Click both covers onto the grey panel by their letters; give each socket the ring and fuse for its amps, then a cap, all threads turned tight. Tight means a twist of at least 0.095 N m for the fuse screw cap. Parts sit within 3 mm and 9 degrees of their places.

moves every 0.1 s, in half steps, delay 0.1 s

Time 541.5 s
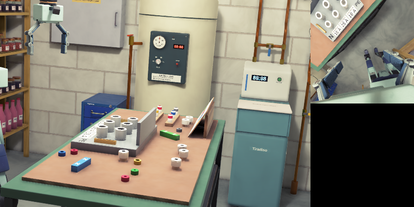C512 R401554685501600500434501425138e324455715

hold
B503501500
B512504500
B525508500
B537513500
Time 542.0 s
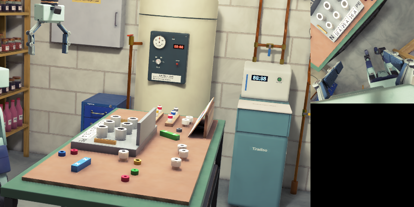C512 R404553684501600500434501425138e326455714

B547516500
B553518500
B558520500
B559520500
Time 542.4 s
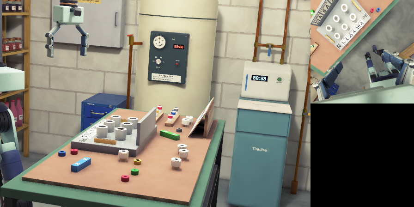C512 R425554675501600500434501425138e344455706

B559520500
B554518500
B547516500
B539513500
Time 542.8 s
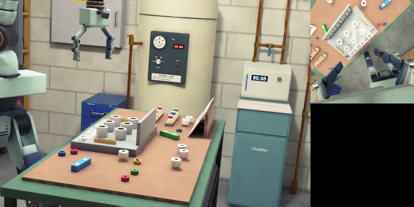C512 R449554664501600500433501425138e369455696

B529510500
B518506501
hold
hold
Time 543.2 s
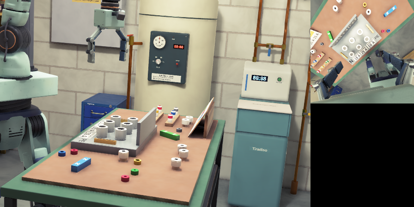C512 R460554660500600500434501425138e383455690

hold
hold
hold
hold
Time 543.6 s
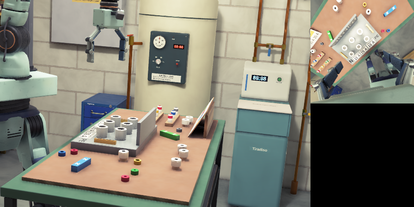C512 R459554660501600500434501425138e382455690

R509510497500504500496
R521522490500512500486
R537540481500520500500
R548554472500528500482
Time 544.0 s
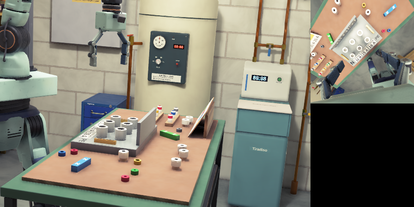C512 R463557659501600500429501430125e385455690

R546556454500532500500
R538552436498532499483
R524544422498534499500
R511538416499534497483
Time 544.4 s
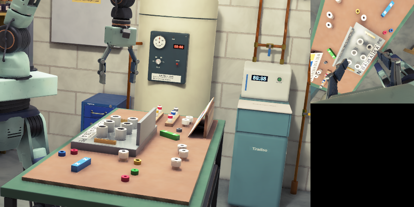C512 R472570645500600500413500451101e404462684

R498532410499534497500
R490528411498534499483
R484524412498532499500
R478526411498534499484
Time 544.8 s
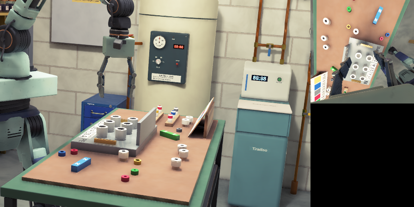C512 R471576628500600500404500472079e409466678

R473524412500534500500
R470524415500532500483
R466526417498532499500
R462528419498534499483
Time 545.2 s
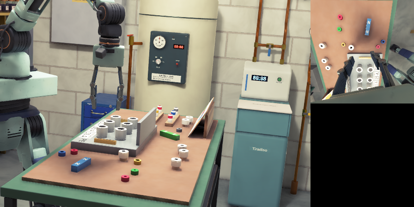C512 R465581609500600501400500497057e414472669

R457532421498534499500
R455538424498534499483
R459548432498534499500
R463560444499530502500
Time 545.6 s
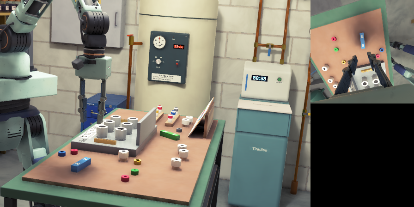C512 R455590590501600500404501526034e416479657

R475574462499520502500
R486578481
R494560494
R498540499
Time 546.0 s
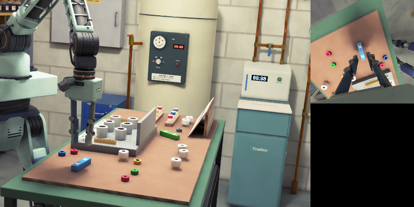C512 R451606584500600500406500535034e420487650

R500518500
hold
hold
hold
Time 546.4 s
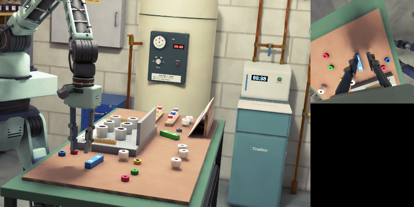C512 R451608584500600500406500535034e420488649

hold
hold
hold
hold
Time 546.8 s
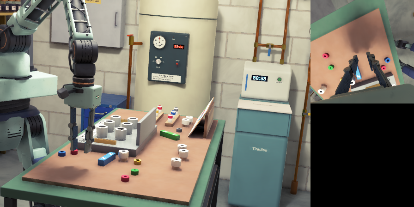C512 R451608584500600500406501535034e420488649

R503492502
R509484508
R526492522
R544508535
R549524538
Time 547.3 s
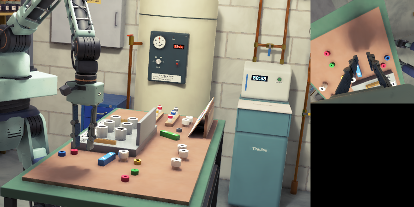C512 R454606587501600500406501535034e421487651

R541532532501502498500
R524530521
R510522507e514512504
hold
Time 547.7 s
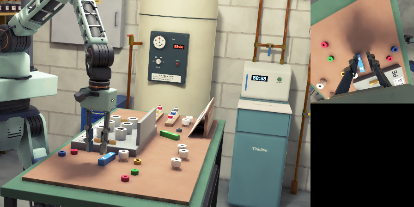C512 R462612593501600500407501536034e425490654

hold
hold
hold
R504492505
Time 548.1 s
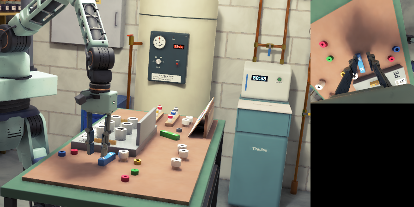C512 R463613593501600500407501536034e426491654

R511482509
R525486524
R536498536
R532512531499498502500
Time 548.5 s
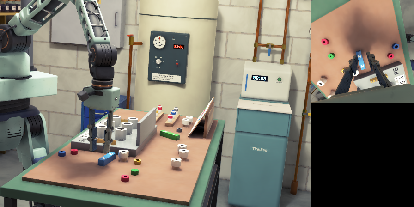C512 R466611597501600500407501536034e428490658

R516518516
hold
hold
R500500500
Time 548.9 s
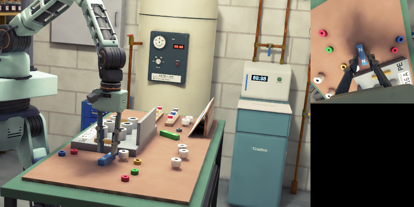C512 R470613600500600500406501535034e429492659

hold
R500502500
R500514500
R500528500
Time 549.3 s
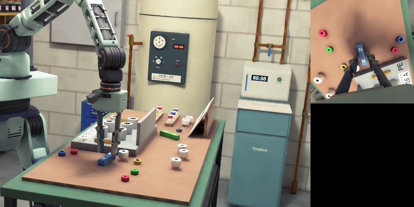C512 R470614601501600500406501535034e429492659

R501532498
R500526500
R500512500
hold
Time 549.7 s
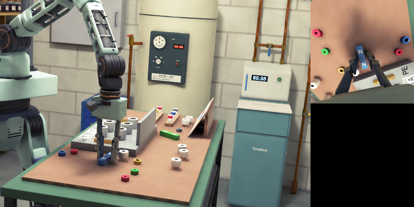C512 R470620600500600500406500535034e431495657

R500500500
R500500500500500500466
hold
hold
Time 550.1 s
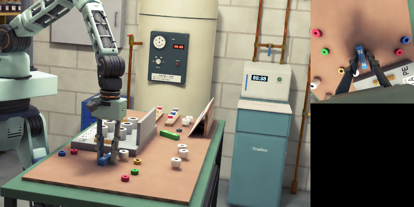C512 R470620600501600500406501535030e431495657

hold
hold
hold
hold
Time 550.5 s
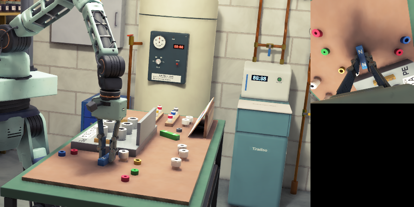C512 R470620600501600500406501535020e431495657

hold
R502486501500498500500
R501468506500494500500
R501442520500484500500
R503426536500474500500
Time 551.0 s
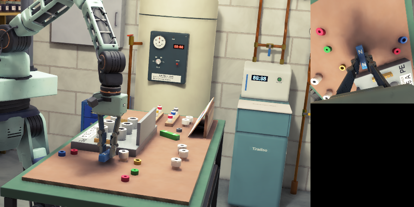C512 R470615601501600500405501531020e430493658

R507424558500466500500
R508436578502462501500
R509448588502458501500
R510458593502454501500
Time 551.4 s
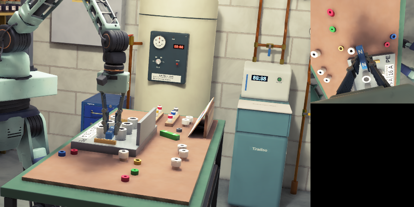C512 R471600615502600500400502505020e424481667

R511468599502452501500
R511476599502450501500
R511480602502446501500
R511486602500442500500
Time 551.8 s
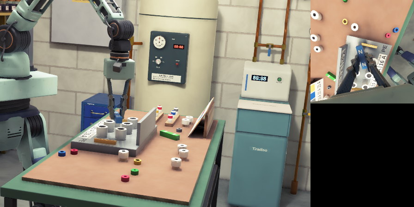C512 R474592639501600500407501463020e415470679

R510490603500442500500
R510494603502444501500
R511498602502446501500
R511504602502448501500
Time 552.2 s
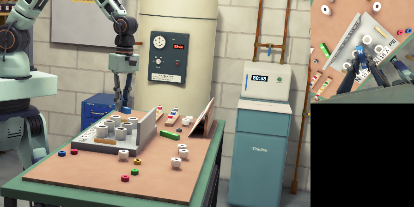C512 R476591660501600500428501431020e412467684

R511508602500452500500
R511514602500456500500
R511522602502458501500
R510530596502462501500
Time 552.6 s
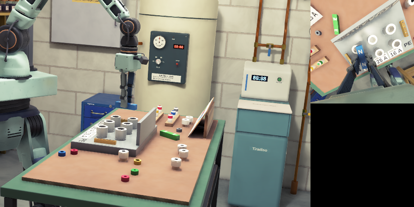C512 R478593682501600500457500410020e412466691

R509540583501468498500
R506548569501474498500
R504544541503484499500
R502534516
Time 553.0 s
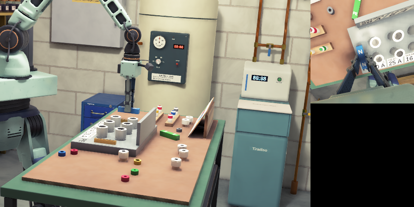C512 R480603699500600500479500402020e417470696

R499518502
hold
hold
hold
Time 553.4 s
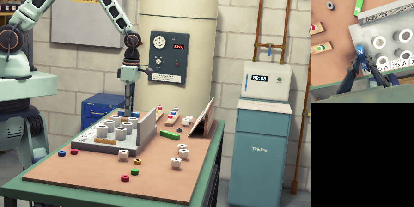C512 R480606700501600501479501402020e420472696

R503508499
R503518499498500499500
R500526500
R497526501
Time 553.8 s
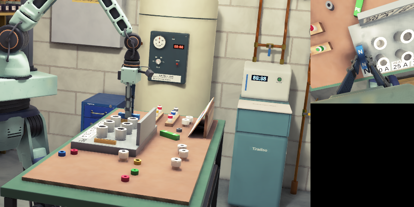C512 R480609700501600500479501402020e422473697

R500520500
R501514498
hold
R500502500
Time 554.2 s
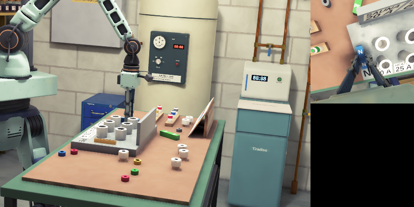C512 R480612700501600500479501402020e424475697

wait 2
R500506500
R500508500
R500504500
R500500500
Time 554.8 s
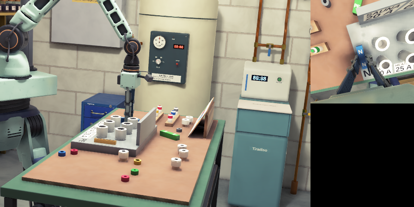C512 R480612700501600500479501402020e424475697

R500498500
hold
hold
R500498500500500500510
hold
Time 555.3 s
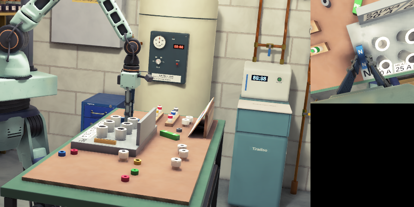C512 R480612700501600500479501402020e424475697

hold
hold
R500492500
R500478500
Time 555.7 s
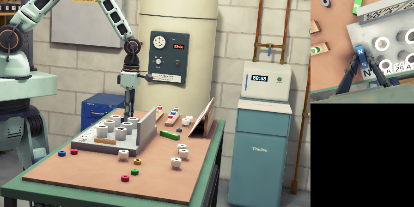C512 R480612700501600500479501402030e424475697

R509458497500504500500
R524436490500510500500
R538424482500514500500
R554424476500518500500
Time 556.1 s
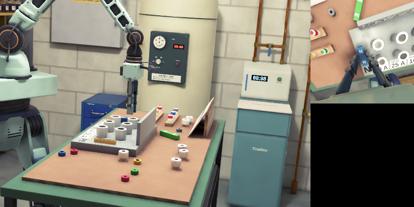C512 R484601698501600500475501403030e420472696

R565432471501522503500
R576440466501524503500
R579458464500524500503
R584474460498526499500
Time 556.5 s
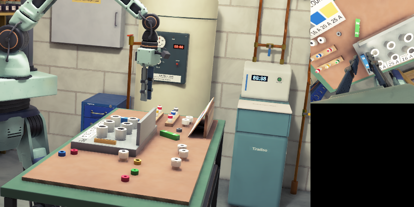C512 R498586692500600501459501409030e421473695

R586500461500526500500
R578534466500524500500
R566564470499524497500
R545584480499522497500
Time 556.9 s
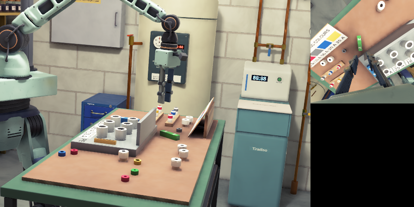C512 R516589684500600501442500418033e433485692

R527590489499518497500e538558504
R516592494499516497500
R508576498499510497500
R501552498500506500500
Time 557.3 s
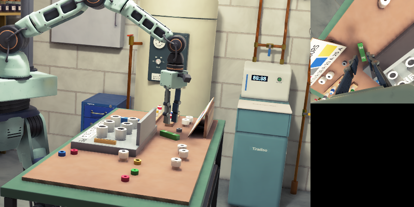C512 R522608682500600501432501427033e443498692

R498526499
R498510499
hold
hold
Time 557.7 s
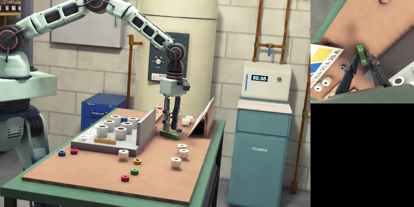C512 R521613681500600501431501428033e445502692

hold
R500514500
R500528500
R500532500
R500524500
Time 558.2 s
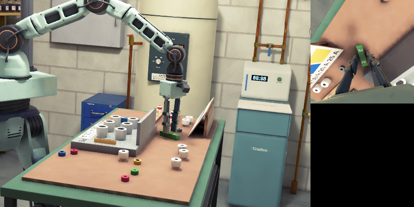C512 R522616681500600501431501428033e446504692

R500512500
hold
hold
R500500500498500499467
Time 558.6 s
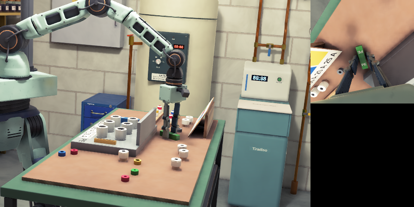C512 R522619681500600501431501428033e447506692

hold
hold
hold
hold
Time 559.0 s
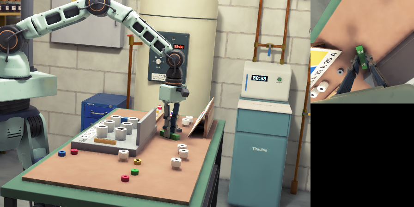C512 R522619681501600500431500428020e446505692

hold
hold
hold
R500484500
R500466500
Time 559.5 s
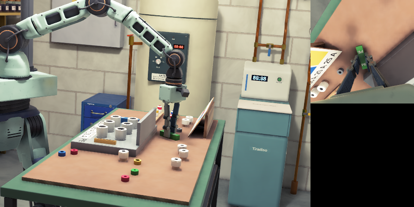C512 R522619681501600500431500428020e446505692

R500436500501498498500
R498416499502496501500
R493402496502494501500
R486404488500490500500
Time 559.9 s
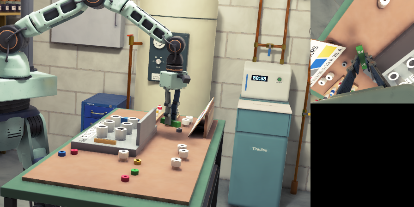C512 R521604681501600501432501426020e443498692

R473406475500488500500
R462414463499486502500
R449434451501484503500
R438452442501482503500
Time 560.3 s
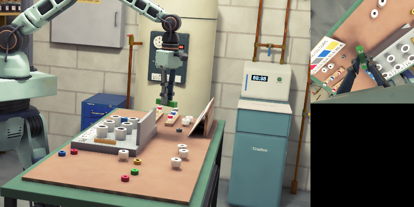C512 R513583673501600500441501419020e431483688

R429470433500482500500
R427486429500482500500
R428502428499480502500
R430514432499480502500
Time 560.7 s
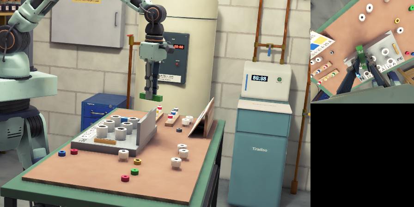C512 R499579660502600501452502413020e422475683

R429524433499480502500
R429528433499482502500
R432534433500484500500
R431542434500484500500
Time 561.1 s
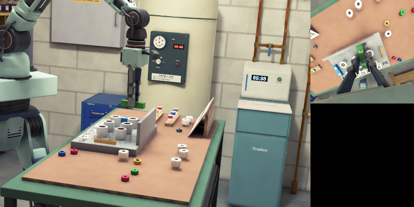C512 R484585645501600500465501406020e415471677

R436548438500486500500
R438554442499486502500
R445560449499488502500
R457560459499490502500e512516472
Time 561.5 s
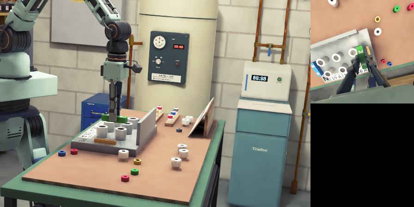C512 R470596632501600501476501403020e412471669

R475548476e515516481
R489534491500498500500e512514489
R497516498e505508496
Re503502499
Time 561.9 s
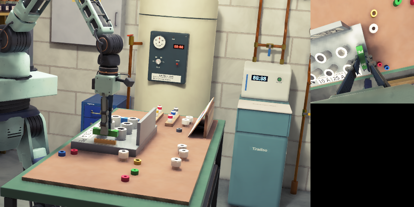C512 R465606627501600501479501402020e414474664

hold
hold
R500510500
R500520500
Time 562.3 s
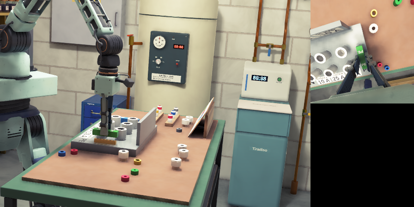C512 R465606627501600500479501402020e414474664

R502526501
R502526501
R500520500
R500512500
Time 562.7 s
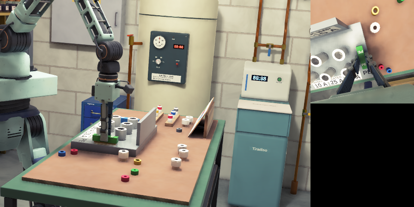C512 R465612627501600500479501402020e417477662

R500506500
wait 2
R500510500
R500516500
R500522500
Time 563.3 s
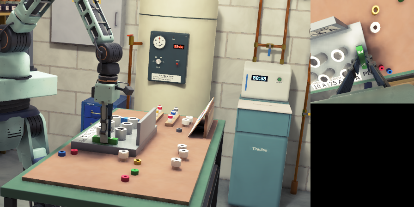C512 R465612627501600500479501402020e417478662

R500528500
R500532500
R500538500
hold
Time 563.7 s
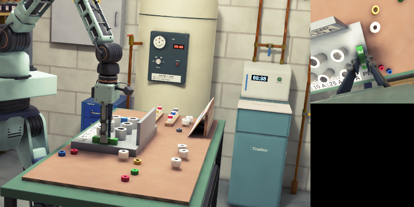C512 R465612627501600500479500402020e418478661

hold
R500530500
R500518500
R500508500
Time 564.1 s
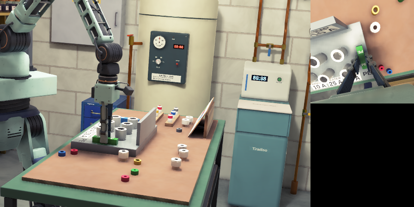C512 R465612627501600500479500402020e418478661

R500498500
R500496500
hold
hold
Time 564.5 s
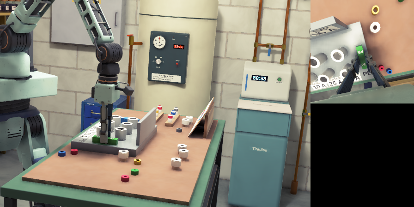C512 R465612627501600500479500402020e417478662

R500500500500500500500
hold
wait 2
R500500500500500500510
hold
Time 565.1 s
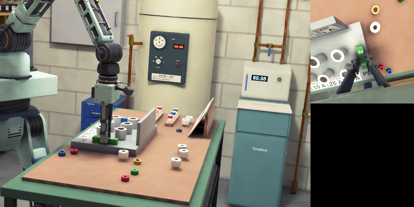C512 R465612627501600500479500402020e417478662

hold
hold
R499494502
R499482502
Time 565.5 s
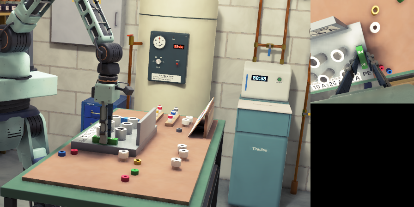C512 R465612627501600500479500402030e417478662

R494466498500492500500
R482452491500474500500
R462452482502452501504
R436470469502430501500
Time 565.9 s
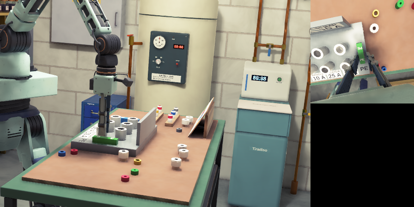C512 R462604626501600499493500400030e413474663

R424496463502416501504
R425522462500412500500
R435540468500420500500
R451550477500436500500
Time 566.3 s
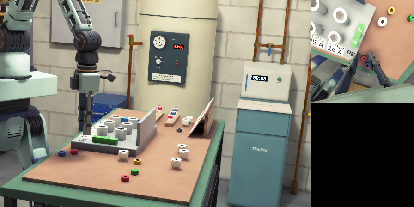C512 R447605618501600500551499414036e401470656

R470550484500456500500
R486540493500476500500
R497526498499490502500
R500510500
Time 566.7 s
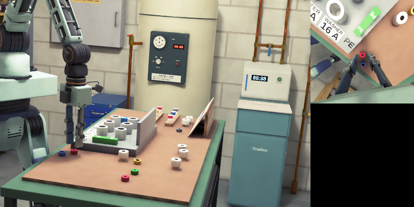C512 R441614615501600500573500432036e399474648

R500502500500500500500
hold
hold
R502512501
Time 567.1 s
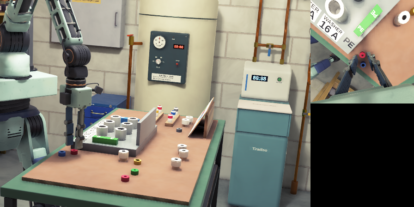C512 R441615615501600500574500433036e400475647

R502522501
R500522500
R500516500
R500508500
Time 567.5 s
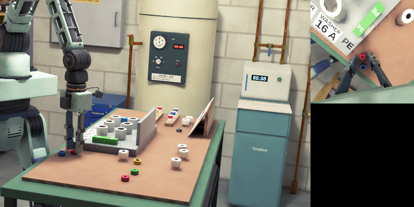C512 R441619615500600500574500433036e401477646

hold
hold
R498500499500500500464
hold
hold
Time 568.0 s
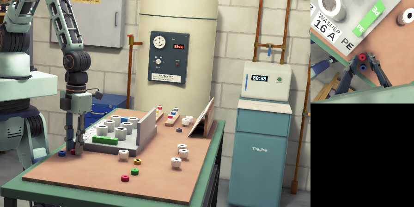C512 R441620615501600500574500433036e402477645

hold
hold
hold
hold
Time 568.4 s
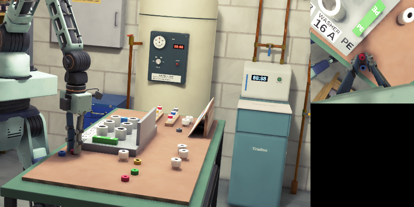C512 R441620615501600500574500433022e402477645

hold
R502484501
R503464507
R509442523
R518428546
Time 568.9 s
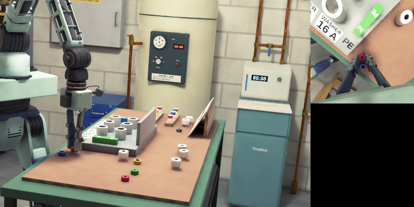C512 R441616615501600500574499433022e400475647

R526430568
R530444581
R536456589
R539466593
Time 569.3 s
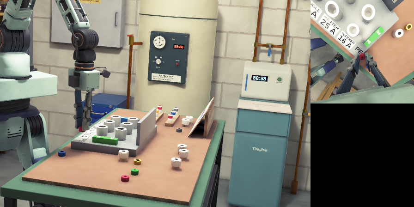C512 R446602629501600499574499433022e397466660

R538474598
R538482598
R539488601
R541490600
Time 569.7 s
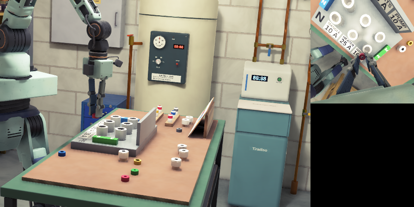C512 R454595650500600500574499433022e397462671

R540496599
R540502599
R536512594
R534518586
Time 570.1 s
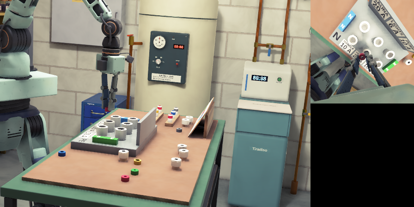C512 R463594672500600500574500433022e402462678

R524524557
R511524527
R503516507
R500506500
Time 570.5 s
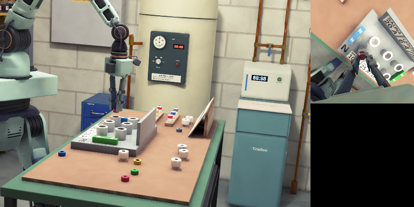C512 R468600685500600500574500433022e409465681

hold
hold
R500506500
R498512499
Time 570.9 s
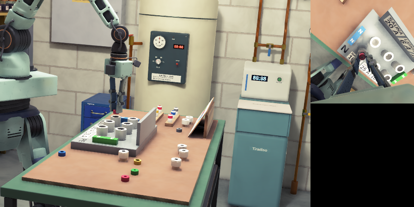C512 R468600685501600500574500433022e409466681

R498516499
R500516500
R500512500
R500508500
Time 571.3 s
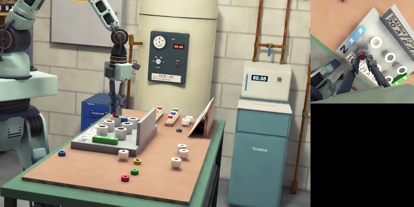C512 R468603685500600500574500433022e411467681

hold
hold
hold
R500500500500500500510
hold
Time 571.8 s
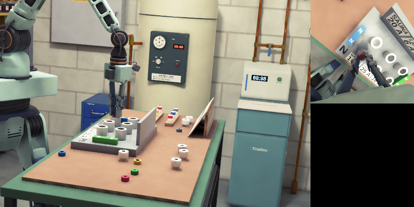C512 R468604685501600500574500433022e411467681

hold
hold
R502492497
R504478491500502500500
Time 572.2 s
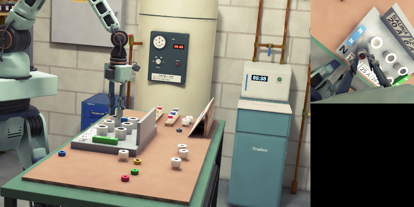C512 R468604685500600500574500433032e411467681

R508464470500506500500
R517454442500510500500
R526450419500514500500e484496484
R528456408500516500500
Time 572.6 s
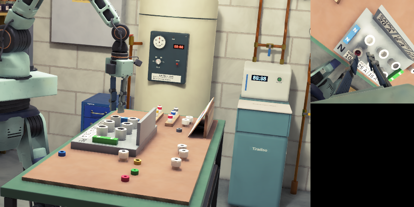C512 R470597678501600500571500430032e408465679

R529460404500516500500
R529466399500518500500
R532472399500522500500
R530480402499522502500
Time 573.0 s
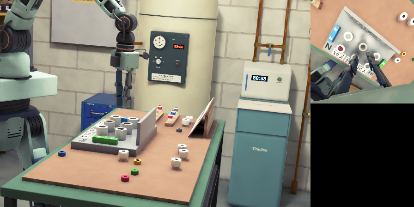C512 R476588657501600501561500421032e407467673

R532484399497522501503
R532490399498524499500
R531500396498524499500
R531510396498524499500
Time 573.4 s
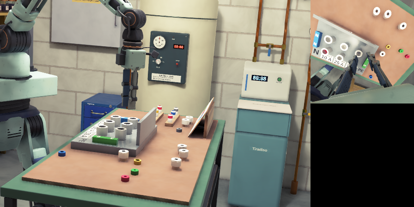C512 R483584635500600501547500412035e412473665

R532524399498522499500
R530538405498520499500
R526558414498520499500
R522576428498518499500
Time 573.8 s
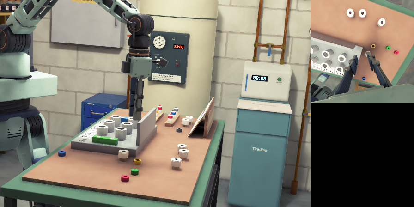C512 R490588613500600501532501405035e420485654

R516586448498514499500
R511590469498512499500
R506580484498510499500
R503556495
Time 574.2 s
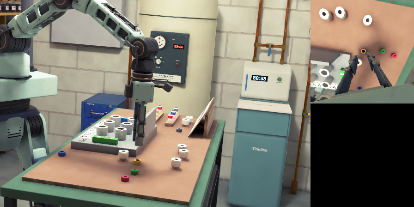C512 R494606601500600501520501402035e427501645

R503530499
hold
R499502502
hold
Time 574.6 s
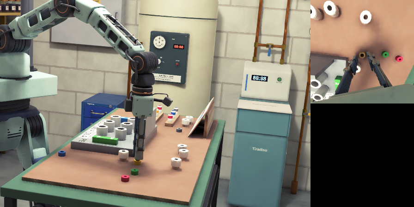C512 R494615600500600500518500402035e429506644

hold
R500512500
R500522500
R500524500
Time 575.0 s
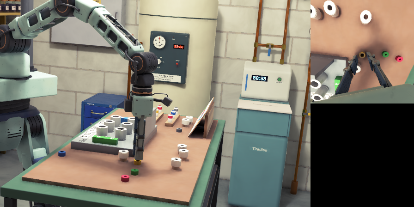C512 R494616600500600500518500402035e430507644

R502518501
hold
R500502500
R500500500500500500465
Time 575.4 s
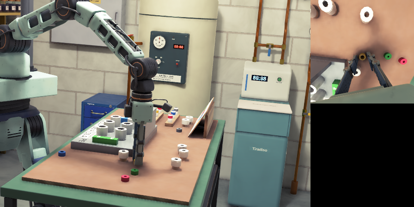C512 R494619600500600500518500402035e430508644

hold
R500500500
hold
hold
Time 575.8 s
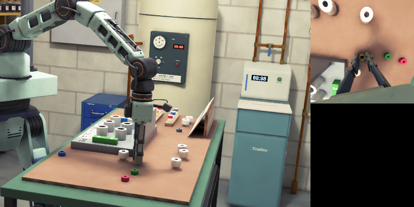C512 R494619600500600500518500402023e430508644

hold
hold
hold
R500484500
R499464502
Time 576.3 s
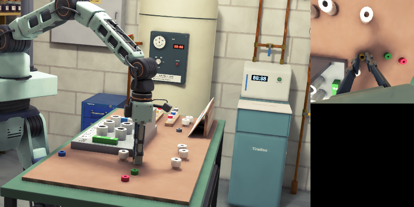C512 R494619600500600500518500402022e430508644

R497434505
R494414513
R488404528
R481410543
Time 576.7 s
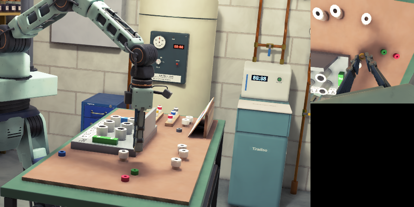C512 R493606601501600500518500402022e427500646

R474420557
R467432571
R460450584
R458468592
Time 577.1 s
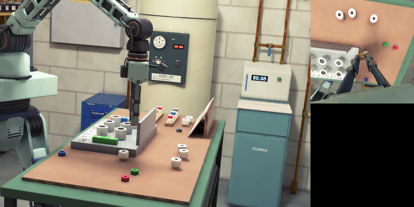C512 R488589613501600500518499402022e419483655

R456488594
R456500594
R457510596
R458516595
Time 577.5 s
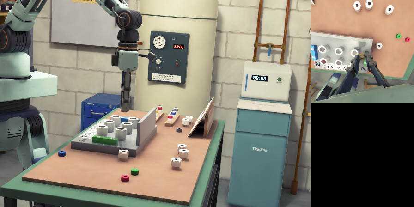C512 R477585637501600500518500402022e408468669

R459526590
R457534589
R460542584
R467546571
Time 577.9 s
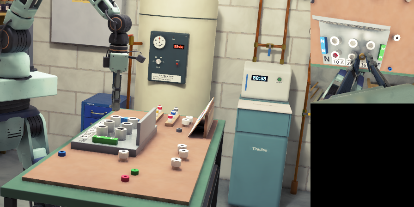C512 R469591654500600500518500402022e405465675

R479544546
R492532519
R497516505
hold
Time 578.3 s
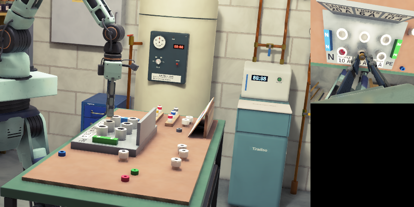C512 R464599665500600500518500402022e406465678

R500500500
hold
hold
hold
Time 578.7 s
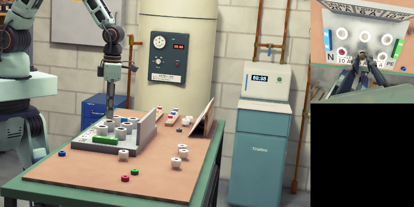C512 R464600665500600500518500402022e407465678

R500506500
R500512500
R500516500
R500516500
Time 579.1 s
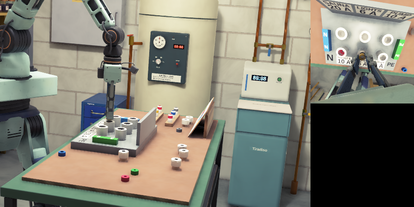C512 R464602665500600500518500402022e408466678

R500514500
R500508500
hold
hold
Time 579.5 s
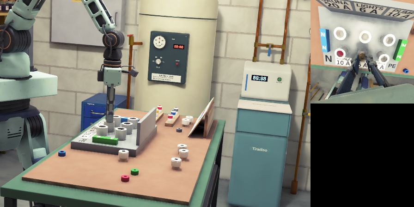C512 R464604665500600500518500402022e409467677

R500500500500500500510
hold
hold
hold
R501498498
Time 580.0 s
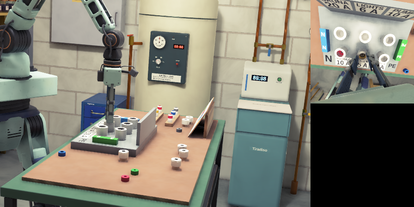C512 R464604665500600500518500402032e409467677

R503482499
R508464506
R530448520
R554440534
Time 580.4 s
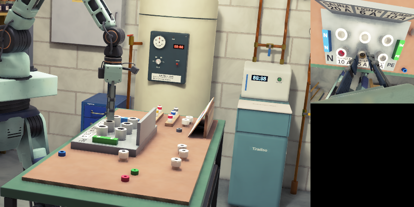C512 R465600665500600500518500402032e407466678

R576444544
R586456551
R590470556
R590480556500500500503
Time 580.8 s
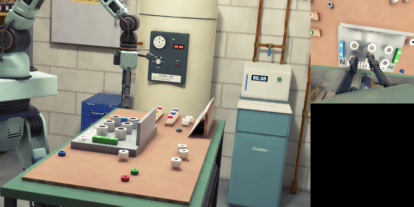C512 R482587676500600500518500402032e413468683

R593490555
R595498556499500497503
R595508556e563552528
R593516555e566560530
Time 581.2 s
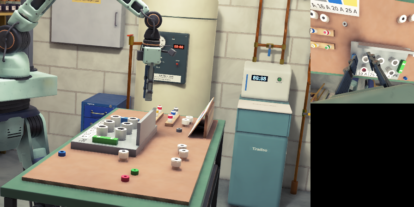C512 R500585687500600500518500402036e423475686

R591528554
R586542551
R576558544
R566572537
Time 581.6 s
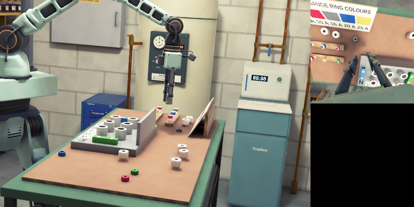C512 R522593700499600500518500402036e442496694

R549584528
R532590517
R517570507
R506546502
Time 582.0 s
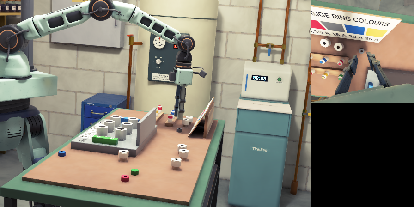C512 R531611706499600500518500402036e450513697

R503520499
hold
hold
hold
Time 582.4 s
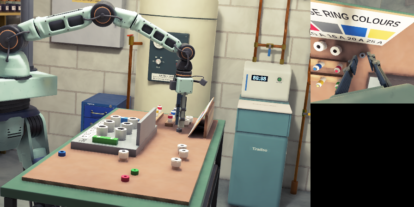C512 R532615706500600500518500402036e450514697

R500512500
R500522500
R500524500
R500516500
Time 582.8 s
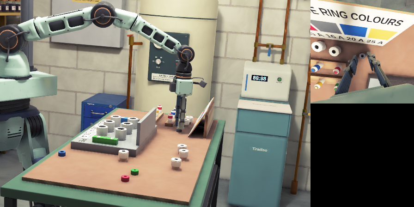C512 R532618706500600500518500402036e451516697

hold
hold
hold
R500500500500500500463
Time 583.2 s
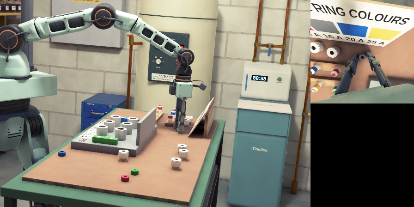C512 R532619706501600500518500402036e451516697

hold
hold
hold
hold
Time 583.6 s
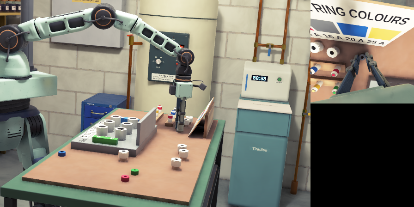C512 R532619706501600500518500402022e451516697

hold
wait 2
R500486500
R498466499
R494438494
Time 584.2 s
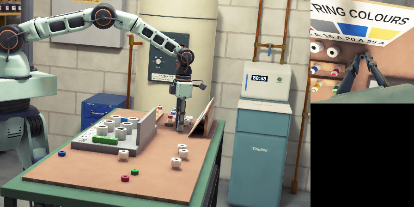C512 R532618706501600500518500402022e450515697

R486416488
R474408478
R461414469
R449424458
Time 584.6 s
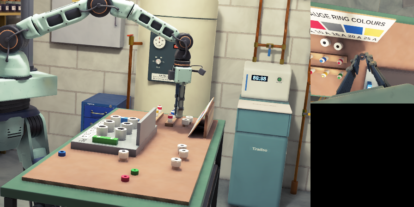C512 R529602703501600500518500402022e445503695

R438436449
R432454443
R427466437501500503500
R423476436
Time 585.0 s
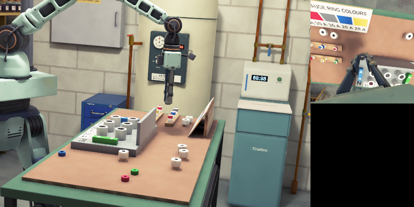C512 R516588692502600500518500402022e434485689

R421484435
R421494435
R420502432
R422506433
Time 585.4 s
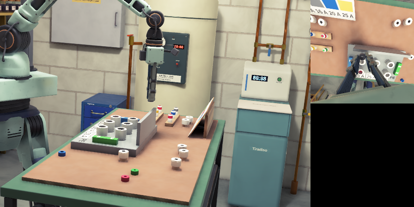C512 R499584678501600500518500402022e421473683

R422510433
R422516433
R423522436
R424526437
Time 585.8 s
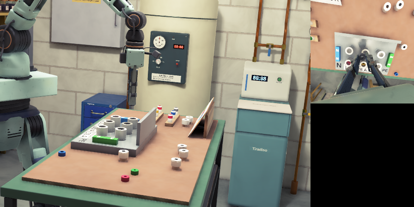C512 R481587663501600500518500402022e410467678

R427530437
R429536440
R440540450
R462536467
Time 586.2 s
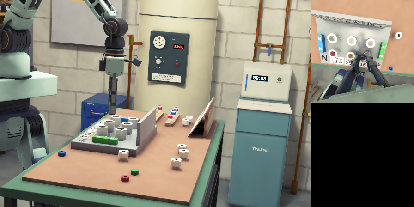C512 R465594650501600500518500402022e404465673

R484528484
R495516497
hold
hold
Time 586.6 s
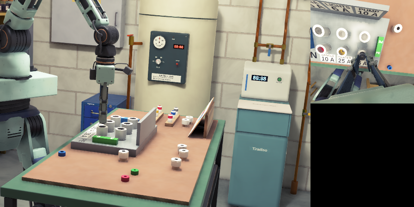C512 R460600645500600500518500402022e405466670

hold
R500506500
R500512500
R500516500
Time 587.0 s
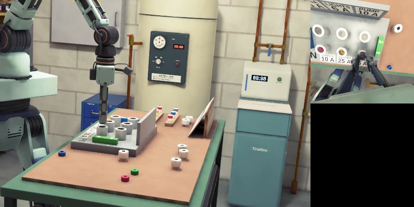C512 R460601645500600500518500402022e406467669

R501516498
R500512500
R500508500
hold
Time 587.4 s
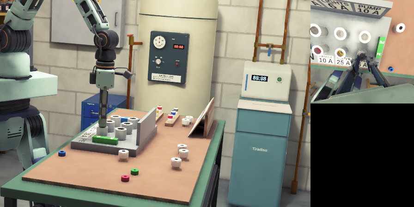C512 R460604645500600500518500402022e407468668

hold
R500500500
hold
R500500500500500500510
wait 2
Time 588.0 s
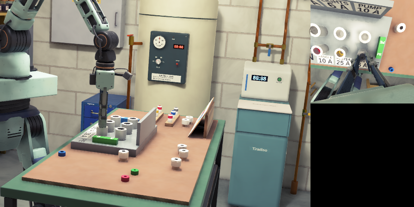C512 R460604645500600500518500402023e407468668

hold
R498498499
R498484496
R491470489500502500500
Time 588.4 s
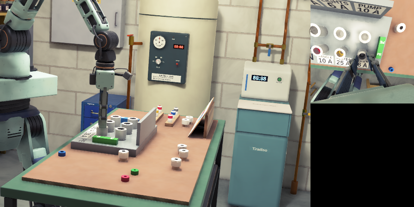C512 R460604645500600500518500402032e407468668

R471470461500504500500
R449480432500506500503
R436500416500508500500
R433518414500510500500
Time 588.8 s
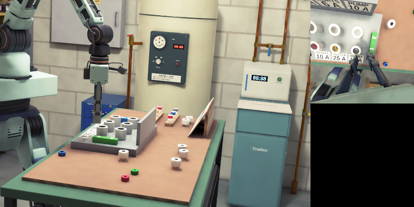C512 R454598637501600500515500401035e401465667

R435532418500510500500
R438540420500510500500
R443548423500508500500
R451554433500506500500
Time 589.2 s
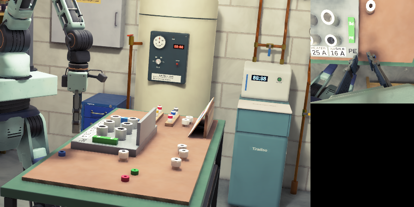C512 R438606616501600500507500400035e398470654

R468546457e512528465
R485534480497502501500e514520483
R495518497
R498506499
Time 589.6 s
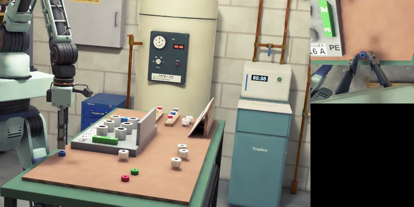C512 R432614608501600500505500400035e399474648

R500500500
hold
R500502500
R500510500
R500520500
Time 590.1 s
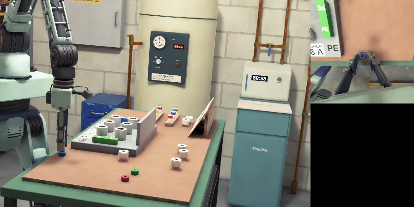C512 R432615608501600500505500400035e400475648

R502522501
R502518501
hold
hold
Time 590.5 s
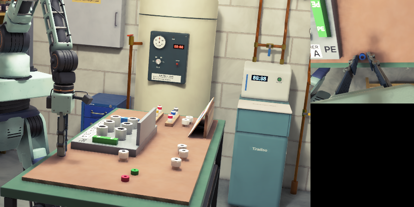C512 R432620608501600500505500400035e401477646

hold
R500500500500500500464
hold
hold
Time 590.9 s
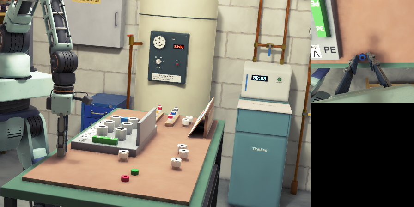C512 R432620608501600500505500400031e401477646

hold
hold
hold
hold
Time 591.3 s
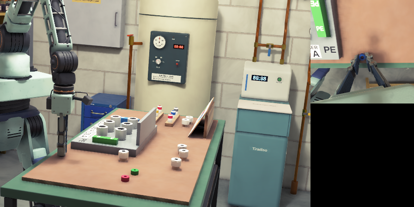C512 R432620608501600500505500400022e401477646

hold
R500484500
R504464505
R517442526
R532428546
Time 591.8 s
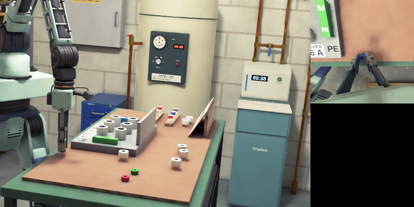C512 R433614609501600500505499400022e400475648

R547432563
R554450574
R559462581
R561468584
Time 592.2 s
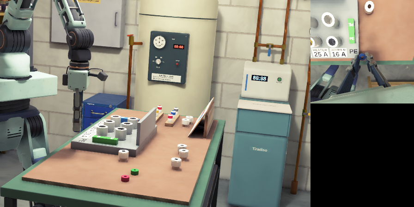C512 R444601624501600499505499400022e398467661

R563474586
R563480586
R565486587
R564488588
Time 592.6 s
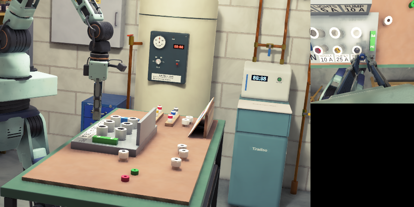C512 R457596643501600499505499400022e401464671

R565492589
R565496587
R564500588
R564504588
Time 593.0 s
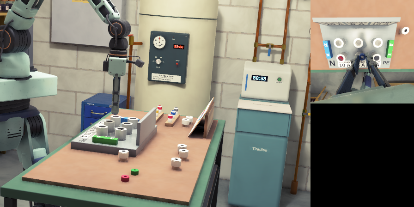C512 R473594665500600500505500400022e409466680

R560512583
R555518576
R539524550
R518524524
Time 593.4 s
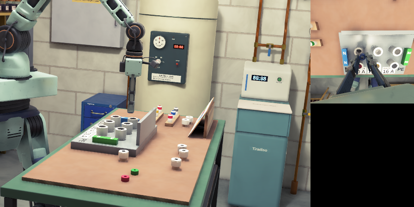C512 R484597680500600500505500400022e416470684

R506516506
R501504503
hold
hold
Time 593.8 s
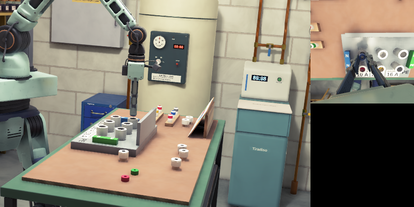C512 R485600682501600500505500400022e419472685

R501506498
R501514498
R501518498
R498516499
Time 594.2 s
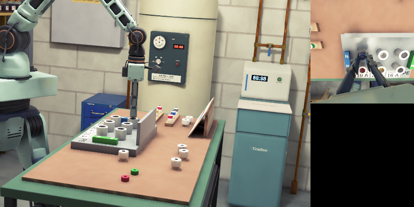C512 R485602682501600500505500400022e420473685

R498512499
R500508500
hold
hold
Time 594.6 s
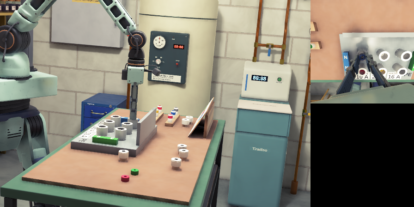C512 R485604681501600500505500400022e421474684

hold
R500500500500500500510
hold
hold
hold
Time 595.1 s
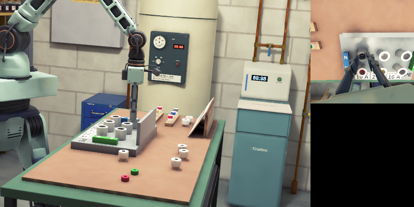C512 R485604681501600500505500400032e421474684

R501492498
R500478493
R502464472
R504454440501500498500
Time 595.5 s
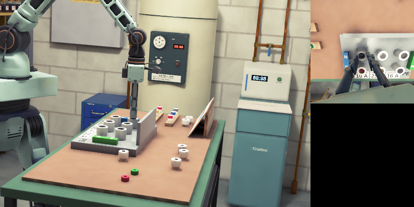C512 R485601680501600500505500400032e420473684

R506456412
R506462401
R506472401500500500500
R507478399499500497500
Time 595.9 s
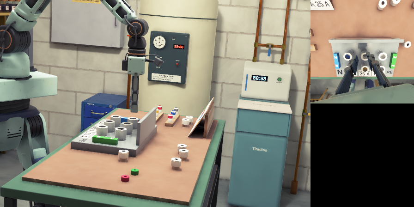C512 R486592661502600501505501400032e416471677

R506482394
R506484394499500497500
R508490395499500497503
R508494395
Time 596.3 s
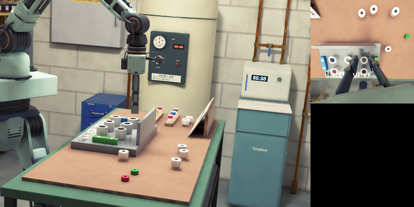C512 R488588638504600501505501400032e415474668

R508498395499500497500
R508502392
R508508392
R509514397499500497500
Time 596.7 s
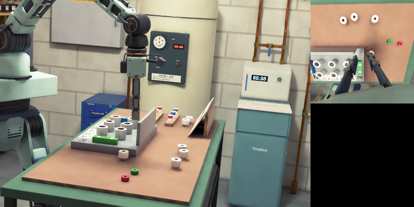C512 R490588615505600501505501400035e417481657

R507522396
R506530401498500496500
R507544406
R507558413
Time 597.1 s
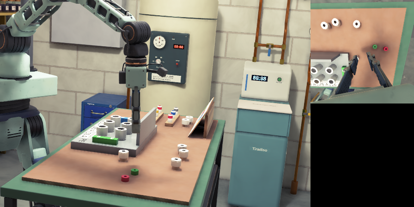C512 R491593592506600501505501400035e421494644

R506570430
R504580447
R503574471
R502556487
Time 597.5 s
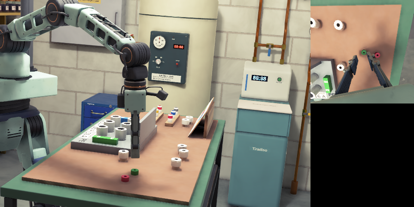C512 R492611578506600501505501400035e425516633

R502528497
R500510500
hold
hold
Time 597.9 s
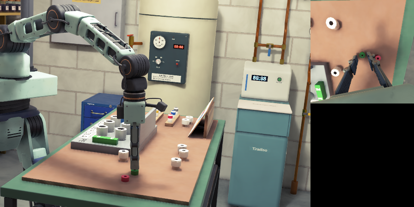C512 R492614578507600501505500400035e425518633

R502510501
R503520499
R503524499
R500518500
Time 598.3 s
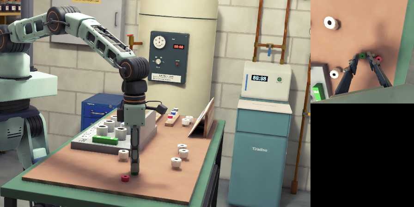C512 R493617577507600500505500400035e426520633

hold
R500502500
R500500500500502500464
hold
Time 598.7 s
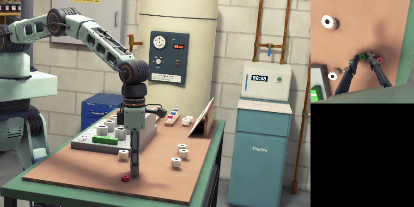C512 R493619577507600500505500400035e426521633

R500500500500500500500
hold
hold
hold
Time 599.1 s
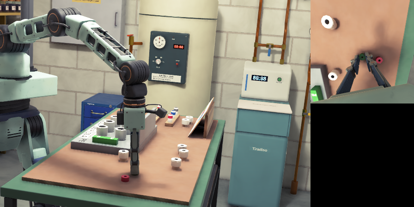C512 R493619577507600500505500400022e426521633

hold
hold
R500484500
R499466504
R498438518
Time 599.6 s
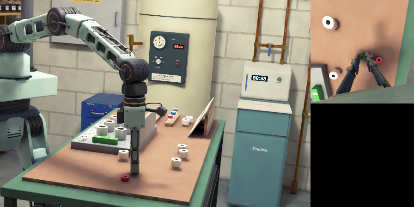C512 R493617577507600500505500400022e426520633

R495420533
R492416552
R490428568
R490436580
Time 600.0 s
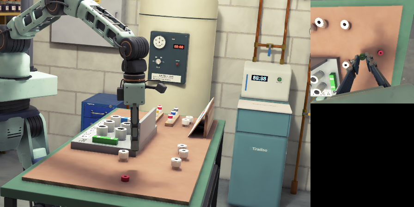C512 R491599588508600500505499400022e422500640

R487444588
R485454594e482428560
R486462596e482434560
R486470599
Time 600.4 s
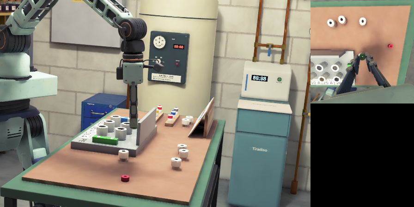C512 R488589606508600500504500400022e418486650

R486476599
R486484604
R485488601
R485496601
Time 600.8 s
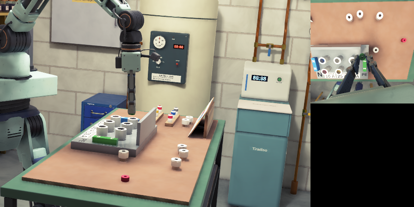C512 R485585629507600500505500400022e413474662

R485504601
R486518599
R487530595
R490548580
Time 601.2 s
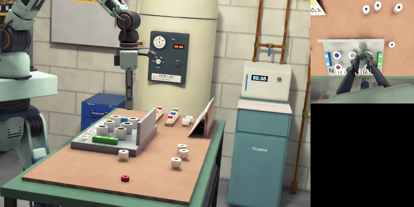C512 R482588653507600500505500400022e409467675

R490560561
R495554535
R499536512
R499518502
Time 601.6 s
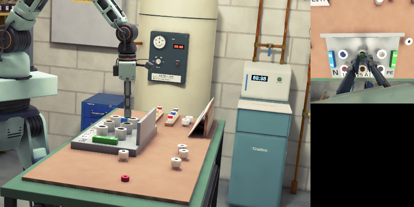C512 R481598662507600500505500400022e413469676

hold
hold
hold
hold
R501508498
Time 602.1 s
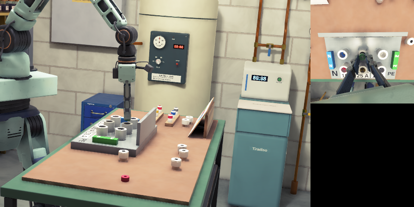C512 R481600662507600501505500400022e414470676

R501514498
R501516498
R500516500
R500514500
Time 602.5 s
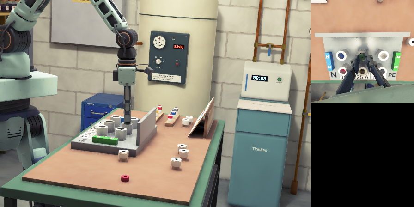C512 R481602661507600501505500400022e415471675

R500508500
hold
hold
R500500500500500500510
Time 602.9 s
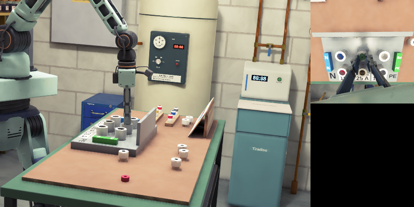C512 R481604661507600501505500400022e416472675

hold
hold
hold
R500498500
R500484500500502500500
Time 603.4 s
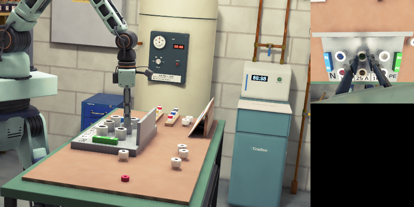C512 R481604661507600501505500400032e416472675

R500464493500504500500
R502444472500508500500
R502434446501514498500
R504444418499518497500
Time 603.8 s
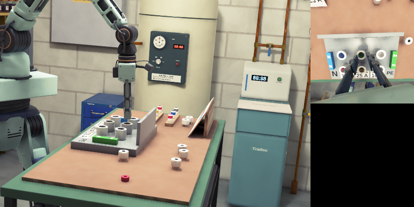C512 R481595657507600500500500400032e411468675

R506464401499520497500
R506486394501522498500
R508498392501524498503
R506506391498526499503
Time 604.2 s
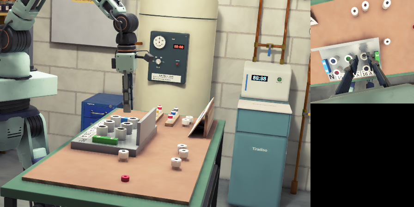C512 R482588639509600500486501401032e410469670

R506512391497526498500
R506518394498528496500
R506522394498528496500
R505526395498528496500
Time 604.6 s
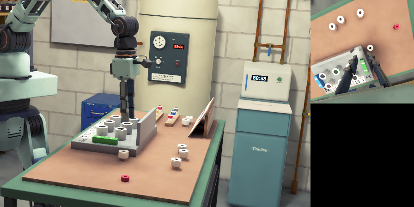C512 R483590615510599497467501406035e414477660

R505530395497528498500
R506534394498526499500
R507536399498522499500
R506542398497522498500
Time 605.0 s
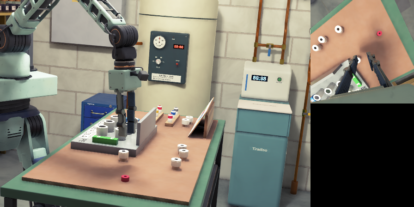C512 R485597589510599495446501416035e421493645

R507548404497520498500
R506554412498516499500
R505554424498514499500
R503546452
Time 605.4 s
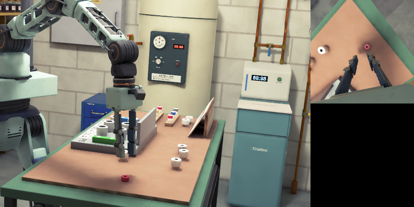C512 R486606571509599493436501423035e424508636

R503536478498504499500
R503518495
hold
hold
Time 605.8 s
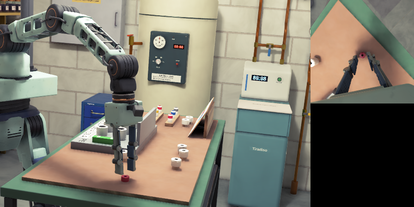C512 R486614564509599493433501426035e425519632

R500510500
R500522500
R500524500
R500516500
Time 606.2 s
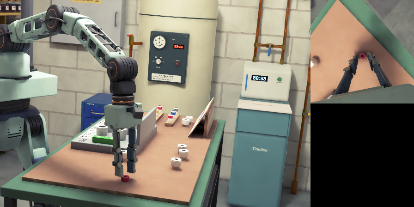C512 R486617564509599492433501426035e425521632

R500508500
hold
hold
R500500500500500500464
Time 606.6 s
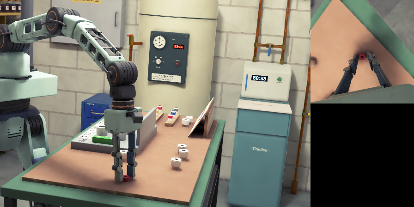C512 R486619564509599492433501426035e425521631

hold
hold
hold
hold
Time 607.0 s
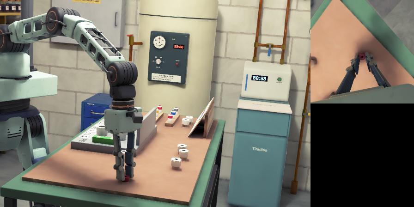C512 R486619564509599492433501426022e425521631

hold
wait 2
R499484504
R499470516
R494458544
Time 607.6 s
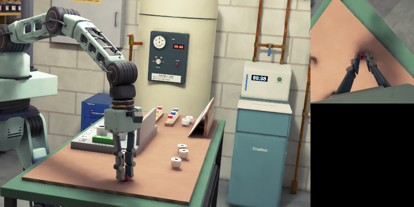C512 R486617564510599492433501426022e425517633

R491456574500500500500
R488456590
R486462599
R485468601
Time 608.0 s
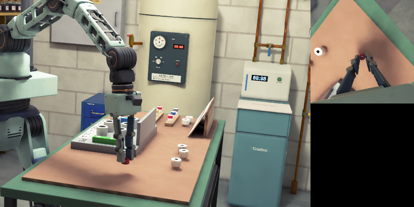C512 R485609578510599491433501426022e423501641

R485470601
R485472601
R486474604
R487478602
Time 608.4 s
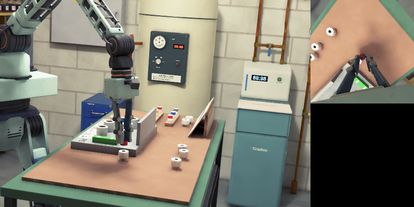C512 R482602600510599491433500426022e420484655

R487480602
R487482602
R487486602
R488494598
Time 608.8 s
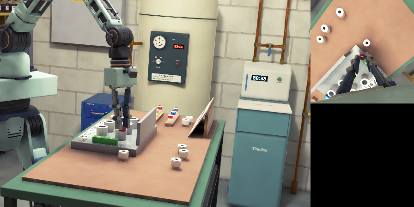C512 R479598623510599491433501426022e416474668

R489502589
R493512558
R497518529
R500514507
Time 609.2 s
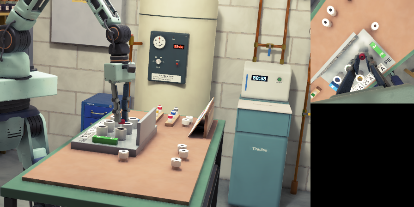C512 R476598642510599492433500426022e414469677

R499506502
hold
hold
R500506500
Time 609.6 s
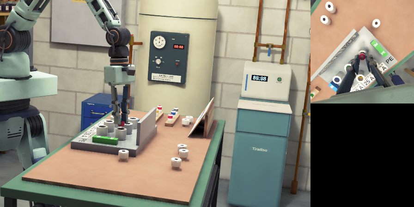C512 R476600642510599492433501426022e414470677

R500512500
R500516500
R501516498
R500514500
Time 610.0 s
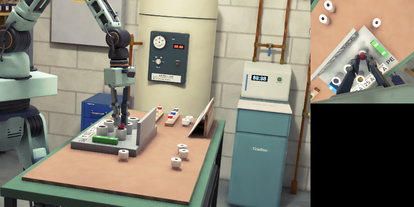C512 R476602642510599492433501426022e416471676

R500508500
hold
R500500500
hold
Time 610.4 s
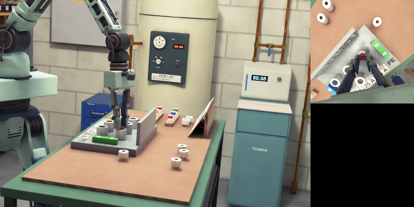C512 R476604642510599492433501426022e416471676

hold
R500500500500500500510
hold
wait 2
R502494504
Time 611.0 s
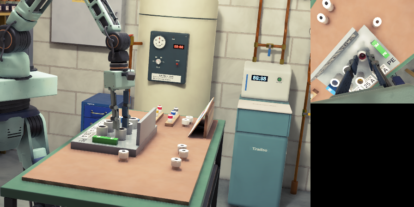C512 R476604642510599492433501426032e416471676

R504484512
R510476536500498500500
R518476570502496501500
R525480592502496501500
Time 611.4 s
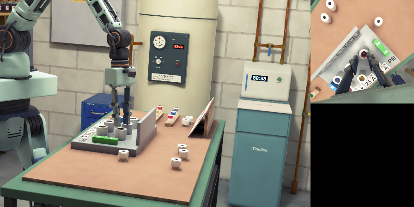C512 R477601646510599492433501426032e415470679

R529484601501494503500
R529488604501494503500
R530490602502494501500
R529494604503494502500e509506547
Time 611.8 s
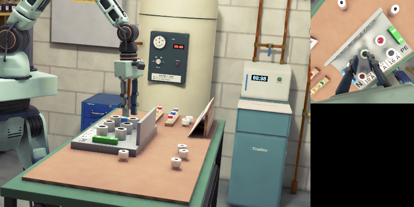C512 R483597667509599493436500423032e415469688

R529496601503494502500
R529496604503494502500
R527496603503492502500
R529498604503492502500
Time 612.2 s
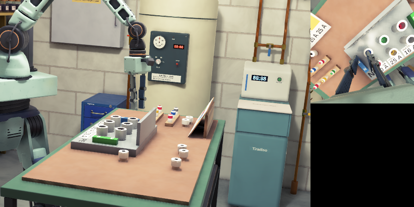C512 R489596690507600495440501420032e418470698

R529500604502492504500
R529502604502492504500
R529504604503492502500
R529504604503492502500
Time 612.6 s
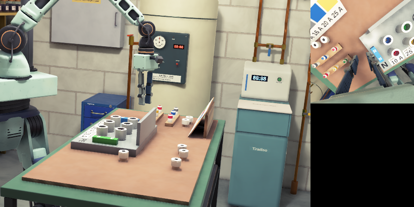C512 R496596713504600497445500417032e422475707

R529504601503492502500
R529506601502494501500
R529508604502494501500
R529510601502494501500
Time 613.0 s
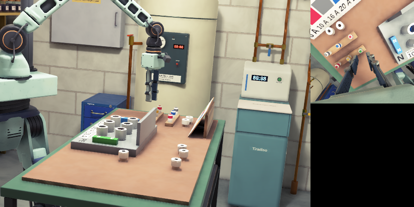C512 R502596735502600499449500414032e428482716

R529514604503494502500
R528520598
R527528593503496499500
R521530572
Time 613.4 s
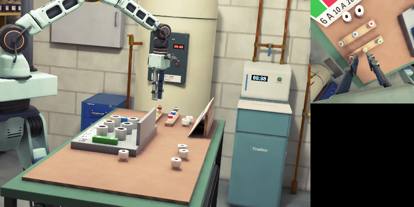C512 R508599757500600500452500412032e434495726

R511530541501498498500
R506522513
R502510504
hold
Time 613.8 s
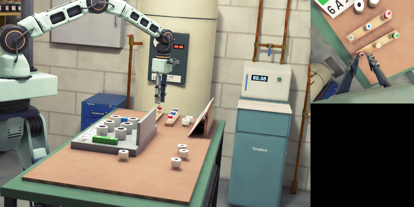C512 R511605768500600500454500411032e437504732

hold
hold
R501514498
R501528498
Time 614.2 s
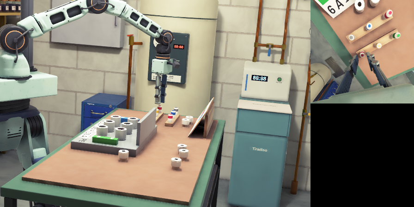C512 R511606768501600501454501411032e437504731

R500532500
R500524500
R500512500
hold
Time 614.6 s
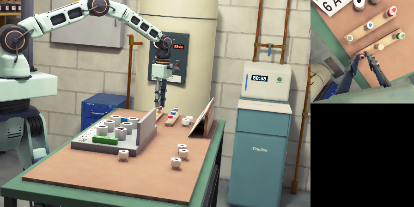C512 R511611768501600501454501411032e438507732

hold
R500500500500500500468
hold
hold
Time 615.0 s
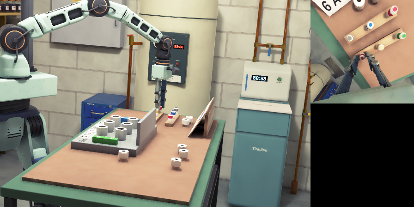C512 R511612768501600501454501411030e439507732

hold
hold
hold
hold
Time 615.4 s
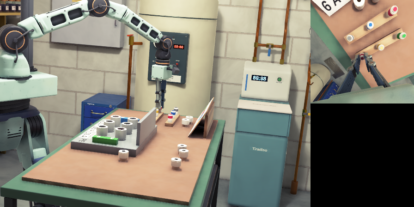C512 R511612768501600501454501411018e439507732

hold
R500484500
R499466497
R491446482
R481434463
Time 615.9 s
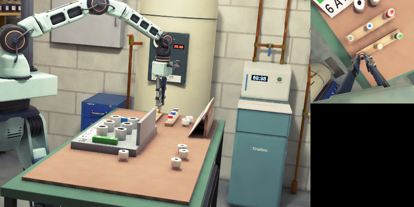C512 R511607767501600501454501411018e438505731

R468438440
R457452423
R456466415
R455470412
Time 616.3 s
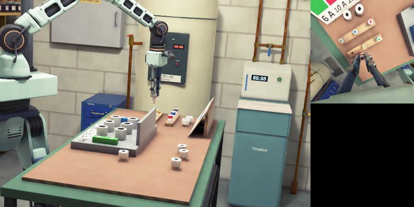C512 R504595753502600501454502411018e431489724

R452474410
R452478410
R453480408
R454482411
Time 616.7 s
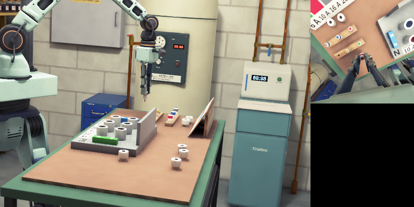C512 R493590734502600501454502411018e422476713

R454486411
R453488408
R454490411
R453494408
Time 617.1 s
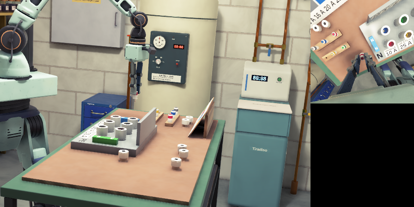C512 R483587714501600501454501411018e412467704

R453498408
R452504410
R456514418
R463522429
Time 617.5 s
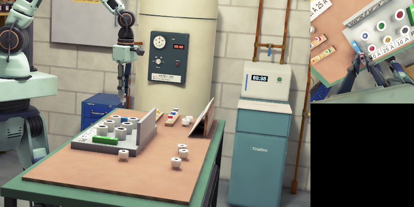C512 R472587694502600501454501411018e404462696

R477528456
R490526479
R497518493
hold
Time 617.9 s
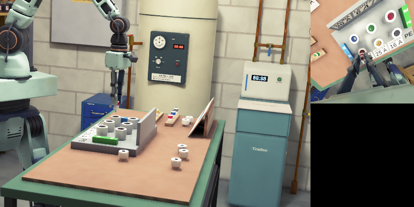C512 R468593685501600500454501411018e404462693

hold
hold
R502510501
R502522501
R500532500
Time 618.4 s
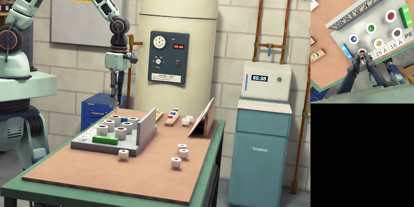C512 R468594685501600500454501411018e405463693

R499534502
R499532502e523512506
R500528500
R500520500
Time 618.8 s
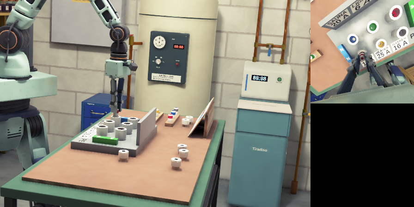C512 R468602685501600500454501411018e411466693

R500512500
hold
hold
hold
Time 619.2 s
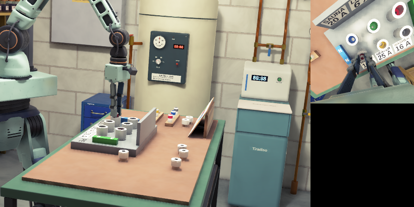C512 R468604685501600500454501411018e412467693

R501500498500500500511
hold
hold
hold
R500490500
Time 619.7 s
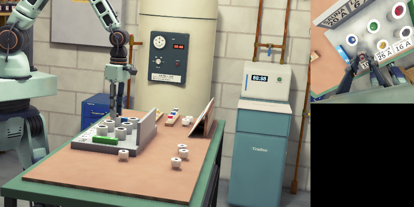C512 R468604685501600500454501411029e413467693

R500476500
R509462516
R525454541
R539462567
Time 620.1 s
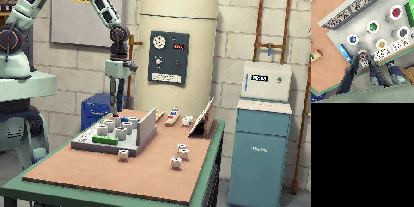C512 R470598687501600500454501411029e409464695

R550482584
R554498589
R556502593
R554504592500500500503
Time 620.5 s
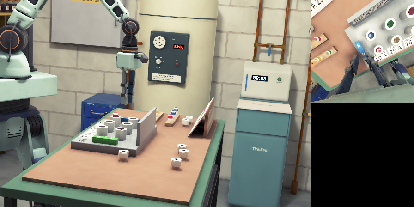C512 R479594703501600500454500411029e413467700

R555506590
R555508590
R556508593
R556510593
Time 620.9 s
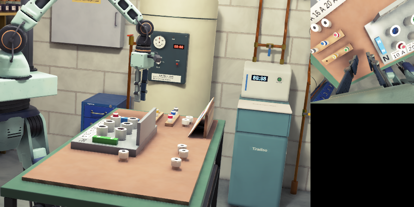C512 R491595723500600500454500411032e421474709

R554512589
R551520585
R548532576
R535540555
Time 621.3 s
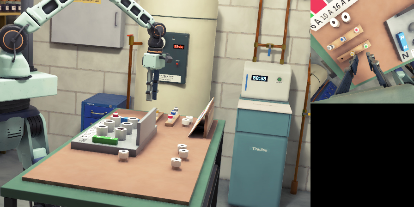C512 R503598743500600500454500411032e430486719

R518538527
R504526505
hold
R500502500
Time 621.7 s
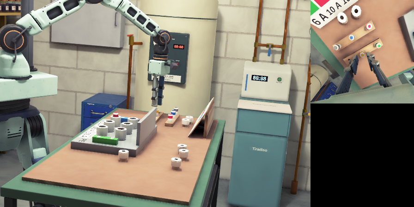C512 R507605750500600500454500411032e435495723

hold
hold
R501514498
R501528498
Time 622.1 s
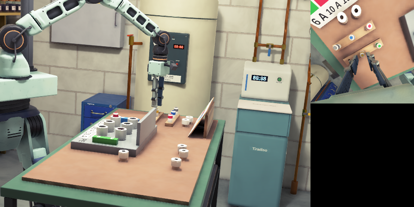C512 R507606751500600500454501411032e435494723

R500532500
R500524500
R498512499
R500504500
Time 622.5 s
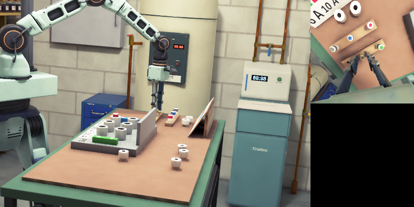C512 R508612750500600500454500411032e437497724

hold
R500500500500500500468
hold
hold
hold
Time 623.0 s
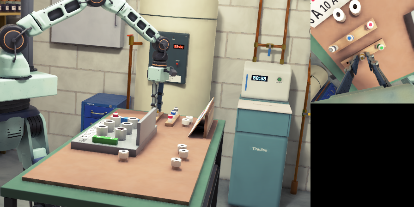C512 R507612750500600500454500411026e437497724

hold
hold
hold
hold
R500484500
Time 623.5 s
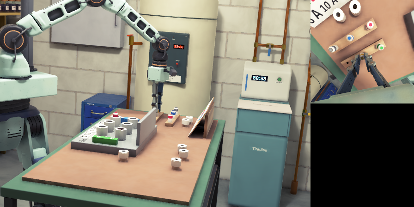C512 R508612750500600500454500411018e437497724

R499464497
R491444482
R481434461
R467438437
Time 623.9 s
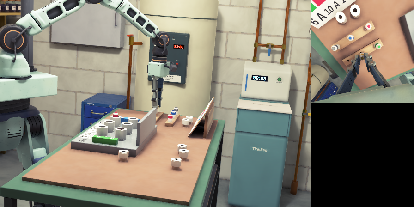C512 R507605749501600500454501411018e434493722

R458452419
R454466411
R454472411
R454476411
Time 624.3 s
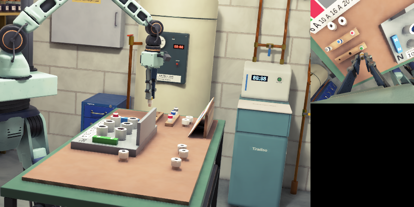C512 R498594732501600501454501411018e425479713

R453478408
R453480406e458464465
R451482407e459468468
R454486411e462472467
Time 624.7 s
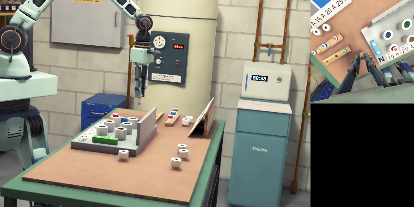C512 R488589712501600501454501411018e416469704

R453488406
R453490406
R451494407
R451498407
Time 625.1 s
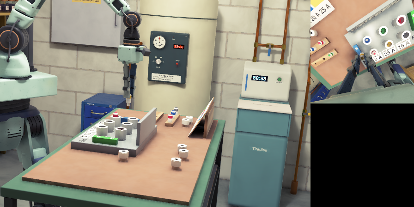C512 R478587692501600501454501411018e408464696

R454504407
R455514412
R460522423
R475528452500500500500
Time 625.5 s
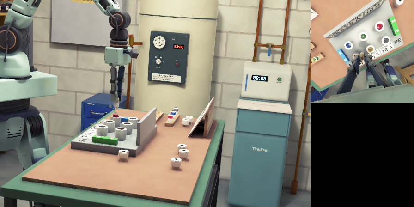C512 R466589670501600500454501411018e402462688

R489528481
R499518494
hold
hold
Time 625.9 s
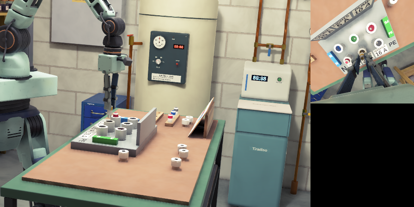C512 R464593665501600501454501411018e404463686

hold
hold
R500510500
R500522500
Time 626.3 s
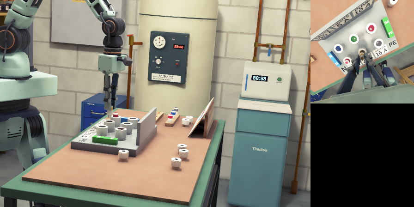C512 R464593665501600500454501411018e404463686

R500532500
R500534500
R500532500
R500528500
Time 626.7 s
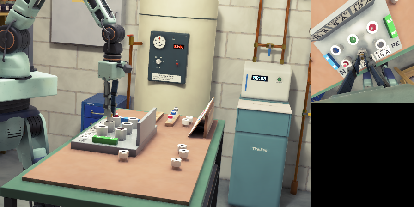C512 R464600665501600500454501411018e408465685

R500520500
R500512500
hold
hold
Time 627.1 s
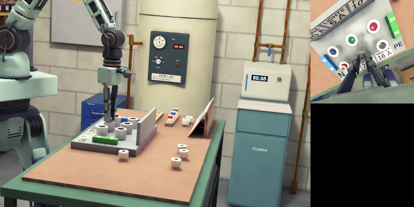C512 R464604665501600500454501411018e411467684

hold
R500500500500500500511
hold
hold
hold
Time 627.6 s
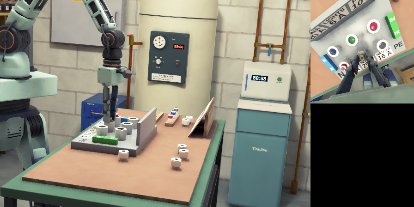C512 R464604665501600500454501411029e411467684

R500490500
R501474503
R510458517498498499500
R530450544498494499500
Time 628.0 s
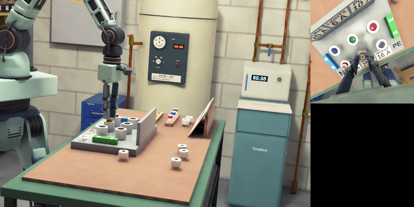C512 R464600665501600500454501411029e410466685

R547456570498492499500
R556468586499492497500
R560482591499492497500
R561492592498490496500
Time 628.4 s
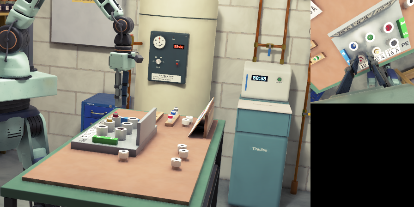C512 R476591684503600499460500408029e409464693

R561498592499490494500
R560500593501488496500
R561502592499488494503
R563506593499488494503e535528545
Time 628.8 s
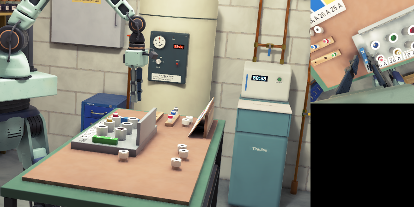C512 R488591701505600498467500406029e414468698

R562508594499486494500
R560510593499486494500
R561512589502488494500
R561512592502488494500
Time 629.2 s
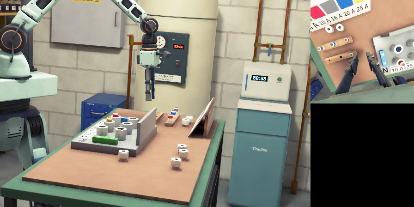C512 R501593722509600498476500403032e422475708

R561514592501488496500
R561516592501488496500
R561520592501490496500
R560522591499490497500
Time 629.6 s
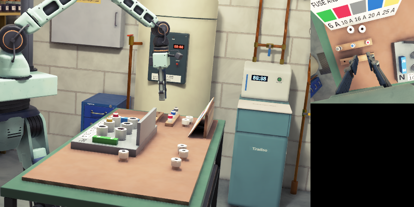C512 R515596742511599499485501401032e431486717

R557526587499492497500
R556530581501494498500
R545530566502494497500
R528530541
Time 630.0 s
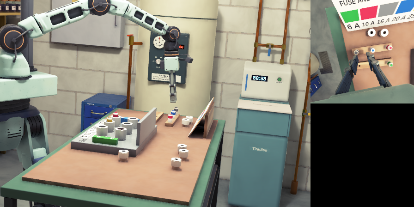C512 R527602760511599499491500400032e440506726

R512518518
R507506504501500498500
hold
hold
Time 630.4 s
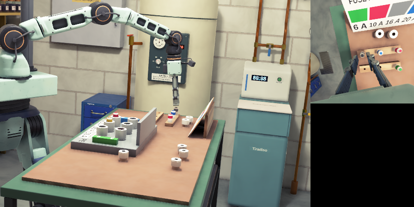C512 R529605764512599499492501400032e443515729

R500500500
R500508500
R500522500
R500530500
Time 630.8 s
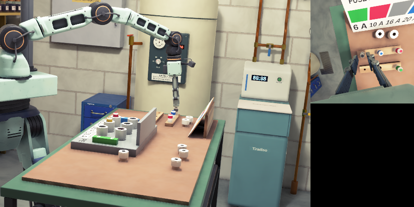C512 R529606764513599500492501400032e443515729

R500526500
R500518500
hold
hold
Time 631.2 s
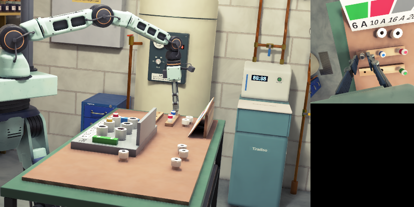C512 R529611764513599500492501400032e444517730

R500498500500500500467
R500500500
hold
hold
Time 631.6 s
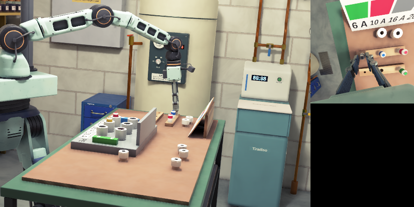C512 R529611764513599500492501400020e444517730

hold
hold
hold
hold
R500482500
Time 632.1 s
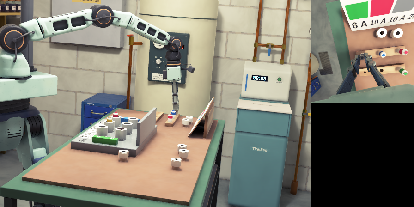C512 R529612764513599500492501400018e444517730

R499462497
R489440481
R476428457
R462434434
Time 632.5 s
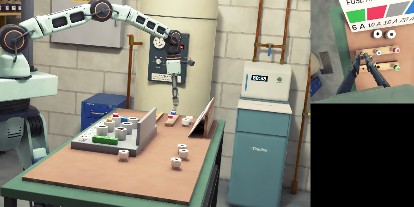C512 R527600760513599500492501400018e440506727

R451450419
R445466413
R445472410
R443478406
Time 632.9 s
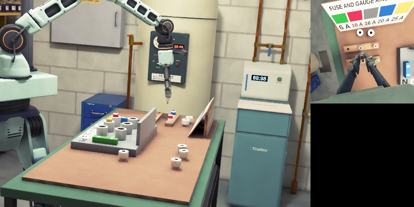C512 R517592743514599500492501400018e433490719

R444480404
R444482407
R445484406
R444488407
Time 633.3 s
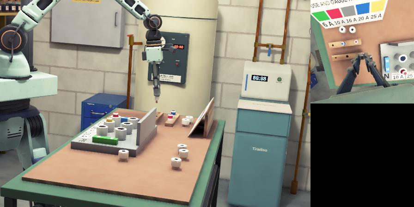C512 R505588723514599500492501400018e423476708

R444490407
R444490404
R444490404
R444494407
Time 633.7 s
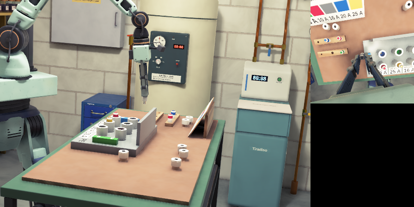C512 R493585702513599500492501400018e413467698

R444496404
R444496404
R445498406
R444500404
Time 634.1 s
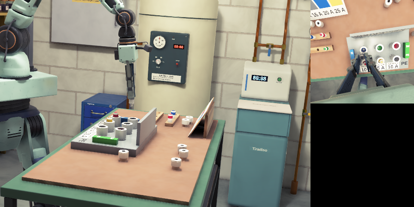C512 R480585681513599500492501400018e404462690

R444502404
R444506404e477494480
R444512404
R448520412
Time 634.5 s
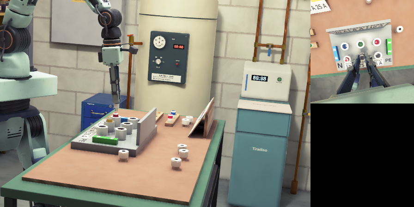C512 R466586657513599500492501400018e396460683

R454524421
R467528449
R486528478
R497518493
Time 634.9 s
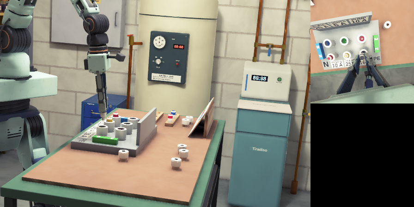C512 R459591646513599500492501400018e396460678

hold
hold
hold
R500512500
R500524500
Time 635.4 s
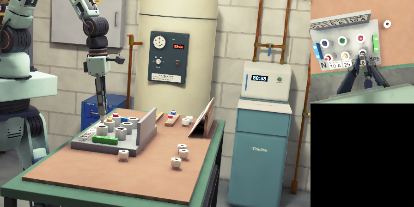C512 R459593645513599499492500400018e398461677

R500530500
R500532500
R499534502
R500528500
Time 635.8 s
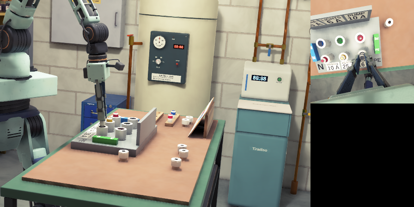C512 R459599645513599499492500400018e401463675

R500518500
R500510500
R500506500
hold
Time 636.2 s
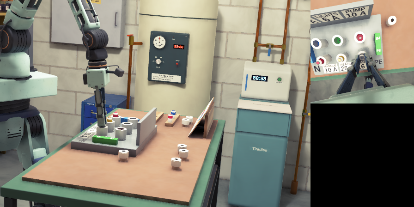C512 R459604645513599499492500400018e404465673

hold
hold
R500498500500500500510
hold
hold
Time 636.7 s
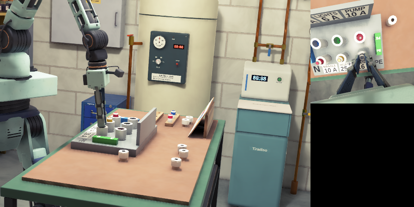C512 R459604645513599499492500400020e404465673

hold
R500492500
R500478500
R510466517
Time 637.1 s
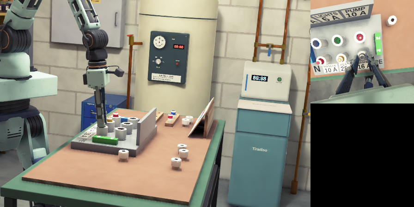C512 R459603645513599499492500400028e404465674

R530460544
R545464569
R553474579501500503500
R557484584
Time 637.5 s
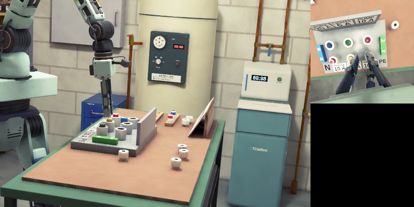C512 R466594656513599499492500400028e402462682

R556492586501500503500
R556496586501500503500
R557496587501500503500
R557498587502500504503
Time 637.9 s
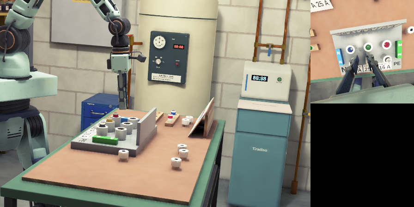C512 R477592672510599499491500400028e407464687

R557500587
R557502584501500503500
R557504584501500503500
R559506588501498503500e544534542
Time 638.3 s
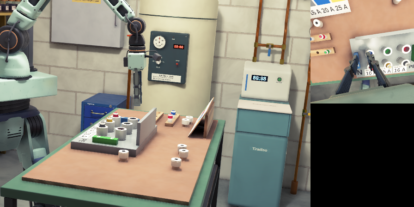C512 R490592691507600499491500400031e416469695

R557506587501498503500e543538543
R556506586501500503500e544540539
R557508584e543544536
R559512585502500501500e544552539
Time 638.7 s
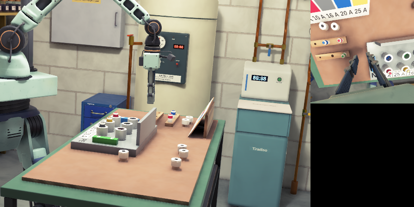C512 R504593713504600500492500400031e428480706

R555514583502500504500
R555516583
R557520587
R554526582500500500500
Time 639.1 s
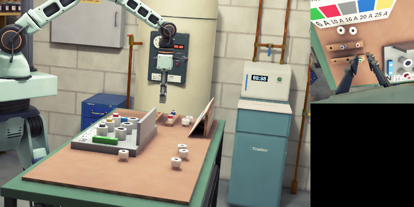C512 R516597731501600500492500400031e438495714

R549532574
R538536554
R522532529
R509520511
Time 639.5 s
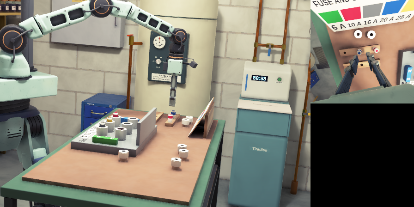C512 R525603745500600500492500400031e444509720

R505508503
hold
hold
hold
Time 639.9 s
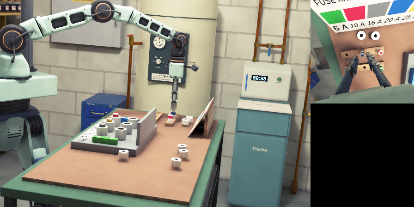C512 R526606747501600500492500400031e445512721

hold
R501514498
R501528498
R500532500
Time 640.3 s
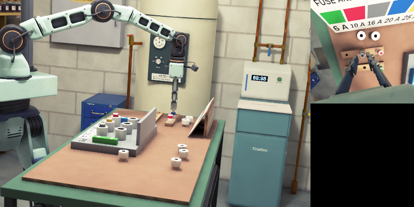C512 R526606746501600501492501400031e445512721

R500524500
hold
R500504500
hold
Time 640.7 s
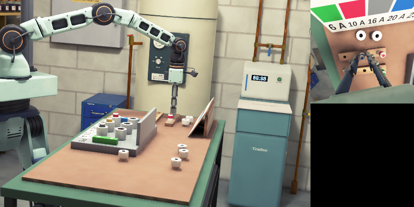C512 R526612746501600500492501400031e446515721

R500500500502500501468
hold
R500500500500500500500
hold
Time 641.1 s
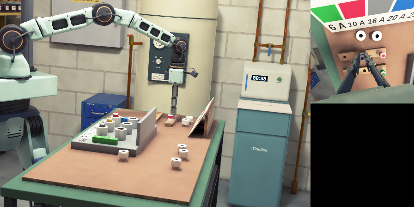C512 R526612746501600501492501400019e446515721

hold
hold
hold
hold
R502482501
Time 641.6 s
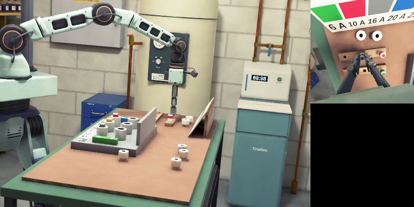C512 R526612746501600501492501400018e446515721

R499462497
R487442479
R473432461
R460436437
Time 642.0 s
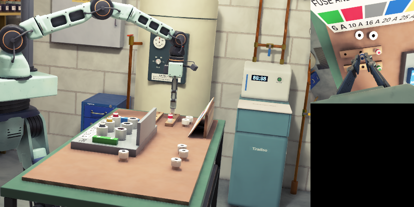C512 R525603743501600501492501400018e444509720

R449454422
R443466413
R442472411
R441478408
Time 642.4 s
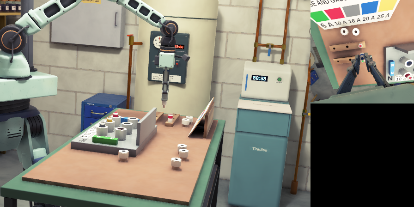C512 R513593726502600501492501400018e435490711

R442482411
R441484408
R442486411
R441492408
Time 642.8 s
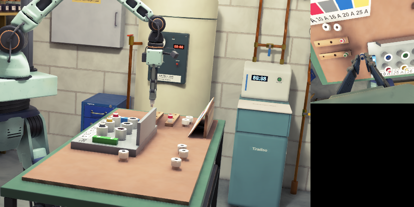C512 R501589706502600501492501400018e425477701

R442496411e464470471
R444504414
R450512421
R466520446
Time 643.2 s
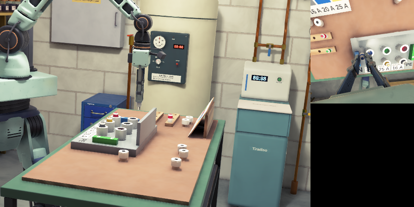C512 R488589687501600501492501400018e417470694

R485522473
R496514492
hold
R500500500
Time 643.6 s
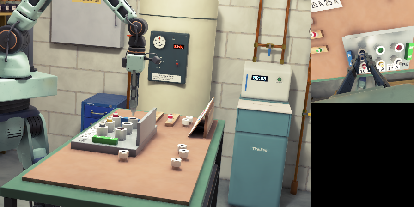C512 R485593682501600501492501400018e416469691

hold
hold
hold
R500512500
R500524500
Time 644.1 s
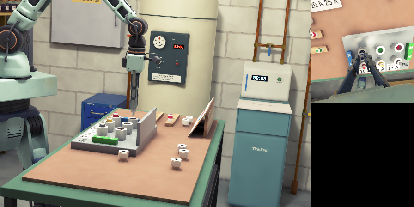C512 R485593682501600500492501400018e416469691

R500532500
R500534500
R500532500
R500528500
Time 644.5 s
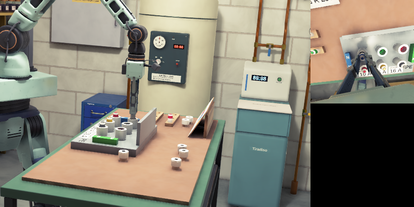C512 R485600681501600501492501400018e419472690

R500518500
R500512500
hold
hold
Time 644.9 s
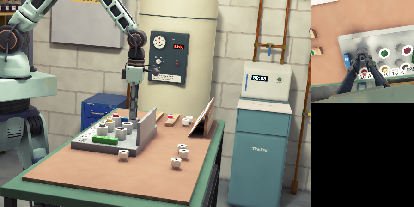C512 R485604681501600501492501400018e422474690

hold
R500500500500500500510
hold
hold
hold
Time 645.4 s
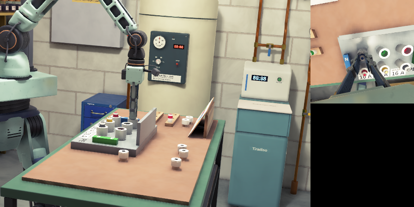C512 R485604681501600501492501400028e422474690

R500496500
R500482500
R501466506
R512456532
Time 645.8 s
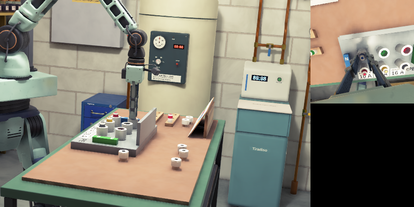C512 R485601682501600501492501400028e420472690

R524456562
R533474587
R537494599500500500503
R537506602
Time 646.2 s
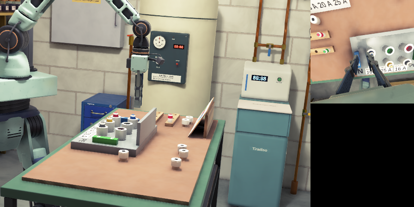C512 R490594694501600501492501400028e419471695

R539508603500500500504
R536512604
R537518599
R535530591
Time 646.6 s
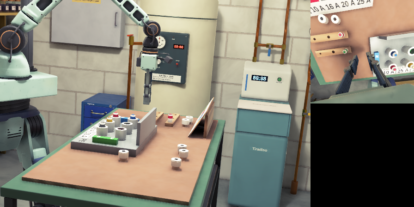C512 R499596719500600500492500400033e427480708

R530540578
R517540547
R506534516
R500520500
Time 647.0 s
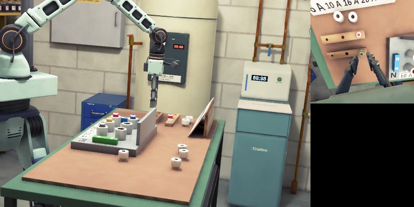C512 R504603733500600500492500400033e432487714

hold
hold
hold
R500514500
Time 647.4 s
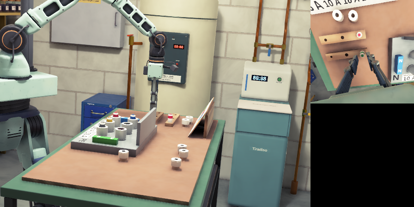C512 R504606733501600501492501400033e433488714

R500528500
R500532500
R500524500
R500512500
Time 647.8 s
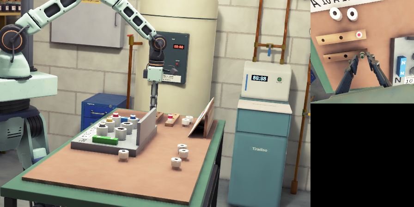C512 R504610733501600501492501400033e435490714

hold
hold
R500500500500500500467
hold
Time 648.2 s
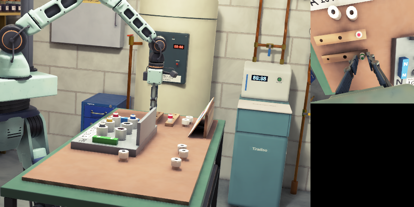C512 R504612733501600501492501400033e435491714

hold
hold
hold
hold
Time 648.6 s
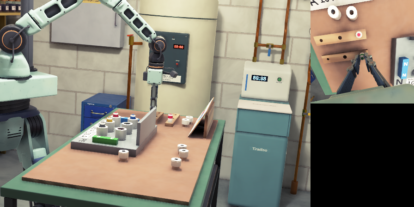C512 R504612733501600501492501400018e435491714

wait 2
R500484500
R499464497
R493440478e474464492
R486428457
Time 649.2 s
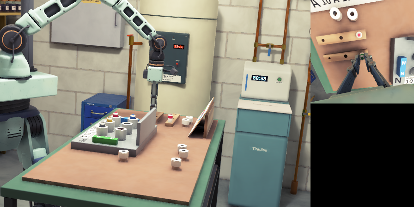C512 R504608733501600501492501400018e434489714

R478434432
R473448412
R470462405
R468468404
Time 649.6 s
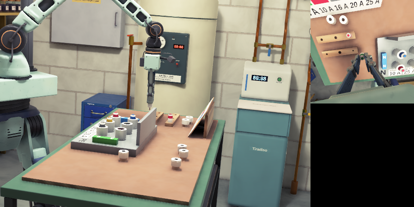C512 R499595719501600501492501400018e426478707

R468474401
R467476398
R467482398
R467486398
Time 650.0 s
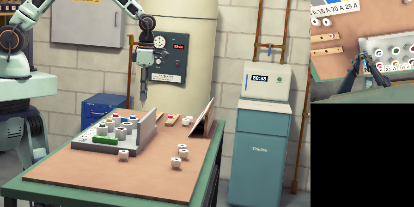C512 R492588697501600501492501400018e418471697

R467492398
R465498397
R468510404
R473522415
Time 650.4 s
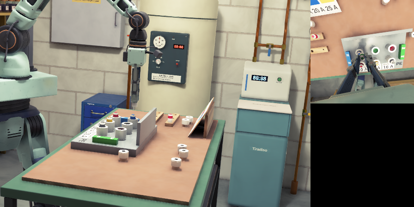C512 R484587672501600501492501400018e413468686

R484530446
R492530476
R501518496
hold
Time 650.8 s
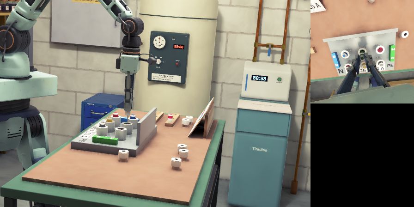C512 R481592661501600501492501400018e415469683

R499500502
hold
R500500500
R500510500
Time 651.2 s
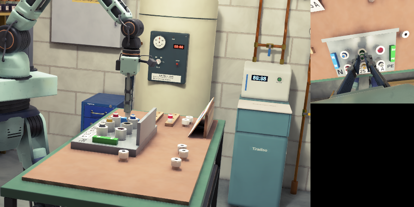C512 R481593662501600500492500400018e415469683

R500522500
R500532500
R500534500
R500532500
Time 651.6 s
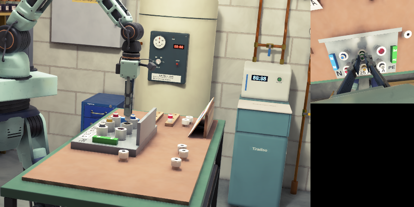C512 R481597662501600500492500400018e417471682

R500526500
R500518500
R500512500
hold
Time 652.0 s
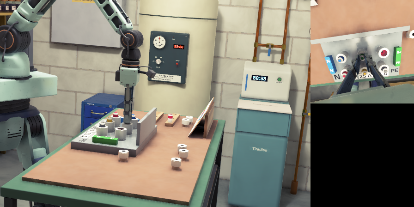C512 R481603662501600500492500400018e420473681

hold
R500500500
R500500500
R500500500500500500510
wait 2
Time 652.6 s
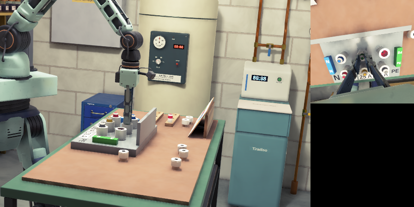C512 R481604662501600500492500400018e420474681

hold
R500498500
R500484500
R502468504
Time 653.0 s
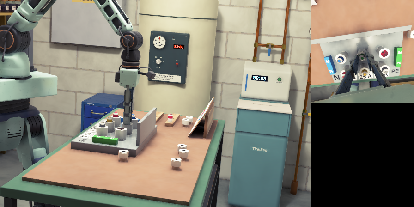C512 R481603662501600500492500400028e420473681

R513450521
R525442541
R540448563
R550464577e509504540
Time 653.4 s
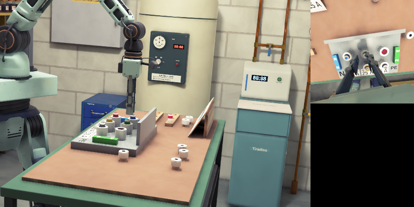C512 R485592668501600500492500400028e417470686

R554478584e520512542
R553488586500500500503
R554494589
R555500587500500500504
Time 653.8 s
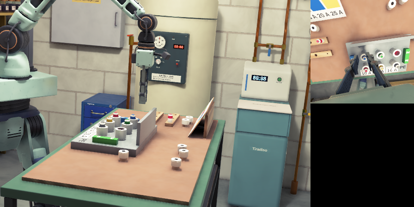C512 R495588684501600500492500400029e420472693

R555506587
R555510587501500498500
R553516586
R551522585
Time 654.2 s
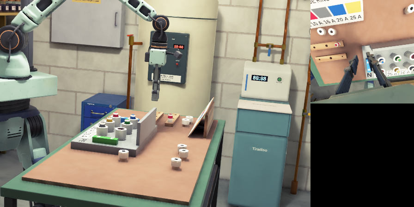C512 R507589703500600500491500400032e428480700

R551530582
R550538579
R542548567
R535556555
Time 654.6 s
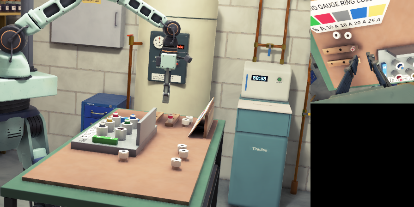C512 R519596723500600500492500400032e440496710

R520550531
R508536513
R500516500
hold
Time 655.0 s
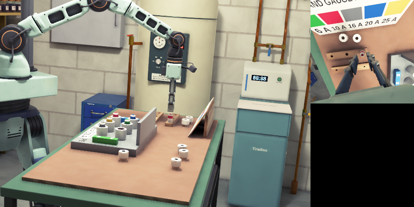C512 R523605729500600500492500400032e443502713

hold
hold
R501514498
R503528499
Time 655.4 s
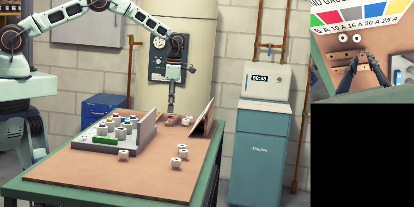C512 R522606729501600501492501400032e443502712

R502532501
R500524500
R498512499
hold
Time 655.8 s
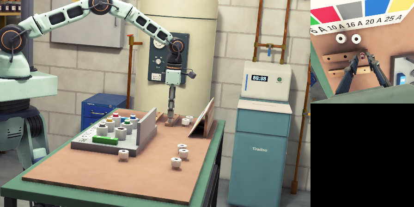C512 R523611729501600501491501400032e444505713

R500500500
R500500500500500500467
hold
hold
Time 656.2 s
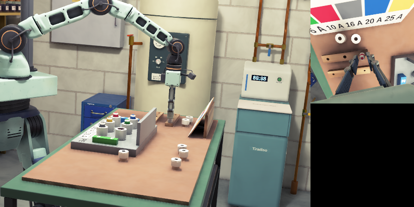C512 R523612729501600501491501400028e444505713

hold
hold
hold
hold
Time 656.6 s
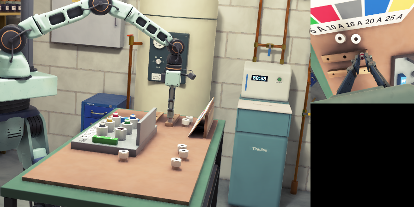C512 R523612729501600501492501400018e444505713

hold
R500484500
R500464500
R498436496
R494414487
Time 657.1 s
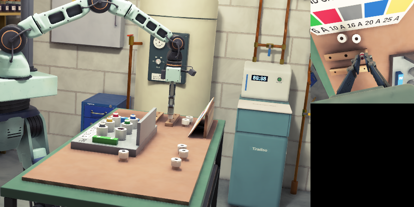C512 R523607729501600501492501400018e443503712

R483408467
R471416449
R462434434
R459446422
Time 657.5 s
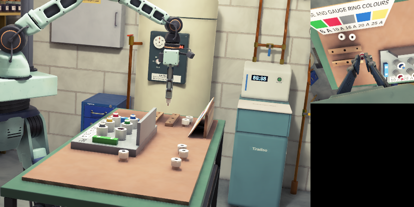C512 R518588720502600501492501400018e437491708

R455462412
R454474411e462456467
R451484407e463460468
R451490407e465466467
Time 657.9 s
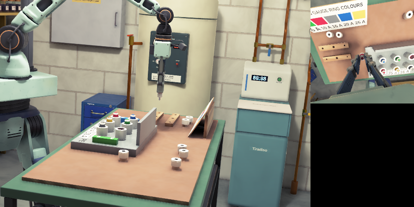C512 R508580701501600501492501400018e427479700

R450496406
R452500410
R450504409
R451508407
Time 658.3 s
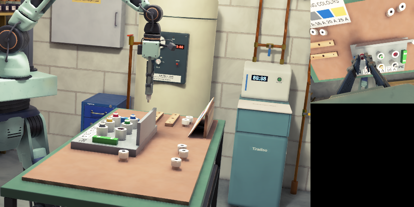C512 R497580681501600501492501400018e420472692

R453514408
R452516410
R450522409
R454524411
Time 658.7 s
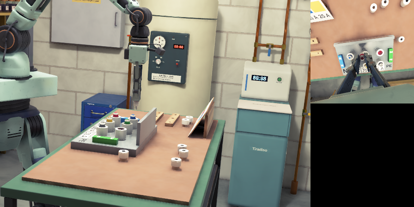C512 R487583661501600501492501400018e415469684

R456530415
R459536424
R476534453
R488528478
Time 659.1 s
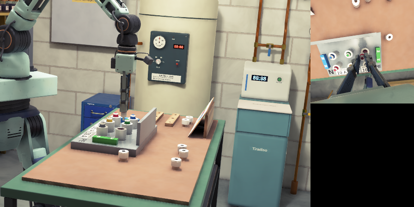C512 R477590643501600501491501400018e413469676

R496514495
R498504499
hold
hold
R500510500
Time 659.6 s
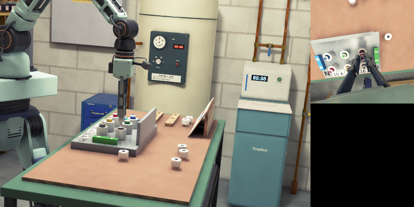C512 R477593642501600500492500400018e414471675

R501522498
R501532498
R500536500
R500532500
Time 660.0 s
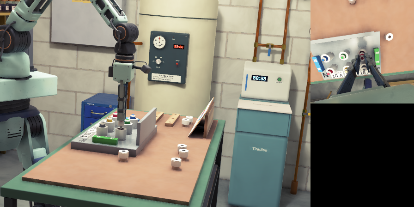C512 R477597641501600500492500400018e416472674

R500528500
R500518500
R497512501
hold
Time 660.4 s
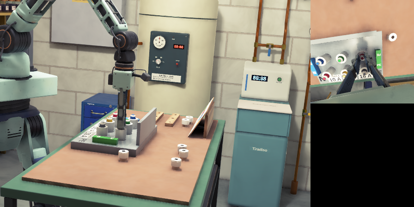C512 R477603641501600500492500400018e419475672

hold
hold
R502500501500500500511
hold
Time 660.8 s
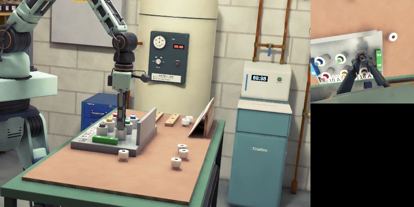C512 R477604641501600500492500400018e419475672

R500500500
hold
R500492500
R500476500
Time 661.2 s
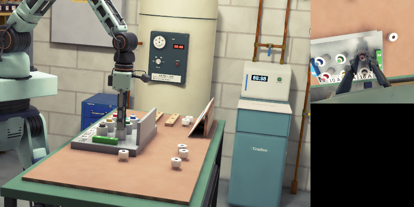C512 R477604642501600500492500400029e419475672

R510458514500496500500
R526444537501492498500
R545444559499490497500
R554458574499490497500
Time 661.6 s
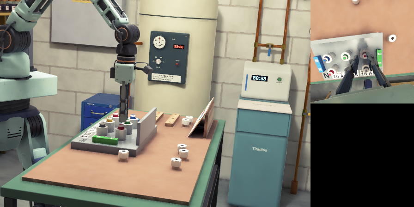C512 R479595645502600501494501400029e416472675

R558474582501490498500e515502539
R561482584501488498500
R563488586499486497504
R562492587501484496500
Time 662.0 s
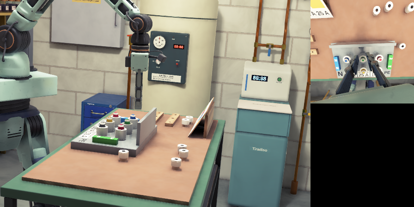C512 R492588662503600501503501400029e419472683

R564498588502484494508
R561502584501482496500
R564504588501482496504
R561506584502484494500
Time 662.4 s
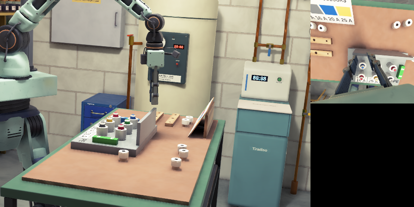C512 R505587682506600501516500401037e425476689

R561510584502482494503
R561516584501482496500
R562520587502484497500
R561524584502486497500
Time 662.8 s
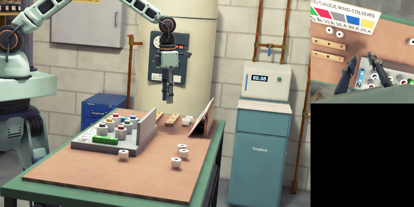C512 R519589701509600503528500404045e433484696

R559530581502488497500
R558540582501488498500
R553550572499490497500
R542562559499490497500
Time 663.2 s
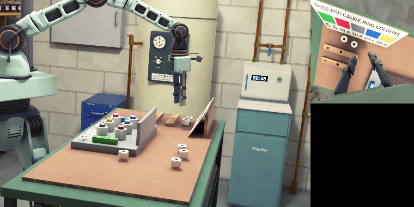C512 R533597721509600505539501408045e446505705

R529560539501492498500
R515550520
R507528504
R502510501
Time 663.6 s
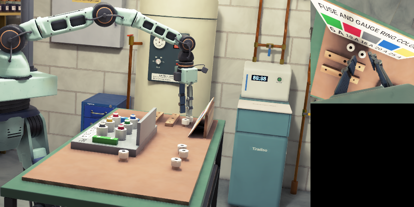C512 R539608728508600505543501410045e450516708

hold
hold
hold
R498506499
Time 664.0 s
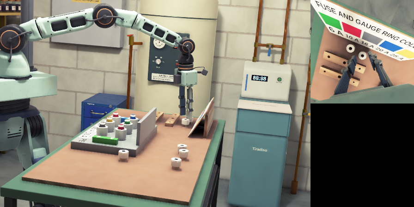C512 R539610728509599505543501410045e450516708

R498516499
R501524498
R501528498
R500522500
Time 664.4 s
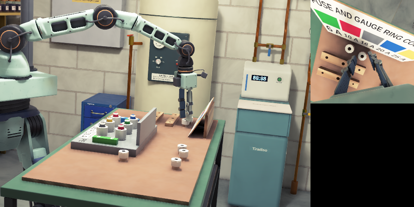C512 R539613728509599505543501410045e450517708

R500512500
hold
R500502500
R500502500500500500460
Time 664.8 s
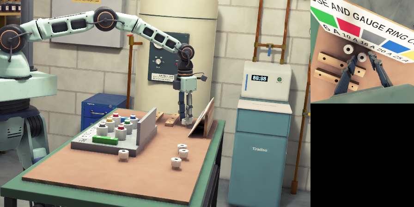C512 R539616728509599505543501410045e451519708

R500500500500500500460
R500500500500500500460
R500500500500500500466
hold
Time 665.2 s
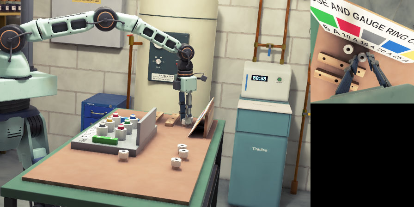C512 R539616728509599505543501410031e451519708

hold
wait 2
R500484500
R497466498500496500500
R474450485500474500500
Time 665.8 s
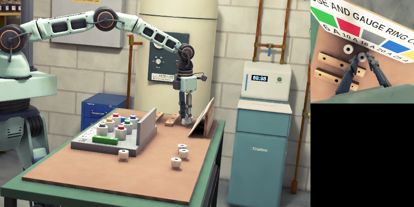C512 R539615728509599505543501410031e450518708

R451446469500448500500
R429448455500428500500
R419458453501416503500
R414464449501402503500e456426437
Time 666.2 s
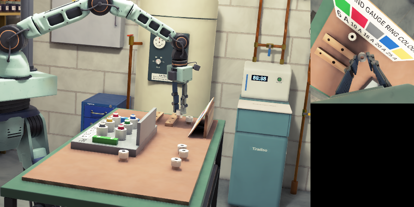C512 R529604722508599508570500429031e444501700

R416468449499396502500
R420472451499392502500
R425474454501392503500
R426478453501392503500
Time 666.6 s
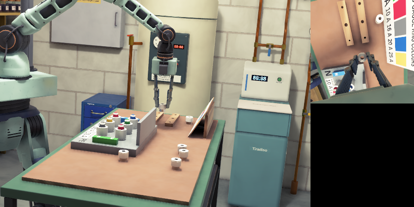C512 R511597711502599510600498498031e434487687

R424478452499392502500
R420478451499392502500
R417480447499392502500
R414484445499400502500
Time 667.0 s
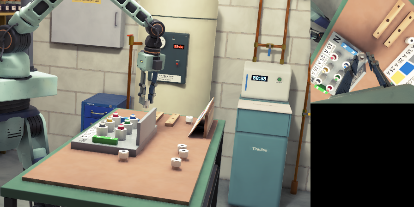C512 R494592701494600507570499571031e425479676

R411486445501408503500
R416492449501420503500
R429500455499440502500
R454512472499464502500e472492477
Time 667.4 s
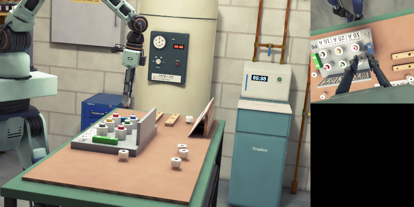C512 R475590689491600501508500600031e412471668

R476518486501484503500
R492514494
R498504499500500500500
R500500500
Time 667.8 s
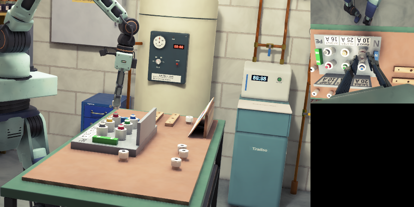C512 R469593685490599499491500600031e408470665

hold
hold
hold
R502508501
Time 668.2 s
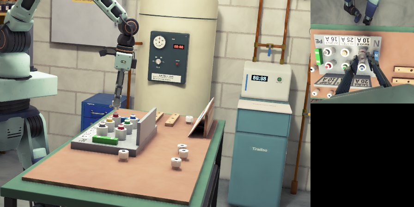C512 R469593685491600499491501600031e408470665

R502518501
R500524500
R500526500
R500526500
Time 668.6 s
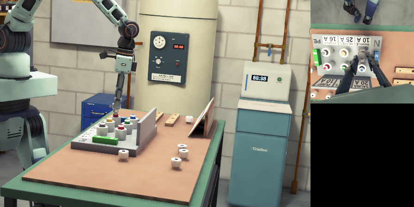C512 R469596685490600499491500600031e410472664

R500522500
R500516500
R500510500
R500512500
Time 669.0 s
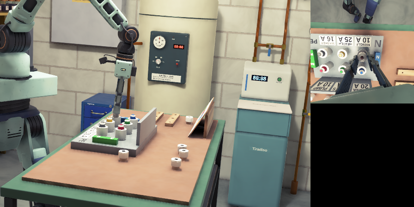C512 R469600685491600499491501600031e413474663

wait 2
R500506500
R500502500
R500500500
R497500501
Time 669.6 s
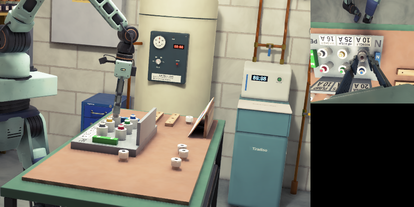C512 R469600685491600499491501600031e412474663

R497502501
hold
R500506500
R500508500
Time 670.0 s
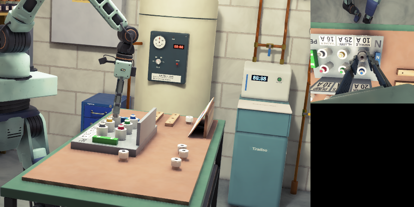C512 R469600685491600499491500600031e412474663

hold
hold
R500506500500546500500
R498506499500592500500
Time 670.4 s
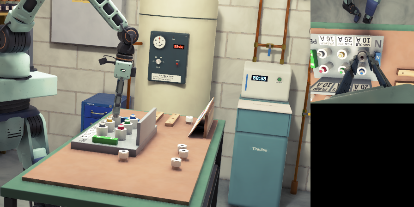C512 R469601685491600499495500600031e413474664

R498506499500610500500
R498506499500608500500
R498506499500610500500
R497506501500610500500
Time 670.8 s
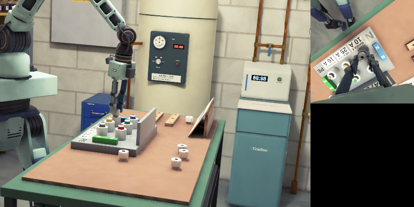C512 R469601684492600506560500580031e411471666

R497506501500612500500
R499506502500610500500
R499506502500610500500
R499506502500610500500
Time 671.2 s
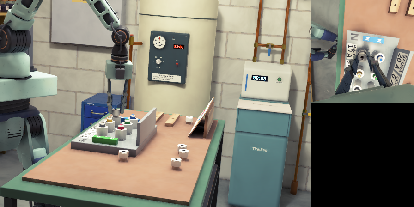C512 R468601684501599510600500499031e408467674

R499506502500610500500
R499506502500608500500
R499506502500608500500
R501504503500610500500
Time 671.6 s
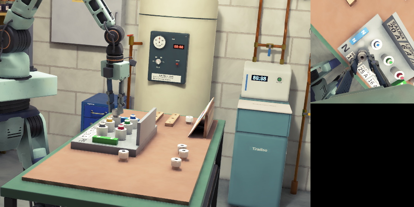C512 R468601684507599508575500434031e406465680

R501504503500610500500
R501504503500610500500
R501504503500610500500
R502504501500608500500
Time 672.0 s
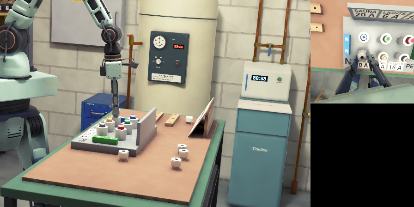C512 R468601685511599501502500400031e406463690

R502504501500608500500e513508557
R502504501500612500500
R502504501500610500500
R502504501500610500500
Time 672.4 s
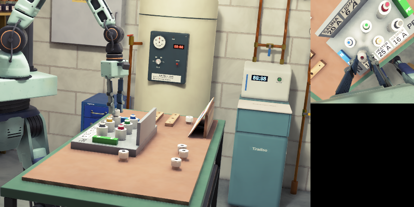C512 R468601686507599493421501438031e409465705

R502504501500610500500
R503504499500610500500
R501504498500610500500
R501504498500608500500
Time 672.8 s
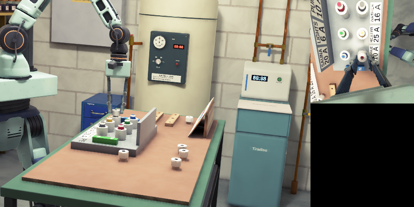C512 R468601686500600491400501506031e412468712

R501504498500612500500
R501504498500610500500
R501502498500610500500
R501502498500610500500e520526531
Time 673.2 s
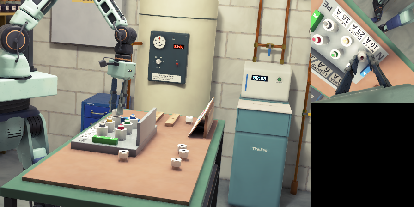C512 R469602686493600494436500577031e416473718

R499502497500612500500
R498502499500610500500
R498502499500608500500
R498502499500602500500e511524527
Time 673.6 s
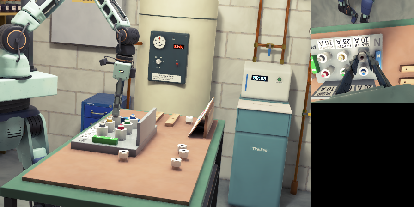C512 R469602685491600502512499599031e420478724

R500502500500564500500
hold
hold
hold
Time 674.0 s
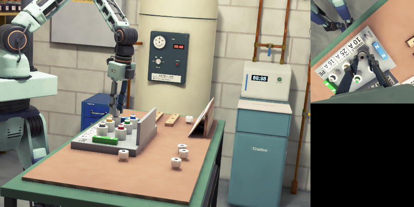C512 R469602685492600506558499582031e421481727

R500502500500500500510
hold
hold
hold
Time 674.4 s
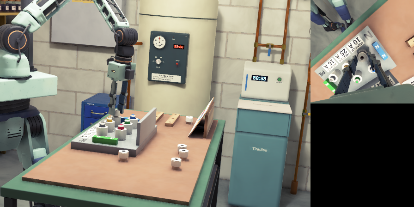C512 R469602685492600506558499581041e421481727

R500500500500474500500
R499500502499430497500
R499498502499402494500
R499498502499392494500
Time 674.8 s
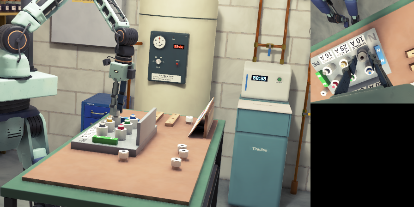C512 R468602685492600503528499596041e420479726

R500500500501390496500
R500500500501390496500
R500500500502390497500e484476470
R500500500502392497500
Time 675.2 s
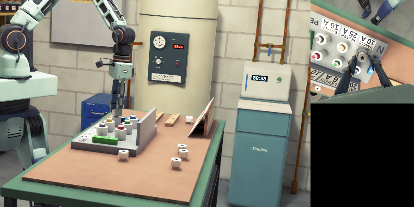C512 R468602685497600498439500579041e415472718

R500500500504390498500
R498500499504390498500
R498500499506390499500
R500500500504392501500
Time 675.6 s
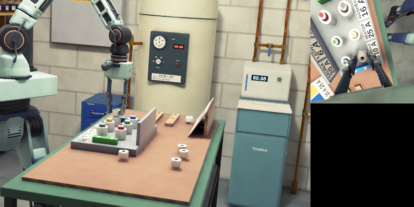C512 R468602685501600498402501518041e413469711

R500498500503392499500
R500498500502390501500
R500500500502392501500
R502500501500392500500
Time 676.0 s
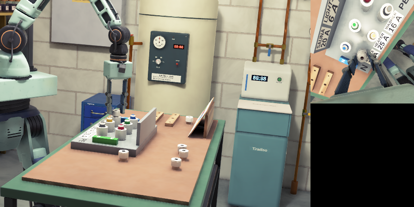C512 R468602685501600500420501441041e412467702

R500500500500392500500e497498476
R498500499500390500500
R500502500500392500500
R500500500500390500500
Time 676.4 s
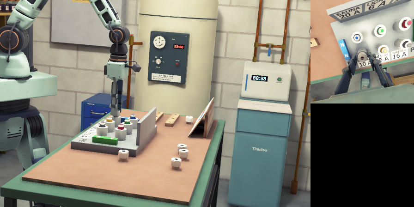C512 R468602685501600500500500400041e411466694

R500500500500392500500
R500500500500390500500
R500500500500390500500
R500500500500392500500
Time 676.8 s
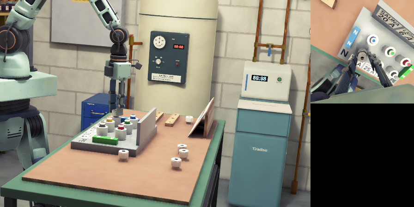C512 R468602685501600500574499433041e410466687

R500500500500392500500e500502478
R500500500500392500500
R500500500500392500500
R498500499500392500500
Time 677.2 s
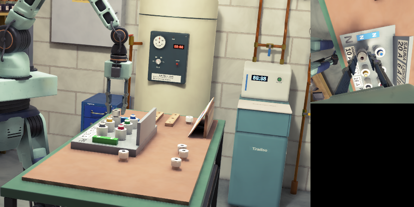C512 R468602685501600500600499498041e410466683

R500500500500390500500
R500502500499390502500
R500500500500392500500
R500500500500394500500
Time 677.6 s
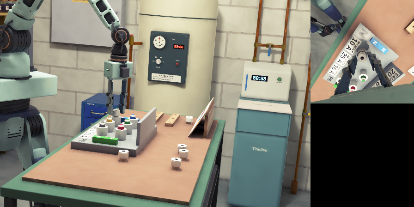C512 R468602685500600499569500572041e410467676

R498500499500390500500e497508472
R500500500502390501500
R502500501502416501500e497514457
R500500500500458500500
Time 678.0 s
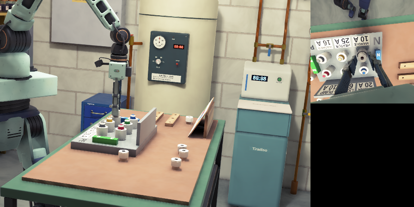C512 R468602685500600500491500600041e409470667

R500500500
hold
R500500500500502500485
hold
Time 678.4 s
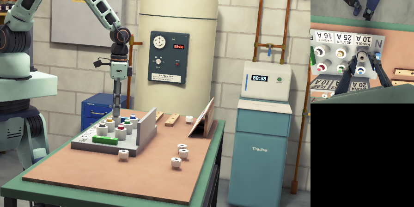C512 R468602685500600499486501599041e409470666

hold
hold
hold
R500502500500500500494
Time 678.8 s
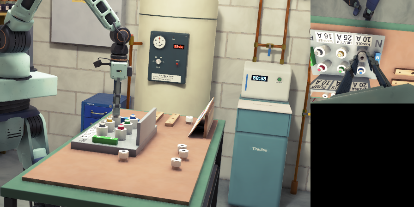C512 R468602685500600499486501599031e409470666

hold
hold
R500502500500546500500
R500502500500592500500
R500502500500608500500
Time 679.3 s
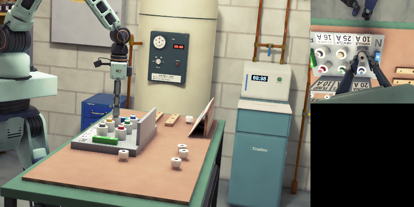C512 R468602685500600500499500600031e409470667

R500502500500610500500
R500502500500610500500
R500502500500608500500
R500502500500608500500
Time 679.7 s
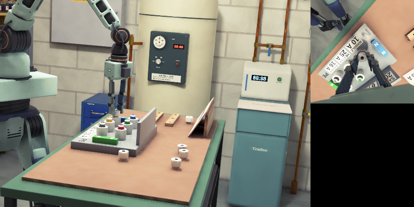C512 R468602685500600500574500568031e409468674

R500502500500610500500
R500502500500608500500
R500502500500608500500
R500502500500610500500
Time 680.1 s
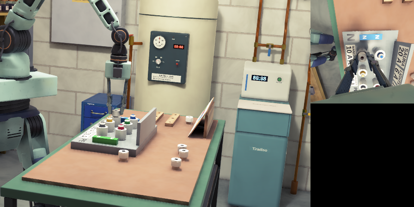C512 R468602685500600501600500493031e410467681

R500502500500608500500
R500502500500608500500
R500502500500610500500
R502502501500610500500
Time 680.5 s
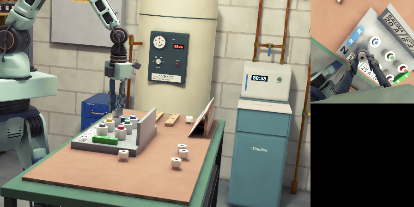C512 R468602685501600501563500422031e410466687

R502502501500608500500
R502502501500610500500
R500502500500608500500e507502536
R500502500500608500500
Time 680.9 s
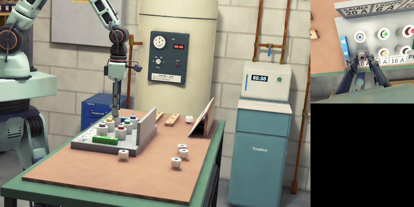C512 R468602685501600501474501403031e411466695

R500502500500608500500
R500502500500608500500
R500502500500610500500
R500502500500608500500
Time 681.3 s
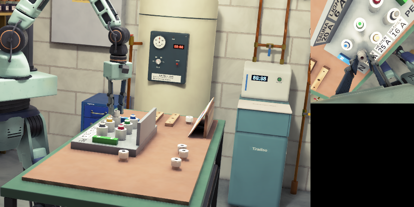C512 R468602685501600500416501445031e412466700

R500502500500610500500
R500502500500608500500
R500502500500610500500
R500502500500606500500
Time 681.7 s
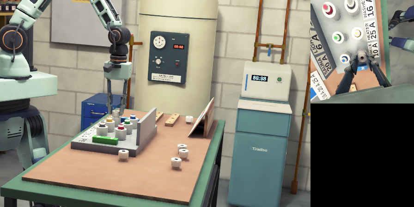C512 R468602685501600500403501525031e413468707

R500502500500608500500
R500502500500608500500
R500502500500610500500
R500502500500612500500
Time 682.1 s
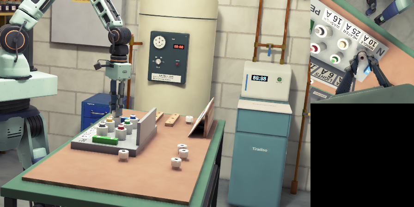C512 R468603685501600500451500587031e414470715

R500502500500612500500e508524546
R500502500500606500500
R500502500500600500500e510534557
R500502500500562500500
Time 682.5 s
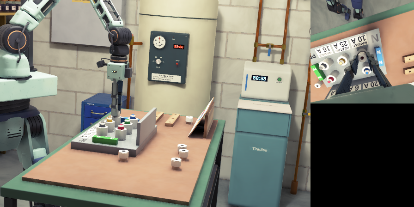C512 R468603685500600501532499595031e416475724

R500502500500522500500
hold
hold
R500500500500500500511
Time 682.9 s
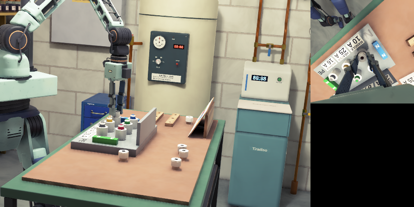C512 R468603685500600501557499582031e417478729

hold
hold
hold
R500502500500492500500
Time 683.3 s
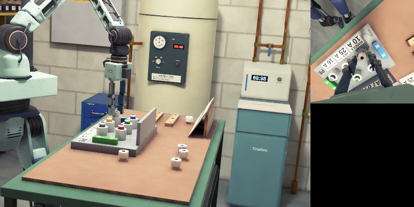C512 R468603685500600501557499582042e417478729

R500502500500456500500
R500500500500416500500e496482473
R500498500500398500500
R500500500500396500500
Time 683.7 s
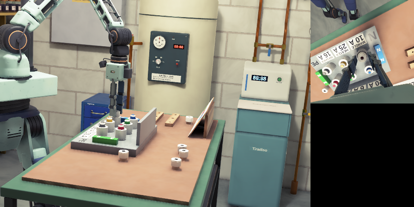C512 R468603685500600501528499596042e416476726

R500500500500396500500
R500500500500396500500
R500500500500396500500
R500500500502394501500
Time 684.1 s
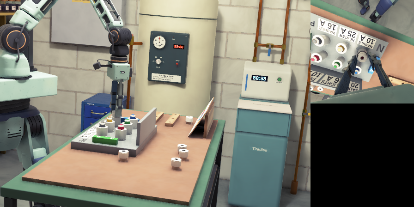C512 R468603685500600500452500588042e415472718

R500498500502396501500
R500498500500396500500e494490469
R500500500500396500500
R500500500500398500500
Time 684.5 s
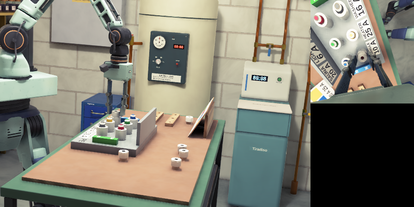C512 R468603685501600500404501527042e414469710

R501500498500396500500
R500500500502396501500
R500500500502398501500
R500500500500404500500
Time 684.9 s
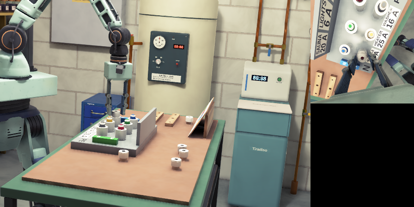C512 R468603685501600500418501443042e413467701

R500500500500440500500
hold
R500500500500496500500
R500500500500500500485
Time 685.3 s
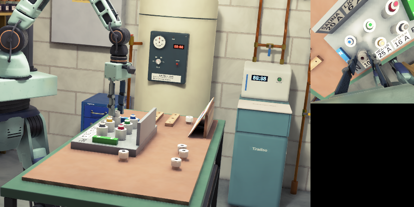C512 R468603685501600500444501417042e412467698

hold
R500500500
hold
hold
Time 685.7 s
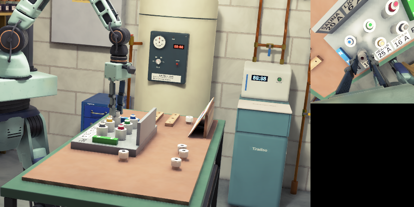C512 R468603685501600500444501417031e412467698

hold
R500500500500500500494
hold
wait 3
R500500500500544500500
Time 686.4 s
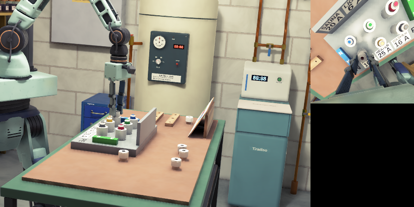C512 R468603685501600500444501417031e412467698

R500500500500588500500e503504531
R499502502500604500500
R500500500500604500500
R500502500500604500500
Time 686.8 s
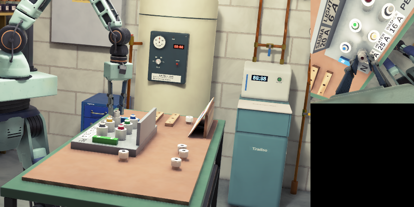C512 R468603685501600500410501456031e413467703

R502502501500602500500
R502502501500606500500
R502502501500606500500
R502502501500604500500
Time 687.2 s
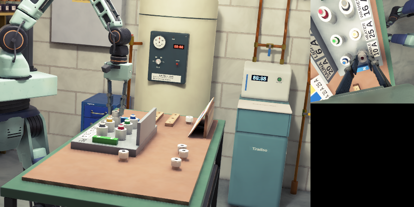C512 R468603685500600500406500534031e414469710

R500500500500470500500
R500500500500426500500
R501500498500468500493
R500500500500498500504
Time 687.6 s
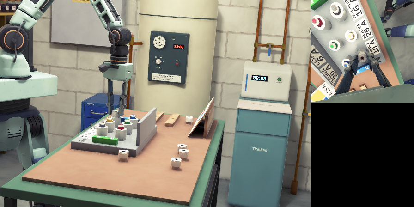C512 R468603685500600501408500539031e414469710

hold
R500500500500508500500
R501500498498534499500
R501500498498554499500
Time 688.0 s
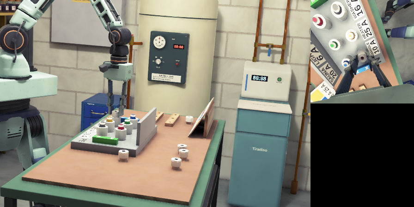C512 R468603685500600501410500544031e414470711

R501498498498562499500
R501498498498554499500
R501498498498528499500
R501498498500510500500
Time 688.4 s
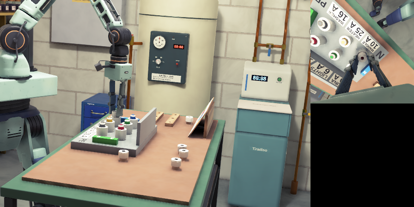C512 R468603685500600500434500575031e414471715

hold
hold
R501498498500502500510
hold
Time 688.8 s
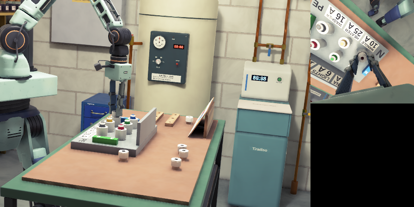C512 R468603685500600500435500576031e414471715

hold
R499500502
R499494502
R500480500500498500500
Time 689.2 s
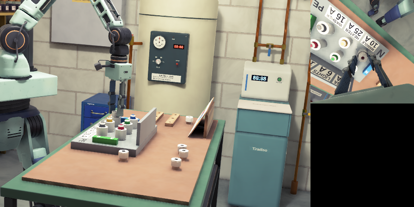C512 R468603685500600500436500577041e414470715

R506458494500490500500
R522436481499476502500
R542430466497464501500
R563442449496456502500
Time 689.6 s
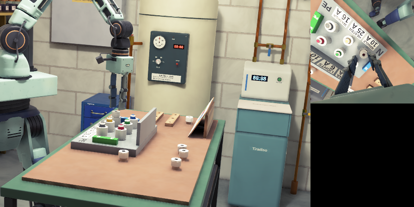C512 R470594683500600500429500571041e410468713

R577462436498450503500e547526476
R582482432498444503500
R584492431496438502503
R584500429496432499500
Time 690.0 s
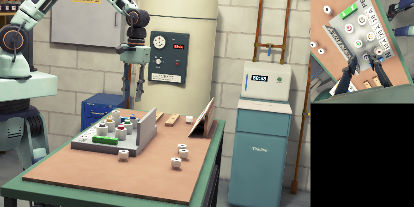C512 R486584671499600497408500540041e419472707

R584510429494430498500
R583516430494430498500
R583524433497430498500
R583532433498434496500
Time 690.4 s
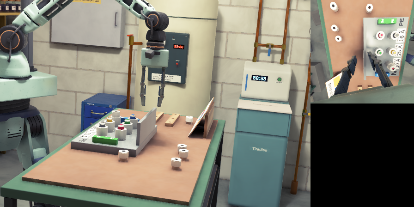C512 R504586655501600493401500489044e431483696

R579540435498440496500
R574548439498446496500
R567560446498452496500
R556572456498458496500
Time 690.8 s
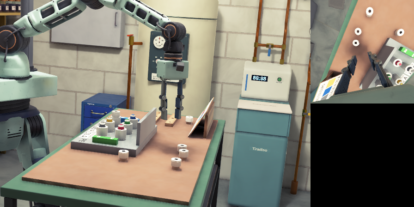C512 R521594641505600493416500445044e442499681

R540572469499466497500
R522556486499482497500
R508536496499494497500
R503516502499498497500
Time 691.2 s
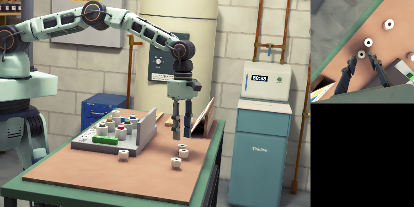C512 R530608633507600494432500427044e448516672

hold
hold
hold
R499516502
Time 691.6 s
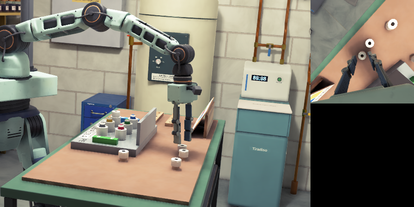C512 R531610633508599494432501426044e448517672

R501530503
R501532503
R502522501
R500512500
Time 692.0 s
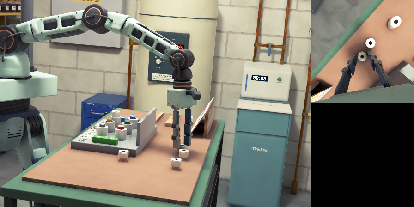C512 R531615634508599494432501426044e449519672

hold
hold
R498500499500500500460
R500500500500500500460
R500500500500500500460
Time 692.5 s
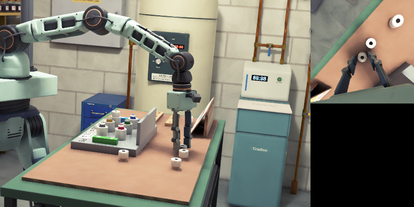C512 R531616634508599494432501426044e449520672

R500500500500500500463
hold
hold
hold
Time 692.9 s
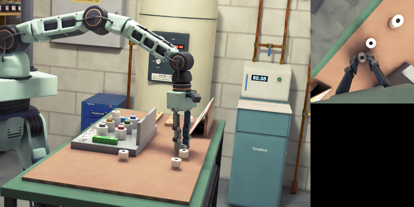C512 R531616634508599494432501426031e449520672

hold
R500484500
R500466500500496500500
R496440502500472500500
R489424505500444500500
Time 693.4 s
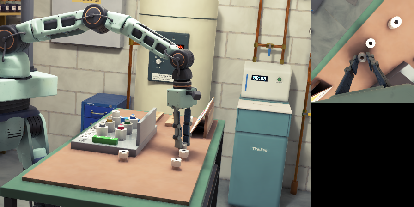C512 R531613634509599494433501426030e448518672

R475414512500420500500e469424499
R462416518499406502500
R449426526499396502500
R442442529502394501500
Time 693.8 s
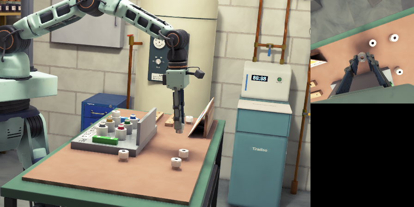C512 R526595636511599498483500402030e441501672

R439460529502396501500
R439470529501396503500
R439478529501396503500
R439484529501396503500
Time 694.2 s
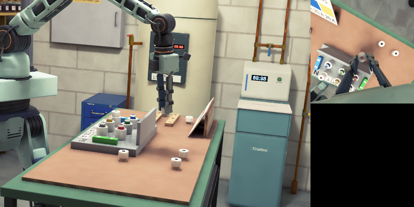C512 R512585643510599506559499419030e429486669

R438490528501396503500
R438492528500396500500
R437496530500394500500e465470495
R434498530502396501500e468472500
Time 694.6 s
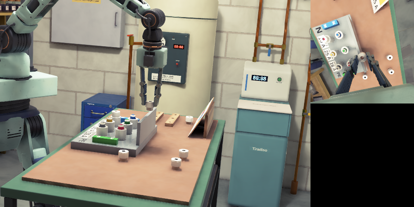C512 R499583649502599510599499486030e420478666

R430504533501396503500
R425508536499396502500
R418514539500396500500
R417518538502402501500
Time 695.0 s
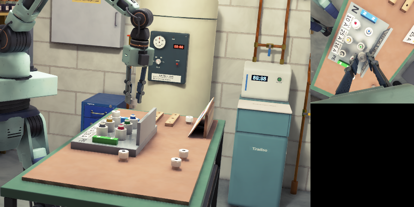C512 R481584657494600507574500568030e409470667

R423526535501414503500
R438530528501434503500
R463530519502462501500e488500485
R483526508500484500500e495508475
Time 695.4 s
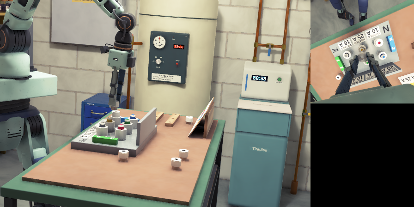C512 R467589664491600502528501596030e404467668

R494516501
hold
hold
hold
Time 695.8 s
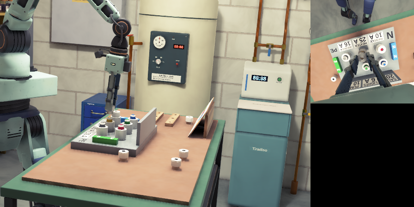C512 R465593665491600501521501598030e403468664

R500508500
R500518500e507510483
R500524500e508514474
R500526500
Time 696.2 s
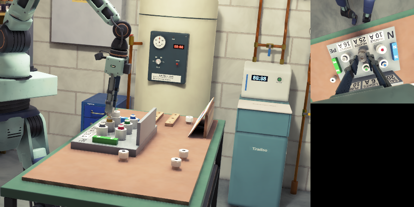C512 R465595665491600501521501598030e404469663

R500526500
R500524500
R500516500
R500512500
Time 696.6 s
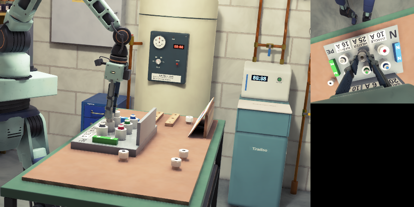C512 R465600665491600501521501598030e407471660

hold
R500512500502500501500
hold
hold
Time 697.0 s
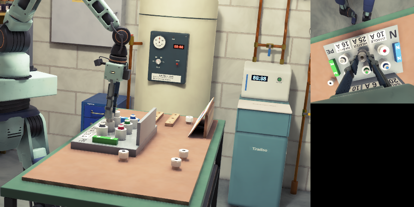C512 R465600665491600502521500598030e407471660

R500506500
R500502500
R499502502
R498502503
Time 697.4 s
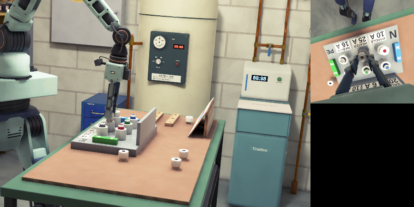C512 R465600665491600502521500598030e406471660

hold
R499504502
R500506500
R500506500
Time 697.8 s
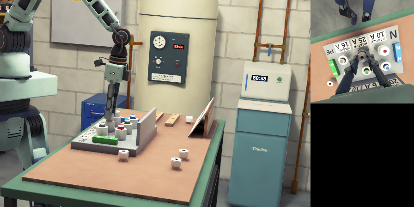C512 R464601665491600502521500598030e407471660

hold
R499506502
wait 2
R500506500500546500500
R500506500500590500500
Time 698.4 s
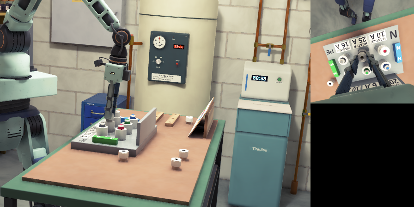C512 R464601665491600502525500597030e407472660

R498506499500606500500
R498506499500608500500
R497506501500610500500
R499506502500612500500
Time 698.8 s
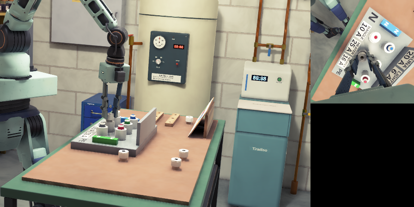C512 R464601664495600509586500550030e406470663

R499506502500610500500
R499506502500610500500
R499506502500610500500
R499506502500608500500
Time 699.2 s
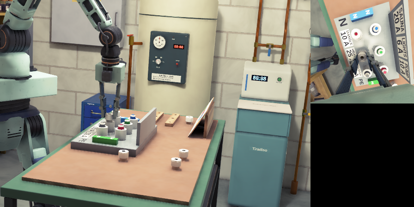C512 R464601664504599510595499470030e404467668

R499506502500608500500
R499506502500610500500e505490549
R501506503500612500500
R501506503500612500500
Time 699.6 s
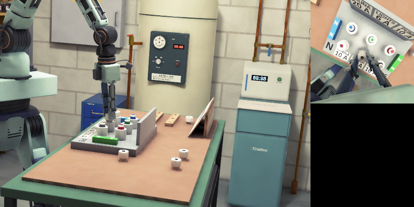C512 R464601665510599505544500410030e404464677

R501506503500610500500
R501506503500608500500
R501504503500610500500
R502504501500608500500
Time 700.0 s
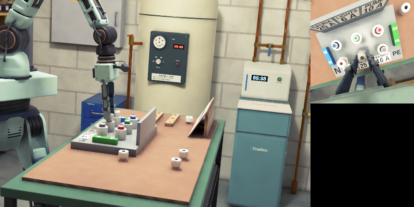C512 R464601665510599496454501411030e407463690

R502504501500608500500
R502504501500612500500
R502504501500612500500
R502504501500610500500
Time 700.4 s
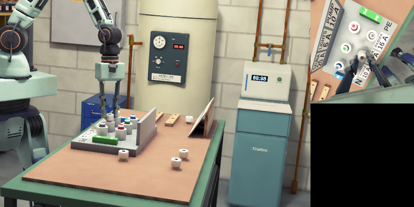C512 R464601666505600491407501462030e410465698

R502504501500610500500
R502504501500610500500
R500504500500608500500
R501504498500612500500
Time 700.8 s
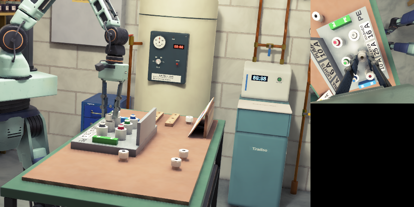C512 R464602666497600492409500542030e416470707

R501504498500610500500
R500504500500610500500e529534532
R500504500500610500500
R500504500500610500500
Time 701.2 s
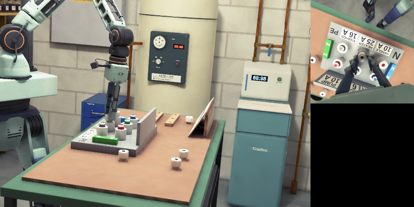C512 R465602666491600497468500595030e422476714

R498504499500612500500
R498502499500610500500
R498502499500608500500
R498502499500602500500
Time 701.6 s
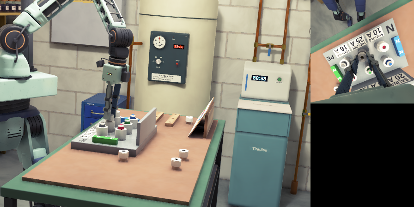C512 R465602665492600505548499588030e426481718

R500502500500564500500
R500502500500522500500
hold
hold
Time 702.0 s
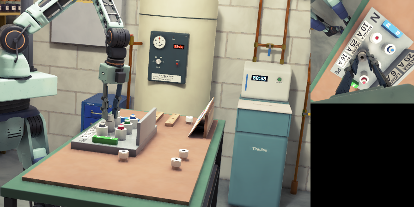C512 R464602665494599508578499563030e428484719

R499502502500500500511
hold
hold
hold
R501500498500474500500
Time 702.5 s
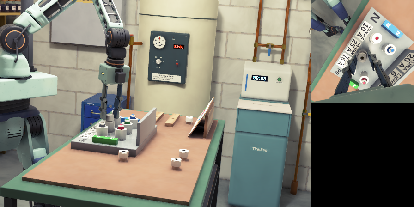C512 R464602665494599508578499563042e428484720

R502500501498430499500
R502500501498402496500e484480492
R499498502499392494500
R499500502499390494500
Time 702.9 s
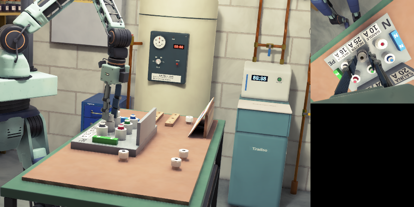C512 R465602665493600504544499590042e426481718

R500500500501390496500
R500500500501392496500
R500500500501392496500
R498500499502390497500
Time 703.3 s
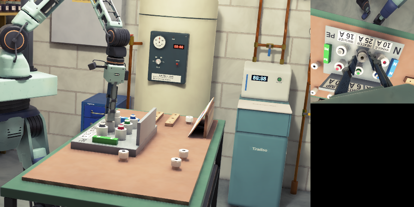C512 R464602666496600499463500593042e420474712

R498498499504392498500
R498498499504392498500
R500500500506392499500e487488462
R500500500504390501500
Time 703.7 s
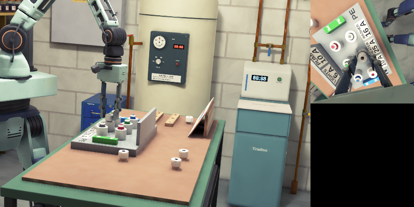C512 R464602665500600499407501536042e415469703

R500500500502392501500
R500500500500390500500
R500500500500392500500
R500500500500392500500
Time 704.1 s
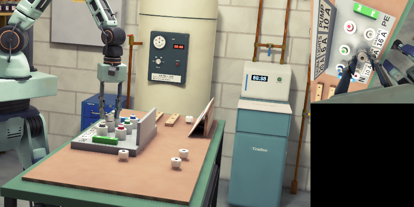C512 R464602665501600500416500446042e412467693

R500500500502390501500
R500500500502392501500
R500500500500392500500
R500500500500390500500
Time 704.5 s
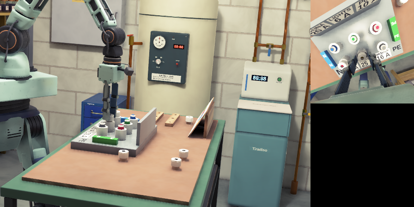C512 R464602665501600500482500402042e410466687

R500500500500390500500e494498477
R500500500500392500500
R500500500500390500500
R500500500500390500500
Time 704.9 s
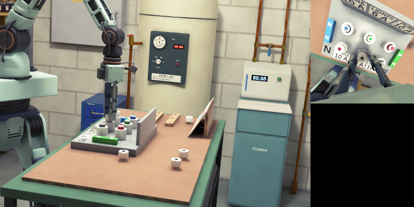C512 R464602665501600500552499415042e409466683

R500500500502390501500
R500500500502392501500
R500500500500392500500
R500500500500392500500e493502478
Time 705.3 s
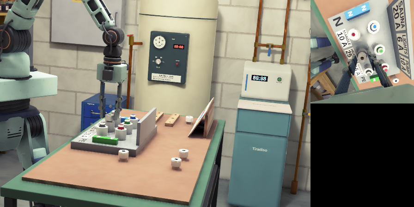C512 R464602665500600500598500481042e407466676

R500500500500392500500
R500500500500390500500
R498502499500390500500
R500500500502390501500
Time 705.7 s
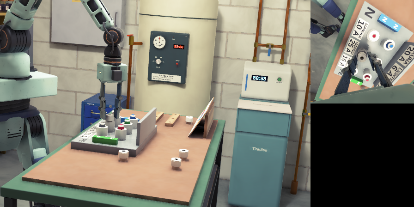C512 R464602665500600500580500560042e406467670

R500500500502392501500
R500500500501414498500e488508463
R500500500501460498500
hold
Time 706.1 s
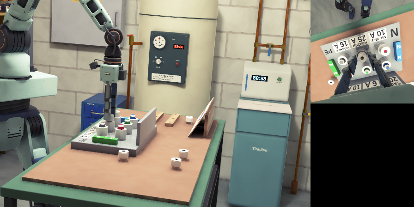C512 R464602665500600500517500599042e403468663

R502500501500500500500
R500500500500500500485
hold
hold
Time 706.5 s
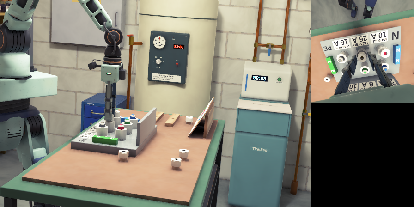C512 R464602665501600500512500599039e403469662

hold
hold
hold
R500502500500526500493e499502494
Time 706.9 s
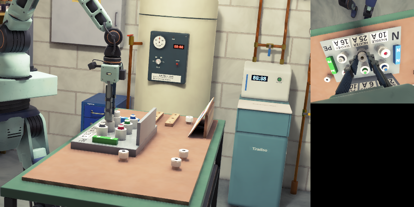C512 R464602665501600500512500599031e403469662

R500502500500570500500
R500502500500600500500
R499502502500608500500
R499502502500610500500
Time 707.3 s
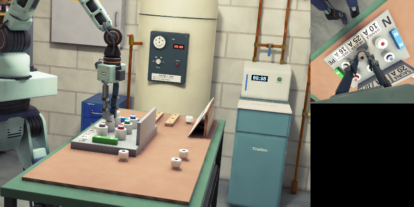C512 R464602665501600500562499578031e404468664

R499502502500610500500
R499502502500610500500
R502502501500608500504
R502502501500608500500
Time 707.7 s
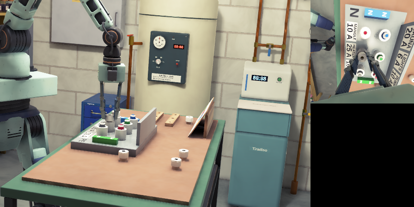C512 R464602665501600500600499507031e405466671

R502502501500608500500
R502502501500610500500
R502502501500610500500
R502502501500608500500
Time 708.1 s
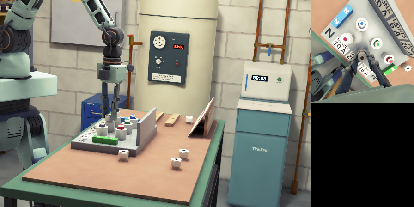C512 R464602665501600500573499431031e407466677

R502502501500610500500
R502502501500610500500
R502502501500608500500
R502502501500608500500
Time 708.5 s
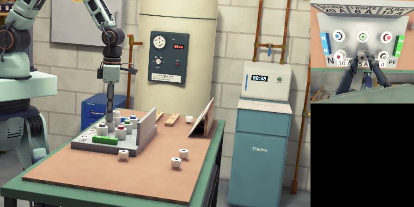C512 R464602665501600500499500400031e409466683

R502502501500610500500
R502502501500608500500
R500502500500610500500
R500502500500610500500
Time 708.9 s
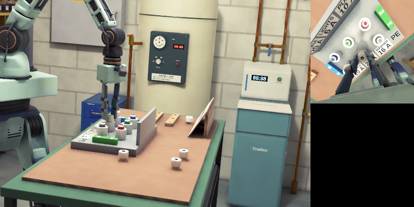C512 R464602665500600500426500433031e411466688

R500502500500610500500
R500502500500610500500
R500502500500610500500
R500502500500610500500e513510538
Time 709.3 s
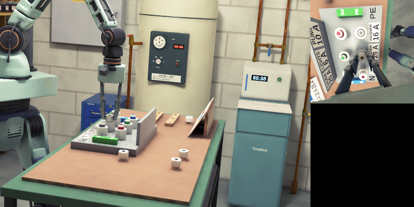C512 R464602665500600501400500509031e413467694

R500502500500610500500
R500502500500610500500
R500502500499608502500
R500502500499610502500
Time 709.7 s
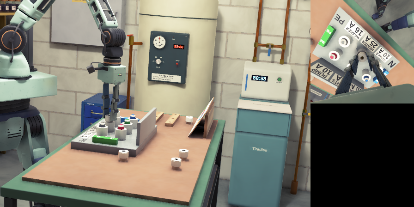C512 R464603665501600501448499586031e417470704

R500502500500610500500
R500502500500608500500e518522548
R500502500499608502500
R500502500499610502500
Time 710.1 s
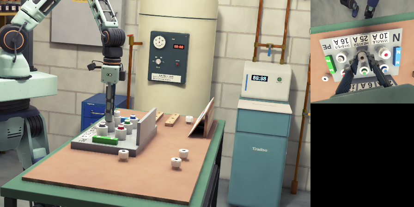C512 R464603665501600501528499596031e420475713

R497502501500610500500e519534551
R499502502500582500500e519538554
R500502500499542502500
hold
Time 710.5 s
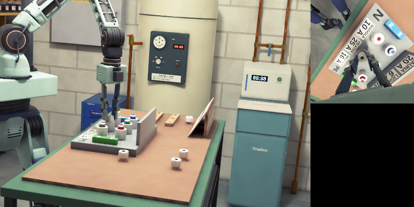C512 R464603665501600501576499565031e423480721

hold
R500502500500498500510
hold
R500500500
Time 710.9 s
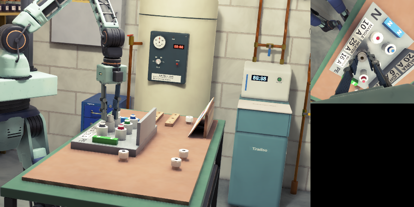C512 R464603665501600501577498564039e424481722

hold
R500500500500492500500
R500500500500454500500
R500500500500414500500
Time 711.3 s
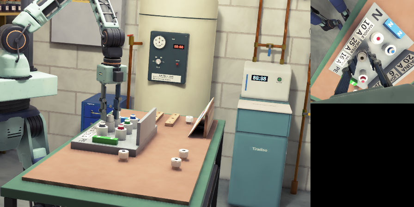C512 R464603665501600501572499569042e424481722

R498500499500396500500
R500500500500392500500
R500500500500392500500
R500498500500390500500
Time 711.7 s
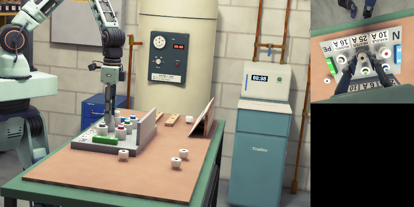C512 R464603665500600501493499600042e420474712

R500500500500392500500
R500500500500400500500
R500500500500440500500
R500500500500478500500
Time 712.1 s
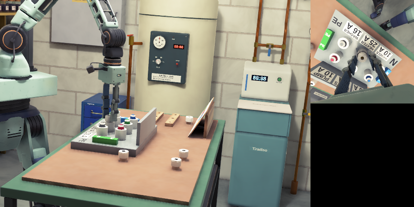C512 R464603665501600500434500575042e418471706

hold
R500500500500500500485
hold
hold
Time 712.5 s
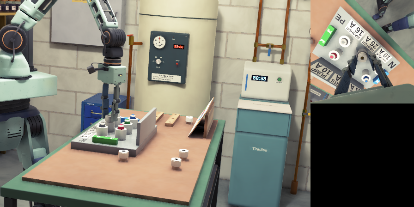C512 R464603665500600500431500572039e417471705

hold
hold
hold
R500500500500508500493e502504508
R500500500500542500504e507508519
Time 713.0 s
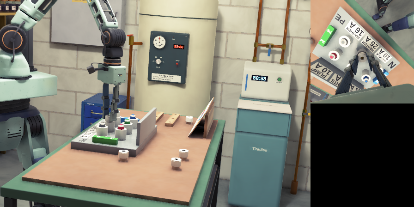C512 R464603665500600500431500572031e417471705

R500500500500578500500
R500500500500596500500
R500500500500600500500
R500500500500600500500
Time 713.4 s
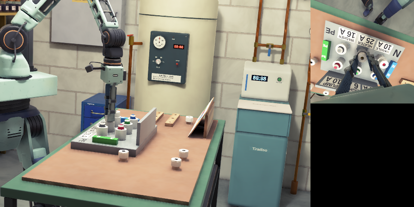C512 R464603665500600501473500596031e419473710

R500500500500598500500
R500500500500598500500e514526541
R500500500500592500500
R500500500500560500500
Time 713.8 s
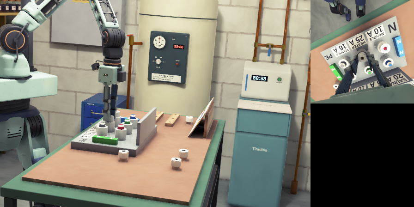C512 R464603665500600501552499585031e423479720

hold
hold
hold
R500500500500504500510
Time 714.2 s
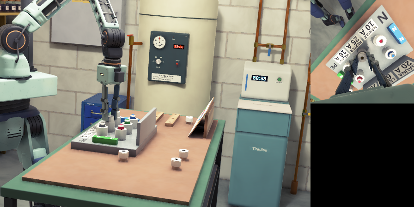C512 R464603665501600501566499576031e423480721

R500500500500504500509
hold
hold
R500490500500498500500
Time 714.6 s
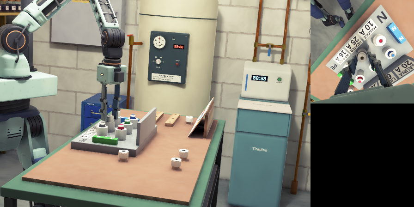C512 R464603665501600501567499574041e423480721

R500476500500496500500
R503458492500480500500
R507442476500452500500
R516448448500426500500
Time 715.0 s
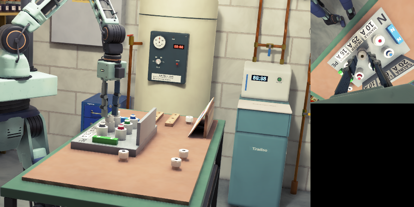C512 R464598665501600501561499579041e421477720

R525474420500406500500
R528502408500396500500
R530514409500392500500
R526514419500392500503e528518425
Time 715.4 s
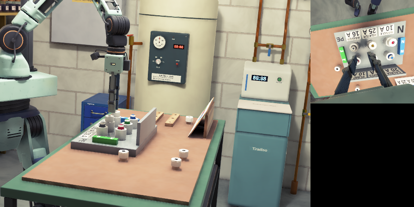C512 R470592647500600501490499599041e424475701

R524516425498392499500e523518429
R524518425499390497504e519518426
R524520422501390498500
R525524416500392500500
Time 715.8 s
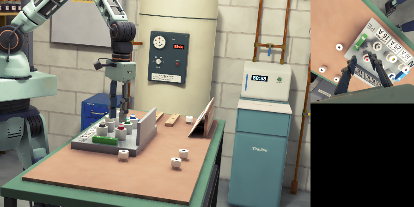C512 R475595632500600501427500568045e428479689

R529530411498392499500
R527538417499404497500
R522546428499420497500
R515546452499444497500
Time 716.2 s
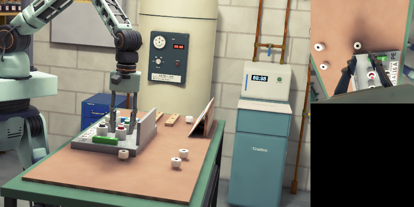C512 R480602613500600500400500496045e431487670

R507540478498470499500
R502524497498490499500
R499512502
hold
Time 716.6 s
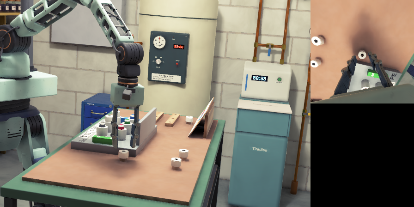C512 R482610607500600500405500469045e433494662

R500498500500500500500
hold
R500500500
R500506500
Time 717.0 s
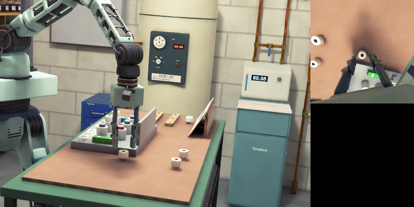C512 R482610607501600500405501469045e433494662

R500512500
R500520500
R500526500
R502526501
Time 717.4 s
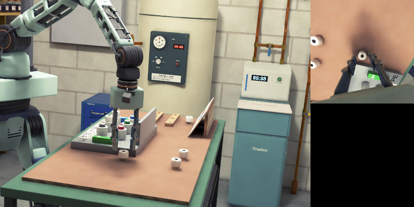C512 R482613607501600500405501469045e434495662

R503518499
R500508500
hold
hold
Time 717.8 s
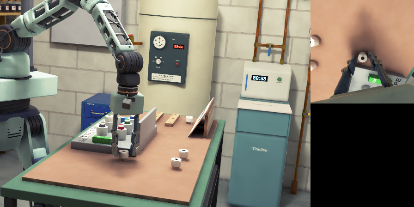C512 R483617607501600500405500469045e435497661

hold
R500500500500500500460
R500500500500500500460
R500500500500500500460
R500500500500500500461
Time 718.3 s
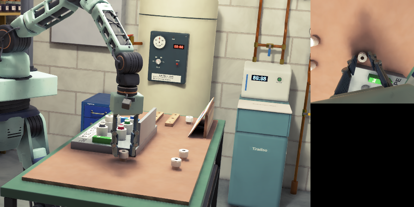C512 R483617607501600500405501469039e435497661

hold
hold
hold
hold
R500490500500492500500
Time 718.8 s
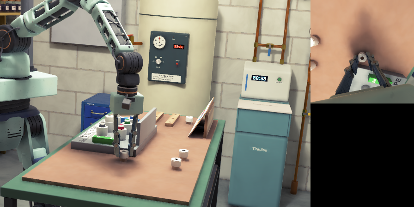C512 R483617607501600500405501469030e435497661

R500476500500478500500
R496458507500452500500
R491450513500426500500
R487450523500408500500e466454504
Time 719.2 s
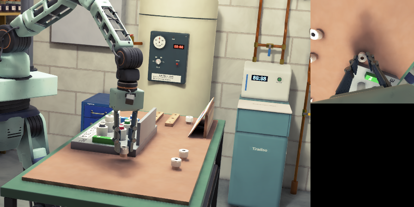C512 R482612607501600500413501451030e432494661

R484454528502398501500e463456504
R483460532502394501500
R482466531502394501500
R482472531502394501500
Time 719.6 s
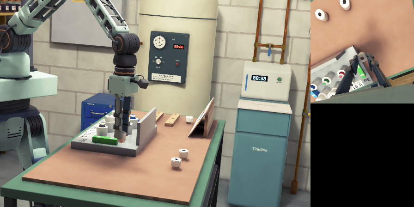C512 R479602613501600500469500405030e424483662

R482476531502394501500
R482478531500394500500
R483480529500396500500
R484482530502394501500
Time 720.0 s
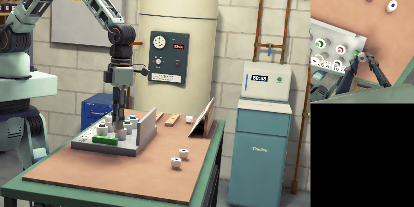C512 R475596620501600500546499411030e415476661

R483484532502394501500
R479484534500392500500e467478502
R479484534500394500500e468478505
R478486536502396501500e467482502
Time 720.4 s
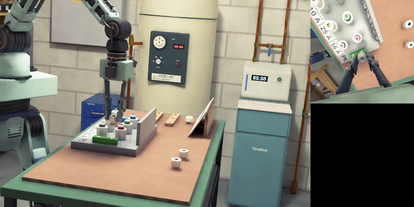C512 R471592627501600500596499473030e407472660

R476488539502394501500
R474488545502396501500
R472492549500396500500
R472500549500404500500
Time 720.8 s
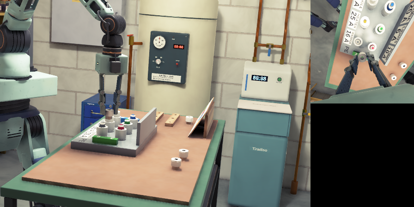C512 R466589635500600500587500549030e400467661

R474508543502418501500
R483516529502448501500
R493520514502476501500
R497514505
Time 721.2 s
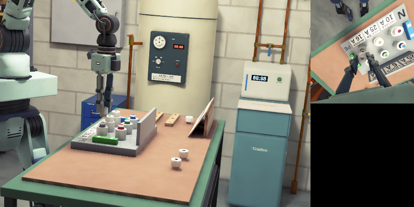C512 R460591644500600499545500589030e395465662

hold
R500500500
hold
R501502498
R500508500e499504487
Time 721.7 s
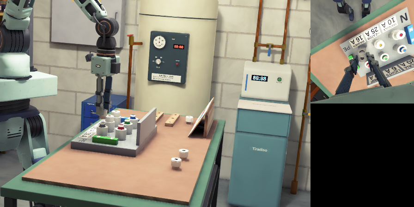C512 R460593645500600500542500591030e396466661

R500518500e501508481
R501524498e506510480
R500526500e508512481
R500526500
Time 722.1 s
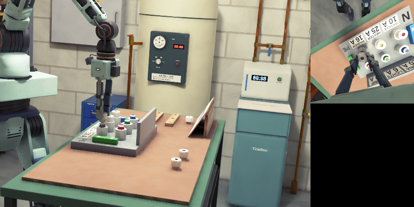C512 R460597645500600500542500591030e397468657

R500524500499498497500
R500516500
R500512500500500500500
R500512500
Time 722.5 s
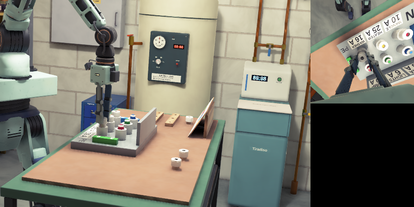C512 R460600645501600500541500591030e398469656

hold
hold
R500506500
R500502500
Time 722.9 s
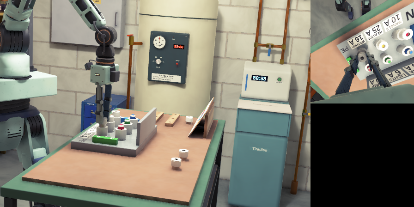C512 R460600645501600500542500591030e398469656

R499502502
R496502502
hold
R500504500
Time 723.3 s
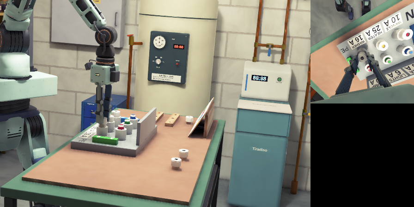C512 R460600645500600500542500591030e398469656

R500506500
R500506500
R500506500
hold
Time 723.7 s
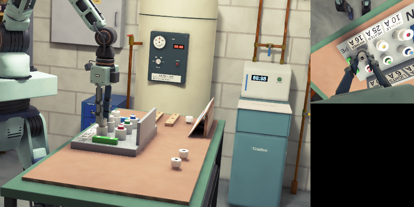C512 R460601645500600500542500591030e398469655

hold
R500508500500546500500
R500508500500590500500
R500508500499606502500
R500508500500608500500
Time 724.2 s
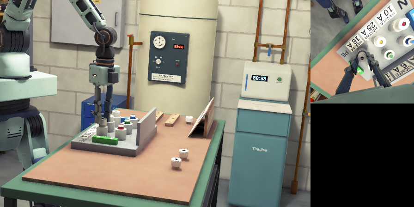C512 R460601645501600500568500573030e400469658

R500506500500610500500
R500506500499610502500
R500506500500610500500
R500506500500610500500
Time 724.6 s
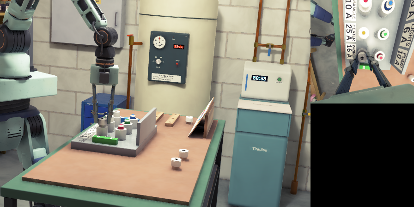C512 R460601645501600500600499501030e402467664

R500506500500610500500
R502506501500610500500
R502506501502610501500
R502506501500608500500
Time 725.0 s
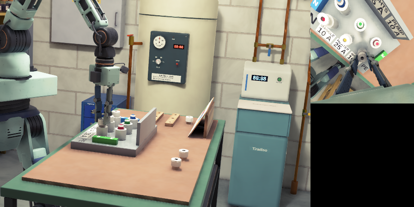C512 R460601645501600500569499428030e405467669

R502506501500610500500
R502506501502610501500e520504531
R502506501500610500500
R502506501500608500500
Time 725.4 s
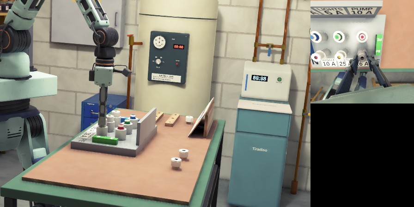C512 R460601645501600500495500400030e409467676

R503506499501608498500
R503506499500608500500
R501506498500608500500
R501504498501610498500
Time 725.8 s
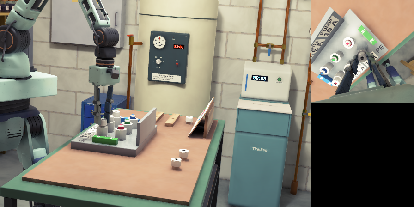C512 R460601645501600500418500443030e413468683

R501504498500608500500
R501504498500610500500
R501504498500610500500
R501504498500610500500
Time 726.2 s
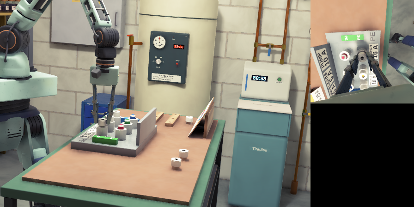C512 R460601645500600500400500510030e415469687

R501504498498610499500
R500504500498608499500e523516537
R501504498500608500500
R500504500500608500500
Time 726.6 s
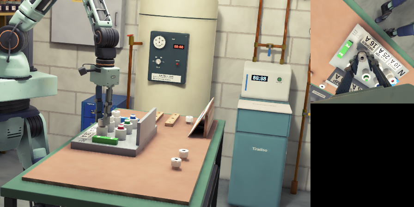C512 R460602645500600501447500585030e421473696

R500504500498610499500
R500504500500608500500
R500504500500608500500
R500504500499608502500
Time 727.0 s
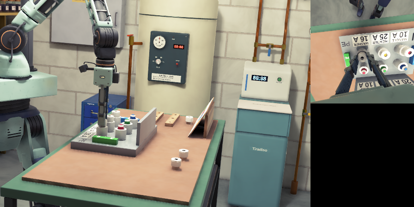C512 R460602645501600501526499597030e425477703

R500504500499608502500
R500504500500602500500
R500502500500564500500
R500502500499524502500
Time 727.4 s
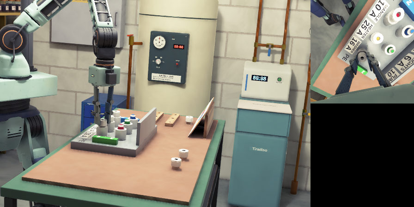C512 R460602645501600501581498559030e428481708

hold
hold
R500502500500500500511
hold
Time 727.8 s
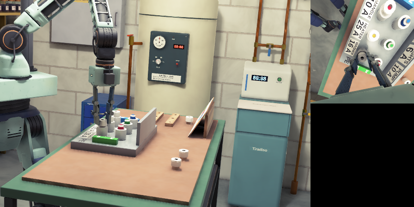C512 R460602645501600501587499550030e429481709

hold
hold
R500500500499492502500
R500500500499454502500
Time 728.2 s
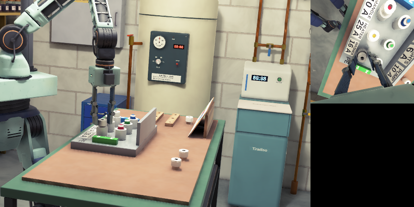C512 R460602645501600501587499550042e429481709

R500500500500414500500e487480477
R501500498501396498500
R500500500500390500500
R500498500500390500500
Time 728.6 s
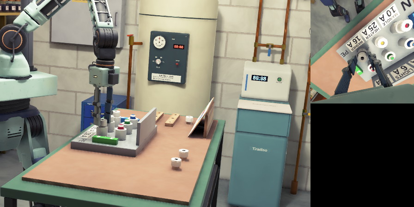C512 R460602645501600501549499587041e426478705

R500498500500390500500
R500500500500392500500
R500500500500390500500
R500498500500390500500
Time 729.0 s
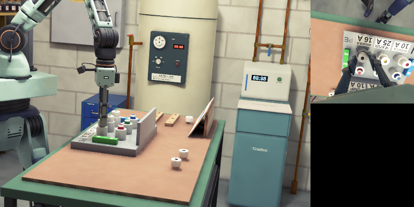C512 R460602645501600500468500595041e421473697

R500498500502390501500
R500500500502392501500e485492473
R502500501501392498500
R499500502501390498500
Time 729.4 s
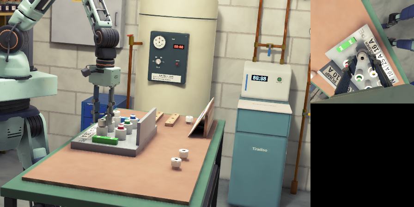C512 R460602645500600500409500541041e417470690

R500500500500390500500
R501500498500390500500
R500500500500390500500
R498500499500392500500
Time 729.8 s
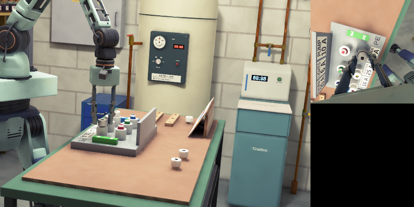C512 R460602645501600500409501459041e413468683

R500500500500390500500
R500500500500392500500
R500500500500390500500
R500500500500392500500e492500480
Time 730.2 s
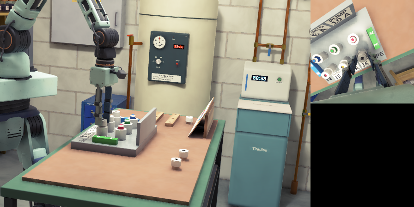C512 R460602645501600500468500405041e410467677

R500500500500392500500
R502500501500390500500
R500500500500390500500
R500500500500392500500
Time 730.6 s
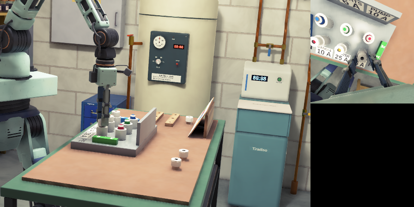C512 R460602645501600500556499417041e406467670

R500500500500390500500
R500500500500390500500
R500500500500390500500
R500500500500390500500
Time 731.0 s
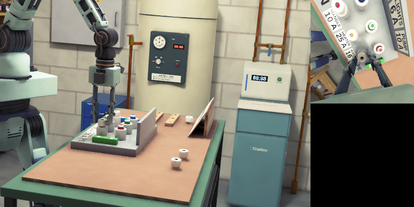C512 R460602645501600500597499476041e404467666

R500502500500390500500
R500502500500390500500
R500500500500392500500e488506478
R500500500500390500500
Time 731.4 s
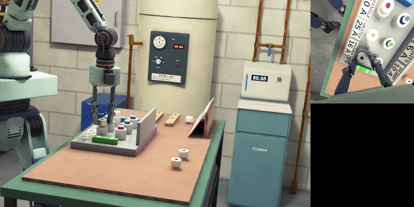C512 R460602645501600500577500563041e400469658

R499500502500396500500e481512461
R500500500500436500500
R499500497500480500500
R502500501
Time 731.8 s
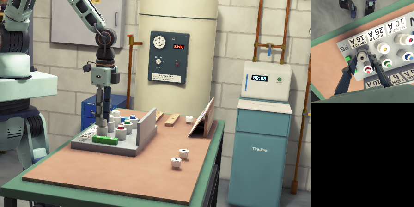C512 R460602645500600499528501596041e398471653

R500500500500500500485
hold
hold
R500500500
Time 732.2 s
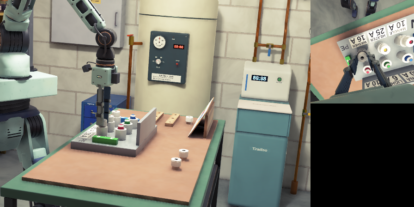C512 R460602645500600499528501596032e398471653

R500500500500508500500e497502493
R500500500500546500493e497502493
R500500500501588498500
R500500500500606500500
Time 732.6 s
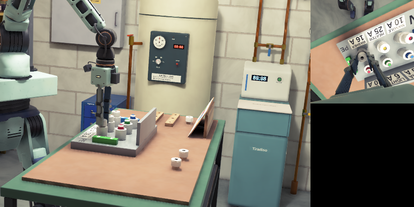C512 R460602645500600499542501591031e397471652

R500500500500610500500
R500500500500610500500
R500500500500608500504
R502500501500610500500
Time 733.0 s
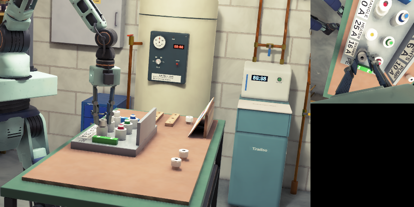C512 R460602645500600500595500532031e400469658

R502500501500610500500
R502500501500610500500
R502500501500610500500
R502500501500608500500
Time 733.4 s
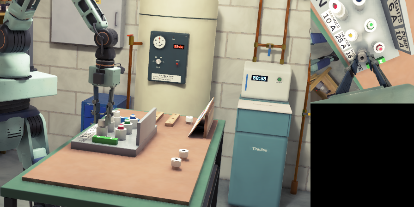C512 R460602645500600500588500452031e403468664

R502500501500608500500
R502500501498608499500
R502500501500610500500
R503500499500610500500
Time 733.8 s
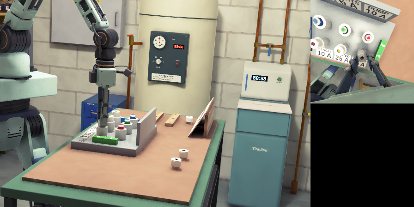C512 R460602645501600500524500403031e406467670

R503500499500606500500
R503500499500610500500
R503500499500610500500
R503500499500610500500
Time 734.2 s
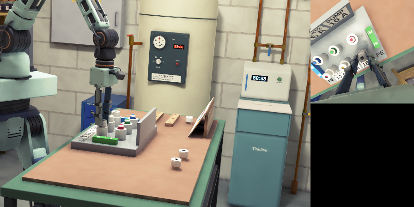C512 R460602645501600501445501416031e409467675

R503500499499608502500
R501500498500610500500
R501500498500610500500
R501500498499608502500e522508536
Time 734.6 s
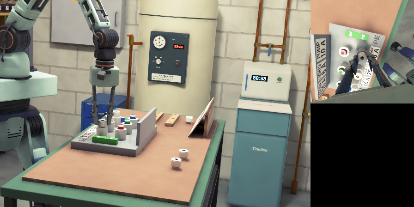C512 R460602645501600501400501495031e413468682

R501500498499610502500
R501500498499608502500
R501500498499608502500
R500500500500610500500
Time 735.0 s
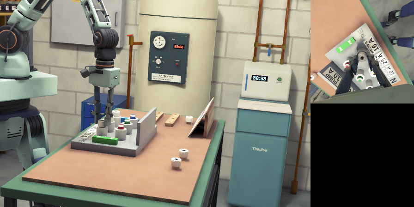C512 R460603645501600500421501561031e417470688

R500500500500608500500
R500502500501608503500
R498502499502608501500e525522538
R498502499500612500500
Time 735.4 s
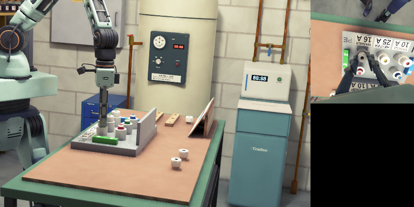C512 R460603645501600500502500600031e422474697

R500500500500612500500
R500500500502610501500
R500500500500600500500e529532543
R500500500500564500500
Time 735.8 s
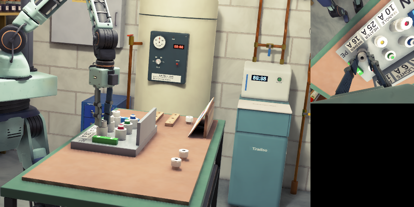C512 R460603645501600500575499566031e427479706

R500500500500524500500
hold
hold
R500500500500498500510
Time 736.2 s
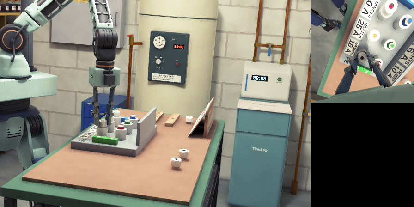C512 R460603645501600500586499551031e428481708

hold
hold
hold
R500500500500494500500
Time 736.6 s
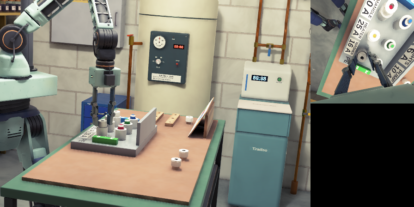C512 R460603645501600500586499551042e428481707

R500500500500462500500
R500500500500428500500
R499500502500412500500
R500500500500412500500
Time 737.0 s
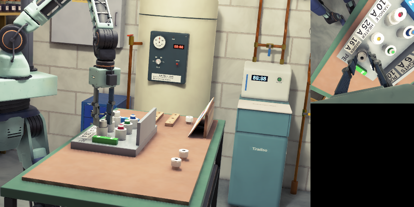C512 R460603645501600500562499578042e426477703

R500500500500410500500
R500500500500410500500
R500500500500410500500
R500500500500410500500e487490477
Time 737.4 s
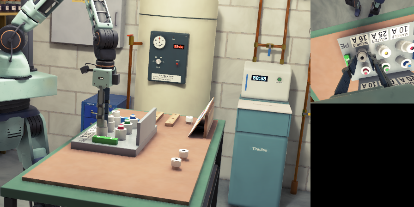C512 R460603645501600500507500600042e423474698

R500498500500412500500
R499500502502416501500
R500500500500450500500
R501500498500482500500
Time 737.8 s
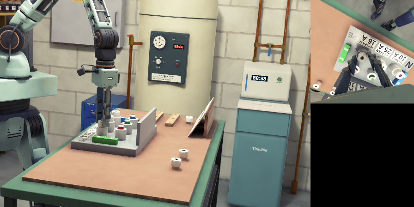C512 R460603645501600500444500583042e420472693

hold
R500500500500502500485
hold
hold
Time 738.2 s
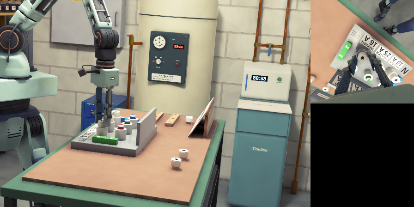C512 R460603645501600500438500578040e419471692

hold
R501500498500506500500
R500500500500542500493
R500500500500582500504
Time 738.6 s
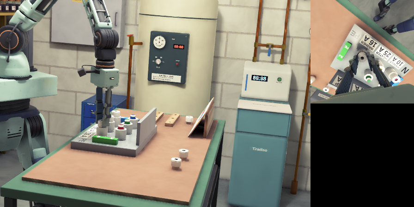C512 R460603645501600500440500580031e419472692

R500500500500600500500
R500500500500602500500
R500500500500602500500
R500500500500602500500
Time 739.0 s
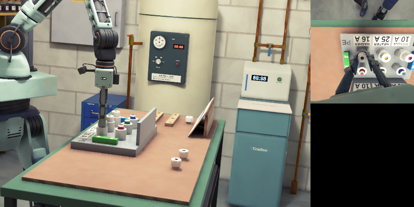C512 R460603645501600501514499599031e424475700

R500500500500600500500
R500500500500594500500
R500500500500560500500
R500500500500524500500
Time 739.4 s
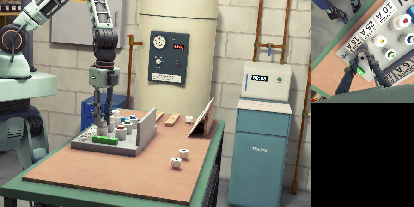C512 R460603645501600501574499567032e427479706

hold
hold
R500500500500502500510
R500500500500502500509
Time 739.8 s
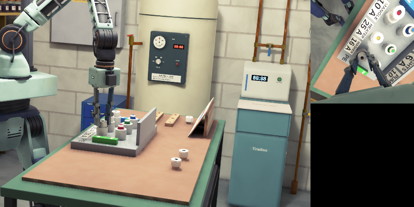C512 R460603645501600501577499564031e427479706

hold
hold
R500498500
R500484500500498500500
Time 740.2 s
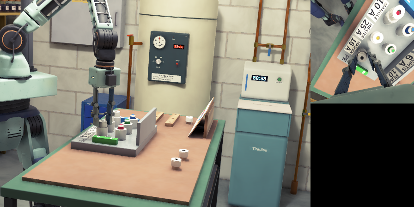C512 R460603645501600501577499563041e427479706

R501464503500492500500
R509440511502472501500
R522426524502452504500
R539428546502436504500
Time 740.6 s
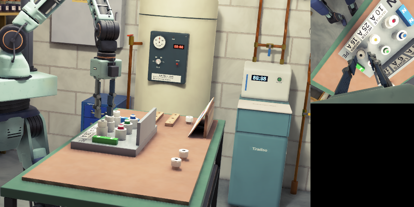C512 R462593647501600501567499574041e423476707

R553444564502428504500
R564464574501422506500e493498522
R570478578501416506500e507510522
R574492583500408507500
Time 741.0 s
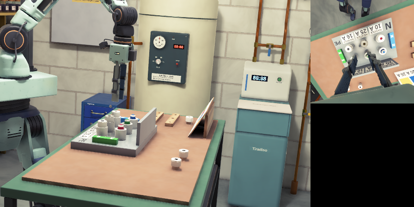C512 R473582661496600501517500598041e417472711

R571500581500402507500
R571506581498398506500
R569510577499396504503
R567514579498390503500
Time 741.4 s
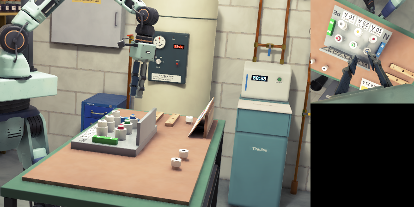C512 R489582679492600495445500583041e421476715

R565516572496394502500
R564518574496392502500
R565522572494392501500
R566524573496392499500
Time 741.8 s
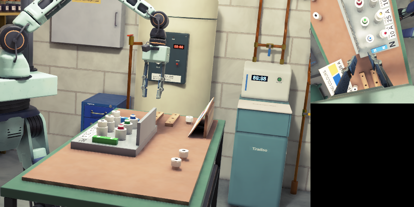C512 R503586696498599486401500515044e426481718

R567526576497394498500
R569528577498396496500e520526509
R570532578498400496500
R567534579498410496500
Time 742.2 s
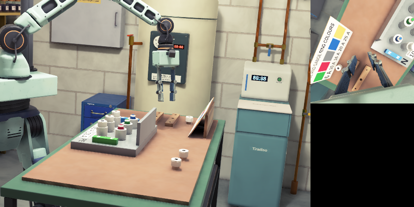C512 R518592712511598486420500440044e430486720

R569536577499414497500
R567538576501422498500
R567542576502426497500
R559544566502436497500
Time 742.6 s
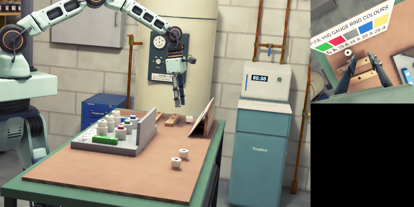C512 R535601732519598496478500402044e441502719

R550542555501448498500
R534536539501470498500
R518530519501490498500
R507516507
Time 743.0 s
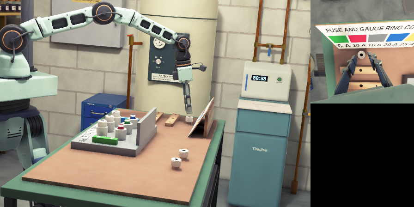C512 R542608741520598501503500400044e447514719

hold
hold
hold
R500516500
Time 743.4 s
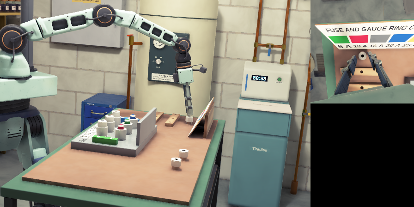C512 R543609741520598501503501400044e447516719

R500530500
R498532499
R499524497
R501512498
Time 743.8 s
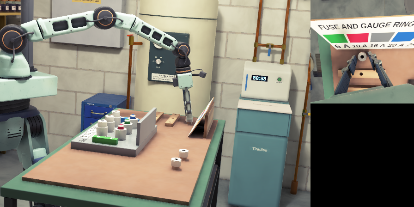C512 R543615741520598501503501400044e448519719

hold
hold
R499500502500500500460
R500500500500500500460
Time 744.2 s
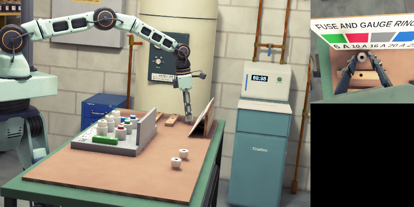C512 R543616741520598501503501400041e448520719

R500500500500500500460
R500500500500500500468
hold
hold
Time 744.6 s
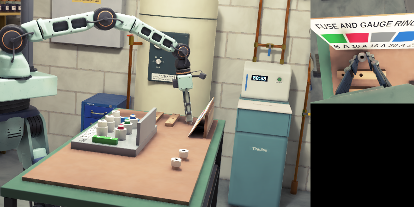C512 R543616741521598501503501400031e448520719

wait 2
R498486499500494500500
R494472494500484500500
R481456478500466500500
R464448464502446501500
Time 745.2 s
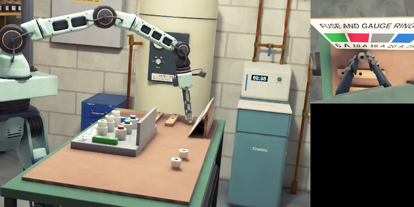C512 R543613740521598502509501400031e448517718

R449442447502424501500
R440448438499410502500
R439458437499402502500
R439464440501398503500
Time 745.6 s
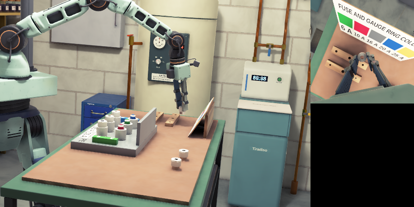C512 R532602730518598512558500418031e442498703

R442470442501396503500
R447474445501396503500
R447476445499394502500
R447478445499396502500
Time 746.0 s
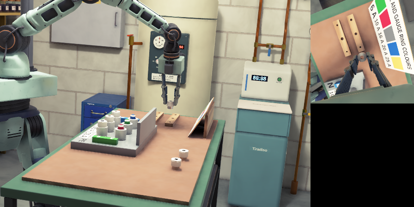C512 R520595717504598520598499483031e438492685

R446478444499398502500e490496462
R445480442501398503500e486492467
R440482438502394501500
R438484432500396500500
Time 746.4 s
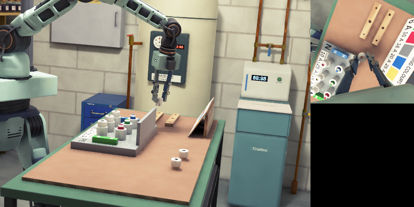C512 R508590705489598516582499557031e435491675

R433486428499404502500
R431490427499408502500
R436504433499422502500
R450514445499440502500
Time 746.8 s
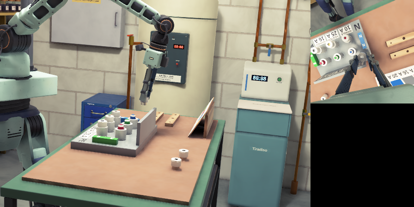C512 R493587690482598504523500597031e428485667

R471522468501466503500
R487526487502486501500
R498516496500496500500
R500506500
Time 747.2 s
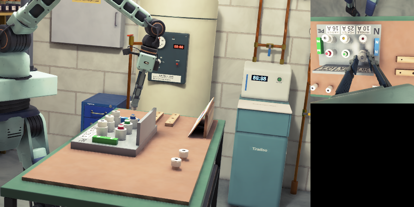C512 R486592681480598499493500600031e424484662

hold
hold
R500508500
R498518499
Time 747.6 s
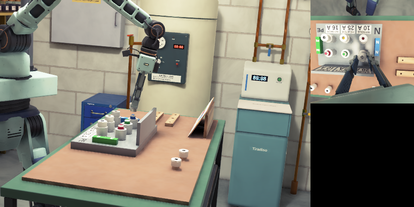C512 R486592681481598498492500600031e424484663

R498524499
R499526502
R501526503
R500522500
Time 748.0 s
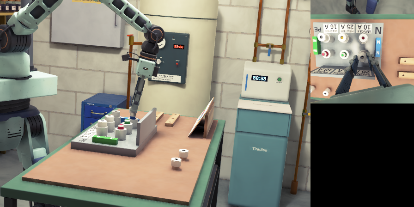C512 R486597681480598498493500600031e426485662

R501516498
R501510498
R500506500
hold
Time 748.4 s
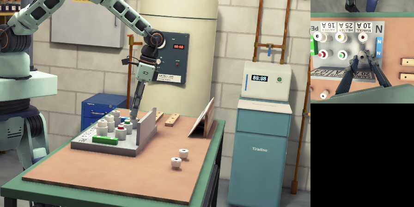C512 R486600681481598498493500600031e427487662

hold
R499506497500546500500
R499506497500592500500
R498506496500606500500
R498506496500608500500
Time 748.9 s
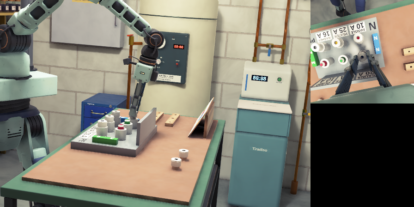C512 R486600681481598505526500597031e426486661

R497506498500610500500
R497506498500608500500
R496506499500610500500
R496506499500608500500
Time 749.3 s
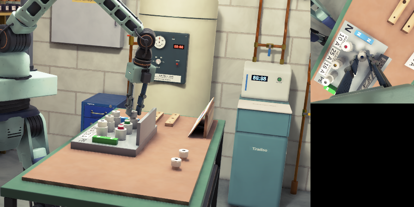C512 R485600680493598519592500539031e420479662

R497506501500610500500e475464537
R497506501500610500500
R496506502499610502500
R496506502499610502500
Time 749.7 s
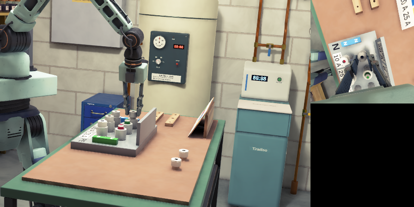C512 R485601680509598519592500460031e414472671

R498506503499612502500
R498506503499610502500
R498506503500610500500
R499506504500608500500
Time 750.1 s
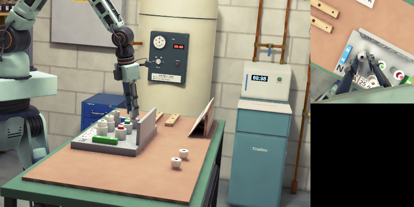C512 R484601681520598507532500405031e412467686

R501506503499610502500
R501506503502610501500
R501506503500610500500
R503504502500610500500
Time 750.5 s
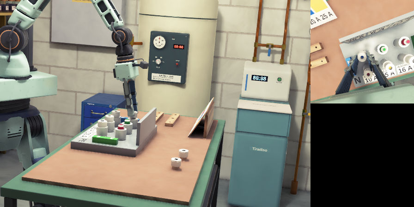C512 R484601682518598491453501412031e415469705

R503504502502610501500
R503504502500610500500
R503504499500608500500e529548568
R503504499500610500500
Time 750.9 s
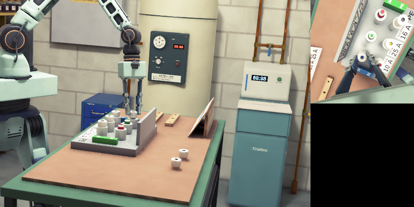C512 R485601683508598482406501465031e418474718

R503504499500610500500
R504504498500608500500
R504504498500610500500
R502504497500610500500
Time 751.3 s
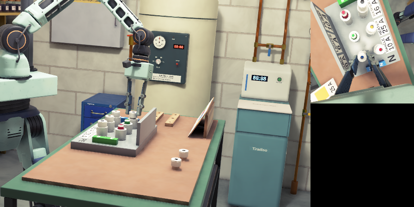C512 R485601683492598483410500544031e426485727

R502504497500608500500
R502504497500610500500
R501502496500610500500e527534496
R499502497500610500500
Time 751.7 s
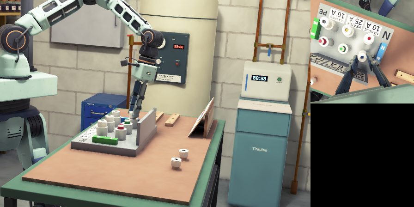C512 R486601682482598495471499596031e433493727

R499502497500612500500
R499502497500600500500
R499502497500562500500
R500502500500522500500
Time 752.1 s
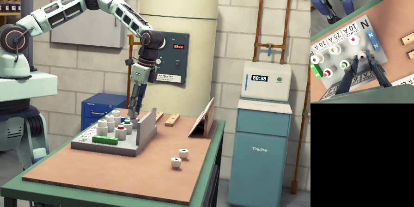C512 R486602681484598511554499584031e436498725

R500502500
hold
R500502500500498500510
hold
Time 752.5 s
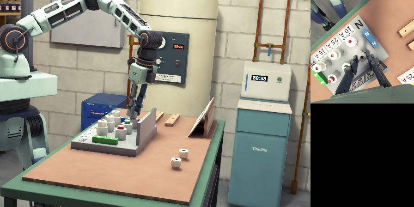C512 R486602681484598512557499582031e436498725

hold
hold
R500500500500492500500
R499500502499456497500
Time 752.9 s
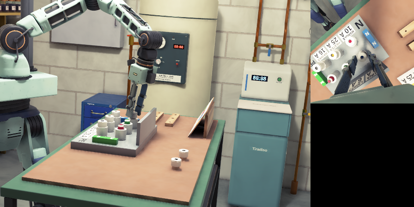C512 R486602681484598512557499582041e436498725

R501500503497416493500
R501500503497396491500e476476518
R499500504498392492500
R499500502501392491500
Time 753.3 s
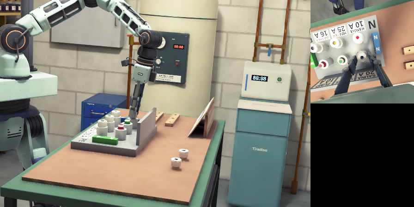C512 R486602682485599502507499600041e433494727

R497498501503394492500
R497498501504394493500
R497500501507392493500
R498500499508394496500e482464459
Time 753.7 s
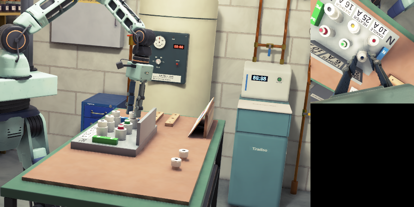C512 R485602682494600494432500573041e427485724

R498500499509394497500
R500500500508394498500
R499500497509392501500
R501500498506394502500
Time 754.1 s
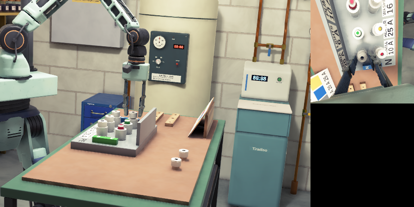C512 R485602682501600499400501492041e423477711

R501500498503394499500
R500498500500392500500e494490469
R500500500500392500500
R502500501500394500500
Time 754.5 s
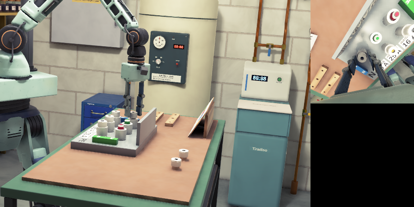C512 R485602682501600500430501429041e423475704

R500500500500394500500
R498500499500392500500
R500500500500394500500e497496472
R500500500500396500500
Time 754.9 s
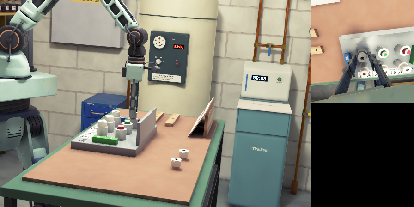C512 R485602682501600500504500400041e421473697

R500500500500394500500
R500500500500392500500
R500500500500392500500
R500500500499396502500
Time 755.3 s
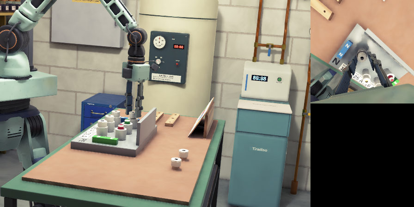C512 R485602681501600500575499434041e421473690

R500500500499394502500e498502474
R500500500502394501500
R500500500502396501500
R498500499500392500500
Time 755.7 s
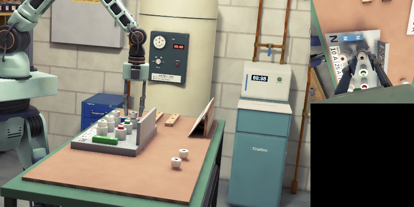C512 R485601682500600500600500508041e420473683

R499502502500392500500
R500500500500394500500e497504472
R501500498500394500500
R500500500502394501500
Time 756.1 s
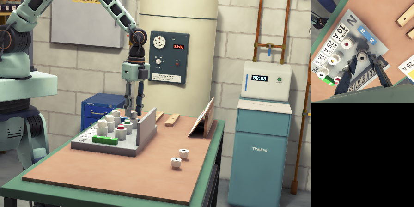C512 R485602681500600499563500578041e419474676

R499502502502400501485e495512453
R500500500501438498500
hold
R500500500500498500500
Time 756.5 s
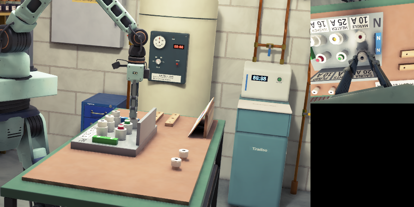C512 R485602681501600500501500600031e418476668

R500500500500508500500
R500500500500546500493
R500500500500586500504
R500500500500604500500
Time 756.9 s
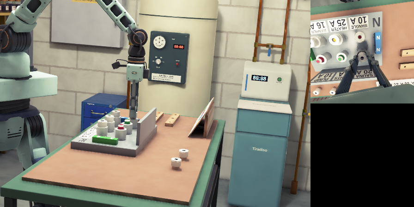C512 R485602681501600500514500599031e419475669

R500500500500608500500
R500500500500610500500
R500500500500608500500
R500500500500608500500
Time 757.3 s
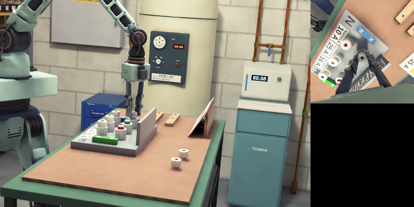C512 R485602681501600500581500559031e419474676

R500500500500608500500
R500500500500608500500
R500500500500606500500
R500500500500606500500
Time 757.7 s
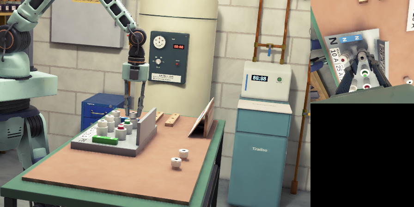C512 R485602681500600500598500481031e420473683

R500500500500606500500
R502500501500606500500e505500539
R502500501500606500500
R502500501500608500500
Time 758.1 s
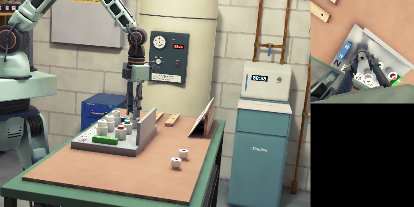C512 R485602682500600501545500411031e421473692

R500500500500608500500
R500500500500606500500
R500500500500608500500
R500500500500608500500
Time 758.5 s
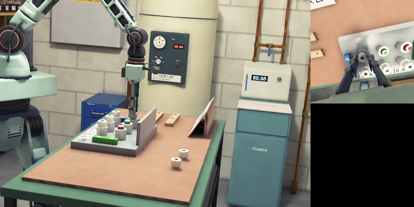C512 R485602682501600501475501403031e422473697

R500500500500606500500
R501500498500608500500
R501500498500608500500e505512542
R501500498500608500500
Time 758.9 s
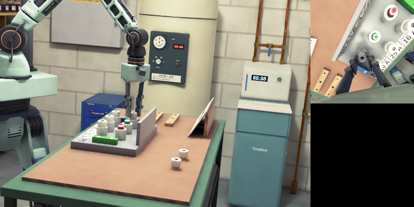C512 R485602682501600501413501451031e423475704

R500500500499608502500
R500500500499606502500
R500500500500608500500
R500500500499610502500
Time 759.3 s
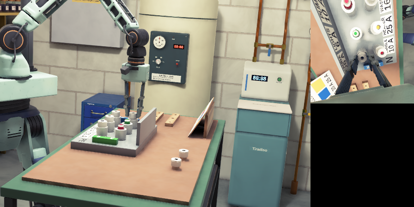C512 R485603682501600501408501539031e424479715

R500500500499608502500
R500500500500608500500
R500500500500608500500
R500500500500606500500e508528542
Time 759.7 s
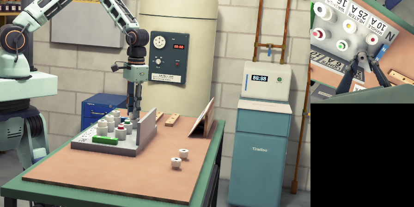C512 R485603682501600501466500594031e426483722

R500500500500608500500
R500500500500608500500
R500500500500602500500
R500500500500564500500
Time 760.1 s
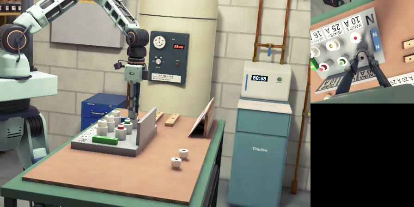C512 R485603682501600501535499594031e427487729

R500500500500522500500
hold
hold
R500500500500500500510
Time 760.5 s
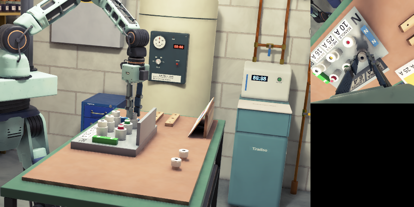C512 R485603682501600501560499580031e427490731

hold
hold
hold
R500500500500494500500
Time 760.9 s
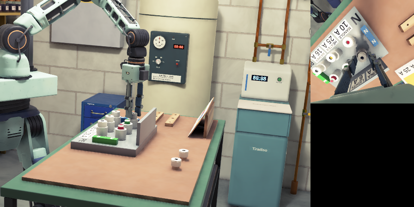C512 R485603682501600501560499580041e427490731

R500500500500462500500
R500500500500426500500
R498500499500412500500
R498500499500408500500e495480475
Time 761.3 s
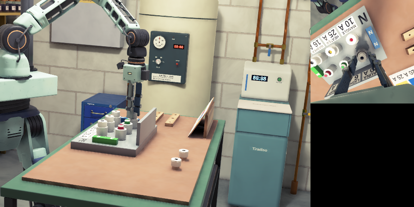C512 R485603682501600501527499596041e427486727

R500500500500408500500
R502498501500408500500
R500498500500408500500
R500500500500410500500
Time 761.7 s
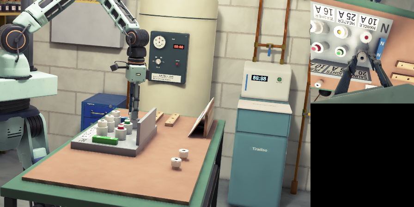C512 R485603682501600501467500594041e426483722

R500500500500410500500
R500500500500414500500
R500500500500448500500
R500500500500482500500
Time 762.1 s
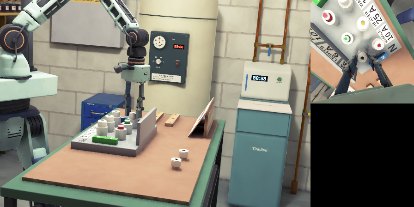C512 R485603682501600500415501553041e425479715

hold
R500500500500500500485
R498500499
hold
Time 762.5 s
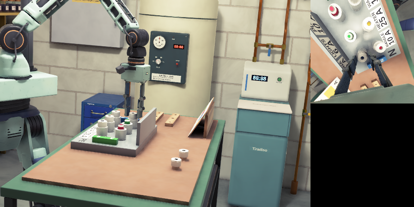C512 R485603682501600500411501546039e424478714

hold
R500500500500508500500
R500500500500546500493
R500500500500584500504e505518535
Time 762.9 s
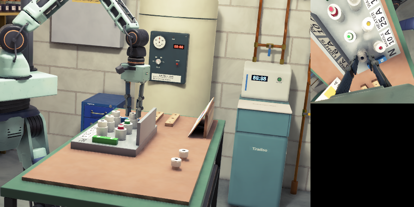C512 R485603682501600501412501548031e424478714

R500500500500600500500
R500500500500606500500
R500500500500606500500
R500500500500606500500
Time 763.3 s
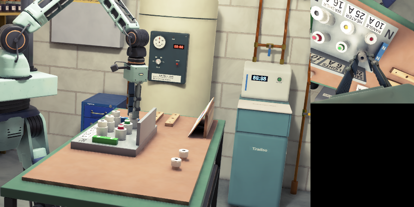C512 R485603682501600501463500593031e426482722

R500500500500604500500
R500500500500598500500
R500500500500560500500e504520522
R500500500500522500500
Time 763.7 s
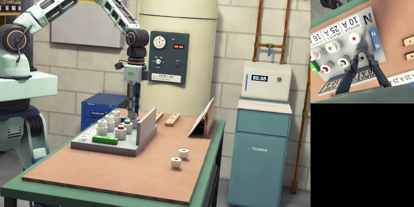C512 R485603682501600501539499592031e427487729

hold
hold
R500500500500504500510
hold
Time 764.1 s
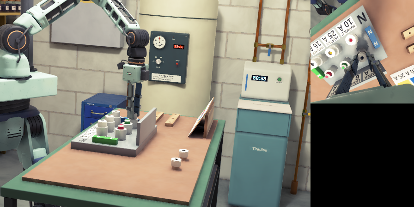C512 R485603682501600501546499589031e427489730

hold
hold
R498498499500500500500
R498484499500498500500
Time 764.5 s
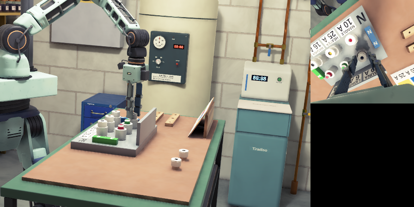C512 R485603682501600501548499588041e427489730

R501468498500492500500
R511448488501472503500
R521436473501448506500
R536442450501428506500
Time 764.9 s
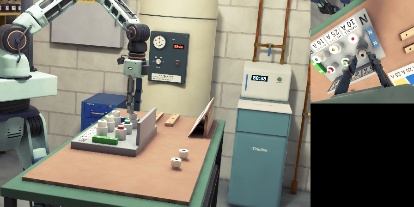C512 R486596681500600501539499592041e425486728

R550458432501414506500
R556478424500406507500e546522432
R557490422499398509500e546532435
R553500427497396508500e537530438
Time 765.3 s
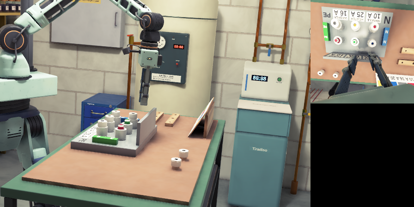C512 R496586667495600499477500597041e432486715

R548504431495398504503e528524444
R546508435496396502500e522522450
R547512437494396501500
R549518434493396500500
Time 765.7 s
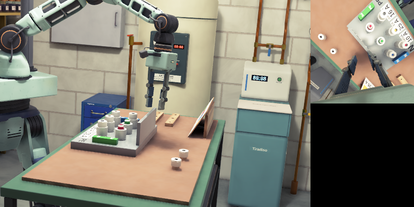C512 R507587652494599492415500553044e439493702

R549520434493396500500
R551526431494394498500
R553532432495398497500
R555542429497402498500
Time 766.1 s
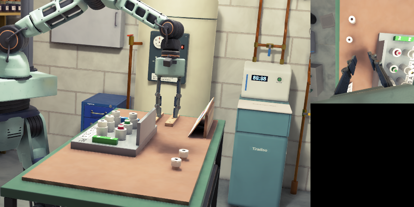C512 R519592635506599485405500467044e443499685

R553552432499410497500
R542558444499426497500
R530558460499442497500
R517548482499464497500
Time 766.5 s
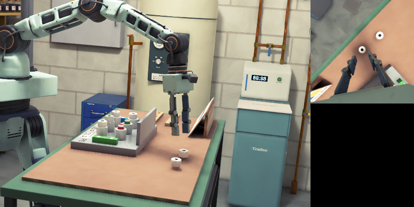C512 R529603621514598490442500418044e445513668

R507534493499484497500
R501516498
R500506500500500500500
hold
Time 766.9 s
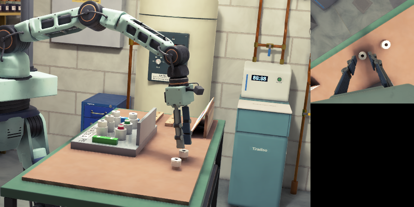C512 R531609620517598492453501412044e446516666

hold
R499508502
R500516500
R500524500
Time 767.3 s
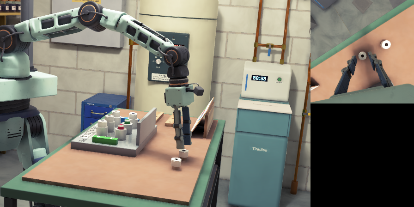C512 R531610620516598492452501412044e446517666

R500526500
R500522500
R500514500
R500506500
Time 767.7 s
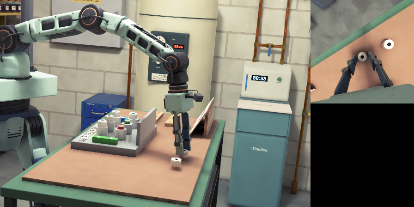C512 R531615620516598492452501412044e447519666

hold
R500500500500500500460
R500500500500500500460
R500500500500500500460
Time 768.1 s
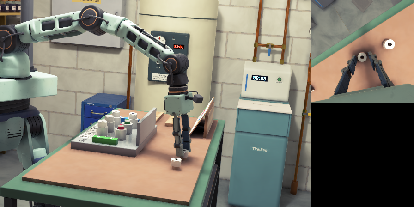C512 R531616620516598492452501412043e447520666

R500500500500500500466
hold
hold
hold
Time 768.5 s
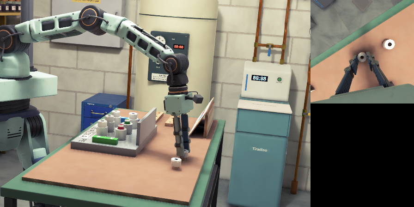C512 R531616620516598492452501412031e447520666

hold
R499486502500494500500
R495470504500484500500
R484450513500462500500e483446503
R471436526500438500500e470422502
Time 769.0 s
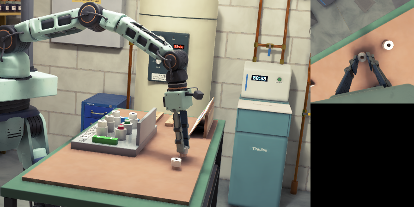C512 R529610621518598494466500406031e445513666

R457430539502416501500e457414493
R448432545502402501500
R449440543502398501500
R449448543501394503500
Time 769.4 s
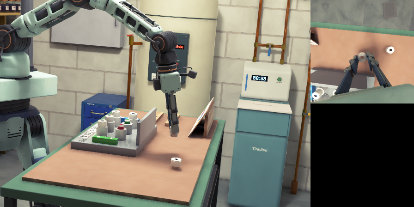C512 R520597629519598505525500403031e437498665

R451456541501392503500
R453460541502392501500
R453464538502396501500
R452466540499394502500
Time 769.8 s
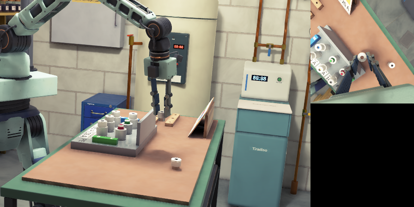C512 R510588638510598516587499450031e428490660

R449468543499392502500e482478505
R448470545502392501500e482476509
R443474549502392501500
R438480550502396501500
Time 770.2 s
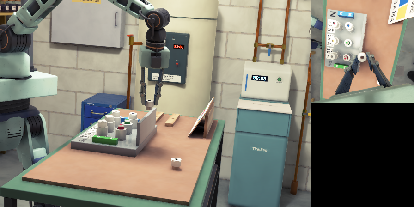C512 R497580649494598516593499538031e422482661

R432498555500396500500
R434518555499402502500
R449542543501414503500
R471556526502432501500
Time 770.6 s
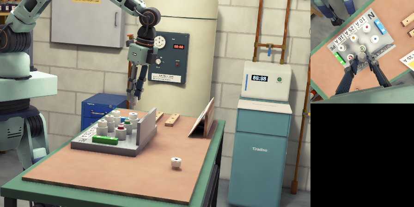C512 R483584660485599507543501590031e417476664

R488552511502460501500
R495538504500484500500e508516481
R500518500
R499506497501500498500
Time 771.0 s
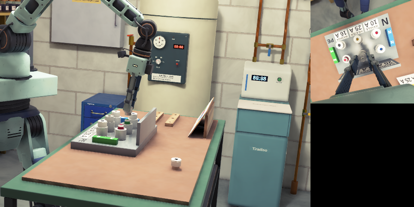C512 R482592661483598504526501597031e418478662

R500498500
hold
hold
hold
R500508500
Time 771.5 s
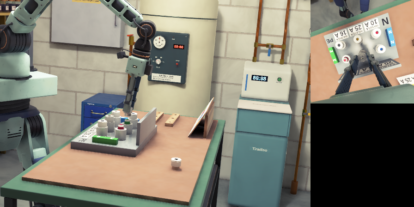C512 R482592661484599504526500597031e418479661

R500518500
R500526500
R500528500
R500526500
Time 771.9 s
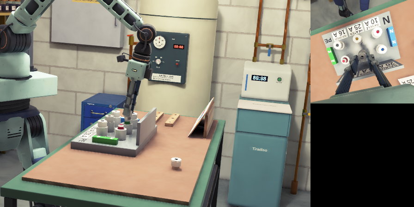C512 R482596661483599505526500597031e419480661

R500522500
R498516499
R500510500
R500506500
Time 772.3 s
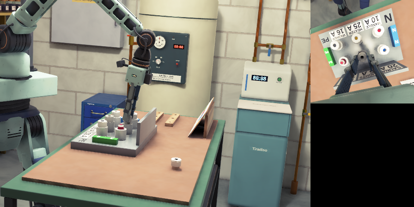C512 R482600661484599504526500597031e421482660

hold
hold
R498506499500544500500
R499506497500590500500
R497506498500608500500
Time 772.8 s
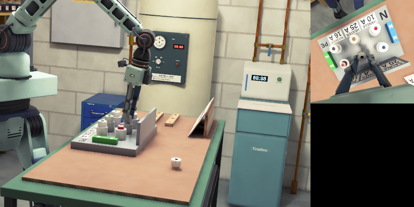C512 R482600661485599508547500589031e421482660

R497506498500608500500
R497506498500608500500
R496506499500606500500
R497506501500608500500e486474529
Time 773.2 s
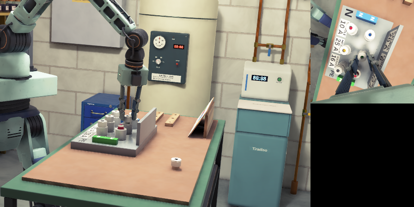C512 R481600661498598517598499517031e416477662

R497506501500606500500
R496506502500608500500
R498506503500608500500
R498506503500606500500
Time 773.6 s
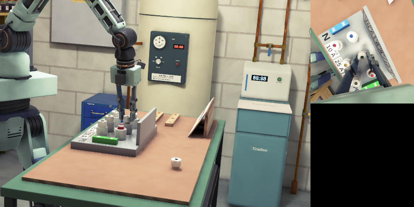C512 R480601661510598515586499450031e414472668

R498506503500608500500
R499506504500610500500
R501506503500610500500
R501506503500606500500
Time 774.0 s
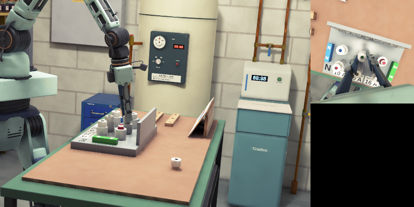C512 R480601661518598503513500401031e413468682

R501506503500608500500
R502506504500606500500e524512583
R503506502500606500500
R503506502500610500500
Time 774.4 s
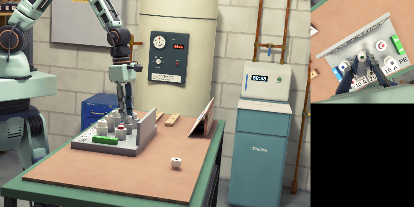C512 R480601662516598491447501415031e415468694

R503504502500610500500
R504504501500608500500
R503504499500608500500
R503504499500608500500
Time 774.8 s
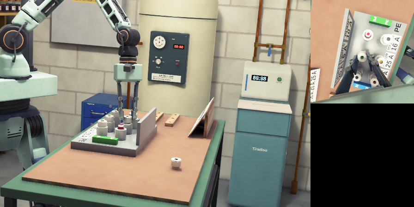C512 R481601663504599483402501481031e422475711

R504504498500608500500e541558547
R504504498500608500500
R502504497498608499500
R502504497498608499500
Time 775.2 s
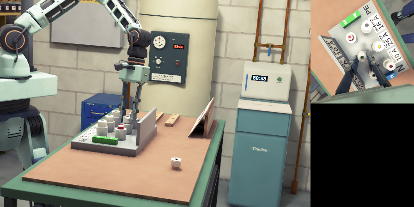C512 R481601663489599488424500565031e432489721

R502504497500610500500
R501504496500610500500
R501502496500608500500
R499502497499606502500e524534492
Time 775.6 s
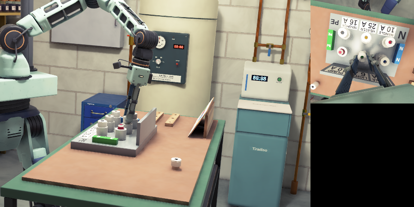C512 R482602662483599500496499600031e438497719

R499502497500606500500
R498502496500610500500
R498502496500600500500
R498502499500560500500
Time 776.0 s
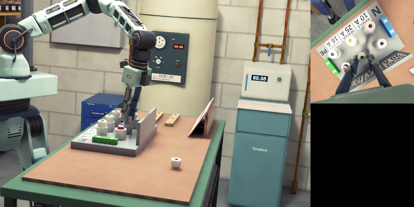C512 R482602661487599511561499579031e441500718

R500502500500522500500e503510502
R500502500
hold
R500502500500500500510
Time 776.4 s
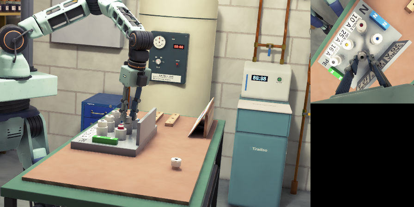C512 R482602661489598514575499567031e441502718

hold
hold
hold
R500500500500492500500
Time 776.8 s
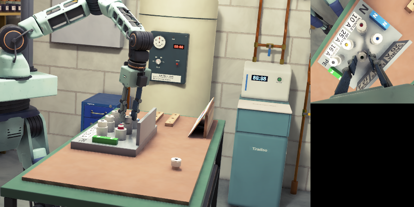C512 R482602661489598514575499567041e441502718

R500500500498454499500
R501500503496414495500
R501500506497398493500
R499498504498394492500e477470516
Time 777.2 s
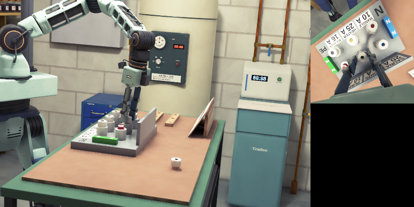C512 R482602662487599507540499592041e440500719

R499500502498392492500
R499500502500394493500
R499500502503394492500
R498500499504394493500
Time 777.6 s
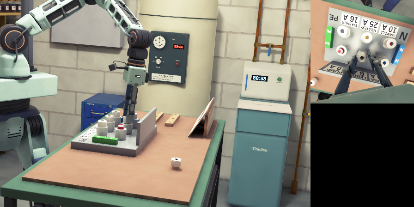C512 R481602662492600497462500592041e435492720

R498500499506394494500
R500500500506394494500e479464459
R500500500508394496500
R498500499508392498500
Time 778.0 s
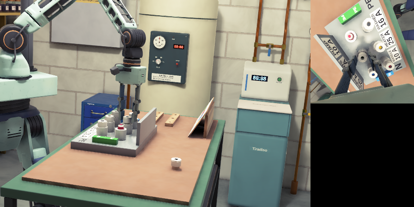C512 R481602662500600499404501528041e428481710

R499498497504392501500
R500498500502396501500
R501500503500394500500e491486470
R500500500500394500500
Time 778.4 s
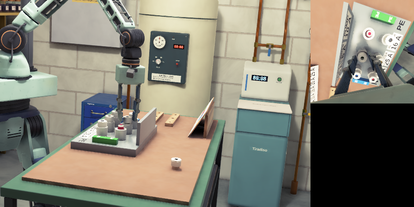C512 R481602662501600500414501449041e425477701

R498500499500396500500
R501500498500396500500
R500500500500394500500
R500500500500394500500e490494472
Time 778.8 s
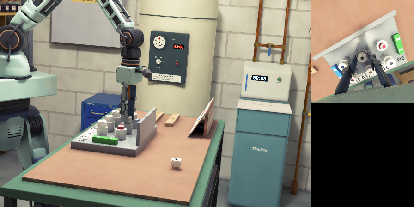C512 R481602662501600500477500403041e423474693

R500500500502394501500
R500500500502394501500
R500500500500396500500
R500500500500394500500
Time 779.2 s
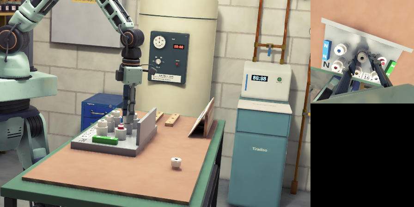C512 R481602662500600500545500411041e422474688

R500500500500396500500e492496476
R500500500500396500500
R499500502500396500500
R500500500500396500500
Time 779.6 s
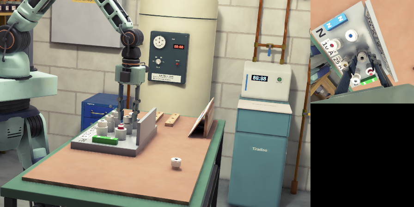C512 R481602662500600500596500471041e420473682

R500500500502396501500
R500500500502392501500e493502471
R500500500500392500500
R500500500500396500500
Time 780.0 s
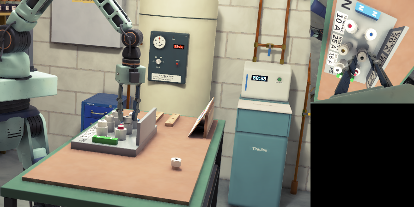C512 R481601662500600500587500549041e418473675

R498500499500396500500
R500502500501402498485e487506458
R500500500501438498500
R501500498500480500500
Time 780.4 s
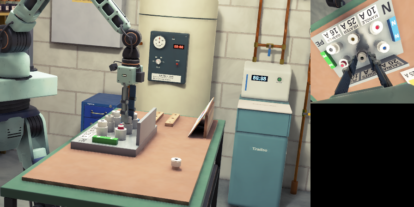C512 R481602662501600500532500595036e415474668

R500500500
R500500500500508500500
R500500500500546500493
R500500500500586500504
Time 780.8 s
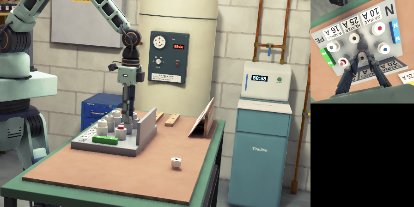C512 R481602661501600500535500594031e415474667

R500500500500604500500
R500500500500604500500
R500500500500608500500
R500500500500608500500
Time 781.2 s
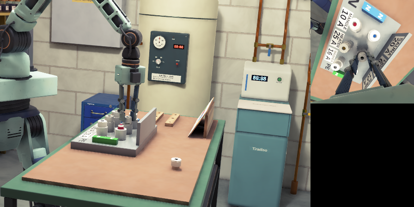C512 R481602661501600500590500543031e417473672

R500500500500606500500
R500500500500606500500
R500500500500606500500
R502500501500608500500e512502537
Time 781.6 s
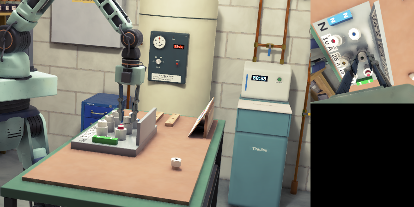C512 R481602661500600500593500464031e419473678

R502500501500606500500
R502500501500604500500
R502500501500606500500
R502500501500608500500
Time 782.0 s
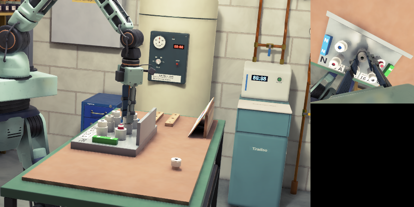C512 R481602662500600501539500408031e421473685

R502500501500606500500
R502500501500606500500e512508537
R502500501500608500500
R502500501500606500500
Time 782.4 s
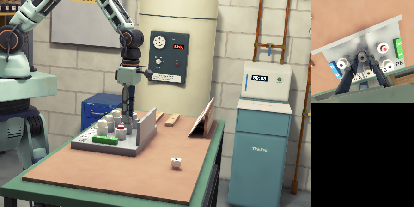C512 R481602662501600501461501408031e423474692

R500500500500608500500
R500500500500606500500
R500500500500606500500
R500500500500608500500e514516541
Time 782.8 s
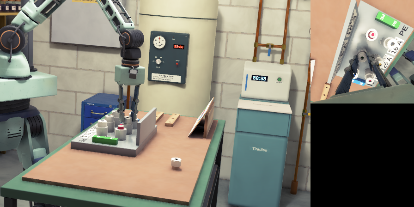C512 R481602662501600501406501465031e425476699

R500500500500606500500
R500500500499606502500
R500500500499608502500
R500500500500608500500
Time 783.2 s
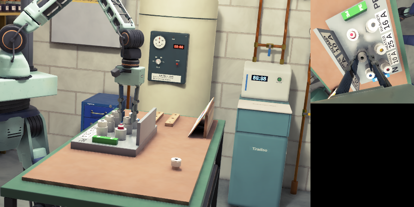C512 R481603662501600501410501544031e428480707

R500500500500606500500
R500500500499604502500e513528538
R500500500499604502500
R500500500500606500500
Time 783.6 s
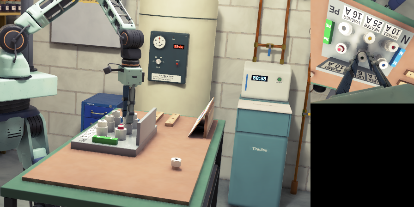C512 R481603662501600501470500595031e430485715

R500500500500606500500
R500500500500608500500e515534534
R500500500500608500500
R500500500500600500500
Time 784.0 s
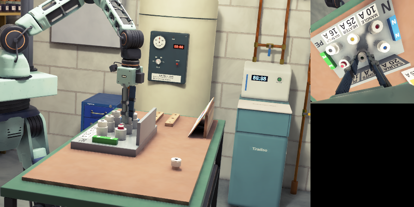C512 R481603662501600501557499582031e434493724

R500500500500562500500
R500500500500522500500
hold
hold
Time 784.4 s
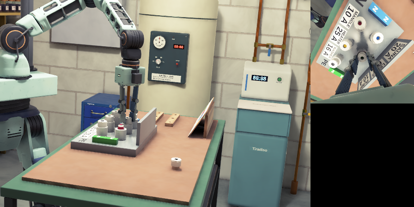C512 R481603662501600500577499564031e435495725

R500500500500500500510
hold
hold
hold
R500500500500478500500
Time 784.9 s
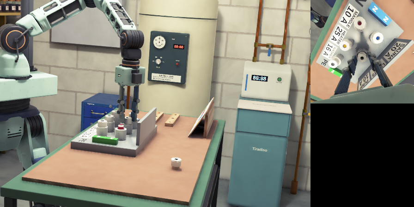C512 R481603662501600500577499564041e435495725

R500500500500436500500
R500500500500408500500e491478477
R500500500500400500500
R500500500500398500500
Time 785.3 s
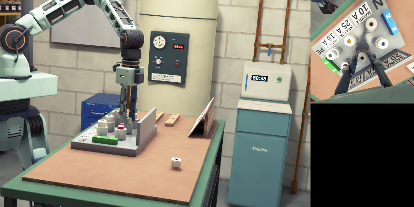C512 R481603662501600500546499589041e433492722

R500498500500398500500
R500498500500398500500e490476472
R500500500500402500500
R500500500500400500500
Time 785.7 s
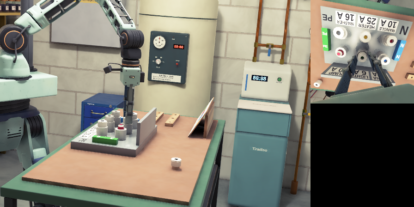C512 R481603662501600500471500596041e431486716

R500500500500398500500
R500500500500422500500
R500500500500464500500
hold
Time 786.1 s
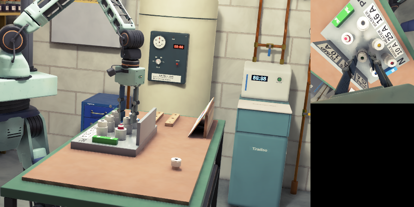C512 R481603662501600500416501555041e428481709

hold
R500500500500500500485
hold
hold
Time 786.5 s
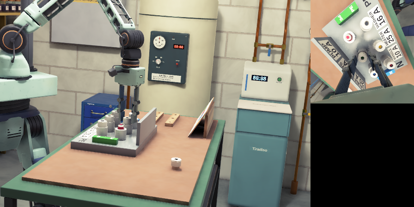C512 R481603662501600500414501551034e428481709

hold
hold
hold
R500500500500522500494
R500500500500558500500e510516524
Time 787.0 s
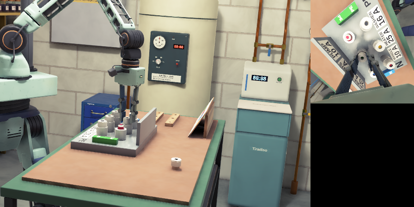C512 R481603662501600500418501557031e429481709

R500500500500584500500
R500500500500592500500
R500500500500592500500
R500500500500592500500
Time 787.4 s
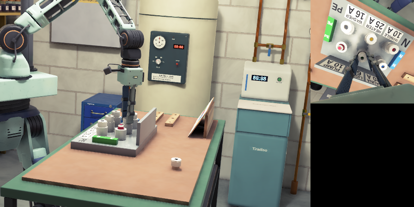C512 R481603662501600500462500592031e430485715

R500500500500594500500
R500500500500594500500e513530531
R500500500500592500500
R500500500500592500500
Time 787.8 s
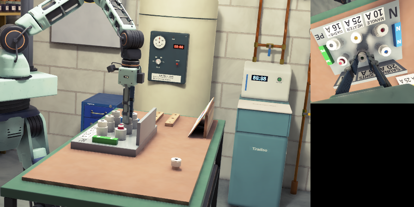C512 R481603662501600500538499592031e433492722

R500500500500574500500
R500500500500534500500
hold
R500500500
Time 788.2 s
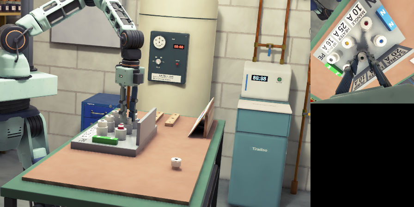C512 R481603662501600501565499576031e434494724

R500500500500504500493
R500500500500504500510
R500500500500504500509
hold
hold
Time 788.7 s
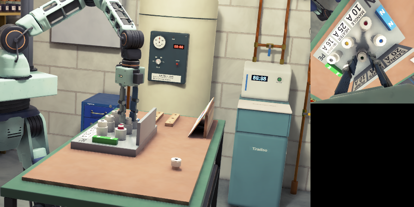C512 R481603662501600501566499575040e434494724

R500492500500500500500
R500476500500498500500
R507458490502480501500
R518444473502454504500
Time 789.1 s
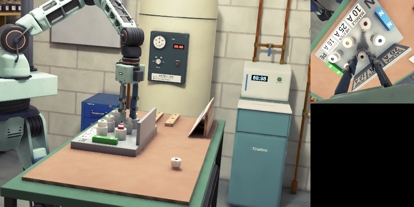C512 R482598661500600501562499579040e433491723

R532444449503432507500e515494445
R545456429504416508500e528510425
R549472420503404509500
R550482418501398510500
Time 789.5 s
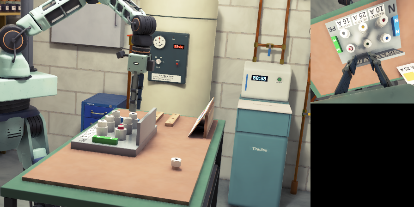C512 R489589650495600501515499599040e436491713

R550490422497394508503
R546498427496394507500
R544502431496394507500e518528452
R544506431494394506500
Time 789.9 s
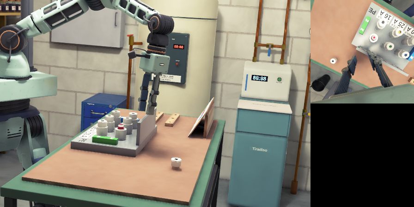C512 R499587633490599493440500580043e442497696

R545510434491394503500
R545512434492392502500
R546518432493394500500
R547526426492394497500
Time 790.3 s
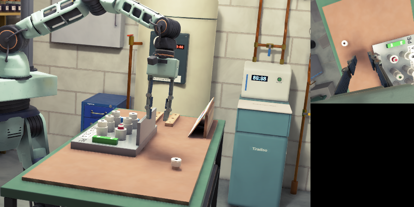C512 R509589618498598482401500512043e444501686

R550536422493394496500
R550546425495400497500
R546558435497410498500
R534564453499426497500
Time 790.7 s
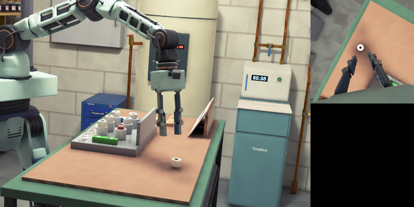C512 R519597602514597482420500440043e443507670

R519558472499448497500
R509546487499474497500
R506528499501490498500
R502512501
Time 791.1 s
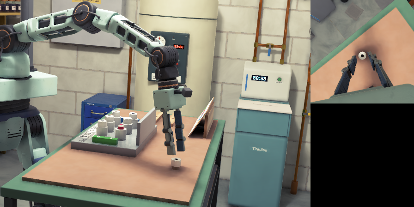C512 R523609596520597487444501417043e443518657

hold
R499502502
hold
R499504502
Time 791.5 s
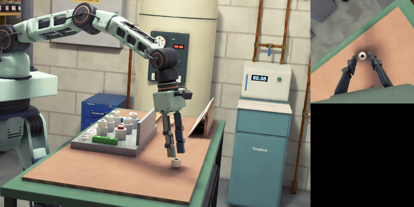C512 R523609596520597487444501417043e442518657

R500510500e503506509
R500520500
R502528501
R501526498
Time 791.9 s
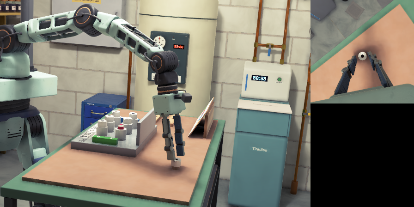C512 R523613596520597487444501417043e443520658

R499516497
R498510499
hold
hold
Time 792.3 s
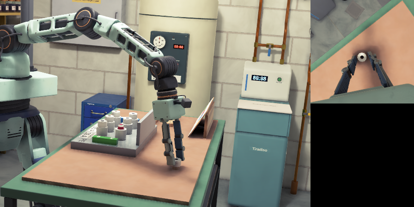C512 R523616596520597487444501417043e444522657

R500500500500500500460
R500500500500500500460
R500500500500500500460
hold
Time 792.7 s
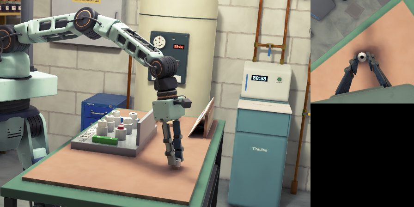C512 R523616596521597487444501417031e444522657

hold
hold
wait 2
R499486502500496500500
R497472505500486500500
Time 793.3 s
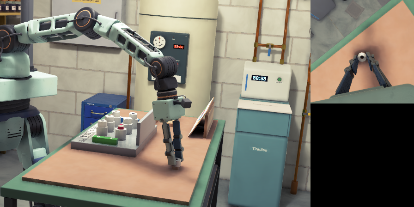C512 R523616596521597487444501417031e444522657

R487452515500466500500
R476440525500444500500
R463430538500424500500
R453432545502410501500
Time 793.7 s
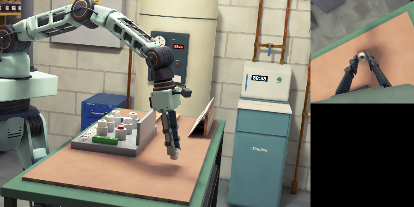C512 R520605600524597494473500404031e437506657

R451436551502402501500
R452444550502398501500
R453454548501396503500
R454460544501396503500
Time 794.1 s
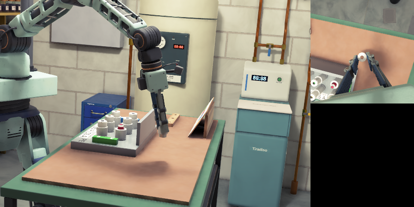C512 R510593610523597509536499407031e429495654

R454462544502396501500e481484492
R454464544502400501500
R454468546502400501500
R451472549502398501500
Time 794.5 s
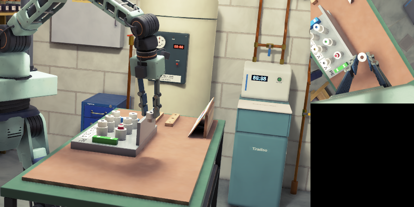C512 R499584621509597522594499467031e423489652

R443476553500396500500
R440482556499400502500
R438500560499404502500
R438522560501408503500
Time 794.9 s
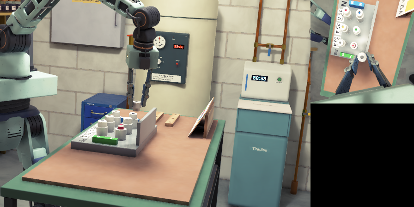C512 R488579631493597522594499534031e420484655

R453544545502420501500
R473556525502440501500
R489550509502466501500
R498536503500486500500
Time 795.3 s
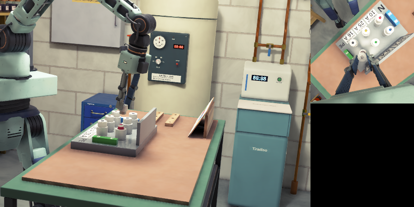C512 R478587641482597514559500581031e418480658

R500514500
R500504500
hold
hold
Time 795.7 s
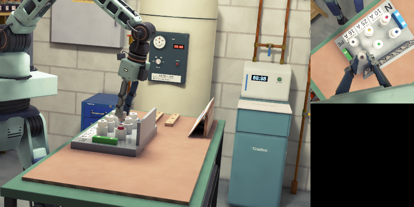C512 R478592641481597512554500584031e419482657

R500508500e504504505
R500518500
R499526502
R498526499e502512479
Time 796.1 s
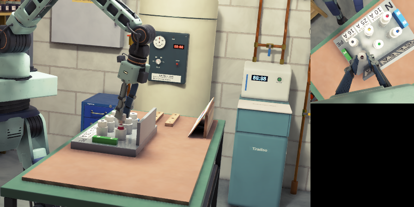C512 R478596641481597512554500584031e420483657

R500526500
R500522500
R502516501
R500508500
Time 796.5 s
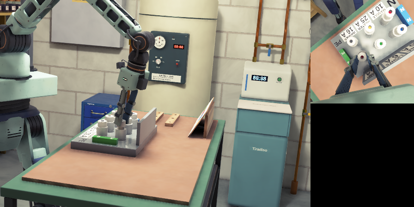C512 R478600641481597513554500584031e421485654

R500506500
hold
hold
R498506499500544500500
R497506498500588500500
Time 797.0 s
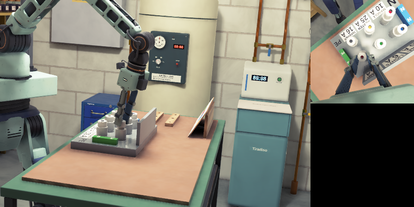C512 R478600641481597513557500582031e420485654

R497506498500604500500
R497506498500604500500
R496506499500606500500
R496506499500608500500
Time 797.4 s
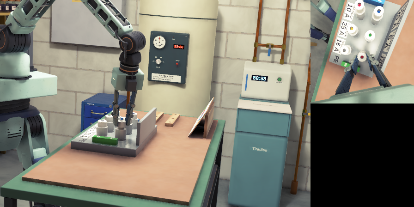C512 R477600640494597522596500529031e416482654

R496506502500608500500e480468530
R496506502500606500500
R498506503500606500500
R498506503499604502500
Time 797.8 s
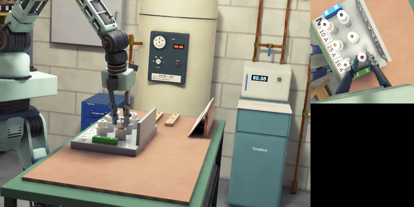C512 R476600640512597521587499451031e411475659

R499506504499606502500
R499506504499606502500
R499506504500604500500
R501506506500606500500
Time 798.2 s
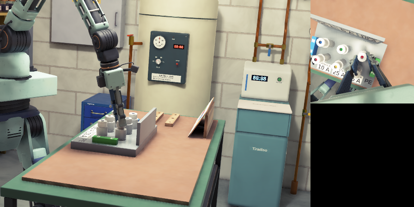C512 R476601641524597506527500404031e410469670

R502506504502604501500e535502588
R502506504502604501500
R502506504502606501500
R503506502502604501500
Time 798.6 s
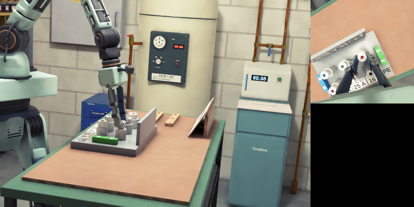C512 R476601642520597487443501418031e418470693

R503506502500606500500
R504504501500608500500
R504504501500608500500
R506504499500606500500
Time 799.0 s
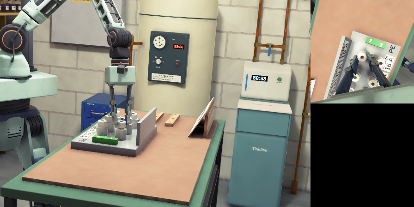C512 R476601643507597478404501473031e426478708

R506504499500606500500
R504504498498606499500
R504504498498606499500e548574508
R504504498500606500500
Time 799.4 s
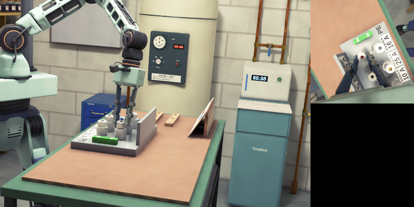C512 R477601643489597481413500550031e436493717

R502504497500606500500
R502504497500604500500
R501504496500604500500
R501504496500608500500e525536463
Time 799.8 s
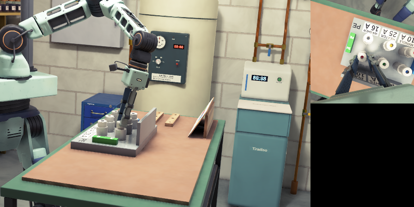C512 R478601642478597495474499597031e444504712

R501504496500604500500
R498502496500604500500
R498502496500606500500
R498502496500600500500e505510482
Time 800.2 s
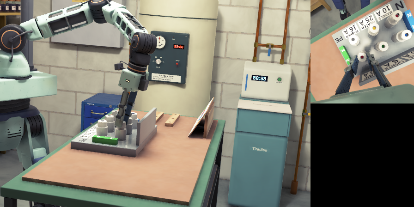C512 R478601641481597512551499586031e448510705

R498502499500564500500
hold
R500502500
hold
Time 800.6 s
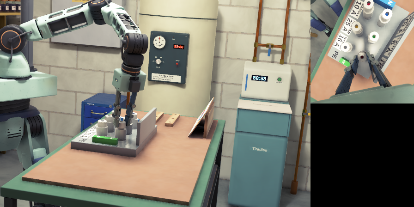C512 R477602641488597520584499554031e448511702

R500502500500500500510
hold
hold
hold
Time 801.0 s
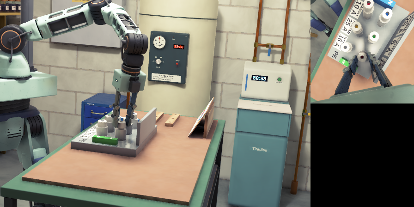C512 R477602641488597520584499554041e448511702

R500500500500494500500
R502500501497456498500
R502500504494418494500
R503498507494400491500e488482540
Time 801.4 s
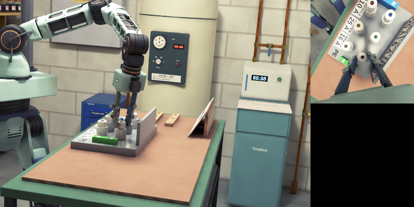C512 R478602641486598516571499571041e447509705

R499500504494396491500
R499500502497396491500
R499500502499396490500
R497500501502396489500e472454513
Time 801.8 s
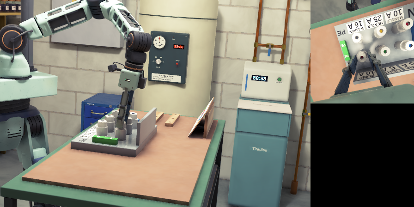C512 R478602642486599502510499599041e444504711

R498500503504396491500
R497500501506396492500
R498500499506396492500
R498500499507396493500e475458462
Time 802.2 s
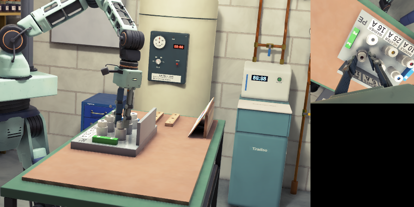C512 R477602642495600497436500577041e438493710

R498498499509396497500
R499500497506398499500
R501500498503396499500e485476466
R499500502502398501500
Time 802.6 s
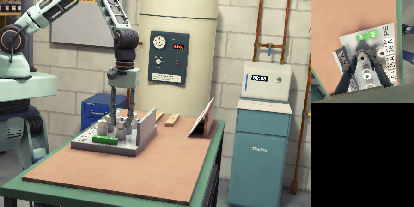C512 R477602642501600500400501499041e432484700

R500500500500398500500
R501500498500396500500
R500498500500398500500e485486473
R500500500500396500500
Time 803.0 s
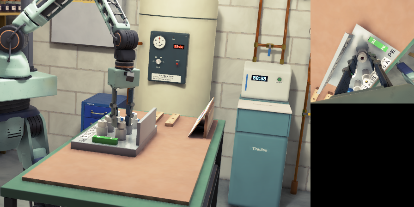C512 R477602642501600500429501429041e429480693

R499500502500394500500
R500500500500396500500
R500500500502398501500e487490472
R500500500500396500500
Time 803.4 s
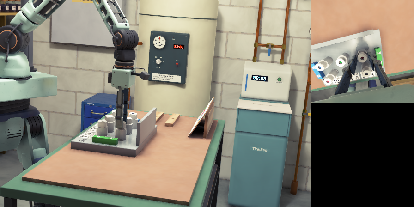C512 R477602642501600500491500400041e426477688

R500500500500398500500
R498500499500398500500
R500500500500398500500e488494475
R500500500500396500500
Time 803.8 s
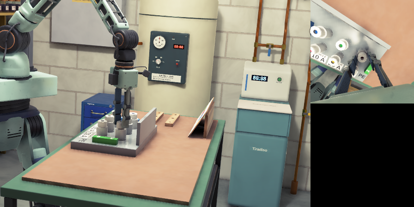C512 R477602642501600500571500430041e422475680

R500500500500396500500
R500500500500396500500
R500500500500398500500
R500500500500398500500e490498476
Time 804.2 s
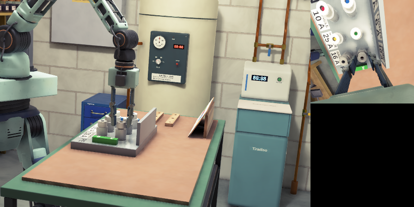C512 R477602642501600500600499501041e418474673

R500500500500396500500
R499500502502396501500
R500500500502406501485e482502462
R500500500500440500500
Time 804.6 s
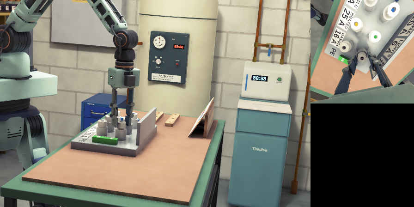C512 R477602642500600500571500571041e416474666

R500500500500478500500
hold
hold
R500500500500502500493
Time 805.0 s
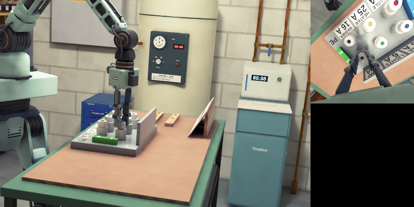C512 R477602642500600500557500582031e415474665

R500500500500508500500
R500500500500544500500
R500500500500584500504
R500500500500604500500
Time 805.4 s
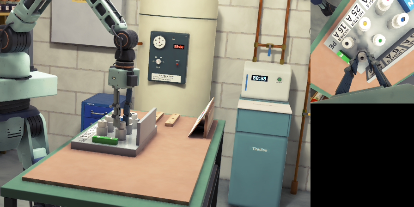C512 R477602642500600500574500567031e416474666

R500500500500604500500
R500500500500604500500
R500500500500602500500
R500500500500604500500
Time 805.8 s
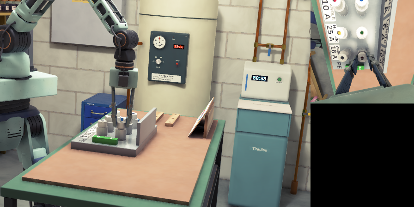C512 R477602642500600501600500494031e418474672

R502500501500604500500e515504534
R502500501500606500500
R502500501500602500500
R502500501500604500500
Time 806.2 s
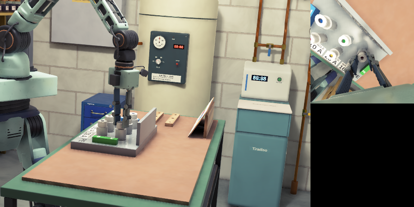C512 R477602642501600501566500425031e421475678

R502500501499604502500
R502500501500606500500e517508536
R502500501500604500500
R502500501499604502500
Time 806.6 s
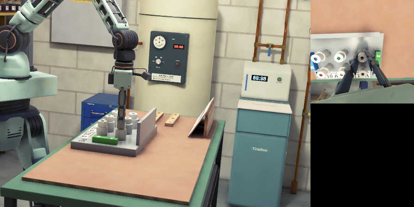C512 R477602642501600501493501400031e425477685

R500500500500606500500
R500500500500604500500
R500500500499604502500e519518537
R500500500500604500500
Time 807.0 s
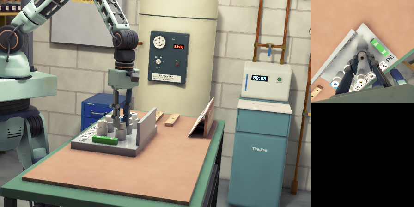C512 R477602642501600501417501444031e429480693

R500500500500604500500
R500500500499604502500
R500500500499606502500e520524535
R500500500500604500500
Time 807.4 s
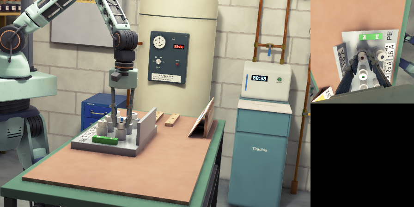C512 R477603642501600501400501509031e431483698

R500500500499604502500
R500500500499604502500e521530533
R500500500500606500500
R500500500500606500500
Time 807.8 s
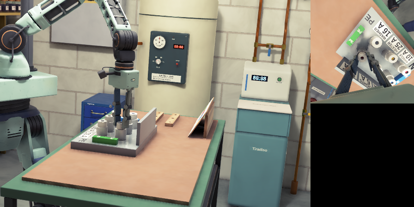C512 R477603642501600500436500577031e435488705

R500500500500604500500e517532526
R500500500500602500500
R500500500500604500500
R500500500500604500500e514532522
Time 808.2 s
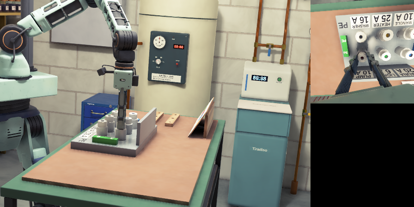C512 R477603642501600500511500599031e439495711

R500500500500604500500
R500500500500604500500
R500500500500598500500e513530516
R500500500500562500500
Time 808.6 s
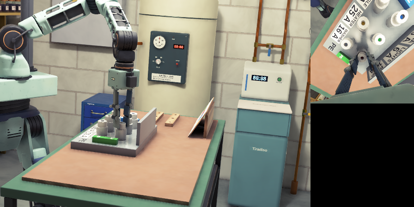C512 R477603642501600500583499556031e442503716

R500500500500522500500
hold
hold
R500500500500498500510
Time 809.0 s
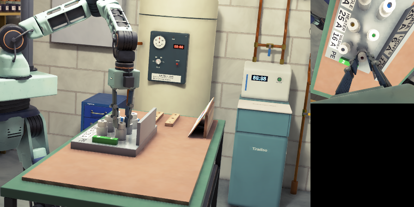C512 R477603642500600500588499548031e443504717

hold
hold
hold
R500500500500494500500
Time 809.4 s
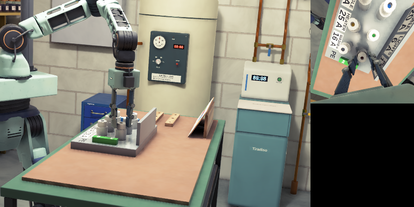C512 R477603642501600500588499548042e443504717

R500500500500460500500
R500500500500424500500
R500500500500408500500e491476484
R500500500500404500500
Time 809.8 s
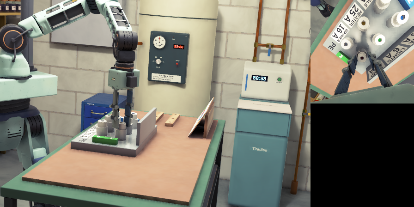C512 R477603642501600500563499578042e442501715

R500500500500406500500
R498498499500406500500e489476481
R498498499500406500500
R500500500500406500500
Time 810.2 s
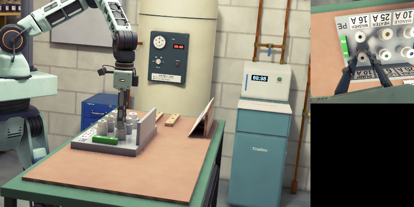C512 R477603642501600500495500600041e439495711

R500500500500406500500
R500500500500404500500e487478477
R501500503500404500500
R500500500500410500500
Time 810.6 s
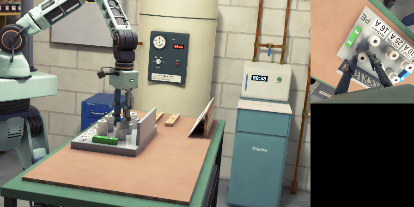C512 R477603642501600500431500572041e436489706

R500498500500444500500
hold
hold
R500500500502500501485
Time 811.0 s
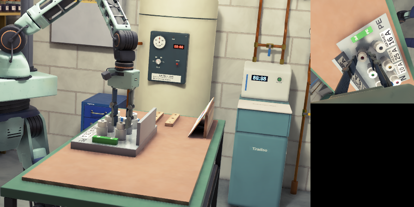C512 R477603642501600500411501545041e434486702

hold
hold
hold
hold
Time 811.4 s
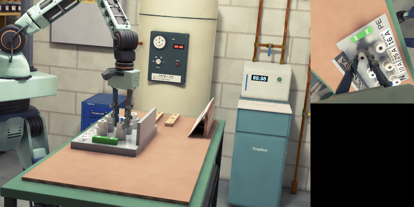C512 R477603642501600501411500545031e434486702

hold
R500502500498508499493
R500502500498546499504
R500502500500586500500e517524528
R500502500500604500500
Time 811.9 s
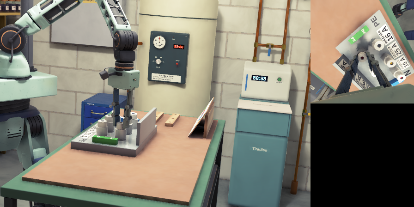C512 R477603642501600501430500571031e436489705

R500502500500608500500
R500502500499608502500
R500502500499608502500e516534530
R500502500500608500500
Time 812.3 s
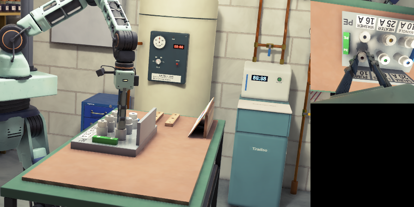C512 R477603642501600501493499600031e438493709

R500502500499608502500
R500502500499606502500e515536524
R500502500500598500500
R500502500500560500500
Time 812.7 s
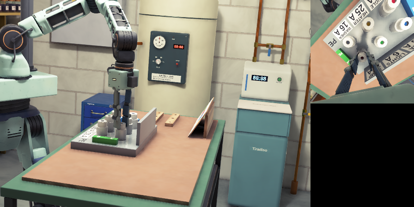C512 R477603642501600501567499574031e442500714

R500502500499522502500
R500502500499508502500
hold
R499500502500504500510
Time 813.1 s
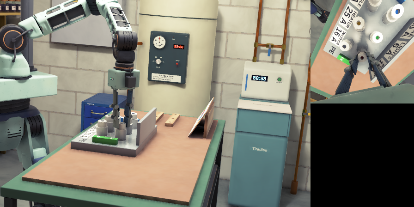C512 R477603642501600501579499562031e442502716

R499500502500502500509
hold
hold
R501498498
R500486500
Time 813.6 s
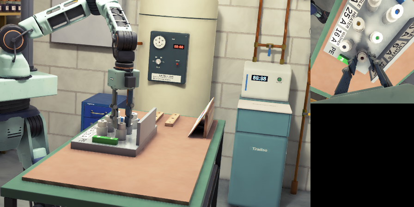C512 R477603642501600501579499561041e442502716

R499470502
R492442504e482476512
R484420506500500500540
R472410513500500500540
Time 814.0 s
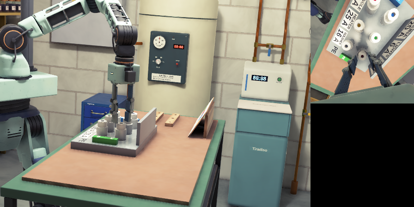C512 R476594643501600501579499561041e438496718

R464412517500500500540
R464414517500500500540
R466424515502500501540
R476446510501500503534e477480513
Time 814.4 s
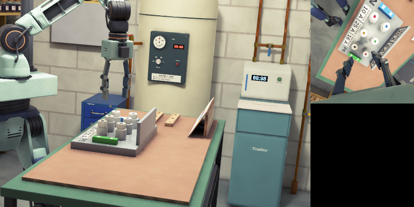C512 R469577646502600500579499561076e430488722

R486466507
R495484504
hold
hold
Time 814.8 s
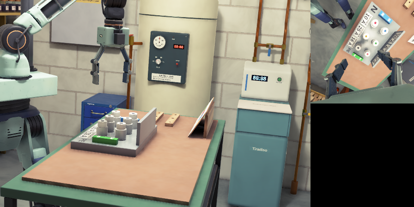C512 R465568647501600500579499561110e426484724

R500502500
hold
hold
hold
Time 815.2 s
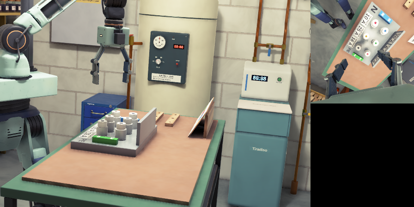C512 R465568647500600500579499561110e426484724

hold
hold
hold
hold
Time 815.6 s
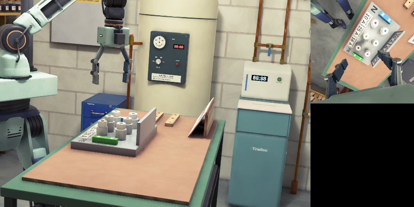C512 R465568647500600500579499561110e426484724

hold
hold
hold
hold
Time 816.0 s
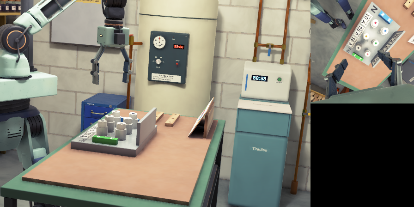C512 R465568647500600500579499561110e426484724

done
